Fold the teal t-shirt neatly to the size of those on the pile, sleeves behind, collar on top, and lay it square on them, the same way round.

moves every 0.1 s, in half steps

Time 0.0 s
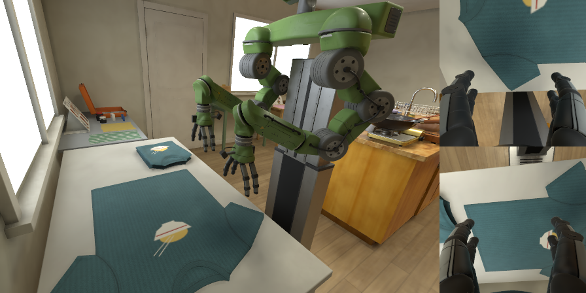C521 R484582471500600500548500412126t518426647i518574647m482574647r482426647e547547506 L523596414500600500453500588126t518574647i518426647m482426647r482574647e597556415

Lt500499500i500501500m500501500r500499500
R498500499500498500500t500506500i500494500m500494500r500506500 L501500498500498500500t500494500i500506500m500506500r500494500
R493502496500494500500t500512500i500489500m500489500r500511500 L499500496500494500500t500488500i500512500m500512500r500488500
R488506492500490500500t500511500i500489500m500489500r500511500 L497502491500490500500t500489500i500512500m500512500r500488500
R482510490500486500500t500509499i500490499m500490499r500510499 L496504486500486500500t500491500i500511500m500511500r500489500
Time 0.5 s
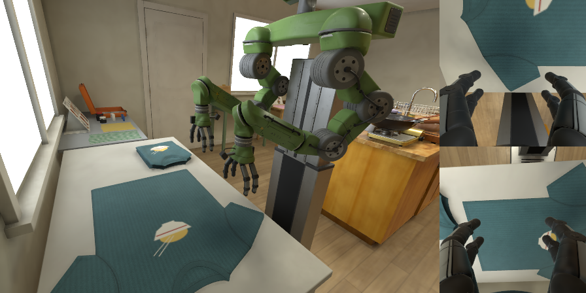C521 R483583471500600500551500414111t518437647i518563647m482563647r482437647e546547505 L523596412500600500449500586110t518563647i518437647m482437647r482563647e596556415

R473512492500482500500t500506500i500489500m500489500r500511500 L495506482500482500500t500494500i500511500m500511500r500489500
R467516492499478502500t500505500i500489500m500489500r500511500 L492506477500478500500t500495500i500511500m500511500r500489500
R462520495499474502500t500505500i500488500m500488500r500512500 L492508472500474500500t500495500i500511500m500511500r500489500
R457522498500470500500t500507500i500489500m500489500r500511500 L492510471500470500500t500493500i500511500m500511500r500489500
R455526503500468500500t500508500i500489500m500489500r500511500 L491512468499468502500t500492500i500511500m500511500r500489500
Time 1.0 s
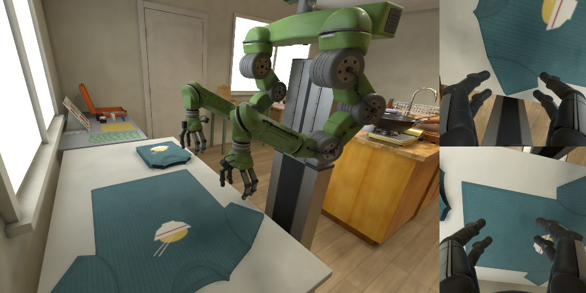C521 R472588469501600501571500430082t518448647i518545647m482545647r482455647e538549501 L521599405500600500429500570081t518552647i518455647m482455647r482545647e593558416

R453528509499466502500t500508500i500495500m500495500r500505500 L493514467498466499500t500491500i500505500m500505500r500495500
R453528517499466502500t500508500i500495500m500495500r500505500 L493516467498466499500t500491500i500505500m500505500r500495500e487506500
R454528522499466502500t500509500i500496500m500496500r500504500 L493518467500466500500t500491500e490504499
R457528525499466502500t500498500i500497500m500497500r500503500 L495518467499466502500t500500499i500506499m500506499r500494499
R460528528499466502500t500508499i500483497m500483497r500517497 L497520470498466501500t500488498i500523495m500523495r500477495
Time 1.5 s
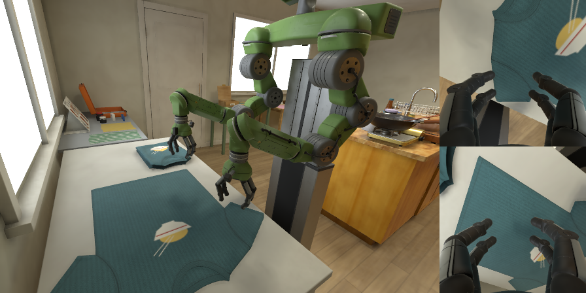C521 R459597474501600500590499456066t518456647i518538647m482538647r482462647e530552498 L518604396500600500410500544063t518542646i518463646m482463646r482537646e590561416

R464530531499466502500t500503500i500499500m500499500r500501500 L498522472498466499500t500499500i500502500m500502500r500498500
R465530533499466502500t500505500 L498524470500466500500t500485498i500513498m500513498r500487498
R466530536499466502500 L498524472499464502500t500502501i500488502m500488502r500512502
R470530537499464502500 L499526475499464502500i500491501m500491501r500509501
R472532538499464502500 L501528475498466499500
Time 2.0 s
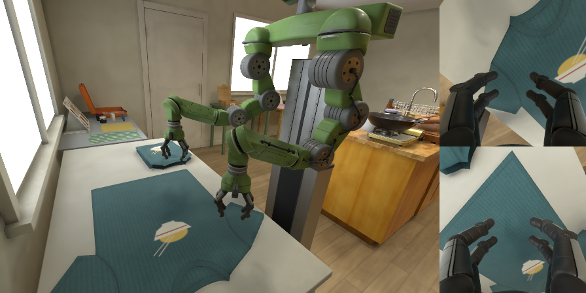C521 R449605483501600500599499489060t518462647i518537647m482537647r482463647e524554498 L517611388500600500401500512056t518536647i518465646m482465646r482535646e587566415

R473532540501466502500 L501530477498466499500
R473532540501466502500 L502530480500466500500
R476534539499466502500 L501532482500466500500
R478536537499466502500 L501532484499466502500
R480538538501466502500 L503534484499466502500
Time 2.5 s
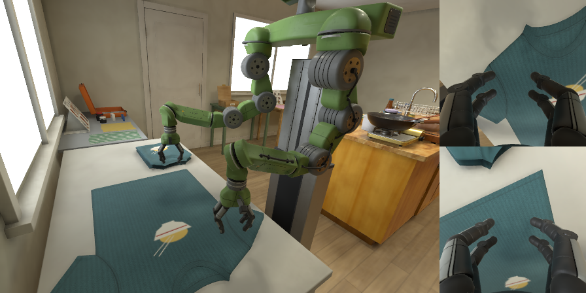C521 R442615494501600500598499521060t518462647i518538647m482538647r482462647e519556500 L517620383500600500402500479059t518538647i518462647m482462647r482538647e586570414

R484538539501466502500 L505534485498466499500
R487542538499466502500 L503536489498466499500
R488544534499466502500 L503536490499466502500
R491544531499468502500 L502534492499466502500
R496542526501476502500 L504532495500476500500
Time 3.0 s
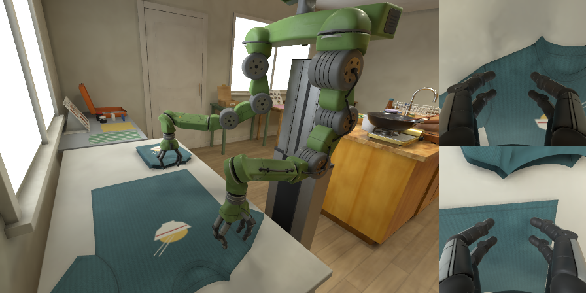C521 R439626502501600499588500548060t518462647i518538647m482538647r482462647e515558502 L517629380500600500412500452059t518538647i518462647m482462647r482538647e586573414

R501538519 L503528497500488500500
R502534513500498500500 L502524499
R503528509500500500500 L502520499
R505522506 L502516501
R505516504 L502510501
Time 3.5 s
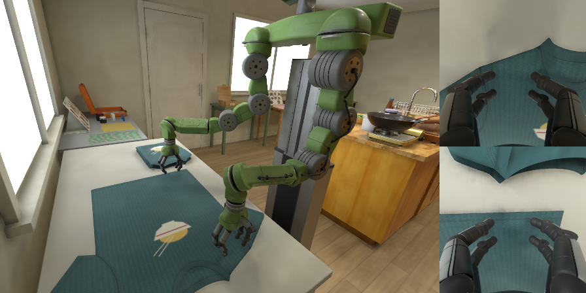C521 R439636506501600500585500553060t518462647i518538647m482538647r482462647e514561503 L517636379500600500415500447059t518538647i518462647m482462647r482538647e586574414

R504508501 L502506501
hold
hold
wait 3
R504498501 L504498499
hold
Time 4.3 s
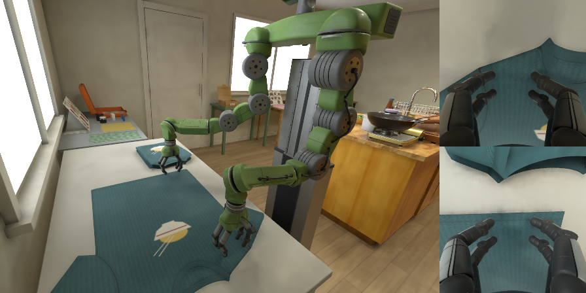C521 R439637506500600500585500553060t518462647i518538647m482538647r482462647e515561503 L517637379500600500415500447059t518538647i518462647m482462647r482538647e586575414

hold
hold
R502502499 L502504501
R502508499 L502512501
R502510501 L502516501
R502508501 L502516501
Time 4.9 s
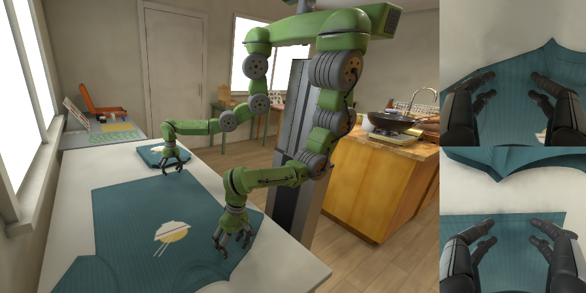C521 R439638506500600500585500553060t518462647i518538647m482538647r482462647e515562503 L518639379500600500415500447059t518538647i518462647m482462647r482538647e586575414

R502506501 L502518501
R502506501 L502518499
R502504501 L502512499
L502508501
R502500499 Lt500501500
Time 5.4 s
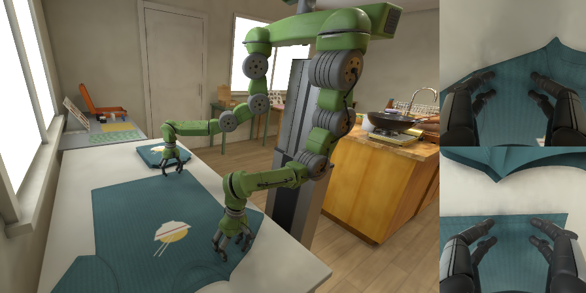C521 R439640506500600500585500552060t518462647i518538647m482538647r482462647e514562503 L517642379500600500415500447059t518537647i518462646m482462646r482537646e586575414

hold
R501500498 L502506501r500502500
R500500500 L504504501r500502501
R500502500
hold
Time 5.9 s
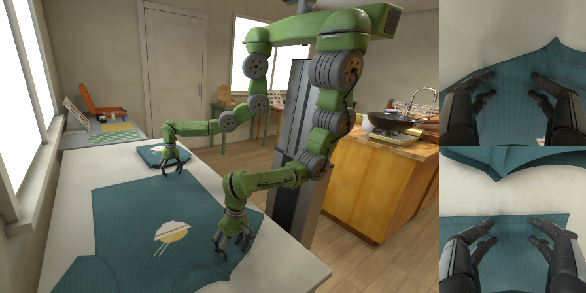C521 R439640506500600500585500552060t518462647i518538647m482538647r482462647e514562503 L517642379500600500415500447060t518538647i518462646m482462646r482537647e586575414

R502500501
R502500501
Lt500501500
R502500499 Lm500500501r500503501
hold
Li500500501
R500500500 Lr500503500
hold
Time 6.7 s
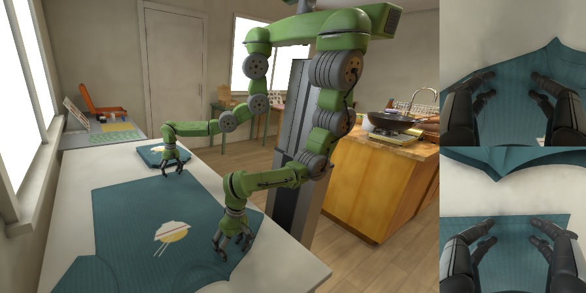C521 R439641506500600500585500553060t518462647i518538647m482538647r482462647e514562503 L518642379500600500415500447060t518538647i518462647m482462647r482538647e586575414

hold
Lt500501499
R502500499
R502502499
Lt500500501i500499500
R502500501 Lt500499501
R502502501
hold
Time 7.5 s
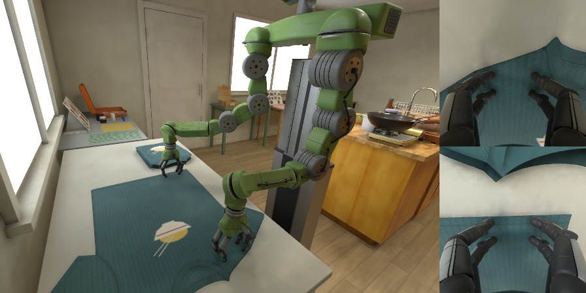C521 R439642506500600500585500552060t518462647i518538647m482538647r482462647e514562503 L517642379500600500415500447060t518538647i518462647m482462647r482538647e586575414

hold
R502502501
Lm500500499r500502500
Ri500501500m500501500r500499500
Li500499500
Li500499499
hold
Li500499500m500500501
hold
Rt500501500i500500499m500500499r500500499 Lt500499500r500501501
Rt500505500i500495500m500495500r500505500 Lt500495500i500505501m500505501r500496501
Lm500505500r500495500
Rt500505500 Lt500495500i500505500r500495500
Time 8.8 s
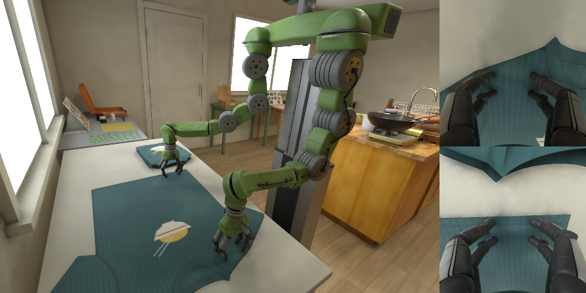C521 R439642506500600500585500553054t518465647i518535646m482535646r482465646e514562503 L517642379500600500415500447055t518535647i518464647m482464647r482536647e586575414

Rt500505500i500495500m500495500r500505500 Lt500495500i500505500m500505500r500495500
Rt500505500i500495500m500495500r500505500 Lt500495500i500505500m500505500r500495500
Rt500505500i500495500m500495500r500505500 Lt500495500i500505500m500505500r500495500
Rt500505500i500495500m500495500r500505500 Lt500494500i500505500m500505500r500495500
Rt500506500i500495500m500495500r500505500 Lt500494500i500505500m500505500r500495500
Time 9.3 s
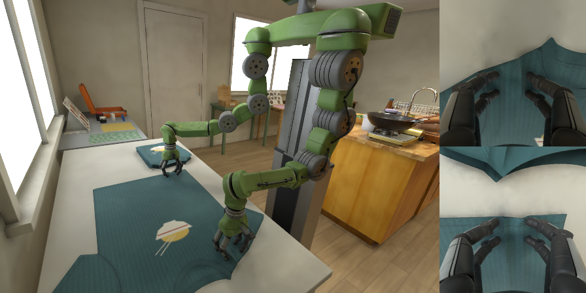C521 R439642506500600500585500553042t518471647i518529646m482529647r482471647e514562503 L517642379500600500415500447043t518529647i518470647m482469647r482530647e586575414

Rt500506500i500495500m500495500r500505500 Lt500494500i500505500m500505500r500495500
Rt500506500i500495500m500495500r500505500 Lt500494500i500505500m500505500r500495500
Rt500506500i500495500m500495500r500505500 Lt500494500i500505500m500505500r500495500
Rt500506500i500495500m500495500r500505500 Lt500494500i500505500m500505500r500495500
Rt500506500i500495500m500495500r500505500 Lt500494499i500505500m500505500r500495500
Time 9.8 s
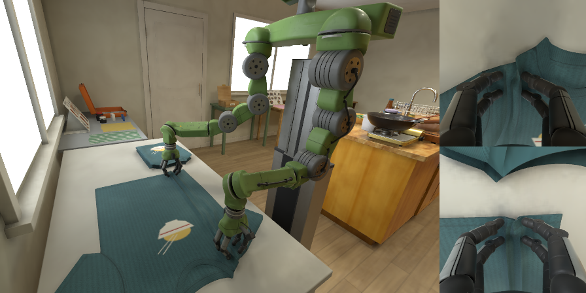C521 R439642506500600500585500553027t518479647i518522646m482523647r482477647e514562503 L517642379500600500415500447029t518521647i518476647m482475646r482524647e586575414

Rt500506500i500495500m500495500r500505500 Lt500494499i500505500m500505500r500495500
Rt500506500i500495500m500495500r500505500 Lt500494500i500505500m500505500r500495500
Rt500506500i500495500m500495500r500505500 L504506501t500495500i500505500m500505500r500495500
Rt500506499i500495500m500495500r500505500 Lt500495500i500505500m500505500r500495500
Rt500506499i500495500m500495500r500505500 Lt500494500i500505500m500505500r500495500
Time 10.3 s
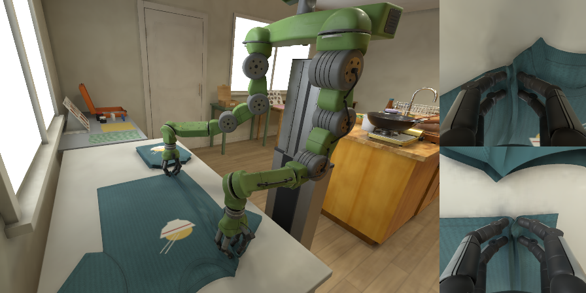C521 R439642506500600500585500553012t518488647i518516647m482517647r482484647e514562503 L517642379500600500415500447015t518514647i518483647m482481646r482517646e586575414

Rt500506500i500495500m500495500r500505500 Li500505500m500505500r500495500
Rt500505500i500495500m500495500r500505500 L506504502t500494500i500505500m500505500r500495500
Rt500505500i500495500m500495500r500506500 Lt500494500i500505500m500505500r500495500
Rt500506500i500494500m500494500r500506500 Lt500494499i500506500m500505500r500495500
Rt500507499i500493499m500494499r500507499 Lt500499499i500506499m500505500r500495500
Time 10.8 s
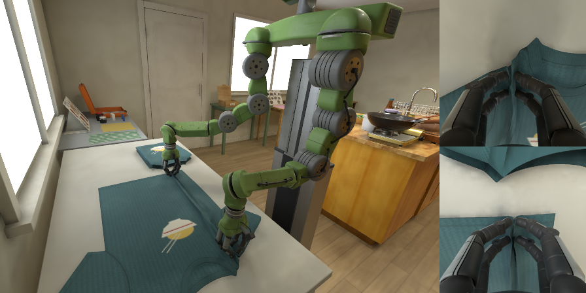C521 R439641506500600500585500553004t518493648i518513648m482512648r482489648e514562503 L517642379500600500415500447006t518508648i518486648m482487647r482511647e586575414

Rt500502499i500497499m500493499r500507499 Li500505499m500506500r500494500
Rm500492499r500508499 Lt500499499i500502499m500506499r500494499
R504502499m500497499r500505499 Lm500507499r500497499
Rt500517492i500478490m500479489r500521489 Lt500490496i500514494m500513494r500486494
Rt500528484i500463478m500464477r500536476 Lt500479488i500530483m500529483r500470482
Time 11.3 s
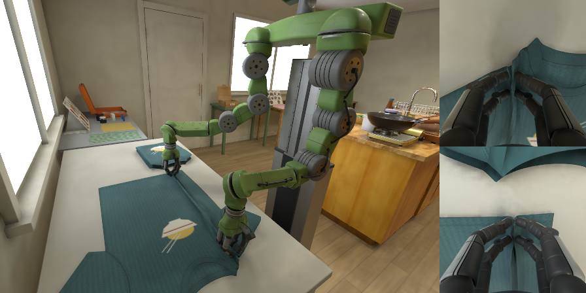C521 R439641506500600500585500552003t518493648i518512648m482510648r482492648e514562503 L517642379500600500415500447005t518509647i518488647m482489647r482510648e586575414

R502502501t500535476i500454466m500456466r500544465 Lt500469480i500542470m500541469r500458468
Rr500543466 Lt500468479i500543468m500543468r500456466
Lt500469479i500543469m500542469r500457467
Rt501533477
hold
hold
R502502501 L504506501
hold
R502504501 Lr500457468
hold
R502502501
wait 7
R502504501
hold
R502502501
hold
hold
hold
R502504501
hold
hold
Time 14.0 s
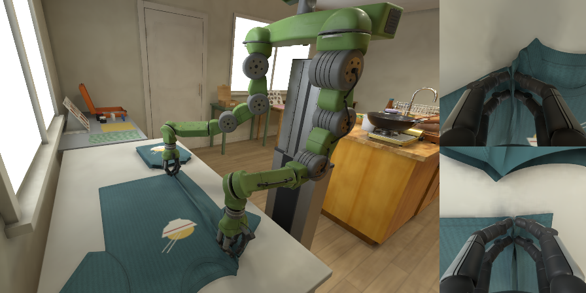C521 R439641506500600500585500552000t518494647i518511647m482509647r482493647e514562503 L517642379500600500415500447002t518507646i518490646m482491646r482509646e586575414

R502496501 L504498501
R500488500 L504490501
R498478499 L501478498
R498468499 L499466498
R499456498 L497458497
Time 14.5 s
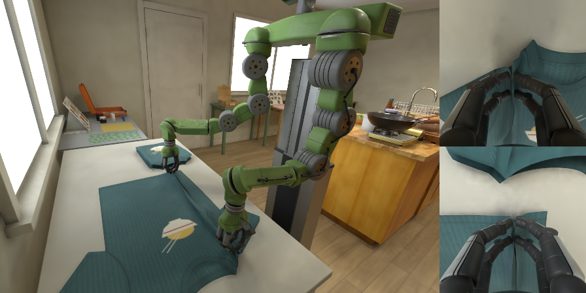C521 R438636506500600500585500552000t518494647i518511647m482509647r482493647e514561503 L517636379500600500415500447002t518507646i518490646m482491646r482509647e586575414

R497450497 L495452496
R493444494 L493444494500502500500
R490442493 L490440493
R488440492 L486440490
R485440493 L484440489
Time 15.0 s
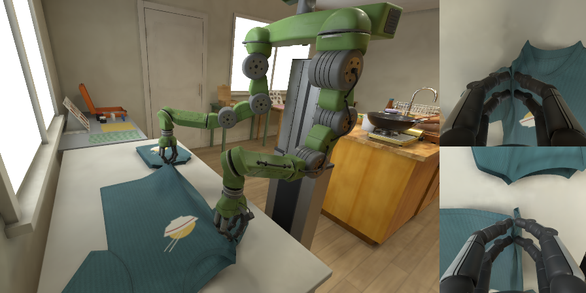C521 R435621504500600500585500553000t518494647i518511647m482509647r482493647e513557502 L514621377500600500415500448002t518507646i518490646m482491646r482509647e582572412

R486442492 L483442489
R484442489 L481442488
R483442489500502500500 L479444485
R479442487 L477444485
R477446487 L475446484
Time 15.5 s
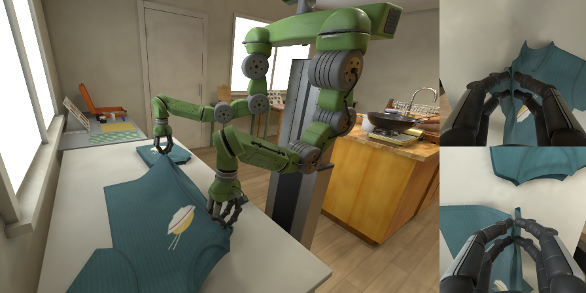C521 R430605501500600500586500552000t518494647i518511647m482509647r482493647e508551502 L507606373500600500415500448002t518507646i518490646m482491646r482509647e574566408

R475446486r500542467e480486498 L474446482e466456481
R473448486 L472448481500502500500
R470450483 L469450478
R468454480 L467456478
R465454479 L463456476
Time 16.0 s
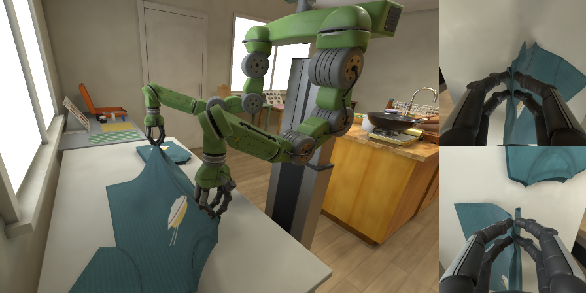C521 R422593497500600500586500552000t518494647i518511647m482509647r482493647e498544500 L499594368500600500414500449002t518507646i518490646m482491646r482509647e564555402

R463458478 L461460476500500500500
R461462476 L460464473
R459470475 L460470473
R463478478 L461476476
R466484481 L466484480
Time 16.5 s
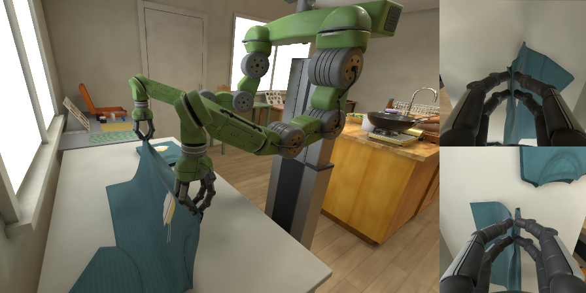C521 R411585490501600500586499552000t518494647i518511647m482510647r482493647e487536497 L488585362501600500414501449002t518507646i518490646m482491646r482509647e552547396

R474490484 L474490484
R483494489 L481494488
R490494493 L488496492
R495496496
L502498499
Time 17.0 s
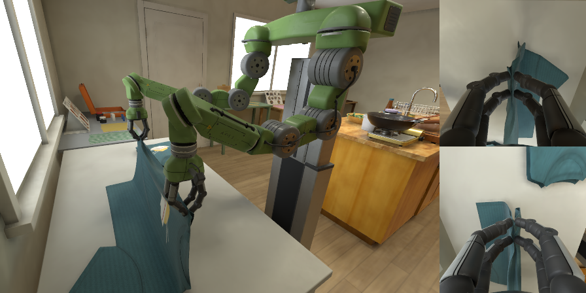C521 R405584487500600500586500552000t518494647i518511647m482510647r482493646e482533496 L482584359501600500414501449002t518507646i518490646m482491646r482509647e547545393

hold
hold
hold
hold
hold
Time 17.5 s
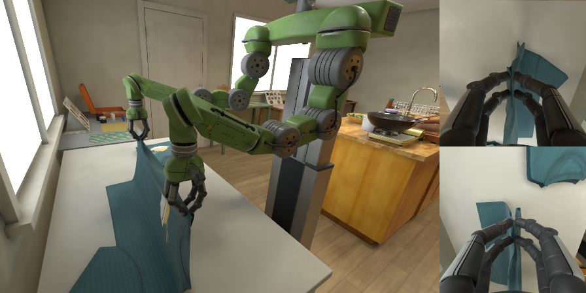C521 R405584487500600500586500552000t518494647i518511647m482510647r482493646e482533496 L482584359501600500414500449002t518507646i518490646m482491646r482509647e547545393

hold
hold
hold
Ri500456467
hold
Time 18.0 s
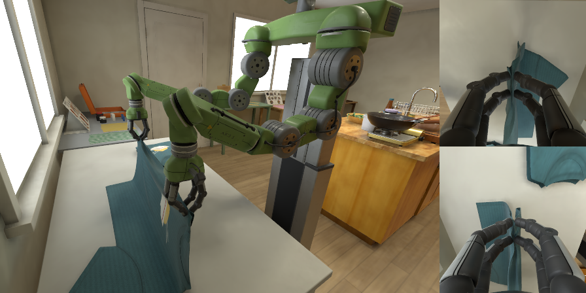C521 R405584487500600500586500552000t518494647i518511647m482509647r482493646e482533496 L482584359500600500414500449002t518507646i518490646m482491646r482509647e547545393

hold
hold
hold
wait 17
R506500502 L506502502
R509504505 L510506503
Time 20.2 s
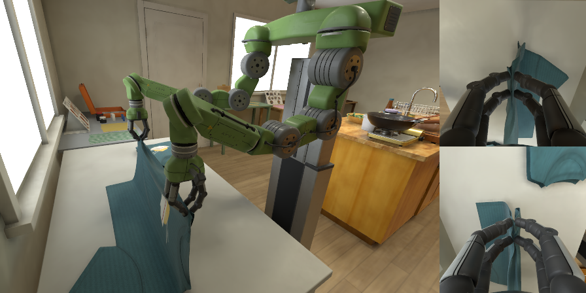C521 R405584487500600500586500552000t518494647i518511647m482510647r482493646e482534496 L482584359500600500414500449002t518507646i518490646m482491646r482509647e547546393

R513508506 L513508504
R515510507e502508501 L515510507e511500505
R518514510 L517514507
R520518510 L520518510500502500500
R524524511 L524524511
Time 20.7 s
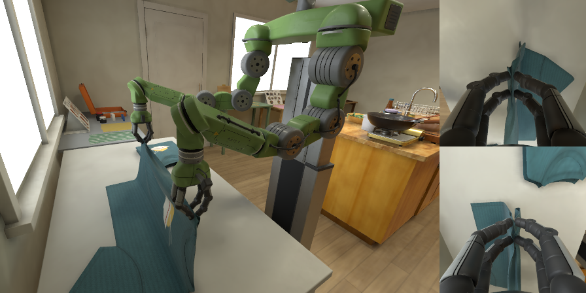C521 R410589490500600500586500552000t518494647i518511647m482510647r482493646e485537497 L486589361501600500414500449002t518507646i518490646m482491646r482509647e551548395

R525524514502502501500 L526526512
R529528515 L530530513
R531530516500500500500 L531530514
R531532516 L531532514
R531532516 L531532516
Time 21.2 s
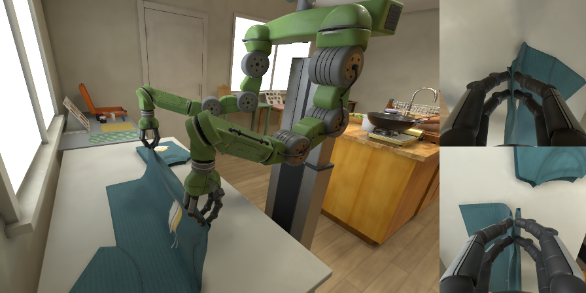C521 R417597494500600500586500551000t518494647i518511647m482510647r482493646e493544499 L494598365500600500414500449002t518507646i518490646m482491646r482509647e558554399

R530532517 L531534516
R530532517 L531532516
R531532516 L531532514
R531532516 L531532514
R531530516 L531532516
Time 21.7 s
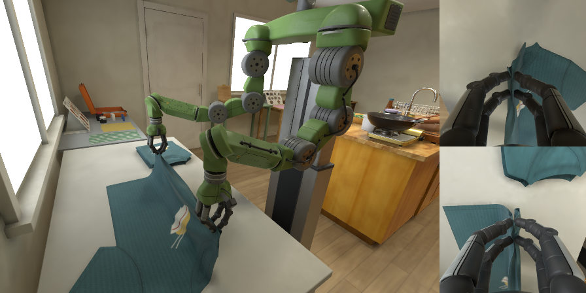C521 R425606498500600500586500551000t518494647i518511647m482510647r482493646e501550500 L502607369501600500414500449002t518507646i518490646m482491646r482509647e567560404

R532530518 L531532516
R532532518 L533532516
R531532516 L533532516
R531532516 L533532516
R532530518 L531530516
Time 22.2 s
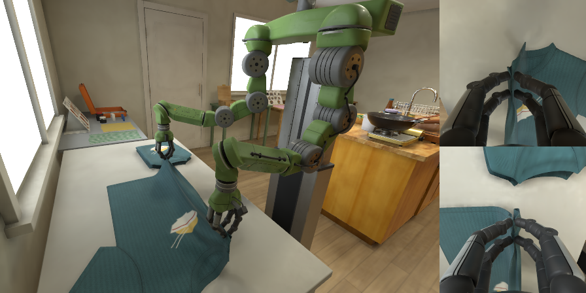C521 R433615503500600500586500551000t518494647i518511647m482510647r482493646e509556502 L510616373501600500414501449002t518507646i518490646m482491646r482509647e576565409

R532530518 L533532516
R533530516 L533530516
R532530518502502501500 L533530514
R532530518 L533530514
R533530516 L533530516
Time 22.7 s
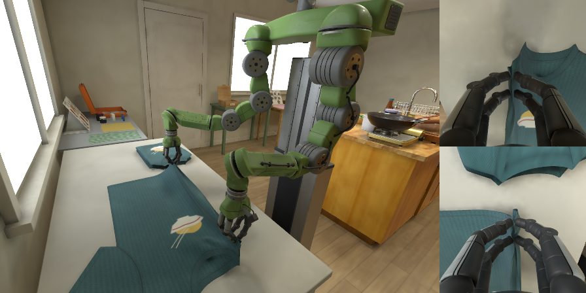C521 R441623507500600500586500550000t518494647i518511647m482510647r482493646e518560503 L517623377501600500414501449002t518507646i518490646m482491646r482509647e585568413

R532528518 L533528516
R534528519 L535530517
R534528519 L535530517
R534528519 L534528519
R534526519 L534526519
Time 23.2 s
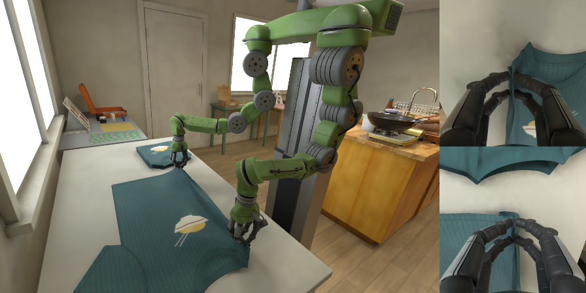C521 R450632512500600501586500550000t518494647i518511647m482510647r482493646e526563503 L527632382501600500414501449002t518507646i518490646m482491646r482509647e593570418

R532524518 L531524516499502502500
R528522517 L531524514
R527520514 L528518512
R523516513 L526516512
R520512510 L518512510
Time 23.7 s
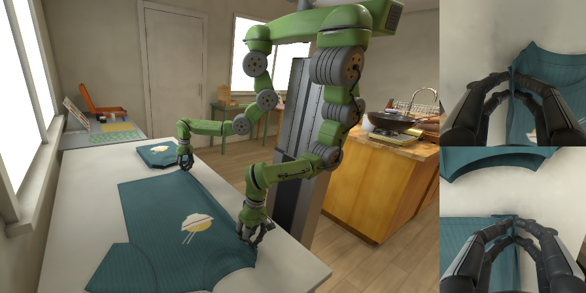C521 R457638516500600500586500550000t518494647i518511647m482510647r482493646e532565503 L534638386500600500413500450002t518507646i518490646m482491646r482509647e601570422

R516510509 L516512509
R513508506 L515508507
R511506505 L511504503
L506502502
hold
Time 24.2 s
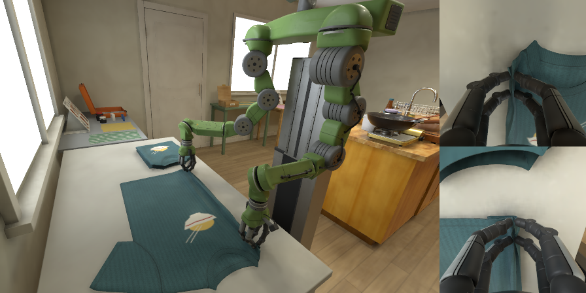C521 R459639517500600501586500550000t518494647i518511647m482510647r482493646e535565503 L536639387500600500413500450002t518507646i518490646m482491646r482509647e603569424

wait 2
Rt501528481i500461472m500461472r500537473 Lt500474483i500538475m500537475r500462473
Rt501506494i500484490m500485490r500513491 Lt500495494i500515491m500514491r500486490
Rt501478499i500515499m500516499r500481500 Lt500521500i500484500m500483500r500517500
Rt500473500i500527500m500528500r500469501 Lt500529501i500472501m500472501r500529501
Rt500467500i500533501m500532500r500465501 Lt500531501i500467502m500468501r500533501
Rt500483500i500520501m500520500r500478500 Lt500516500i500481501m500481501r500520500
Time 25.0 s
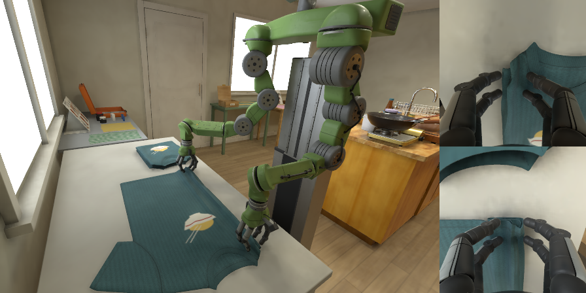C521 R459639517500600501586500550048t518468647i518532646m482532647r482468647e535566503 L536639387500600500413500450051t518535647i518468647m482468647r482532647e603569424

Rt500494500i500507500m500506500r500493500 Lt500504500i500494500m500493500r500507500
Lt500498500m500500501r500499500
Rt500505500i500492500m500492500r500508500 Lm500501500
R502498501t500512498i500482497m500482497r500518497
Rt500515497i500478495m500479495r500522495 L502498501
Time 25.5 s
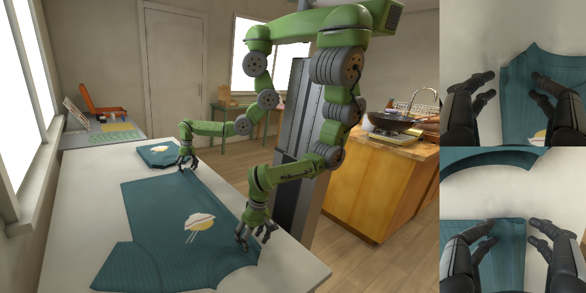C521 R459639517500600501586500550050t518466646i518532646m482532646r482468646e535565503 L536639387500600500413500450061t518539646i518462647m482462647r482538647e603569424

R504496501t500511498i500486497m500486497r500514497 L504496501
R506496502t500506500i500494500m500494500r500506500 L506496502
R508496502t500490503i500515504m500515504r500485504 L507498504
R509496505t500485502i500520503m500519503r500481503 L509498505
R509496505i500517502m500517502 L509496505
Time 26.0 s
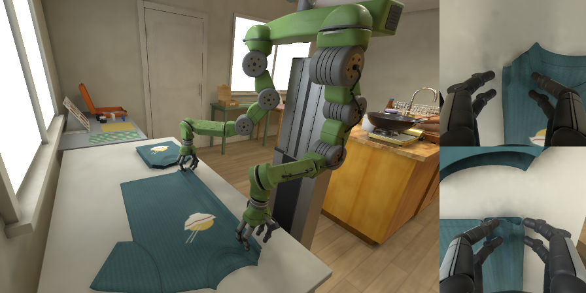C521 R461639518499600501586500551046t518468647i518529646m482530646r482470646e536565503 L537639388500600500413500450061t518539646i518462647m482462647r482538647e605569424

R510494503t500494500 L510494503
R509492505 L509494505
R509492505 L509492505
R507490504 L507490504
R506486502 L506486502
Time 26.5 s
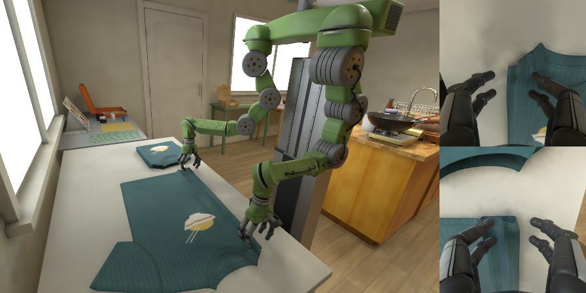C521 R463637519499600501586500551060t518462647i518538647m482538647r482463646e538565502 L539637389500600500413500450061t518539646i518462647m482462647r482538647e607568426

R504482501 L504482501
R498478499 L501478498
R493474496 L493476496
R490474493 L488474492
R484472491 L482472490
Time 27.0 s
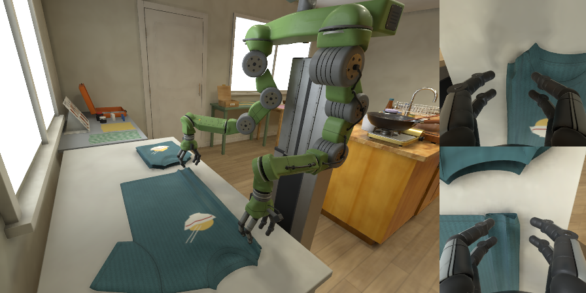C521 R462631519499600501586500550060t518462647i518538647m482538647r482463646e537563502 L538631388500600500413500450061t518539646i518462647m482462647r482538647e606567425

R479472487 L480474490
R479476487 L479478487
R482482490 L483484489
hold
L500496500
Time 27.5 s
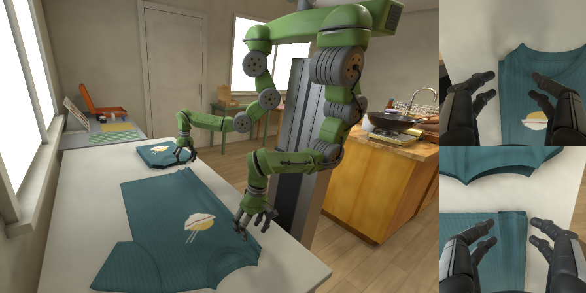C521 R457626516500600501586500550060t518462647i518538647m482538647r482463646e533562503 L533626385500600500413500450061t518539646i518462647m482462647r482538647e601567422

hold
hold
R495498496e494510500 L495500496e491514495
R484498491 L484500491
R474496484 L474498484
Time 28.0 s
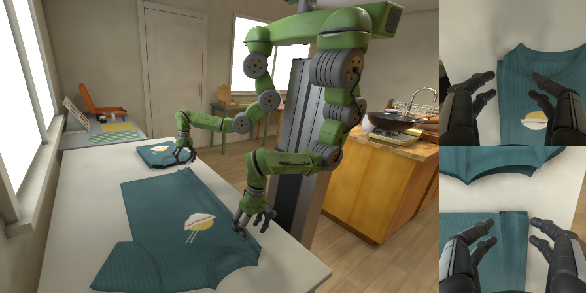C521 R456626515500600501586500550060t518462647i518538647m482538647r482463646e532564503 L533626385500600500413500450061t518539646i518462647m482462647r482538647e599569421

R463494478 L463494478
R454498474498500499500 L452496473
R447496469 L445496469
R443496466 L441496466
R444496464 L441496466
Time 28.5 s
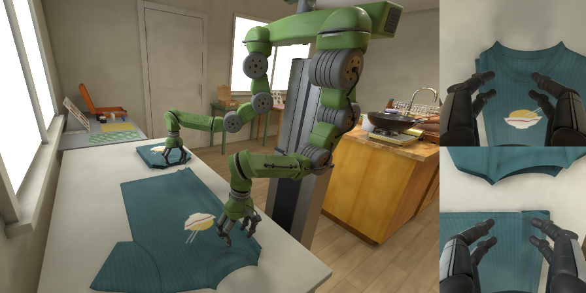C521 R444625509500600500586500550060t518462647i518538647m482538647r482463646e519562503 L520625378500600500413500450061t518539646i518462647m482462647r482538647e585570414

R446498465 L443498468
R446498465 L443500468
R445500467 L443502468
R446504465 L443504466
R446508465 L443508468
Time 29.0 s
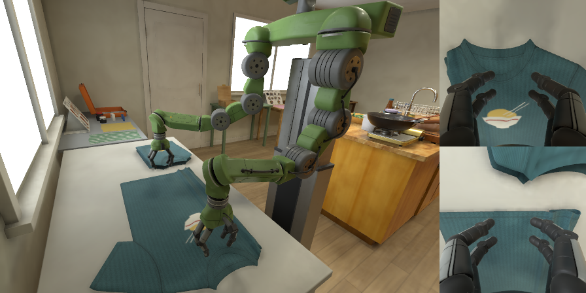C521 R426626498501600500586499550060t518462647i518538647m482538647r482463646e503559500 L502626368501600500413501450061t518539646i518462647m482462647r482538647e569569405

R446510465 L443510468
R448512466 L445514469
R452518467 L447518469
R453526467 L450526471
R457532470 L454532472
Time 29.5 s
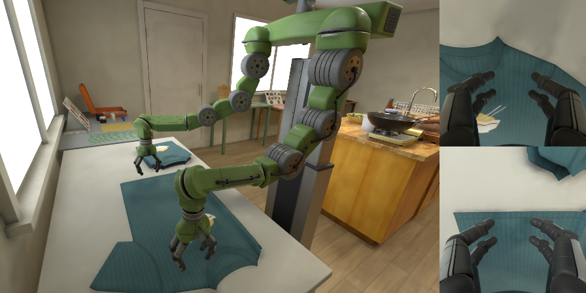C521 R411631489501600500586499550060t518462647i518538647m482538647r482463646e487553496 L486631360501600500413501450061t518539646i518462647m482462647r482538647e553565396

R465534477 L465534479
R477534485 L475534484
R488526492497502503500 L486528492
R495516496 L495518496
R501508498499500502500 L502510499
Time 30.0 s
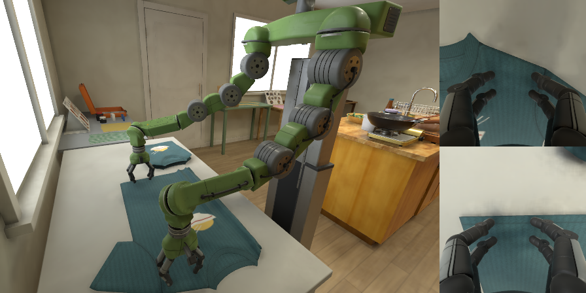C521 R405639485500600499587500550060t518462647i518538647m482538647r482463646e476548494 L479640356500600500413501450061t518539646i518462647m482462647r482538647e546562392

hold
L502498501
hold
hold
hold
R506496502
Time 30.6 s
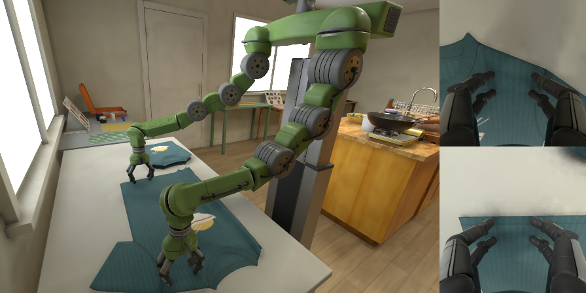C521 R405640484500600499587500550060t518462647i518538647m482538647r482463646e476547494 L479640356500600500413500450061t518539646i518462647m482462647r482538647e546562392

hold
hold
hold
hold
L502500501
R504502499 L502506501
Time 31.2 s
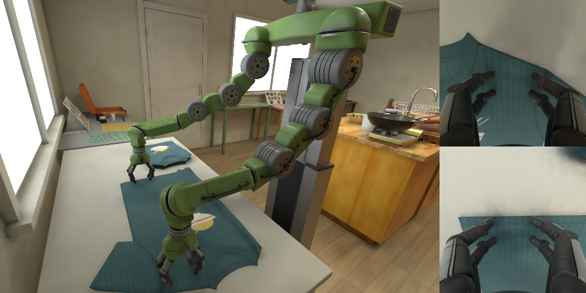C521 R405640485500600499587500550060t518462647i518538647m482538647r482463646e476548494 L479640356500600500413500450061t518539646i518462647m482462647r482538647e546562392

R504504499 L502510499
R504504499 L504512499
R504502501 L504512501
R504500501 L504510501
hold
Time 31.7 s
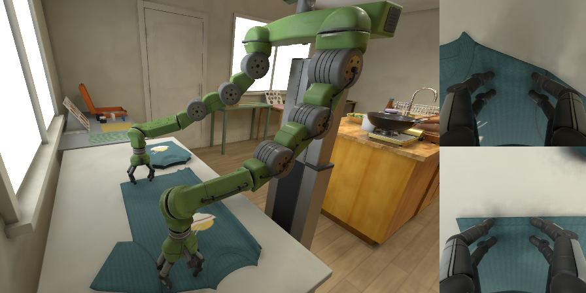C521 R405641485500600499587500550060t518462647i518538647m482538647r482463646e476547494 L479642356500600500413500450061t518539646i518461647m482461646r482538647e545562392

R502500499 L504508501i500501500
R502502499
R502502499 L504506501m500501500
Lr500501500
hold
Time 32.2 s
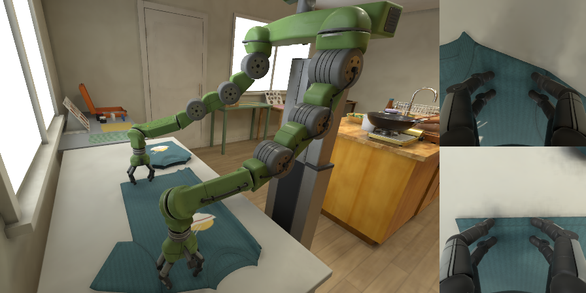C521 R405642485500600499587500550060t518462647i518538647m482538647r482463646e475547494 L479642356500600500413500450061t518538646i518461646m482461646r482538646e545562392

R504500499 Li500502500
R502502499
hold
R504500499 Li500502501
Rm500499500 L504506501m500501501
hold
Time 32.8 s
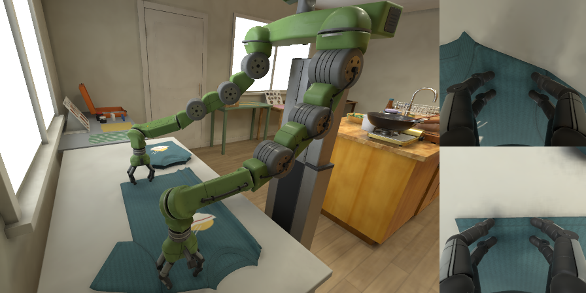C521 R405642485500600500587500550060t518462647i518538646m482538647r482463646e475547494 L479642356500600500413500450061t518538646i518462647m482462646r482538646e545562392

hold
Rt500505500i500495500m500495500r500505500 Lt500495500i500505500m500505500r500495500
R506500502 L508506502
R508502502t500505500m500495500 L509506505t500495500i500505500m500505500
R510502503t500505500i500495500m500495500r500505500 L509506505t500495500i500505500m500505500r500495500
R510500503t500505500i500495500m500495500 L510506503t500495500i500505500m500505500r500495500
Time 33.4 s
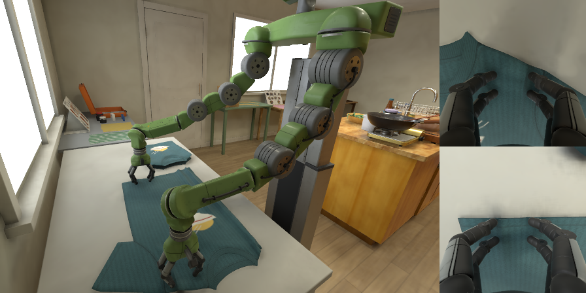C521 R406642485500600500587500550050t518468647i518533646m482533646r482467646e476548494 L480642356500600500413500450051t518533647i518466647m482466647r482534646e546562392

R510500503t500505500i500495500m500495500r500505500 L510506503t500495500i500505500m500505500
R509502505t500505500i500495500m500495500r500504500 L511506505t500495500i500505500m500505500r500495500
R510502503t500505500m500495500r500504500 L511508505t500495500i500505500m500505500
R510502503t500505500i500496500m500495500r500504500 L510508503t500495500i500505500m500505500r500496500
R510502503t500505500i500496500m500495500r500504500 L510506503t500495500m500505500r500496500
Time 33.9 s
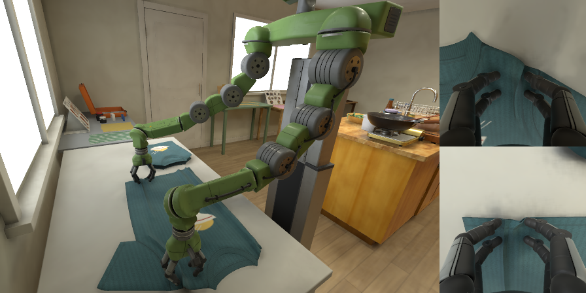C521 R407642486500600499587501550036t518475647i518527646m482527646r482473646e479550495 L481642357500600500413500450038t518525647i518472646m482472646r482528646e548563393

R510504503t500505500i500496500m500495500r500504500 L511506505t500495500i500504500r500496500
R510504503t500505500i500496500m500495500r500504500 L509508505t500495500i500504500m500504500r500496500
R511502505t500505500i500496500m500495500r500504500 L510508503t500495500i500504500m500504500r500496500
R511502505t500505500i500496500m500495500r500504500 L511508505t500495500i500504501m500504501r500496501
R510504503t500505500i500497501m500496500r500504500 L511508505t500495500m500504501r500496501
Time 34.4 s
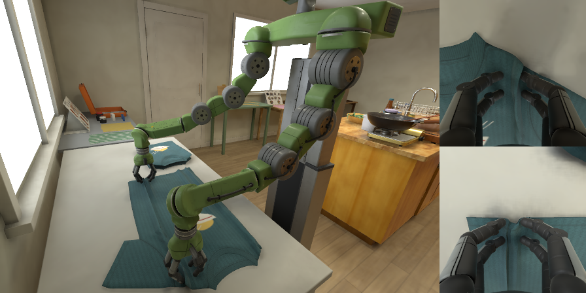C521 R409642487499600499587501550023t518482647i518521646m482520646r482479646e481552495 L482642358499600500413499450025t518518647i518477646m482478646r482523646e549564394

R510504503t500505500i500497501m500495500r500504500 L511508505t500495500i500504500m500504500r500496500
R510504503t500505500i500496500r500504500 L511508505t500495500i500504500m500505500r500495500
R510504503t500505500i500496500m500496500r500504500 L511508505t500495500i500504500m500505500r500495500
R511504505t500505500i500496500m500495500r500504500 L511508505t500495500i500504500r500495500
R511504505t500505500i500496500r500504500 L511508505t500495500i500504500m500504500r500495500
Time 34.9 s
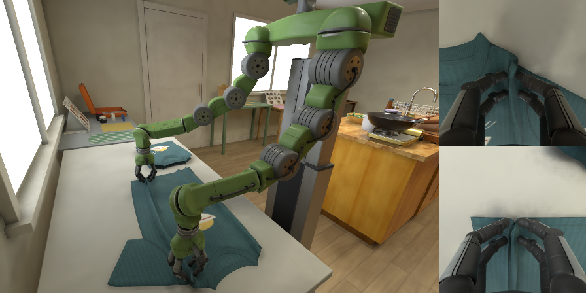C521 R410642488499600499587501550010t518489647i518515646m482514646r482484646e483553496 L484642359499600500413499450012t518511647i518483646m482484646r482517646e551565395

Rt500505500i500496500m500496500r500504500 L511508505t500495500i500504501m500504500r500495500
Rt500505500i500496500m500495500r500504500 Lt500495500m500504501r500495501
R506504502t500505500i500496500m500495500r500504500 Lt500494499i500504500m500504500r500495500
Rt500506500i500495500m500495500r500505500 Lt500500499i500505500m500505500r500494500
R506504502t500501499i500495500m500494499r500505500 Li500506499m500506499r500493499
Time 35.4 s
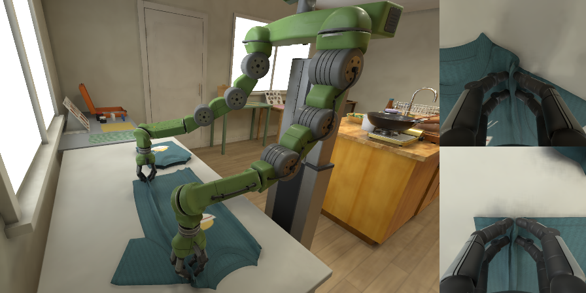C521 R410642488499600499587501550003t518494648i518513647m482511647r482487647e484554496 L484642359499600500413499450005t518507647i518486647m482488647r482512647e552566396

Ri500494500m500493499r500506500 Li500501500m500506500
Ri500493499m500492499r500507499 Lm500506500r500498500
R504504499i500495499m500497499r500503499 Lt500494498i500509497m500509496r500490496
Rt500514494i500481491m500481490r500519491 Lt500482491i500526486m500526485r500473485
Rt500526485i500466478m500465477r500535478 Lt500472482i500539473m500539472r500459471
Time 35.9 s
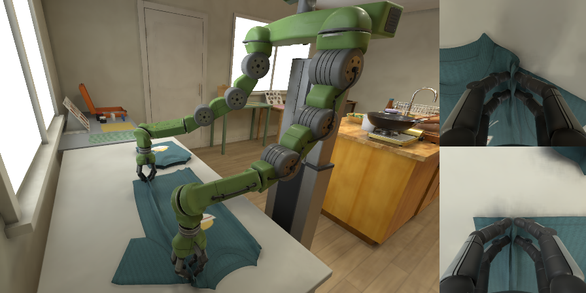C521 R411641488500600499587501550001t518492647i518510647m482508648r482489647e484554496 L484642359499600500413499450003t518508647i518490646m482491647r482510647e552566395

Rt500534477i500457466m500456465r500544466 Lt500469479i500542469m500542468r500456467
Rt500533478i500457467r500544468 Lt500470480i500541471m500541469r500457468
Rm500457466r500543468
hold
R506500502 L508504502
R508496502 L510498503
R511490505 L513490506
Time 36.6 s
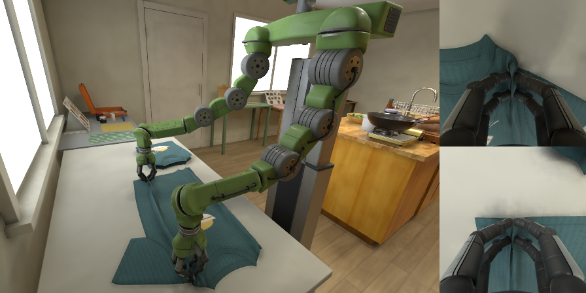C521 R411641488500600499587501550000t518493647i518509647m482508647r482490646e485554496 L485642360500600500413500450001t518508646i518490645m482492646r482509646e552566396

R514482508 L517482507
R518474510 L520470510
R522468511 L524464511500498500500
R524464511 L525460514
R526460512 L529456515
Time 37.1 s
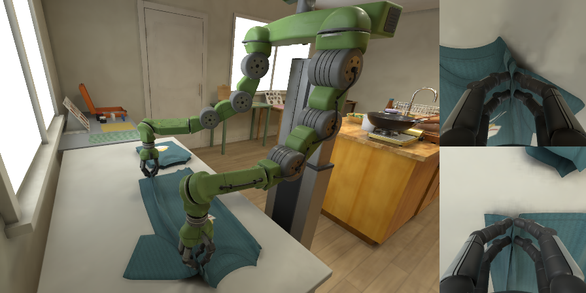C521 R416634490499600499587501550000t518493647i518509647m482508647r482490646e492557498 L490634362499600500414499449001t518508646i518490645m482492646r482509646e558567399

R527460514501498498500 L531454516
R527460514 L531454516
R527460514 L530454517501498498500
R529460515500498500500 L532454518
R530460517 L534454519
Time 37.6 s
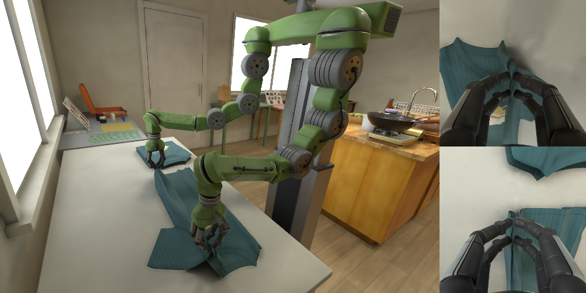C521 R423624494499600499586501551000t518493647i518509647m482508647r482490646e500558499 L498621367500600499414499449001t518508646i518490645m482492646r482509646e566567403

R530462517 L535454517
R531462516 L533456516
R531462516 L534458519501498498500
R530462517501498498500 L536458519
R530464517 L536456519
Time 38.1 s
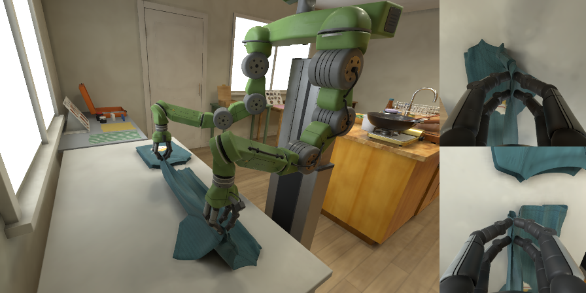C521 R431613499499600499586501552000t518493647i518509647m482508647r482490646e508558501 L507609372500600499415499448001t518508646i518491645m482492646r482509646e574565408

R533464516 L536456519
R532462518 L536458519
R532464518 L538460520502498499500
R532466518501498498500 L540462520
R534466519 L540460518
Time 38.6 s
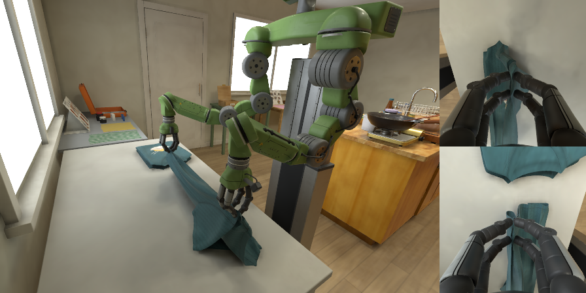C521 R439604504499600499585501552000t518493647i518509647m482508647r482490646e515555502 L517598377500600500415500447001t518508646i518491645m482492646r482509646e582560412

R534466519 L540460520
R534468519 L540462520501498498500
R534468519501498498500 L540464520
R532470518 L538466520
R529474515 L532470518
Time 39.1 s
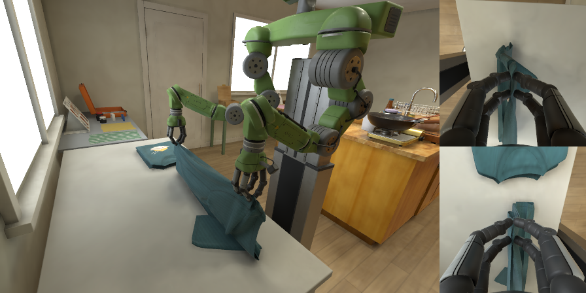C521 R448595508500600499585501553000t518493647i518509647m482508647r482490646e523552503 L527587383500600500416500446001t518508646i518491645m482492646r482509646e591552417

R525478514 L529476515
R522482511 L524480511
R516486509 L518484510
R511490505i500458468 L514490508
R507494504 L510494503
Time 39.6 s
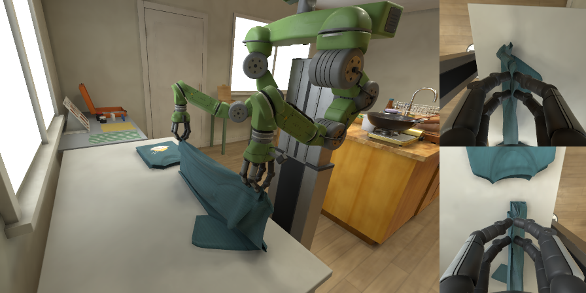C521 R453590511500600500585500553000t518493647i518509646m482508647r482490646e526549503 L533582386500600500416500446001t518508646i518491645m482492646r482509646e596548419

hold
L502500501500498500500
L502500501
hold
hold
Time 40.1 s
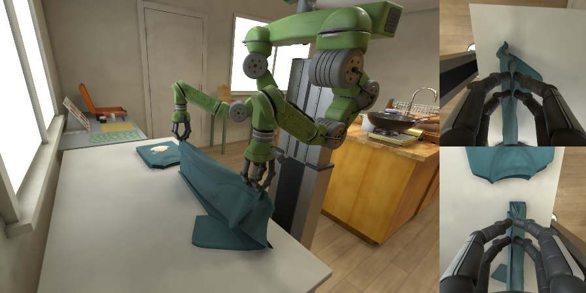C521 R453590511500600500585500553000t518493647i518509646m482508647r482490646e527549503 L533582386501600500416501446001t518508646i518491645m482492646r482509646e596547420

hold
hold
R500500500
hold
hold
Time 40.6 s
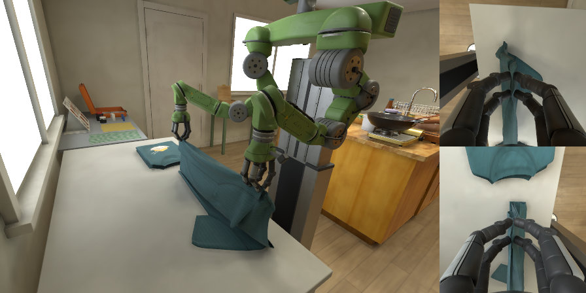C521 R453591511500600500585500553000t518493647i518509646m482508647r482490646e526549503 L533582386501600500416501446001t518508646i518491645m482492646r482509646e596547420

hold
hold
hold
hold
hold
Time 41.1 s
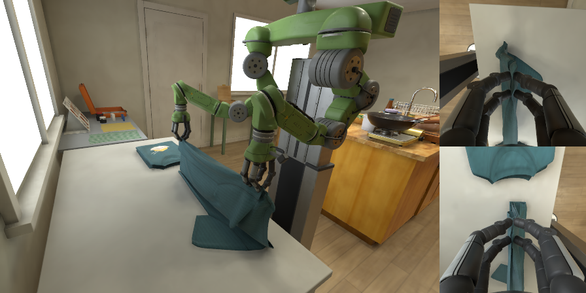C521 R453591511500600500585500553000t518493647i518509646m482508647r482490646e526549503 L533582386501600500416501446001t518508646i518491645m482492646r482509646e596547420

hold
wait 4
R501500498 L501502498
R499504498 L497506497
R495508496 L493510496
R491510495 L492512493
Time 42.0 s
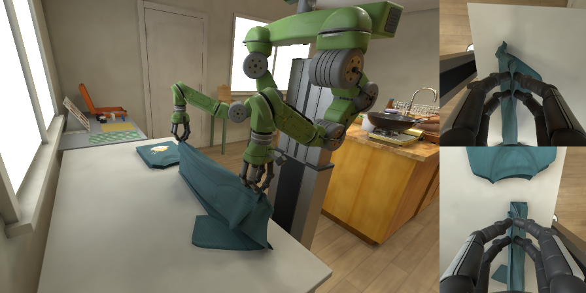C521 R452592511500600500585500553000t518493647i518509646m482508647r482490646e526549503 L532584386501600500416501446001t518508646i518491645m482492646r482509646e595548419

R488512492 L488514492
R486514492 L486518492
R486518492 L483522489
R484522491 L481524488500502500500
R481524488 L479526487e482510490
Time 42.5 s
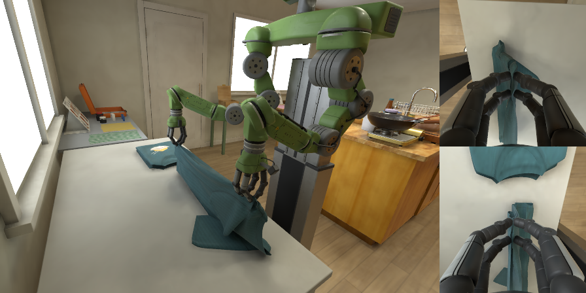C521 R448596508501600500585500553000t518493647i518509646m482508647r482490646e522552503 L527589383501600500416501446001t518508646i518491645m482492646r482509646e590553417

R479526487e490508499 L477530485e484510491
R479526487e494498498 L477532485e484512491
R479524487 L477530485
R477524487 L477530487
R477526487501502502500 L475532486
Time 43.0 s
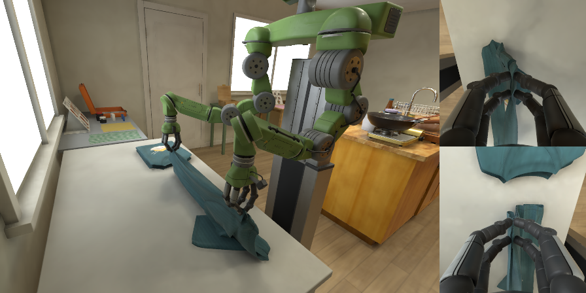C521 R440605504501600500585499553000t518493647i518508646m482508647r482490646e517553503 L519599379501600501415501447001t518508646i518491645m482492646r482509646e585556413

R479528487 L475532484
R479528487 L475530484
R479526487 L477530485499502502500
R479524487 L477532485
R479526487 L477532485
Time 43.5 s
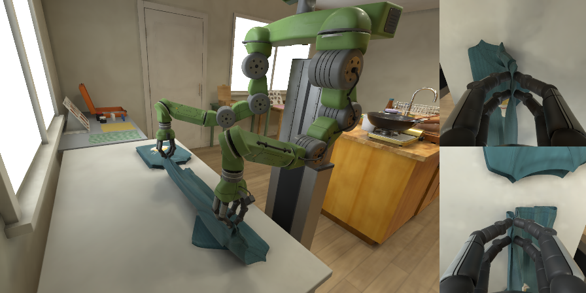C521 R434613501500600500585499553000t518493647i518508646m482508647r482490646e511556502 L512608374501600501415501447001t518508646i518491645m482492646r482509646e578561410

R479526487 L475530486
R479526487 L475530486
R477526487 L475530484
R477524487 L475530484
R479524487 L475530484
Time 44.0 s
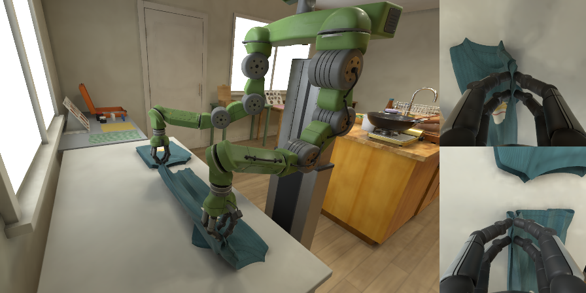C521 R427620497500600500585499553000t518493647i518508646m482508647r482490646e505557500 L505617370501600501415501447001t518508646i518491645m482492646r482509646e572564407

R479524487499502502500 L475530484499502502500
R477526487e475512494 L475530484e488502492
R477524487 L475530484
R477524487 L475528484
R477522485 L475528484
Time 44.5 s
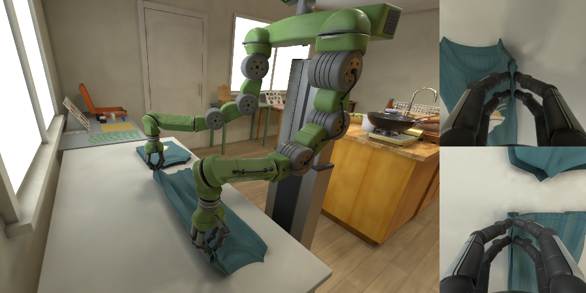C521 R420628493500600500585500552000t518494647i518508646m482508647r482490646e498558499 L497626366501600501414501448001t518508646i518491645m482492646r482509646e565565403

R477524485 L475530484
R475524486 L474528484
R477522487 L474526484
R479520487499502502500 L475526484498502501500
R481518488 L479524485
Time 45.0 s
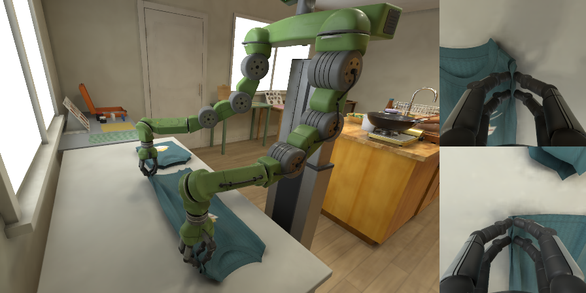C521 R413635490500600500586500551000t518494647i518508646m482508647r482490646e489556497 L489634361501600500414501449001t518508646i518491645m482492646r482509646e557564399

R482516490 L481518488
R486514492 L484516489
R488510492 L488514492
R492506493 L490510493
R495504496 L492506493499500502500
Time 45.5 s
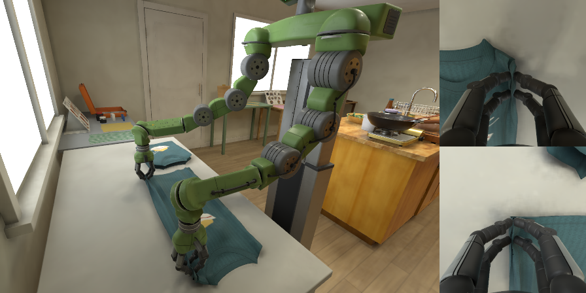C521 R409638487500600500586500551000t518494647i518508646m482508647r482490646e483554496 L485638359501600500414501449001t518508646i518491645m482492646r482509646e552563396

R497504497 L495504496
L499502498
hold
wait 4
Rt500531479i500459469m500458468r500542469 Lt500471481i500540472m500540470r500458469
Rt500518488i500472482m500471481r500529482 Lt500483490i500527484m500527483r500472482
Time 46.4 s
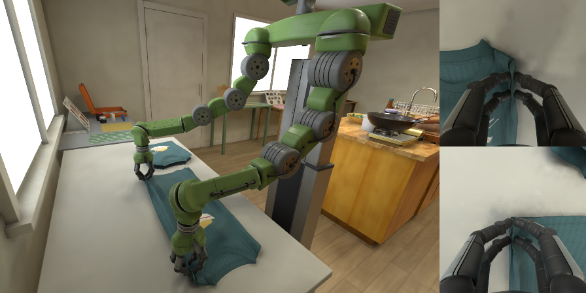C521 R408639487500600500586500551000t518493647i518508646m482508647r482490646e482553495 L484639359500600500414500449001t518508646i518491645m482492646r482509646e551563395

Rt500491498i500503497m500503496r500498497 Lt500509499i500497498m500496498r500503497
Rt500473500i500527500m500527500r500475500 Lt500528501i500474501m500473501r500526500
Rt500468501i500532501m500532500r500470501 Lt500531501i500469502m500469501r500531501
Ri500529502m500530501r500471501 Li500473502m500471501r500528501
Rt500491500i500512500m500513500r500488500 Lt500508500i500488500m500488500r500512500
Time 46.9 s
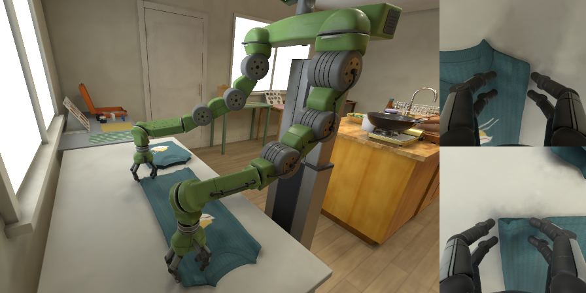C521 R408639487500600500586500551061t518461647i518538647m482539646r482462647e482553495 L484639359500600500414500449061t518539647i518463647m482462647r482538647e551563395

Ri500503500m500503500r500497500 Lt500501500i500497500m500497500r500503500
Rm500498500 L502498501t500499500m500501500r500499500
Ri500499500r500501500 Lt500499500
R502496499r500501500 L502496501m500501500
R501494498 L501496498
R499494498 L499496498
R499496498 L497496497
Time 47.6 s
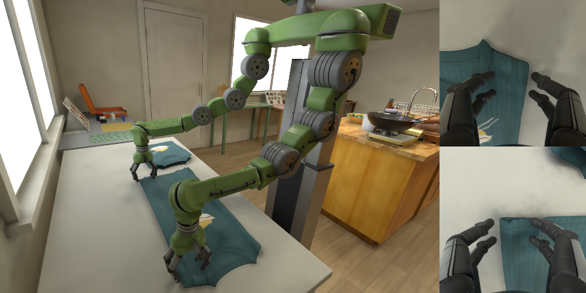C521 R408639487500600500586500551061t518461647i518538647m482538646r482461647e482553495 L484638358500600500414500449061t518539647i518462647m482462647r482538646e551563395

R497496497 L497496497
R495494496 L495496496
R495492496 L495494496
R495492496 L495492496
R495490496 L495492496
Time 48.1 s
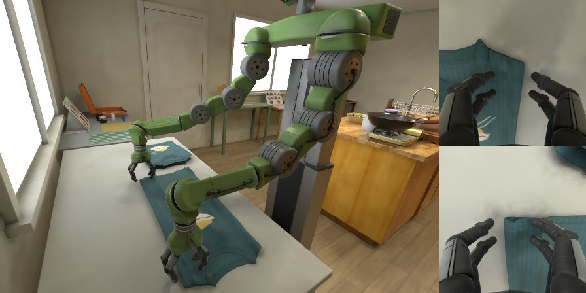C521 R406638486500600500586500551061t518461647i518538647m482538646r482462647e480551495 L482637357500600500414500449061t518539647i518462647m482462647r482538646e549562394

R497488497 L495490496
R497484497 L497484497
R499478498 L499478498
R502470499 L502472499
R508464500 L508466502
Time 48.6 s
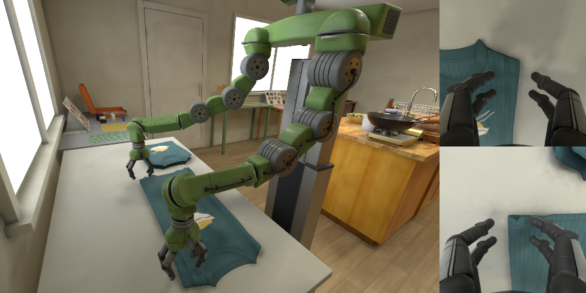C521 R404633485499600500586501551061t518461647i518538647m482538646r482462647e479550494 L481633357500600500414500449061t518539647i518462647m482462647r482538646e548561394

R511458503 L511460505
R515452507 L515454507
R518450510 L517450507
R522450511501500498500 L520450510
R526450512 L523450513
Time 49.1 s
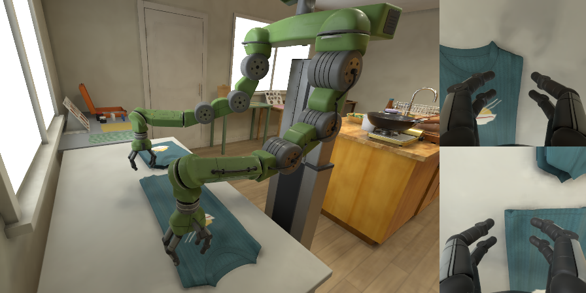C521 R408622487499600500586501551061t518461647i518538647m482538646r482462647e486551496 L484622358500600499414499449061t518538647i518462647m482462647r482538646e552560396

R527454514 L527456514
R525460514 L526460512
R522470511 L522470511
R517480507 L515480507
R509490505 L508492502
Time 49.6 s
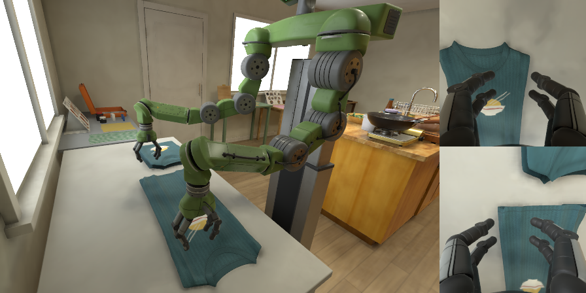C521 R414611490499600500586501551061t518461647i518538647m482538646r482462647e491551497 L490611362500600499414500449061t518538647i518462647m482462647r482538646e557558398

L504498501
L502500501
hold
hold
B498496506
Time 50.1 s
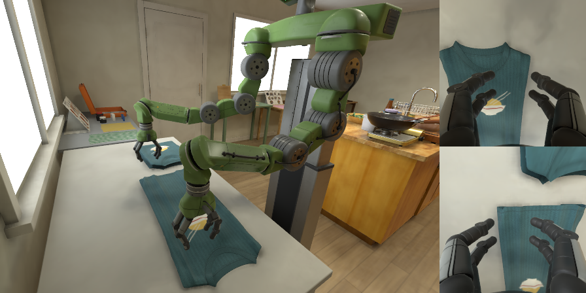C521 R414611490500600500586500551061t518461647i518538647m482538646r482462647e491551497 L490611362500600500414500449061t518538647i518462647m482462647r482538646e557558398

B496489516
B493480527
B490472538
B488465548
R500500506 B486459556
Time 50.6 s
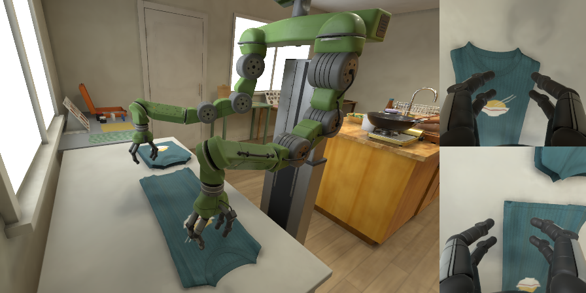C521 R411611484500600501581500559061t518461647i518538647m482538646r482462647e486551499 L499611363500600500419500441061t518538647i518462647m482462647r482538646e563558409

B485453564
B484449570
B483446575
B482443578
B483442578
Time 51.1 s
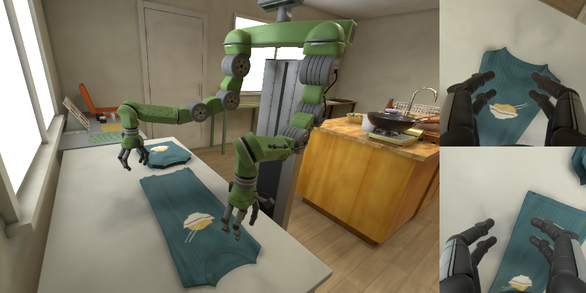C521 R405611465500600500560500580061t518461647i518538647m482538646r482462647e474551501 L524611375500600500440500420061t518538647i518462647m482462647r482538646e572558434

B483444576
B483445576
B484449571
B485453564
B486459557
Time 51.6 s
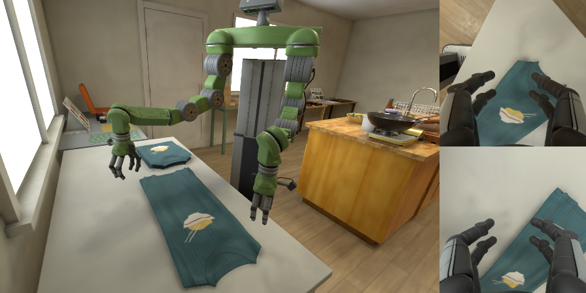C521 R404611447500600500536500593061t518461647i518538647m482538646r482462647e461550499 L543611392500600500464500407061t518538647i518462647m482462647r482538646e573558462

B488465549
B490472540
B493479529
B496487518
hold
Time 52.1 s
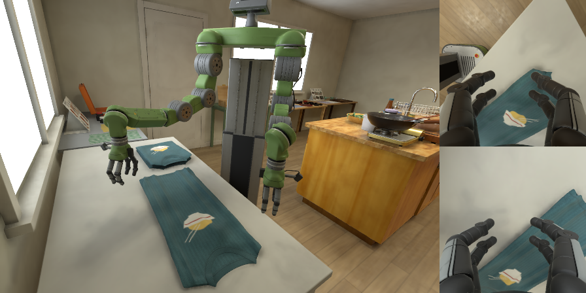C521 R406611437500600500524500597061t518461647i518538647m482538646r482462647e455551497 L551611402500600500476500403061t518538647i518462647m482462647r482538646e572558475

hold
hold
hold
hold
hold
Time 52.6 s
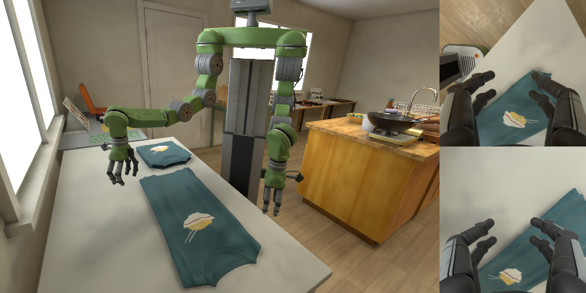C521 R406611437500600500523500597061t518461647i518538647m482538646r482462647e455551497 L551611402500600500477500403061t518538647i518462647m482462647r482538646e572558476

hold
hold
hold
hold
R507498501500498500500t500497500i500504500m500504500r500497500 L497498506500498500500t500503500i500497500m500496500r500503500
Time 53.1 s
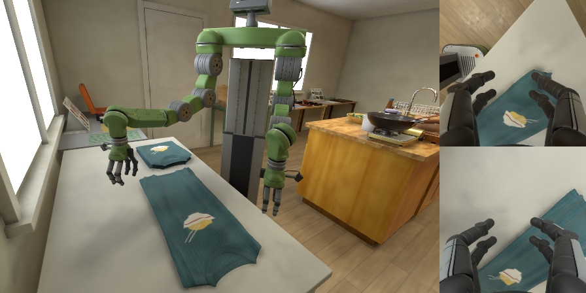C521 R406611437500600500523500597061t518461647i518538647m482538646r482462647e455551497 L551611402500600500477500403061t518538647i518462647m482462647r482538646e572558475

R513498500500494500500t500491500i500509500m500509500r500491500 L488498515500494500500t500509500i500491500m500491500r500509500
R519498497500490500500i500509500m500509500r500491500 L479500525500490500500t500509500i500491500m500491500r500509500
R527498495500488500500 L473500530500488500500
R535500493500486500500i500503500m500503500 L462500536500486500500m500497500r500503500
R540502490500482500500 L457502543500482500500
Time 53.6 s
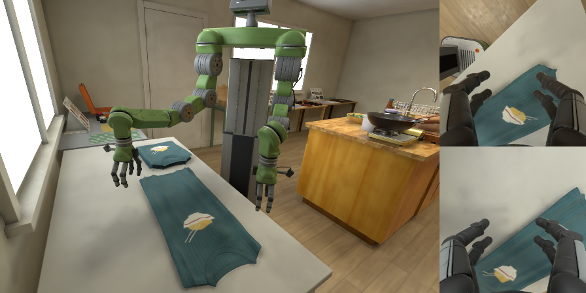C521 R412611435500600500514500599079t518453647i518547647m482547647r482453647e458551498 L544611408501600500486500401079t518548647i518453647m482453647r482547646e570560480

R544504488500480500500 L453502547501480502500
R545506488500480500500 L449504549501480502500
R545508488500480500500 L447506550500480500500
R545510488499478498500 L447506550500478500500
R544510488499478498500 L446506548501478502500
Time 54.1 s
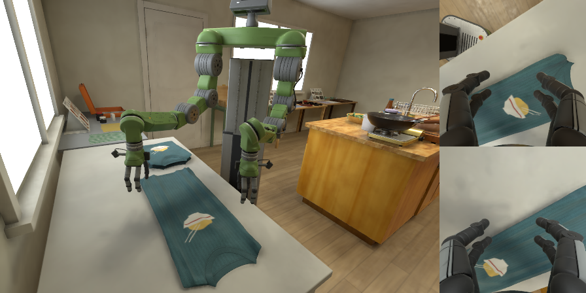C521 R423613431500600500495500600079t518453647i518548647m482548647r482453647e463553498 L530612421501600499506499400079t518548647i518453647m482452647r482548647e568563487

R544512488500478500500 L446510548501480502500
R544514488498478501500 L446510548501480502500
R544516488498480501500 L449512549501478502500
R542520489500480500500 L449514549501478502500
R540524490499478498500 L449518549501480502500
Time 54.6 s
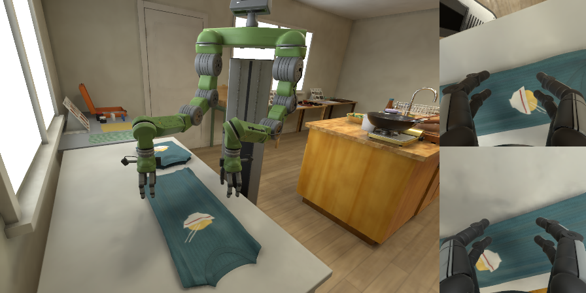C521 R435618428499600500475500597079t518452647i518548647m482548647r482453647e468555498 L515616434501600500526500403079t518548647i518453647m482452647r482548647e565566491

R537526489499478498500 L449520545501480502500
R536528490500480500500 L451524544501478502500
R534532491500480500500 L452530546501478502500
R530534493500480500500 L455534544501480502500
R526534493498480501500 L461540538501482502500
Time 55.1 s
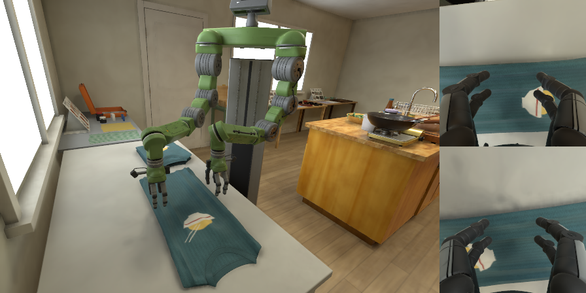C521 R444627425500600501456499590079t518452647i518548647m482548647r482453647e471558497 L501624446500600500544500410079t518548647i518453647m482452647r482548647e562569494

R521532496498484501500 L468542533498486501500
R515530499 L476542524498492501500
R511526499499498498500 L488538515
R506518499 L496528509
R504512500 L498520505501500502500
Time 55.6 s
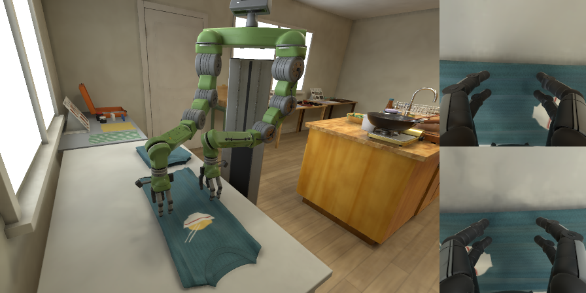C521 R447635424500600500449500586079t518452647i518548647m482548647r482453647e472559496 L496634452501600500551499414079t518548647i518453647m482452647r482548647e560571495

hold
hold
hold
hold
R501500502 L501500502
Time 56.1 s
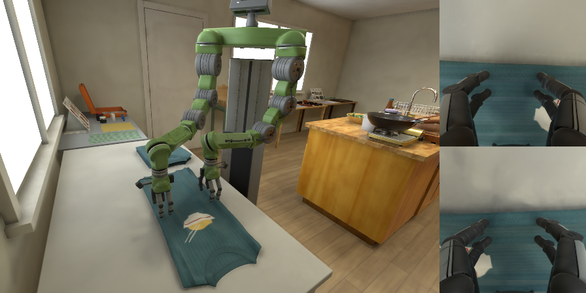C521 R447636424500600500449500586079t518452647i518548647m482548647r482453647e472560496 L495636452500600500551500414079t518548647i518453647m482452647r482548647e560572495

R501504502 L501508502
R501508502 L503514501
R501508502 L503518501
R503506501 L501518502
R503506501 L501516502
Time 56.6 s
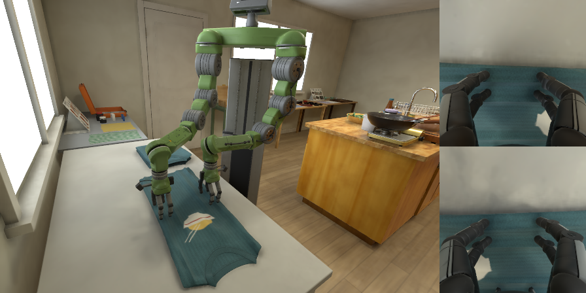C521 R447638424500600500449500586079t518452647i518548647m482548647r482453647e472560495 L495640452500600500551500414079t518548647i518453647m482452647r482548647e559572495

R503506501 L501516502
R501506502 L503518501
R501506502 L504518503
Li500499500
L505512502
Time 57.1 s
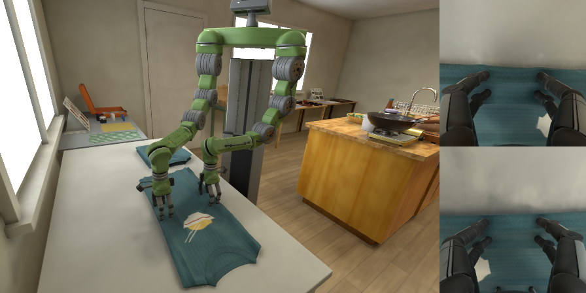C521 R447639424500600500449500586079t518452647i518548647m482548647r482453647e472560495 L495642452500600500551500414079t518548647i518453646m482452646r482548646e559572494

R500502500 L505510502
R500504500t501499500 L504508503
hold
hold
R501500502 L504506503
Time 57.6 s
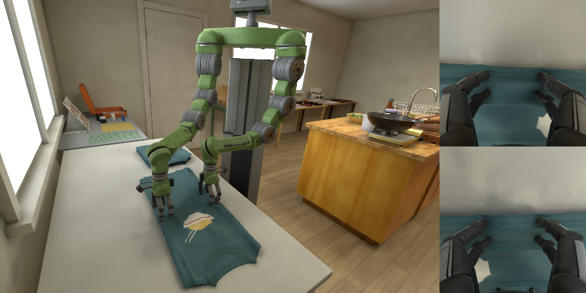C521 R447640424500600500449500586080t519452647i518548647m482548647r482453647e472561495 L495642452500600500551500414080t518548647i518452646m482452646r482548646e559572494

R501502502
R501504502
Li500499500
R501502502 Lm500499500
R501504502t499500500 Lr500500501
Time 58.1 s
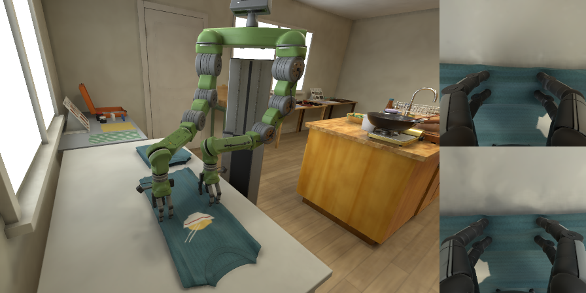C521 R447641424500600500449500586080t519452647i518548647m482548647r482453647e472561495 L495641452500600500551500414080t518548647i518452646m482452646r482548646e559572494

Lt501500500i500498501
Rt499500499
Ri500501500
Rr500499500 Lr500501500
Li500498500
Rt501500501
Rm500501500 Lt499500500m500499501
hold
Rr500499500
Ri500502500
Li500498499m500499500
R500502500
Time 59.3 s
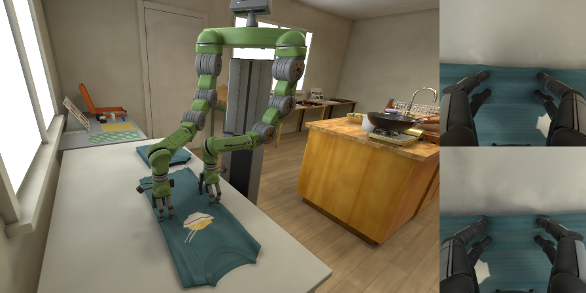C521 R447641424500600500449500586080t519452647i518548647m482548647r482452647e472561495 L495641452500600500551500414080t518548646i518452647m482452647r482548647e559572494

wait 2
R501502502m500501500
Rr500498500 Lm500499499
R501504502
Li500499501
hold
Rt499500500 Lt501500501i500500501
Lr500501499
hold
Lm500499501
Lr500501500
R501502502t500503500i500497500m500497500r500503500 Lt500498500i500503500m500504501r500496501
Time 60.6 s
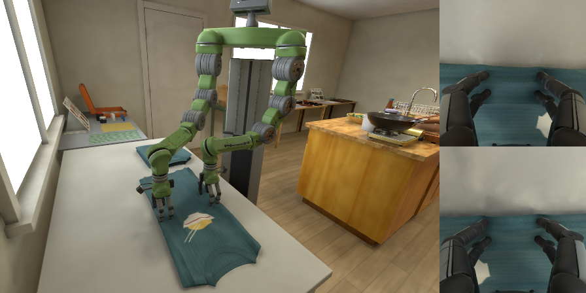C521 R447641424500600500449500586080t518452647i518548647m482548647r482452647e472561495 L495641452500600500550500414080t519548647i518452647m482452647r482548646e559572494

Rt501505500i500495500m500495500r500505500 Lt500496500i500504500m500505500r500494501
Rm500495500 Li500505500
Rt500504500i500495500m500495500r500505500 L505508502i500505500m500505500r500495500
Rt500504500i500495500m500495500r500505500 Lt500497500i500505500m500505500r500495500
Rt500504500i500495500m500495500r500505500 Li500505500m500505500r500495500
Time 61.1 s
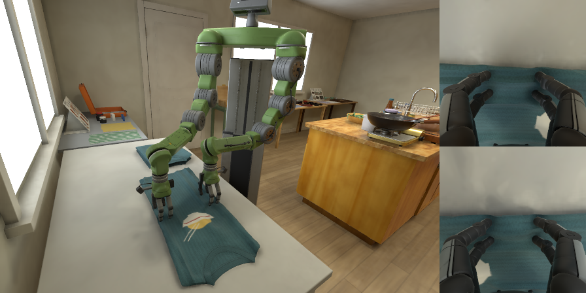C521 R447641424500600500449500586069t518458647i518543646m482543646r482457646e472561495 L495641452500600500551500414073t519545647i518456646m482456647r482544646e559572494

Rt500505500i500495500m500495500r500505500 Lt500496500i500505500m500505500r500495500
Rt500505500i500495500m500495500r500505500 Lt500496500i500505500m500505500r500495500
Rt500505500i500495500m500495500r500505500 Lt500496500i500505500m500505500r500495500
Rt500505500i500495500m500495500r500505500 Lt500495500i500505500m500505500r500495500
Rt500505500i500495500m500495500r500505500 Li500505500m500505500r500495500
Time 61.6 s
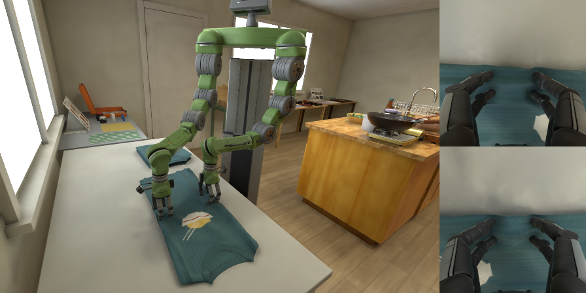C521 R447641424500600500449500586057t518464647i518537646m482538646r482462646e472561495 L495642452500600500551500414064t519540647i518460646m482461646r482540646e559572494

Rt500505500i500495500m500495500r500505500 Lt500495500i500505500m500505500r500495500
Rt500505500i500495500m500495500r500505500 Lt500495499i500505500m500505500r500495500
Rt500505500i500495500m500495500r500505500 Li500505500m500505500r500495500
Rt500506500i500495500m500495500r500505500 Lt500495500i500505500m500505500r500495500
Rt500506500i500495500m500495500r500505500 L504508503t500495500i500505500m500505500r500495500
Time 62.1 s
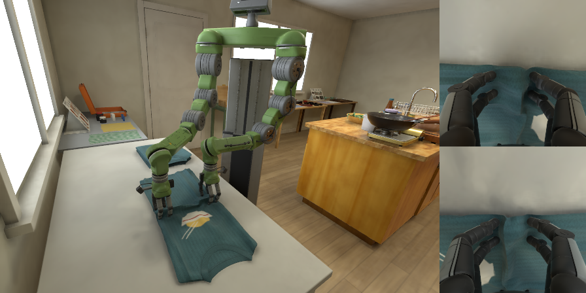C521 R447641424500600500449500586044t518471647i518532647m482533646r482468646e472561495 L495642452500600500551500414054t519535646i518464646m482465646r482535646e559572494

Rt500506500i500495500m500495500r500505500 Li500505500m500505500r500495500
Rt500506500i500495500m500495500r500505500 Lt500495500m500505500
Rt500506500i500495500m500495500r500505500 Li500505500m500505500r500495500
Rt500506499i500495500m500495500r500505500 Lt500496500m500505500
Rt500506499i500495500m500495500r500505500 Lt500495500i500504500r500496500
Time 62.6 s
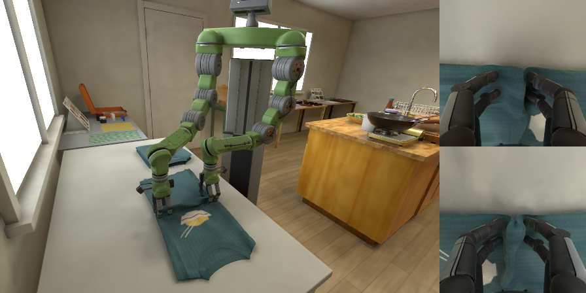C521 R447641424500600500449500586030t518479647i518526647m482527646r482474646e472561495 L495642452500600500551500414045t519529646i518469646m482470646r482531646e559572494

Rt500506500i500495500m500495500r500505500 Li500504500m500505500r500496500
Rt500505500i500495500m500495500r500504500 Lt500496500i500504500r500496500
Rt500505500i500495500m500495500r500504500 Lt500495500i500504500m500505500r500496500
Rt500506500i500495500m500495500r500504500 Li500504500m500505500r500496500
Rt500506500i500494500m500495500r500504500 Lt500495500i500504500r500496500
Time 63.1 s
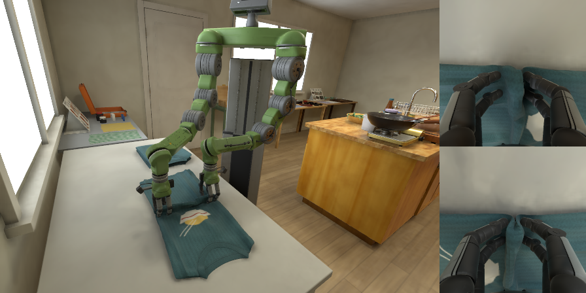C521 R447641424500600500449500586018t518486647i518520647m482522647r482480646e472561495 L495642452500600500551500414035t519524646i518473646m482475646r482527646e559572494

Rt500506500i500494500m500495500r500504500 Lt500495500i500504500m500504500r500496500
Rt500507499i500494500m500495500r500504500 Li500504500m500504500r500496500
Rt500507499i500493499m500494500r500505500 Lt500495500i500504500m500504500
R501502502t500507499i500493499m500494500r500505500 Lt500495500i500504500m500504500r500496500
Rt500502499i500493499m500494499r500505500 Lt500495500i500504500m500504500
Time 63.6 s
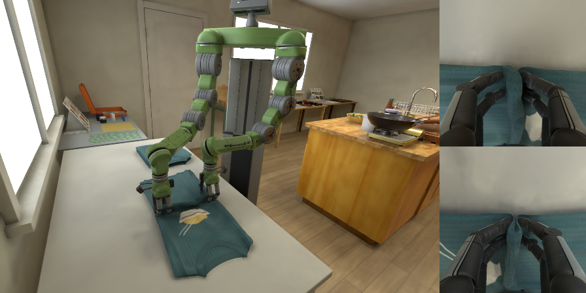C521 R447641424500600500449500586008t518491648i518515647m482517647r482484647e472561495 L495642452500600500551500414026t519518647i518476646m482479646r482522646e559572494

Ri500493499m500493499r500505500 Lt500495500i500504500m500504500r500497501
Ri500492499m500493499r500506500 Lt500495500i500504500m500504500r500497501
Rr500506499 Lt500495500i500504500m500505500r500496500
Ri500497499m500493499r500507499 Lt500495500i500505500r500495500
Rm500493499r500507499 Lt500494500m500505500r500495500
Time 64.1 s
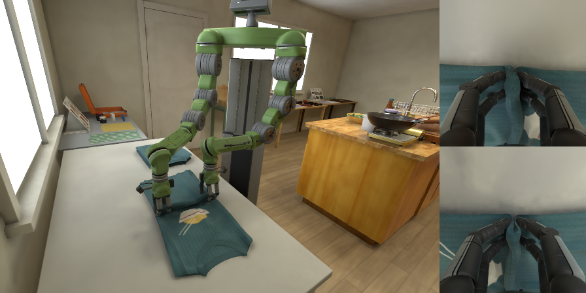C521 R447641424500600500449500586007t518490647i518513648m482514648r482487648e472561495 L495641452500600500551500414017t519513647i518480647m482482647r482518647e559572494

R503502501i500495499m500496499r500503499 Lt500494500i500505500m500505500r500495500
Rt500515493i500477490m500478490r500521490 Lt500497500i500505500m500506500r500495500
Rt500526485i500462477m500463477r500536477 L506508503t500500499i500505500m500506500r500495500
Rt500532478i500456466m500456467r500543467 Li500506500m500506500r500494500
Rt500532479i500457467m500457468r500542469 Li500506499m500507499r500494499
Rt500531480i500457468m500457469 Li500507499m500503499r500498499
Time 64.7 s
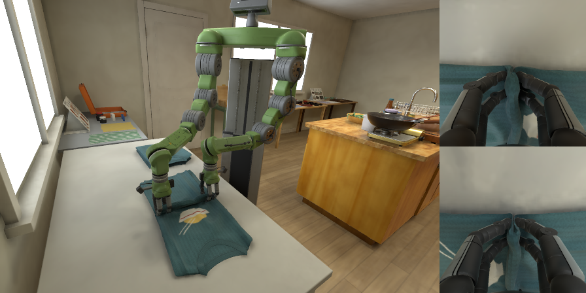C521 R447641424500600500449500586001t518492646i518509646m482511646r482491646e472561495 L495641452499600500551500414011t519511647i518484647m482486648r482514647e559572494

R501502502 L505508502i500507499
hold
Li500507499
R500504500 Lt500493497i500512495m500512495r500489496
Lt500481491i500528485m500529485r500472486
R501502502 Lt500471483i500540472m500541472r500460474
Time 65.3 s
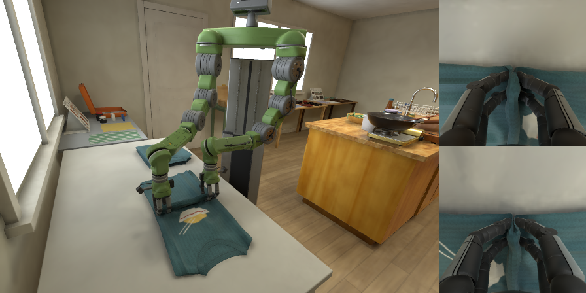C521 R447641424500600500449500586001t518492646i518509646m482511646r482491646e472561495 L495641452500600500551500414004t519510646i518490646m482490646r482511645e559572494

L504508503t500470481i500541470m500541470r500460472
hold
Lm500540471r500462473
Lt500472482
R501504502
hold
hold
L504508503
hold
Lr500462474
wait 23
Li500540471
L505506502
R501500497 L507500501
R502494495 L508494498499498498500
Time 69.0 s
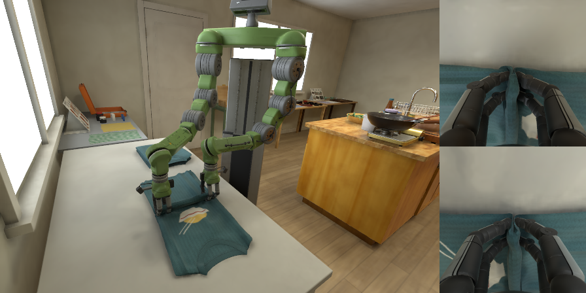C521 R447641423500600500449500586001t518492646i518509646m482511646r482491646e472561494 L495641452500600500551500414003t519509645i518490645m482491645r482509644e559573494

R503486494498500501500 L509488495
R506478490497498499500 L510480493497500499500
R510470488497498499500 L508472489496500497500
R510466485497500499500 L510468488
R512462485496500497500 L510462485497498499500
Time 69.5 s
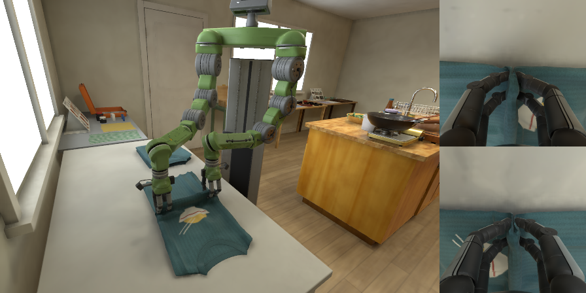C521 R449634420501600498449502586001t518492646i518509646m482511646r482491646e472559494 L498635449501600498551498414003t519509645i518490645m482491645r482509644e560572494

R512456480496500497500 L511458483496498497500
R514454479496498497500 L511452478495500496500
R516450474496498497500 L515450476495500496500
R517446473496498497500 L517448476495498496500
R516444471494498497500 L517448476494498497500
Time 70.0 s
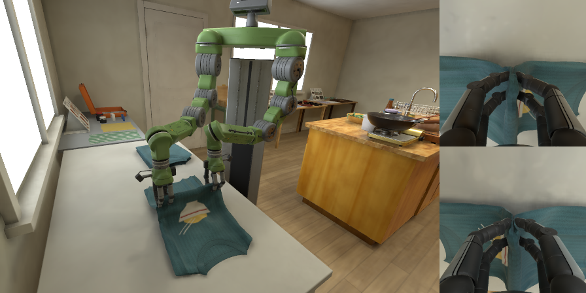C521 R453621413504600494447507585001t518492646i518509646m482511646r482491646e473555491 L501621442504600494553492415003t519509645i518490645m482491645r482509644e559569493

R517446473494500497500 L516448474
R519446472496500497500 L516446474495498496500
R519446472496498497500 L516446474495498496500
R517446468495498496500 L516448474495498496500
R517446468495498496500m500458470 L516448471495498496500
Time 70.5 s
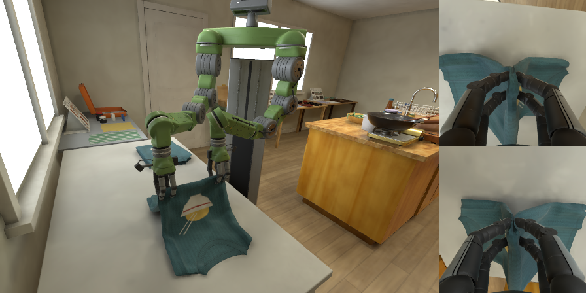C521 R457607404507599490447512584001t518492646i518509646m482511646r482491646e473550486 L505607434507599489554487416003t519509645i518490645m482491645r482509644e558564490

R518446470494498497500 L516448471494500497500
R520448469494498497500 L516448471494500497500
R520448469495500496500 L519448472495498496500
R519446467495500496500 L518448470495498496500
R519448467494498497500 L516450471495498496500
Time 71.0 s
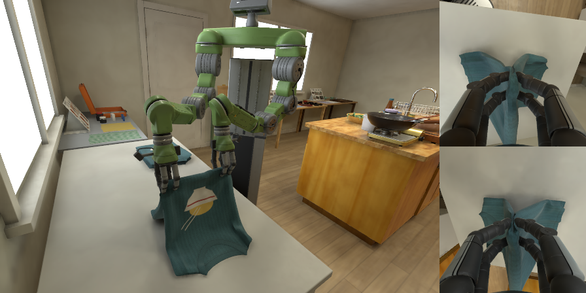C521 R462593395510598485446518582001t518492646i518509646m482511646r482490646e473543479 L509593426510598485554482418003t519509645i518491645m482491645r482510645e556557486

R519448467494498497500 L517450468495498496500
R520448469495498498500e501484484 L517448468494498497500e493462483
R520450469495498498500e502496486 L518448470494498497500e496458484
R519448467495498496500e500496482 L518450470494500497500e496460484
R518450466495500496500e498492479 L518452470494500497500e495460482
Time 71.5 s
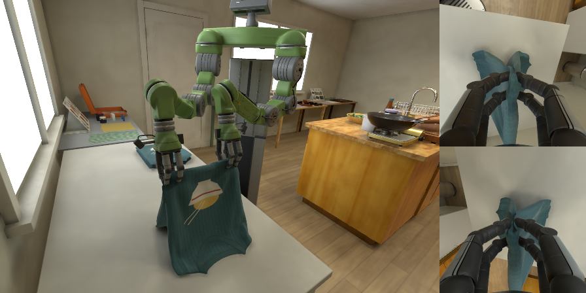C521 R467579385513597480446524580001t518492646i518509646m482511646r482490646e473538472 L514580416513597480554476419002t518509645i518491645m482491645r482510645e555547482

R520448465495500496500e501490479 L517450468495498496500e494460480
R520450465496498497500 L517450468495498496500e493462479
R520450465496498497500 L519450467494498497500
R521448467494498497500 L519450467494498497500
R520452469494498497500 L520452469494498497500
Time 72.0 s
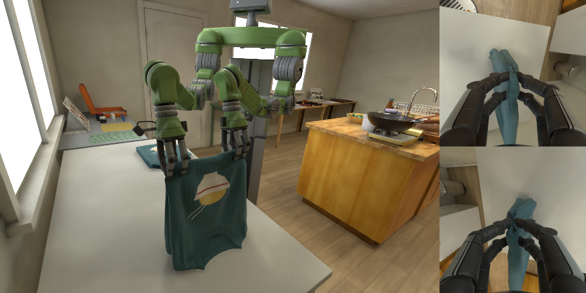C521 R472566375516596477445529579001t519492646i518509646m482511646r482490646e474529464 L519566407517596476555471421002t518509645i518491645m482491645r482510645e554537477

R521450467494498497500 L517448468494500497500
R521450467495498496500 L517450468495500496500
R518452466494498497500 L519454467495498496500
R519454467494500497500 L517456468495498498500r500461473
R517458473494500497500 L517458473495498498500
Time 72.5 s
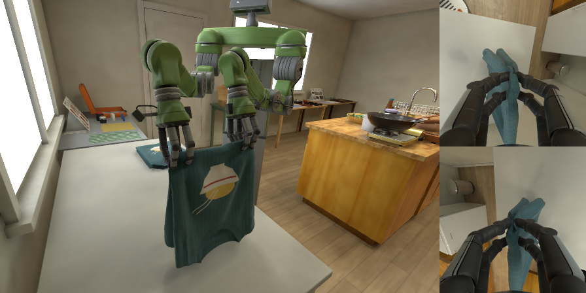C521 R477554364520594473445533577001t519492646i518509646m482510646r482490646e475516457 L523554397520594473555466423002t518509645i518491645m482491645r482510645e553529471

R517460476 L515460476495498498500
R514466479496498497500 L512466480496500497500
R513470482 L511472483496500497500
R510476485495500498500 L510476485
R508478489 L510480488496500497500
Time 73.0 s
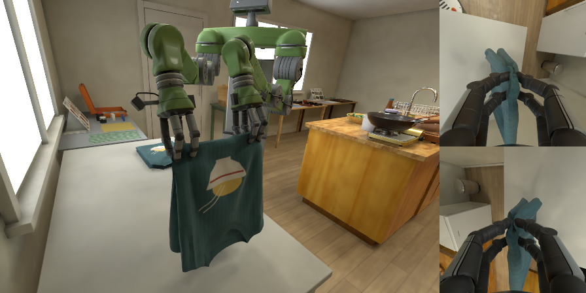C521 R481547358521593470445537575001t519492646i518509646m482510645r482490646e476503453 L526546391522593471555464425002t518509645i518491645m482491645r482510645e552523467

R505484493497500499500 L507484492
R505486497e500454496 L504488495e496500493
hold
hold
hold
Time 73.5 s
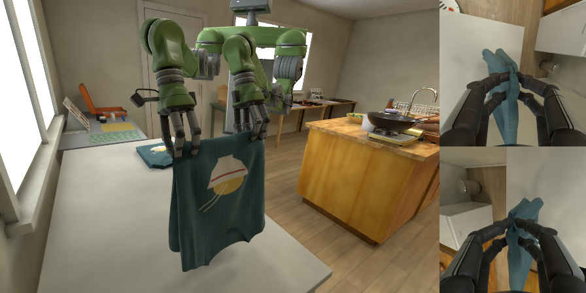C521 R481545356522593470445537575001t519492646i518509646m482510645r482490646e477495452 L527545390522593470554462425002t518509645i518491645m482491645r482510645e552522466

hold
hold
hold
hold
hold
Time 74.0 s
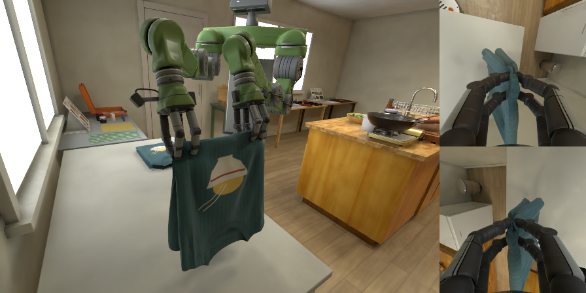C521 R481545356522593470445537575001t519492646i518509646m482510645r482490646e477496452 L527545390522593470554462425002t518509645i518491645m482491645r482510645e552522466

hold
hold
hold
hold
hold
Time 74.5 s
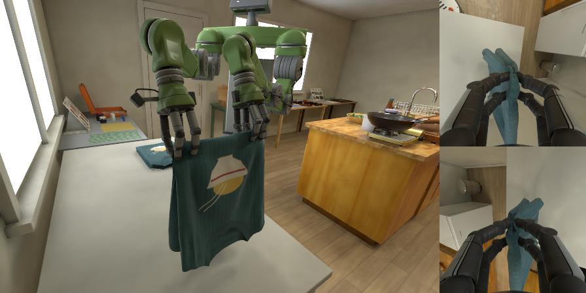C521 R481545356522593470445537575001t519492646i518509646m482510645r482490646e477496452 L527545390522593470554462425002t518509645i518491645m482491645r482510645e552522466

hold
hold
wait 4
B497498500
B492494500
L499496507 B486489500
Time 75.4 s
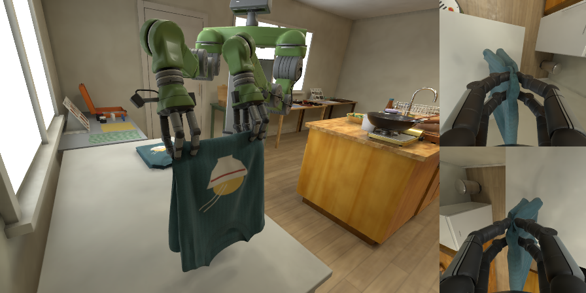C521 R481545357522593470445537575001t519492646i518509646m482510645r482490646e476496454 L526545391522593470554463425002t518509645i518491645m482491645r482510645e551522468

B481485500
B476482500
B471478501
B466474501
B462471501
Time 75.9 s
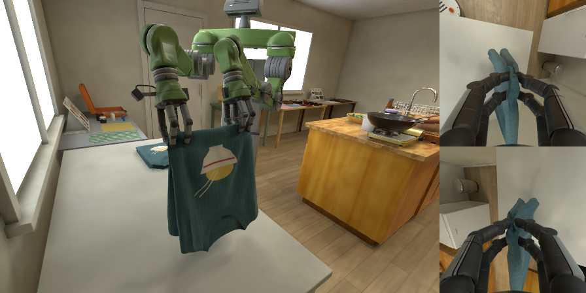C521 R474545376522593470445537575001t519492646i518509646m482510645r482490646e470496470 L519545410522593470554463425002t518509645i518491645m482491645r482510645e545522484

B458468500
B454466500
B451464501
B449461501
B447459501
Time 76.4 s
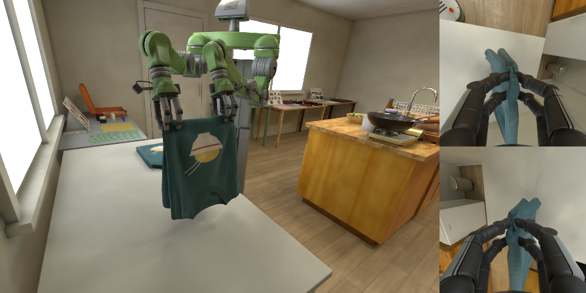C521 R462545407522593470445537575001t519492646i518509646m482510645r482490646e458496499 L508545441522593470555463425002t518509645i518491645m482491645r482510645e533522514

B445458501
B443457501
B442456501
B442456500
B442456500
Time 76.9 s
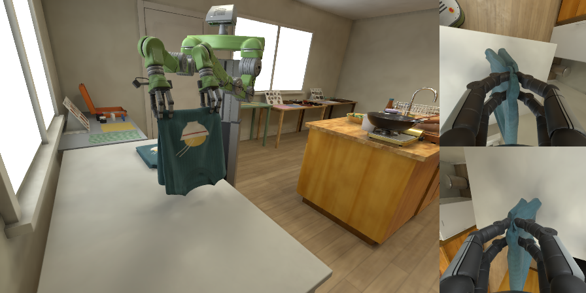C521 R448545443522593470445537575001t519492646i518509646m482510645r482490646e444496535 L493545477522593470555463425002t518509645i518491645m482491645r482510645e519522550

B443457501
B445458501
B446459501
B449461501
B452463501
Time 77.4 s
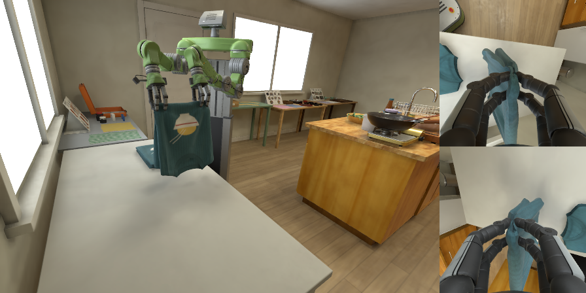C521 R436545475522593470445537575001t519492646i518509646m482510645r482490646e430495570 L481544509523593470555462425002t518509645i518491645m482491645r482510645e505522585

B455466500
B458469500
B462471501
B466474501
B471478500
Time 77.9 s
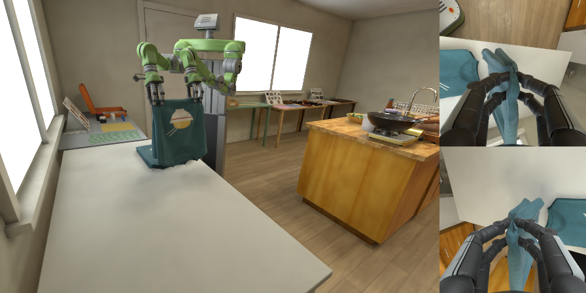C521 R425544502522593470445537574001t519492646i518509646m482510645r482490646e420495596 L470544537523593470555462426002t518509645i518491645m482491645r482510645e495522610

B476482500
B481486501
B487490500
B492494500
hold
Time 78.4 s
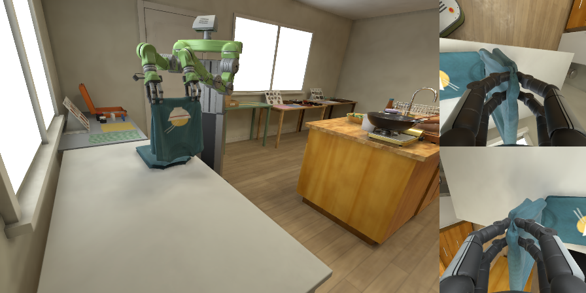C521 R422545511522593470444537574001t519492646i518509646m482510645r482490646e416495606 L467544546523593470555462426002t518509645i518491645m482491645r482510645e490522621

hold
hold
hold
hold
hold
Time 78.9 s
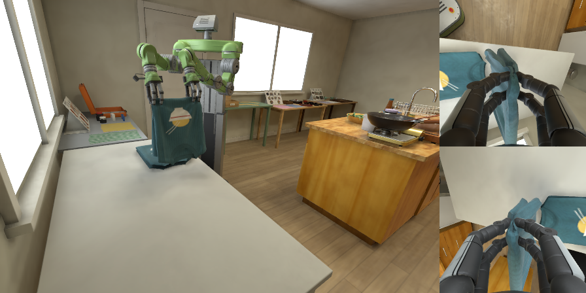C521 R422545510522593470444537574001t519492646i518509646m482510645r482490646e416496606 L467545545523593470555463426002t518509645i518491645m482491645r482510645e491522622

hold
hold
hold
hold
hold
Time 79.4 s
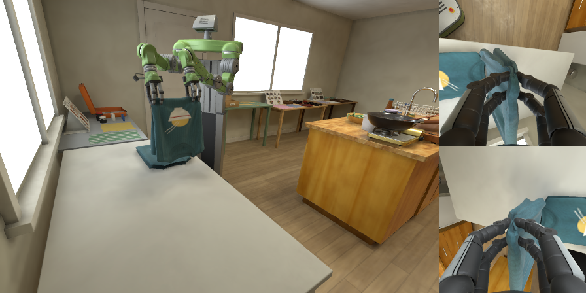C521 R422545511522593470444537574001t519492646i518509646m482510645r482490646e416496606 L467545545523593470555463426002t518509645i518491645m482491645r482510645e491522622

hold
hold
hold
hold
hold
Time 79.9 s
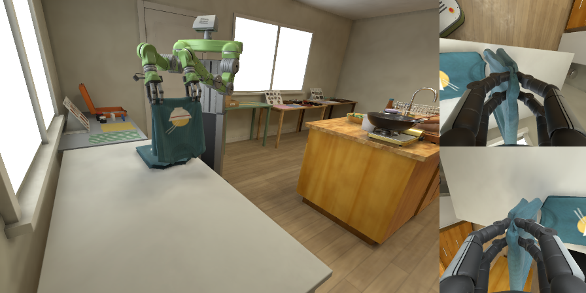C521 R422545511522593470444537574001t519492646i518509646m482510645r482490646e416496606 L467545545523593470555462426002t518509645i518491645m482491645r482510645e491522622

hold
hold
hold
hold
hold
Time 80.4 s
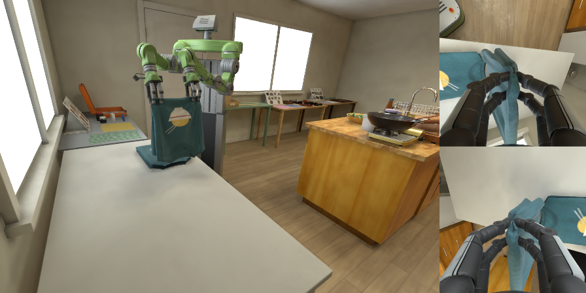C521 R422545511522593470444537574001t519492646i518509646m482510645r482490646e416496606 L467545545523593470555462426002t518509645i518491645m482491645r482510645e491522622

hold
hold
hold
hold
hold
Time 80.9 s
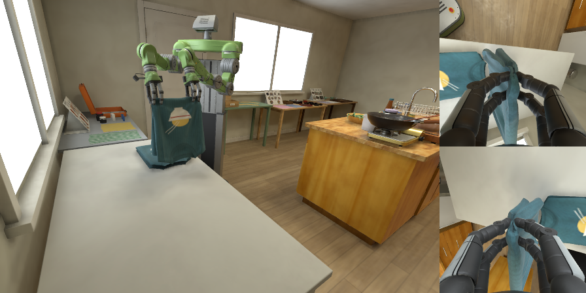C521 R422545511522593470444537574001t519492646i518509646m482510645r482490646e416496606 L467545545523593470555462426002t518509645i518491645m482491645r482510645e491522622

hold
hold
hold
hold
hold
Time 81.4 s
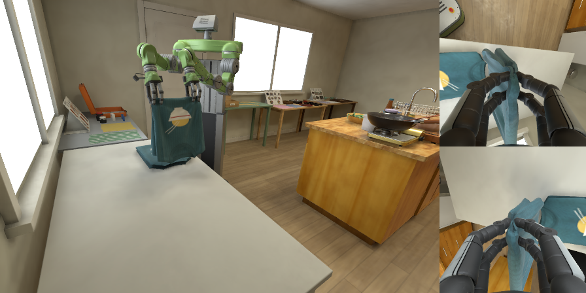C521 R422545511522593470444537574001t519492646i518509646m482510645r482490646e416496606 L467545545523593470555462426002t518509645i518491645m482491645r482510645e491522622

hold
hold
hold
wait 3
R501504511 L499504503
R499510512499498498500 L499510503500498500500
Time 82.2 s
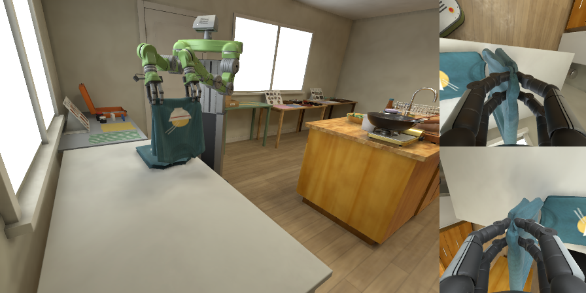C521 R422546511522593470444537574001t519492646i518509646m482510645r482490646e416497607 L467545545523593470555463426002t518509645i518491645m482491645r482510645e491522621

R497516513 L497516504e500506500
R495520512 L495522507e500506504
R494528514e496514500 L492528511e500518504
R492530515e496532504 L491532513498500501500e497512499
R491532518e496524502 L490532516e496528506
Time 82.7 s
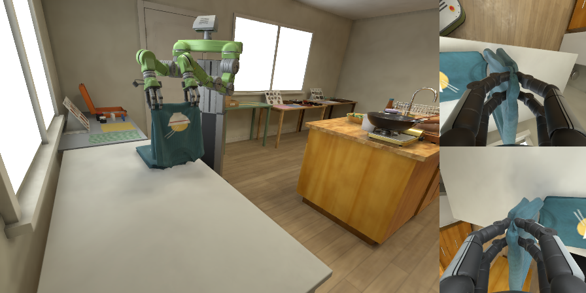C521 R420553513523593470444537574001t519492646i518509646m482510645r482490646e415504608 L465553547523593470556463426002t518509645i518491645m482491645r482510645e491525624

R488534522 L489532519
R485528523 L486528521
R484528526 L485526523
R483522529 L482522527
R480518532501500502500 L480518531503500501500
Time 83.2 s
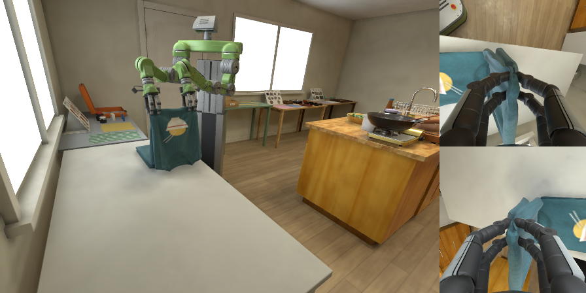C521 R416561519523593470444538574001t519492646i518509646m482510645r482490646e413515613 L460561552523593470556463426002t518509645i518491645m482491645r482510645e490532627

R478516536 L477518534
R476516537503500501500 L478516536501500502500
R476518537503500501500 L478516536501500502500
R478518536 L477516534
R479520533503500501500 L479520533503500501500
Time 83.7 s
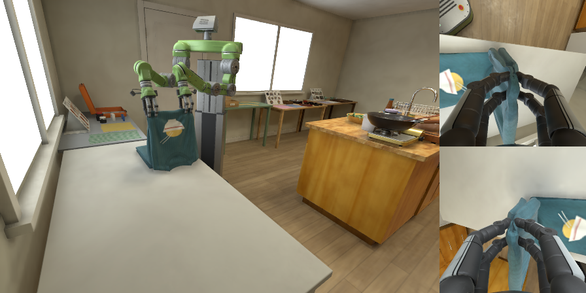C521 R409566528522593471444536575001t519492646i518509646m482510645r482490646e411524620 L454566561521593471556464425002t518509645i518491645m482491645r482510645e489535632

R480520531504500503500 L480522531504500503500
R481522530 L480524531504500503500
R481524530504498503500 L481524530
R481524530 L483524529504500503500
R483526529504500503500 L482524527
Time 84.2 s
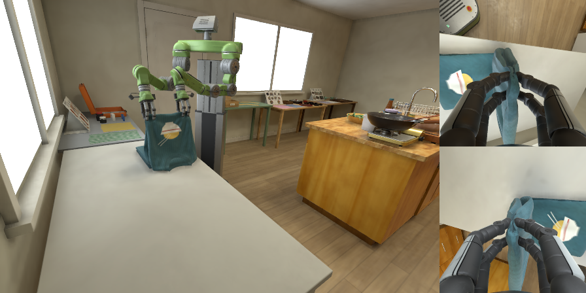C521 R403573536520595474443533575001t519492646i518509646m482510646r482490646e409530625 L448573569520595475557468424002t518509645i518491645m482491645r482510645e488539635

R484526526 L484524526502500504500
R485520523503500501500 L485522523502500504500
R488518522504500503500 L488518520504500503500
R491516518 L491514518
R493510513 L494510514
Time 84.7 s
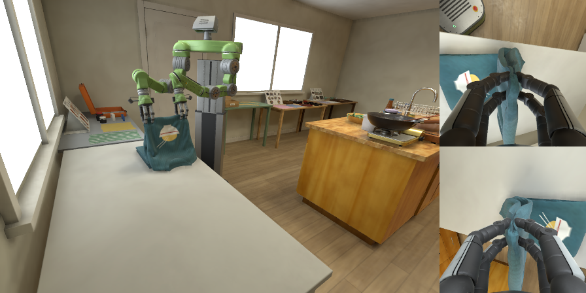C521 R399579541518595476442530576001t519492646i518509646m482510646r482490646e408535629 L444578574518596477558470424002t518509645i518491645m482491645r482510645e488543637

R496504509 L496508511
R499502507
hold
hold
R503498501
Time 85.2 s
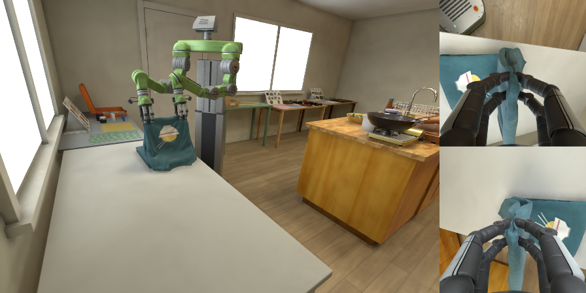C521 R399579542518595476442530576001t519492646i518509646m482510646r482490646e408536630 L443579575518596477557470424002t518509645i518491645m482491645r482510645e488543638

hold
hold
L503498501
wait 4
R500500504501500502500 L501502506501500502500
R498502505 L498504510
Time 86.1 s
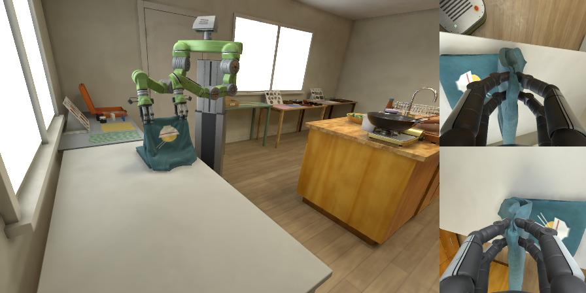C521 R398579542517596477442529576001t519492646i518509646m482510646r482490646e408536630 L443580575517596477558471424002t518509645i518491645m482491645r482510645e488544638

R496508509503500501500 L495510512501498502500
R492512515503500501500 L492514515
R488518520503500501500 L488518520504500503500
R487520522502500504500 L485522523
R484526526504500503500 L484526526504500503500
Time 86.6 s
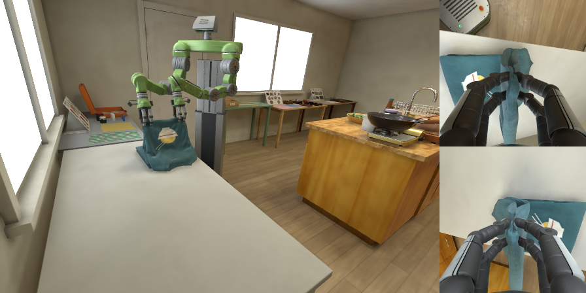C521 R395584546516596479442526577001t519492646i518509646m482510646r482490646e407538632 L440585580516596479559474423002t518509645i518491645m482491645r482510645e488546639

R480530528504500503500 L483530529504500503500
R481532530504500504500 L482532527504500503500
R483530529504500504500 L480532528504500504500
R482532527504500503500 L483532529503500505500
R481534530504500503500 L483532529504500504500
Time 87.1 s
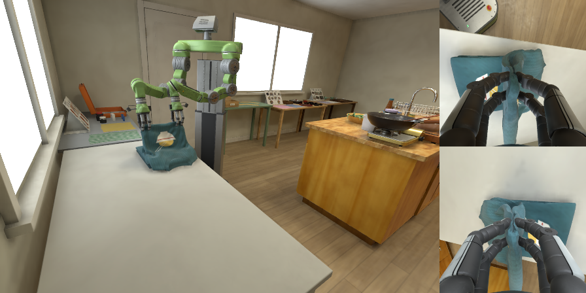C521 R390594553513598483441522578001t519492646i518509646m482510646r482490646e406543636 L434594587513598483559478423002t518509645i518491645m482491645r482510645e487552641

R481532530504498504500 L481532530504500504500
R481532530504498504500 L480530528504500504500
R482532527504500504500 L482532527504500504500
R482532527504500504500 L483532529504500504500
R483532529504500504500 L483534529504500504500
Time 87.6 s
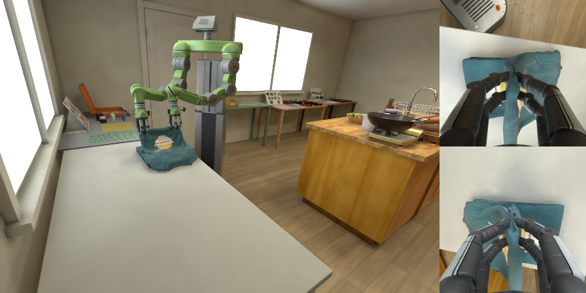C521 R384603561510599487440516578001t519492646i518509646m482511646r482490646e405547641 L429603595510599487560483422002t518509645i518491645m482491645r482510645e486556643

R483532529504500504500 L482532527504500504500
R482532527506500504500 L482532527504500504500
R483534529506500504500 L483532529504500504500
R483532529504500504500 L483532529504500504500
R483532529504500504500 L482532527505500506500
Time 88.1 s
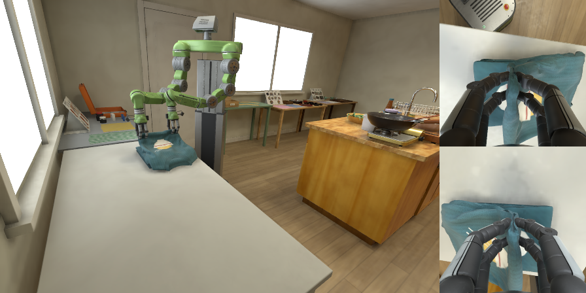C521 R379612568507599491440511579001t519492646i518509646m482511646r482490646e405551645 L424612601508599491560488421002t518509645i518491645m482491645r482510645e485560645

R482532527504500504500 L482532527505500506500
R480532528504500504500 L483532529505500506500
R481530530504500504500 L483532529504500504500
R483530529504500504500 L483530529504500504500
R486528525504500504500 L486528525504500504500
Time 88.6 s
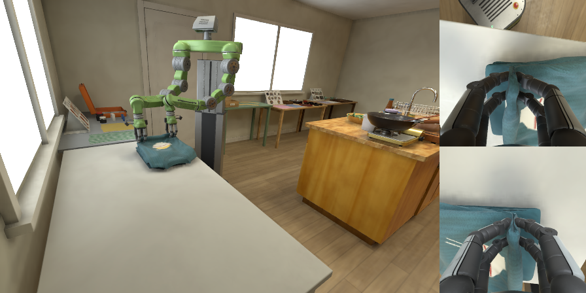C521 R373621575504600495440506580001t519492646i518509646m482511646r482490646e404555648 L418621609504600495561494421003t518509645i518490645m482491645r482510645e484563647

R487524522504500504500 L487524522504500504500
R489520519504500504500 L489520519504500504500
R492516515 L492516515
R495510512 L495510512502500504500
R496506509503500501500 L497508508
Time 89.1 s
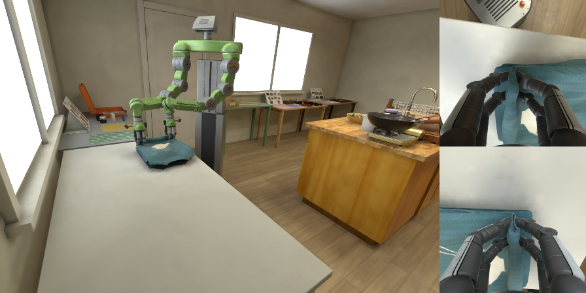C521 R370627580501600498440502580001t519492646i518509646m482511646r482491646e404557650 L415627613502600498561498421003t518509645i518490645m482491645r482510645e483565648

R498502505 L498504505
R502500504501500502500 L499500503501500502500
hold
hold
L504498503
Rt500530480i500458469r500540471 Lt500473483i500540472m500539472r500462474
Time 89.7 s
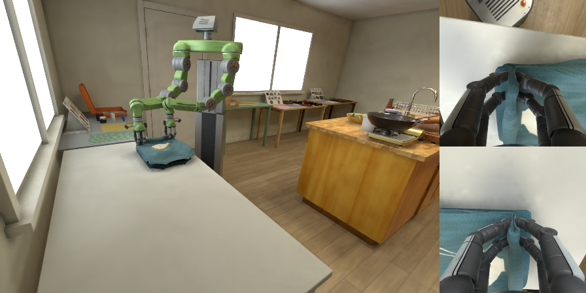C521 R370627580501600499440501580001t519492646i518509646m482511646r482491646e404557650 L414627614501600499561499421003t518509645i518490645m482491645r482510644e484565648

R500500504t500516490i500473483m500473484r500526484 L500500504t500486491i500525484m500525485r500476486
R498500505t500487500i500507499m500506499r500493499 L498500505t500514501i500493500m500492500r500508501
R497498508t500466501i500533501m500531501r500467501 L499500507t500533501i500467501m500467501r500533502
R497496508t500464501i500539500m500536500r500462501 L499498507t500537502i500461501m500462501r500538502
R497496508t500473500i500533500m500532500r500467500 L497496508m500468500r500532500
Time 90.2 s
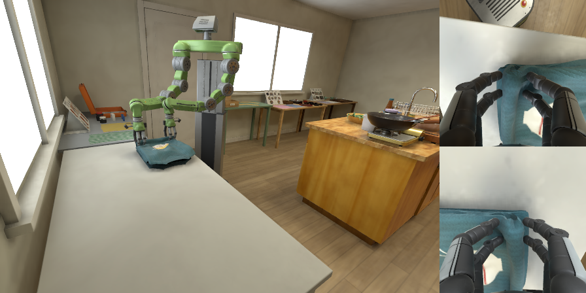C521 R369627581501600499440501580053t519464647i518533648m482533647r482467647e404557650 L414627615501600499561499421054t518537647i518467647m482467647r482534647e483565648

R498496505t500490499i500514499m500513499r500486499 L496496506t500509499i500487499m500486499r500513499
R498494505t500498500i500503500m500503500r500497500 L498496505t500501500i500497500m500497500r500503500
R497492508t500501500r500502500 L499494507t500499500r500499500
R496492509t500504500i500494500m500494500r500506500 L497494508
R496494509t500501500i500499500m500499500r500501500 L496494509t500499500i500501500r500499500
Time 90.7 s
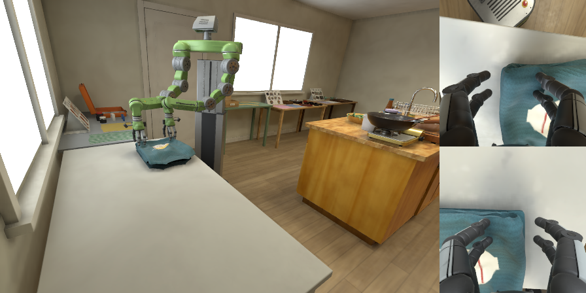C521 R367626583501600499440501580074t519455647i518545647m482545647r482455646e403557652 L412626617501600499561499421076t518546646i518454647m482454647r482546646e483564649

R498494510 L496492509
R498492510i500502500 L497492508
R497490508t500499500 L497492508
R497488508 L497490508
R497486508 L497486508
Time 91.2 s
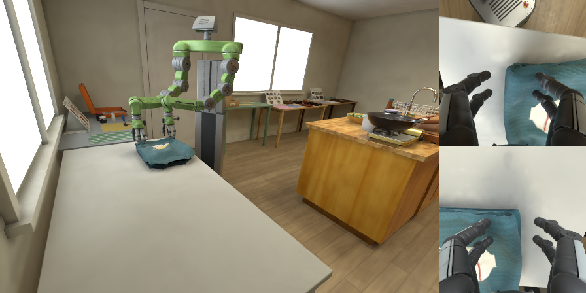C521 R366624585501600499440501580074t519455647i518545647m482545647r482455647e403557653 L411625619501600499561499421075t518546646i518454646m482454647r482546647e482564649

R496482506 L497482508
R496478504 L502478508
R496474500 L506476508
R495468494 L510470506
R495462489 L514464506
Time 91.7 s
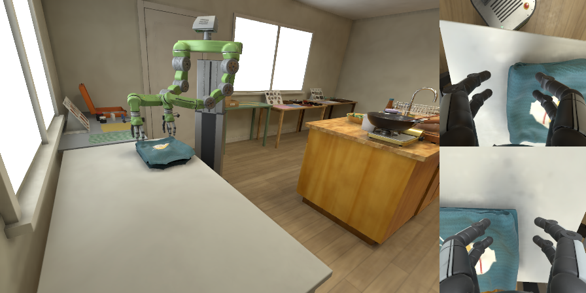C521 R364618585501600499440501580074t519455647i518545647m482545647r482455647e403555653 L411618620500600499561499421075t518546646i518454646m482454647r482546647e482563650

R495458485 L521458505
R495454482 L524454503
R494452479 L526454503
R494454479 L527456504
R493458481 L524462503
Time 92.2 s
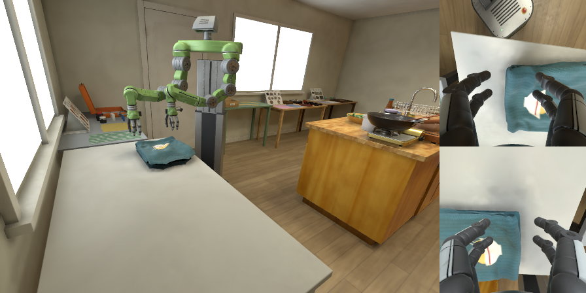C521 R362607580501600499440501580074t519455647i518545647m482545647r482455647e400548647 L417607621500600499561499421075t518545646i518454646m482454647r482546647e486561651

R497468486 L519470502
R498482492 L512484501
L505494502
hold
hold
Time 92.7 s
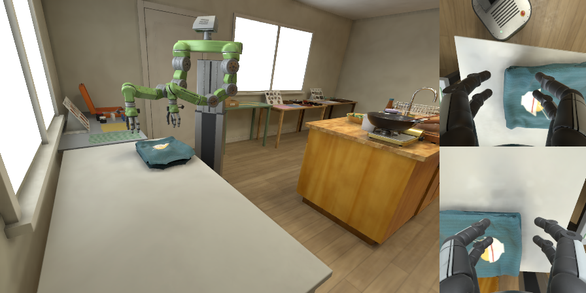C521 R361603577501600499440501580074t519455647i518545647m482545647r482455647e399546645 L419603621500600499561499421075t518545646i518454646m482454647r482546647e488560651

B503502500
B510508500
B520515500
R508500494 B531523500
B539529501
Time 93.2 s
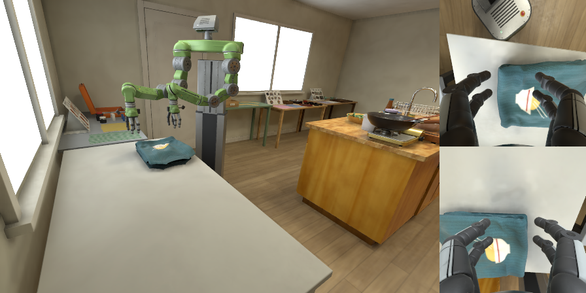C521 R364602570501600499440502580074t519455647i518545647m482545647r482455647e402546636 L422602613501600498561498421075t518545646i518454646m482454647r482546647e491560642

L506502490 B545534501
B548536500
B549536500
B546534500
B541530501
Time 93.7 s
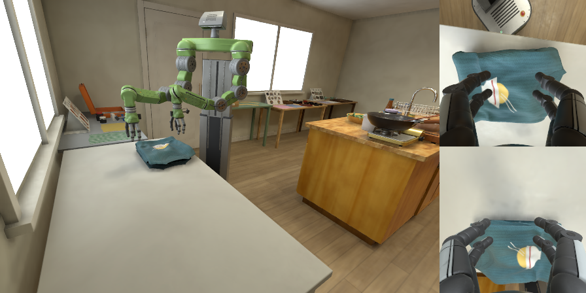C521 R376603540501600500440501580074t519455647i518545647m482545647r482455647e414546606 L434603584501600499561499421075t518545646i518454646m482454647r482546647e503560612

B533525501
B524518500
B513510500
hold
hold
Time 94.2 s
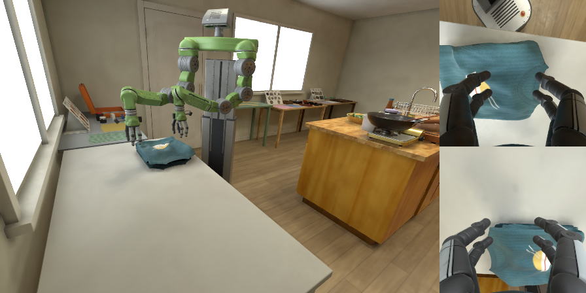C521 R383603524500600500440500580074t519455647i518545647m482545647r482455647e420546594 L441603569500600499561499421075t518545646i518454646m482454647r482546647e509560600

hold
hold
hold
hold
hold
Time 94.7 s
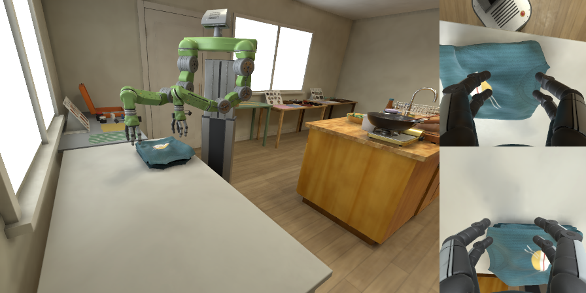C521 R382603525501600499439501580074t519455647i518545647m482545647r482455647e419546593 L440603569501600499561499421075t518545646i518454646m482454647r482546647e508560600

hold
hold
hold
R504502503t500495500i500505500m500505500r500495500 L507500505t500505500i500495500m500495500r500505500
R504508500t500492500i500508500m500508500r500492500 L515500508t500508500i500493500m500493500r500507500
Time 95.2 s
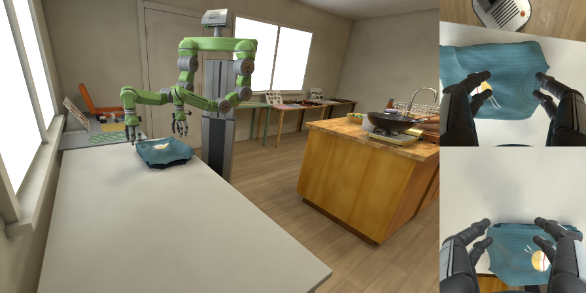C521 R382603526501600499440501580076t519454647i518546647m482546647r482454647e419546594 L440603570501600499561499421077t518546646i518454646m482453647r482546647e509560600

R504514500 L525500514i500493500
R504518503r500496500 L531502522t500503500
R503526505 L537504529
R504530507 L541506533r500501500
R503532505 L544510534
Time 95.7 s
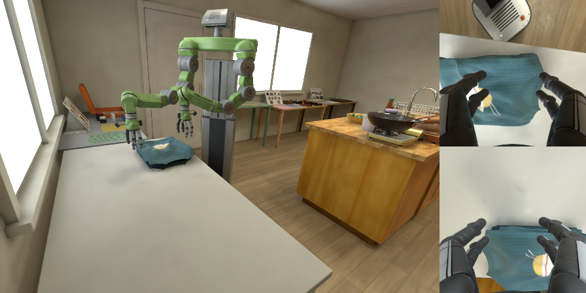C521 R382609526501600499439501580090t519447647i518553647m482553647r482447647e420549594 L449604576500600499561499421090t518553647i518447647m482448647r482552647e517562604

R502532504 L544514534
R501532502 L543518532
R503532501 L539524529502502499500
R504534503 L536534527
R504532503 L530540525
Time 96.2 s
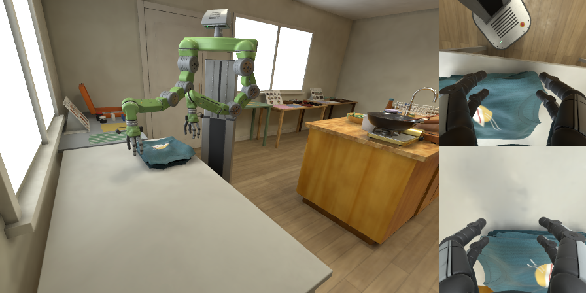C521 R382619527501600500439501580090t519447647i518553647m482553647r482447647e420552594 L459610584500600499560499420089t518553647i518447647m482448647r482553647e529567610

R503532501 L523546520
R501532502501500502500 L518548513
R501532502 L513552509501500502500
R503532501 L508554507
R503532501498502501500 L504552504
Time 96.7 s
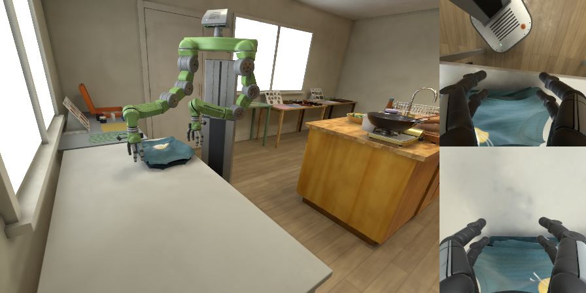C521 R382628526500600500440500580090t519447647i518553647m482553647r482447647e419554593 L463624587500600500560500420089t518553647i518447647m482448647r482553647e535572612

R504532503 L504550503
R502526504 L503546501
R501522502 L503538501
R501516502 L503528501
R503510501 L503518501
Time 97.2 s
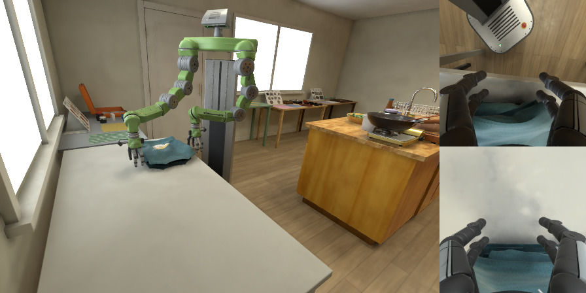C521 R382636527500600500440500580090t519447647i518553647m482553647r482447647e419555592 L463635587500600500560500420089t518553647i518447647m482448647r482553647e536575612

R503504501
hold
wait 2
L501500502
R503496501
hold
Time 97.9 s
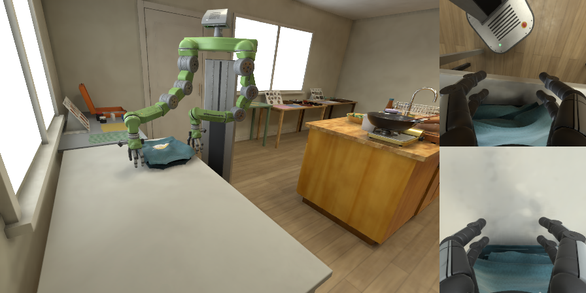C521 R382637527500600500440500580090t519447647i518553647m482553647r482447647e419556592 L464637587500600500560500420089t518553647i518447647m482448647r482553647e537575612

hold
hold
R504500504 L497498499500502500500
R505500506501498502500 L493498495
R504500509 L488500495
R504498512 L487500497
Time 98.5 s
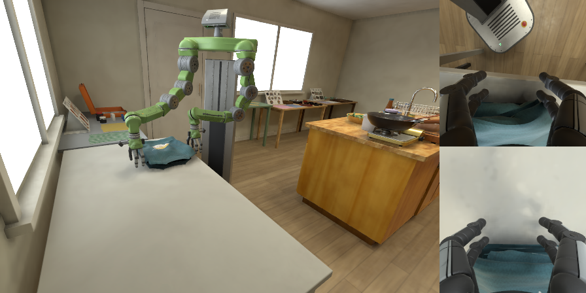C521 R383637527500600500439500580090t519447647i518553647m482553647r482447647e420556593 L462637586500600500560500420089t518553647i518447647m482448647r482553647e535575612

R504498513 L486498498
R506496513 L487498500
R509498513 L487498497
R511496513 L491498496
R511494513 L491494496
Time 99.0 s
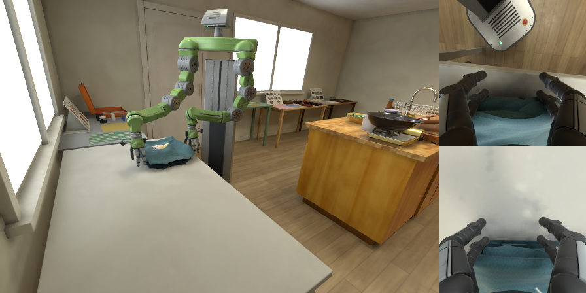C521 R384636530499600500440500580090t519447647i518553647m482553647r482447647e422558597 L458636586500600500560500420089t518553647i518447647m482448647r482553647e531575610

R510492511 L491492496
R511490508 L493490495
R511488508 L494488496
R507488505 L496488496
R507488505 L496488496
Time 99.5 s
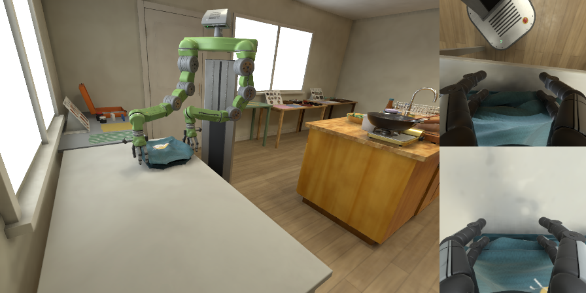C521 R387634532499600500439500580090t519447647i518553647m482553647r482447647e423559600 L456634584500600500560500420089t518553647i518447647m482448647r482553647e528574609

R507488505 L496490496
R508490507 L494490496
R511496508 L494494496
R510496506 L494496496
R510496506 L496498496
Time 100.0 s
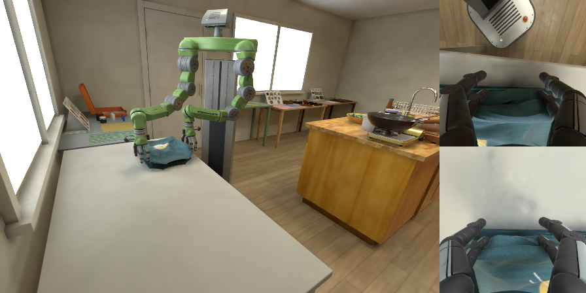C521 R388632534499600500440500580090t519447647i518553647m482553647r482447647e425560601 L453632583500600500560500420089t518553647i518447647m482448647r482553647e526573608

R508498507 L496500496
R508498507 L496500497
R508498507 L496498497
R507500505 L496498497
R506498504 Lm500499500
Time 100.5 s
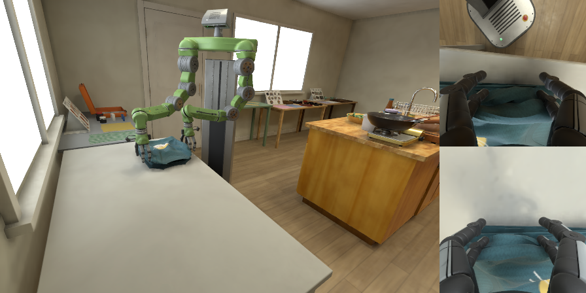C521 R390632535499600500440500580090t519447647i518553647m482553647r482447647e426560603 L452632581500600500560500420089t518553647i518447647m482448647r482553647e524573608

hold
R503498501
hold
hold
R499498498t500496500i500505500m500504500r500495500 L504500504t500506500i500495500m500493500r500505500
R493498495t500490500i500510500m500510500r500488500 L510500506t500511500i500489500m500486499r500511500
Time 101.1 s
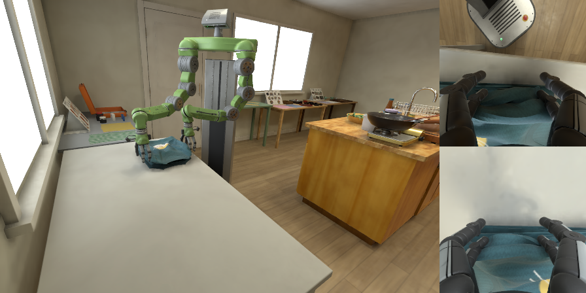C521 R390632535500600500439500580094t519445647i518555647m482555647r482445647e426560603 L452632582500600500560500420095t518556647i518445647m482444647r482555647e525573608

R488498490t500488500i500515500m500515500r500482499 L514498511t500515500i500484500m500482499r500516500
R486496489t500483500i500517500m500517500r500483500 L519496515t500516500i500484500m500484500r500517500
R479490486r500490500 L525492519i500489500m500491500
R476484483t500493500 L528488520t500506500
R479478484500502500500 L525480519t500501500
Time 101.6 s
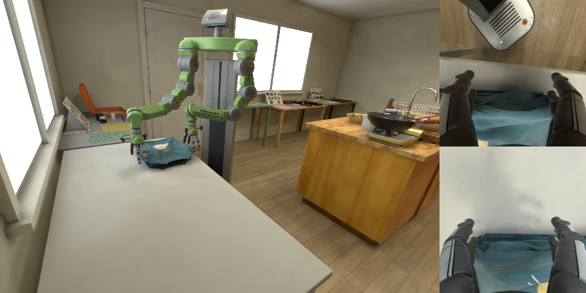C521 R384630531500600500440500580126t519426647i518574647m482574647r482426647e422557598 L458630586500600500560500420126t518575647i518426647m482425646r482575647e530574610

R485470487 L520472517
R489464492 L514466511502500499500
R493460495 L510462506
R497460499 L506462504
R500460500 L504462503
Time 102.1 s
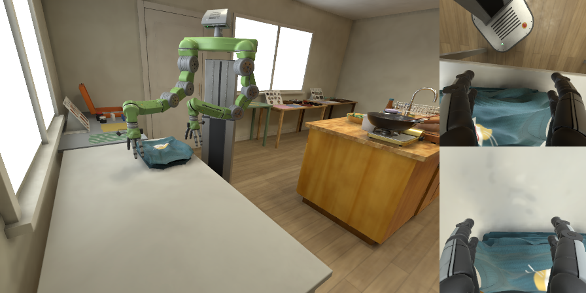C521 R381621529500600500440500580126t519426647i518574647m482574647r482426647e420553595 L460620588500600500560500420126t518574647i518426647m482426646r482575647e533572611

R503462501 L504462503
R503460501 L501460502
R503460501 L500460500
R503460501 L501462502
R504460503 L501462502
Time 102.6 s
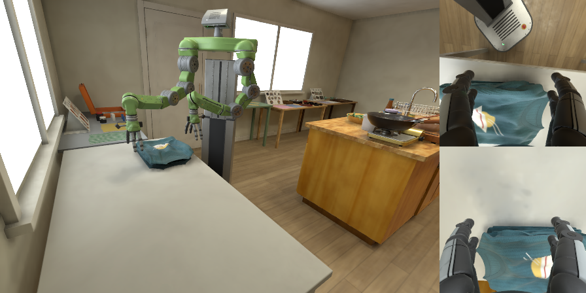C521 R381610528500600500440500580126t519426647i518574647m482574647r482426647e420550596 L460610588500600500560500420126t518574647i518426647m482426646r482575647e531568611

R504460503 L500462500
R504460503 L502462499
R504462503 L500464500
R504466503 L500468500
R503472501 L501474502
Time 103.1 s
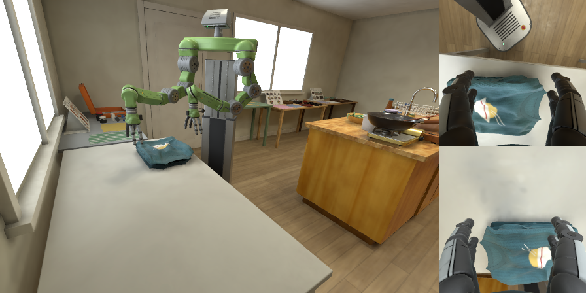C521 R382600529500600500440500580126t519426647i518574647m482574647r482426647e420547596 L460600587500600500560500420126t518574647i518426647m482426646r482575647e529563610

R503480501 L503482501
R503486501 L503488501
hold
L501496502
hold
hold
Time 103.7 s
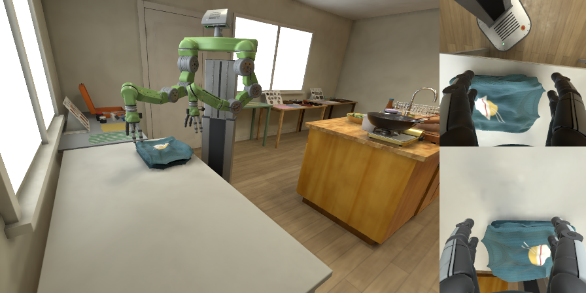C521 R382598529500600500440500580126t519426647i518574647m482574647r482426647e420545595 L460598587500600500560500420126t518574647i518426647m482426646r482575647e529561610

R497492504 L508496494
R491486504 L516490483
R485480505 L526484471
R479476506 L535482462
R470470508 L542478454
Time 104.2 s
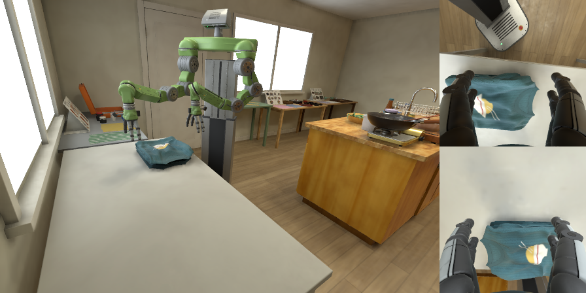C521 R378595530500600500440500580126t519426647i518574647m482574647r482426647e418543595 L465595581500600501560501420126t518574647i518426647m482426646r482575647e531559610

R468466507 L546476448
R466466508 L546478445
R466468508 L546478445
R464468509 L546478445
R462468510 L547480447
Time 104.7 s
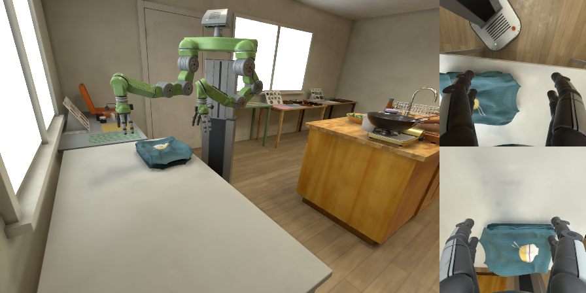C521 R369587531500600500440500580126t519426647i518574647m482574647r482426647e412537593 L475590568500600501560501420126t518574647i518426647m482426646r482575647e535553609

R464468509 L549482446
R463470507e487488496 L548482444e502474495
R462472508 L548484444e499480489
R462474510 L548486444497498499500
R464476509 L544488449
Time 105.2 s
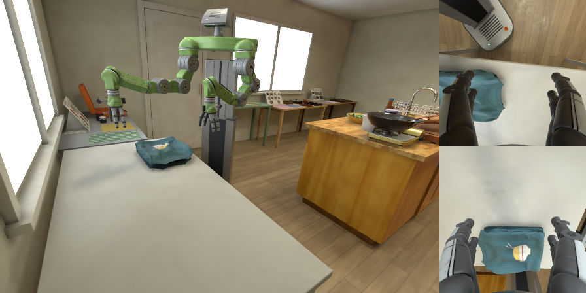C521 R357579533500600500440500580126t519426647i518574647m482574647r482426647e406531592 L489585551500600501560501420126t518574647i518426647m482426646r482575647e535548607

R469480509 L538490456
R479484506 L531492469
R487488504 L521494480
R495492503 L511496490
L505498497
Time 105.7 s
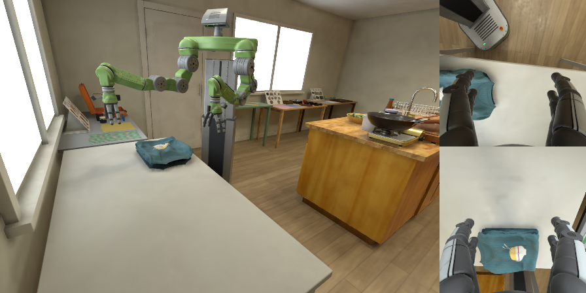C521 R351576534500600500440500580126t519426647i518574647m482574647r482426647e402528591 L496583542500600500560500420126t518574647i518426647m482426646r482575647e534546604

R504498503
hold
hold
hold
hold
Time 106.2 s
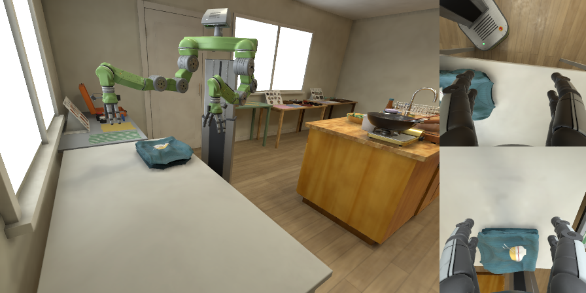C521 R351576534500600500440500580126t519426647i518574647m482574647r482426647e402528591 L496583542500600500560500420126t518574647i518426647m482426646r482575647e534546604

hold
hold
hold
hold
hold
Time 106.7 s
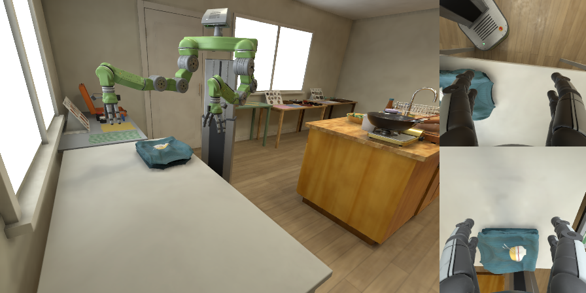C521 R351576534500600500440500580126t519426647i518574647m482574647r482426647e402528591 L496583542500600500560500420126t518574647i518426647m482426646r482575647e534546604

done
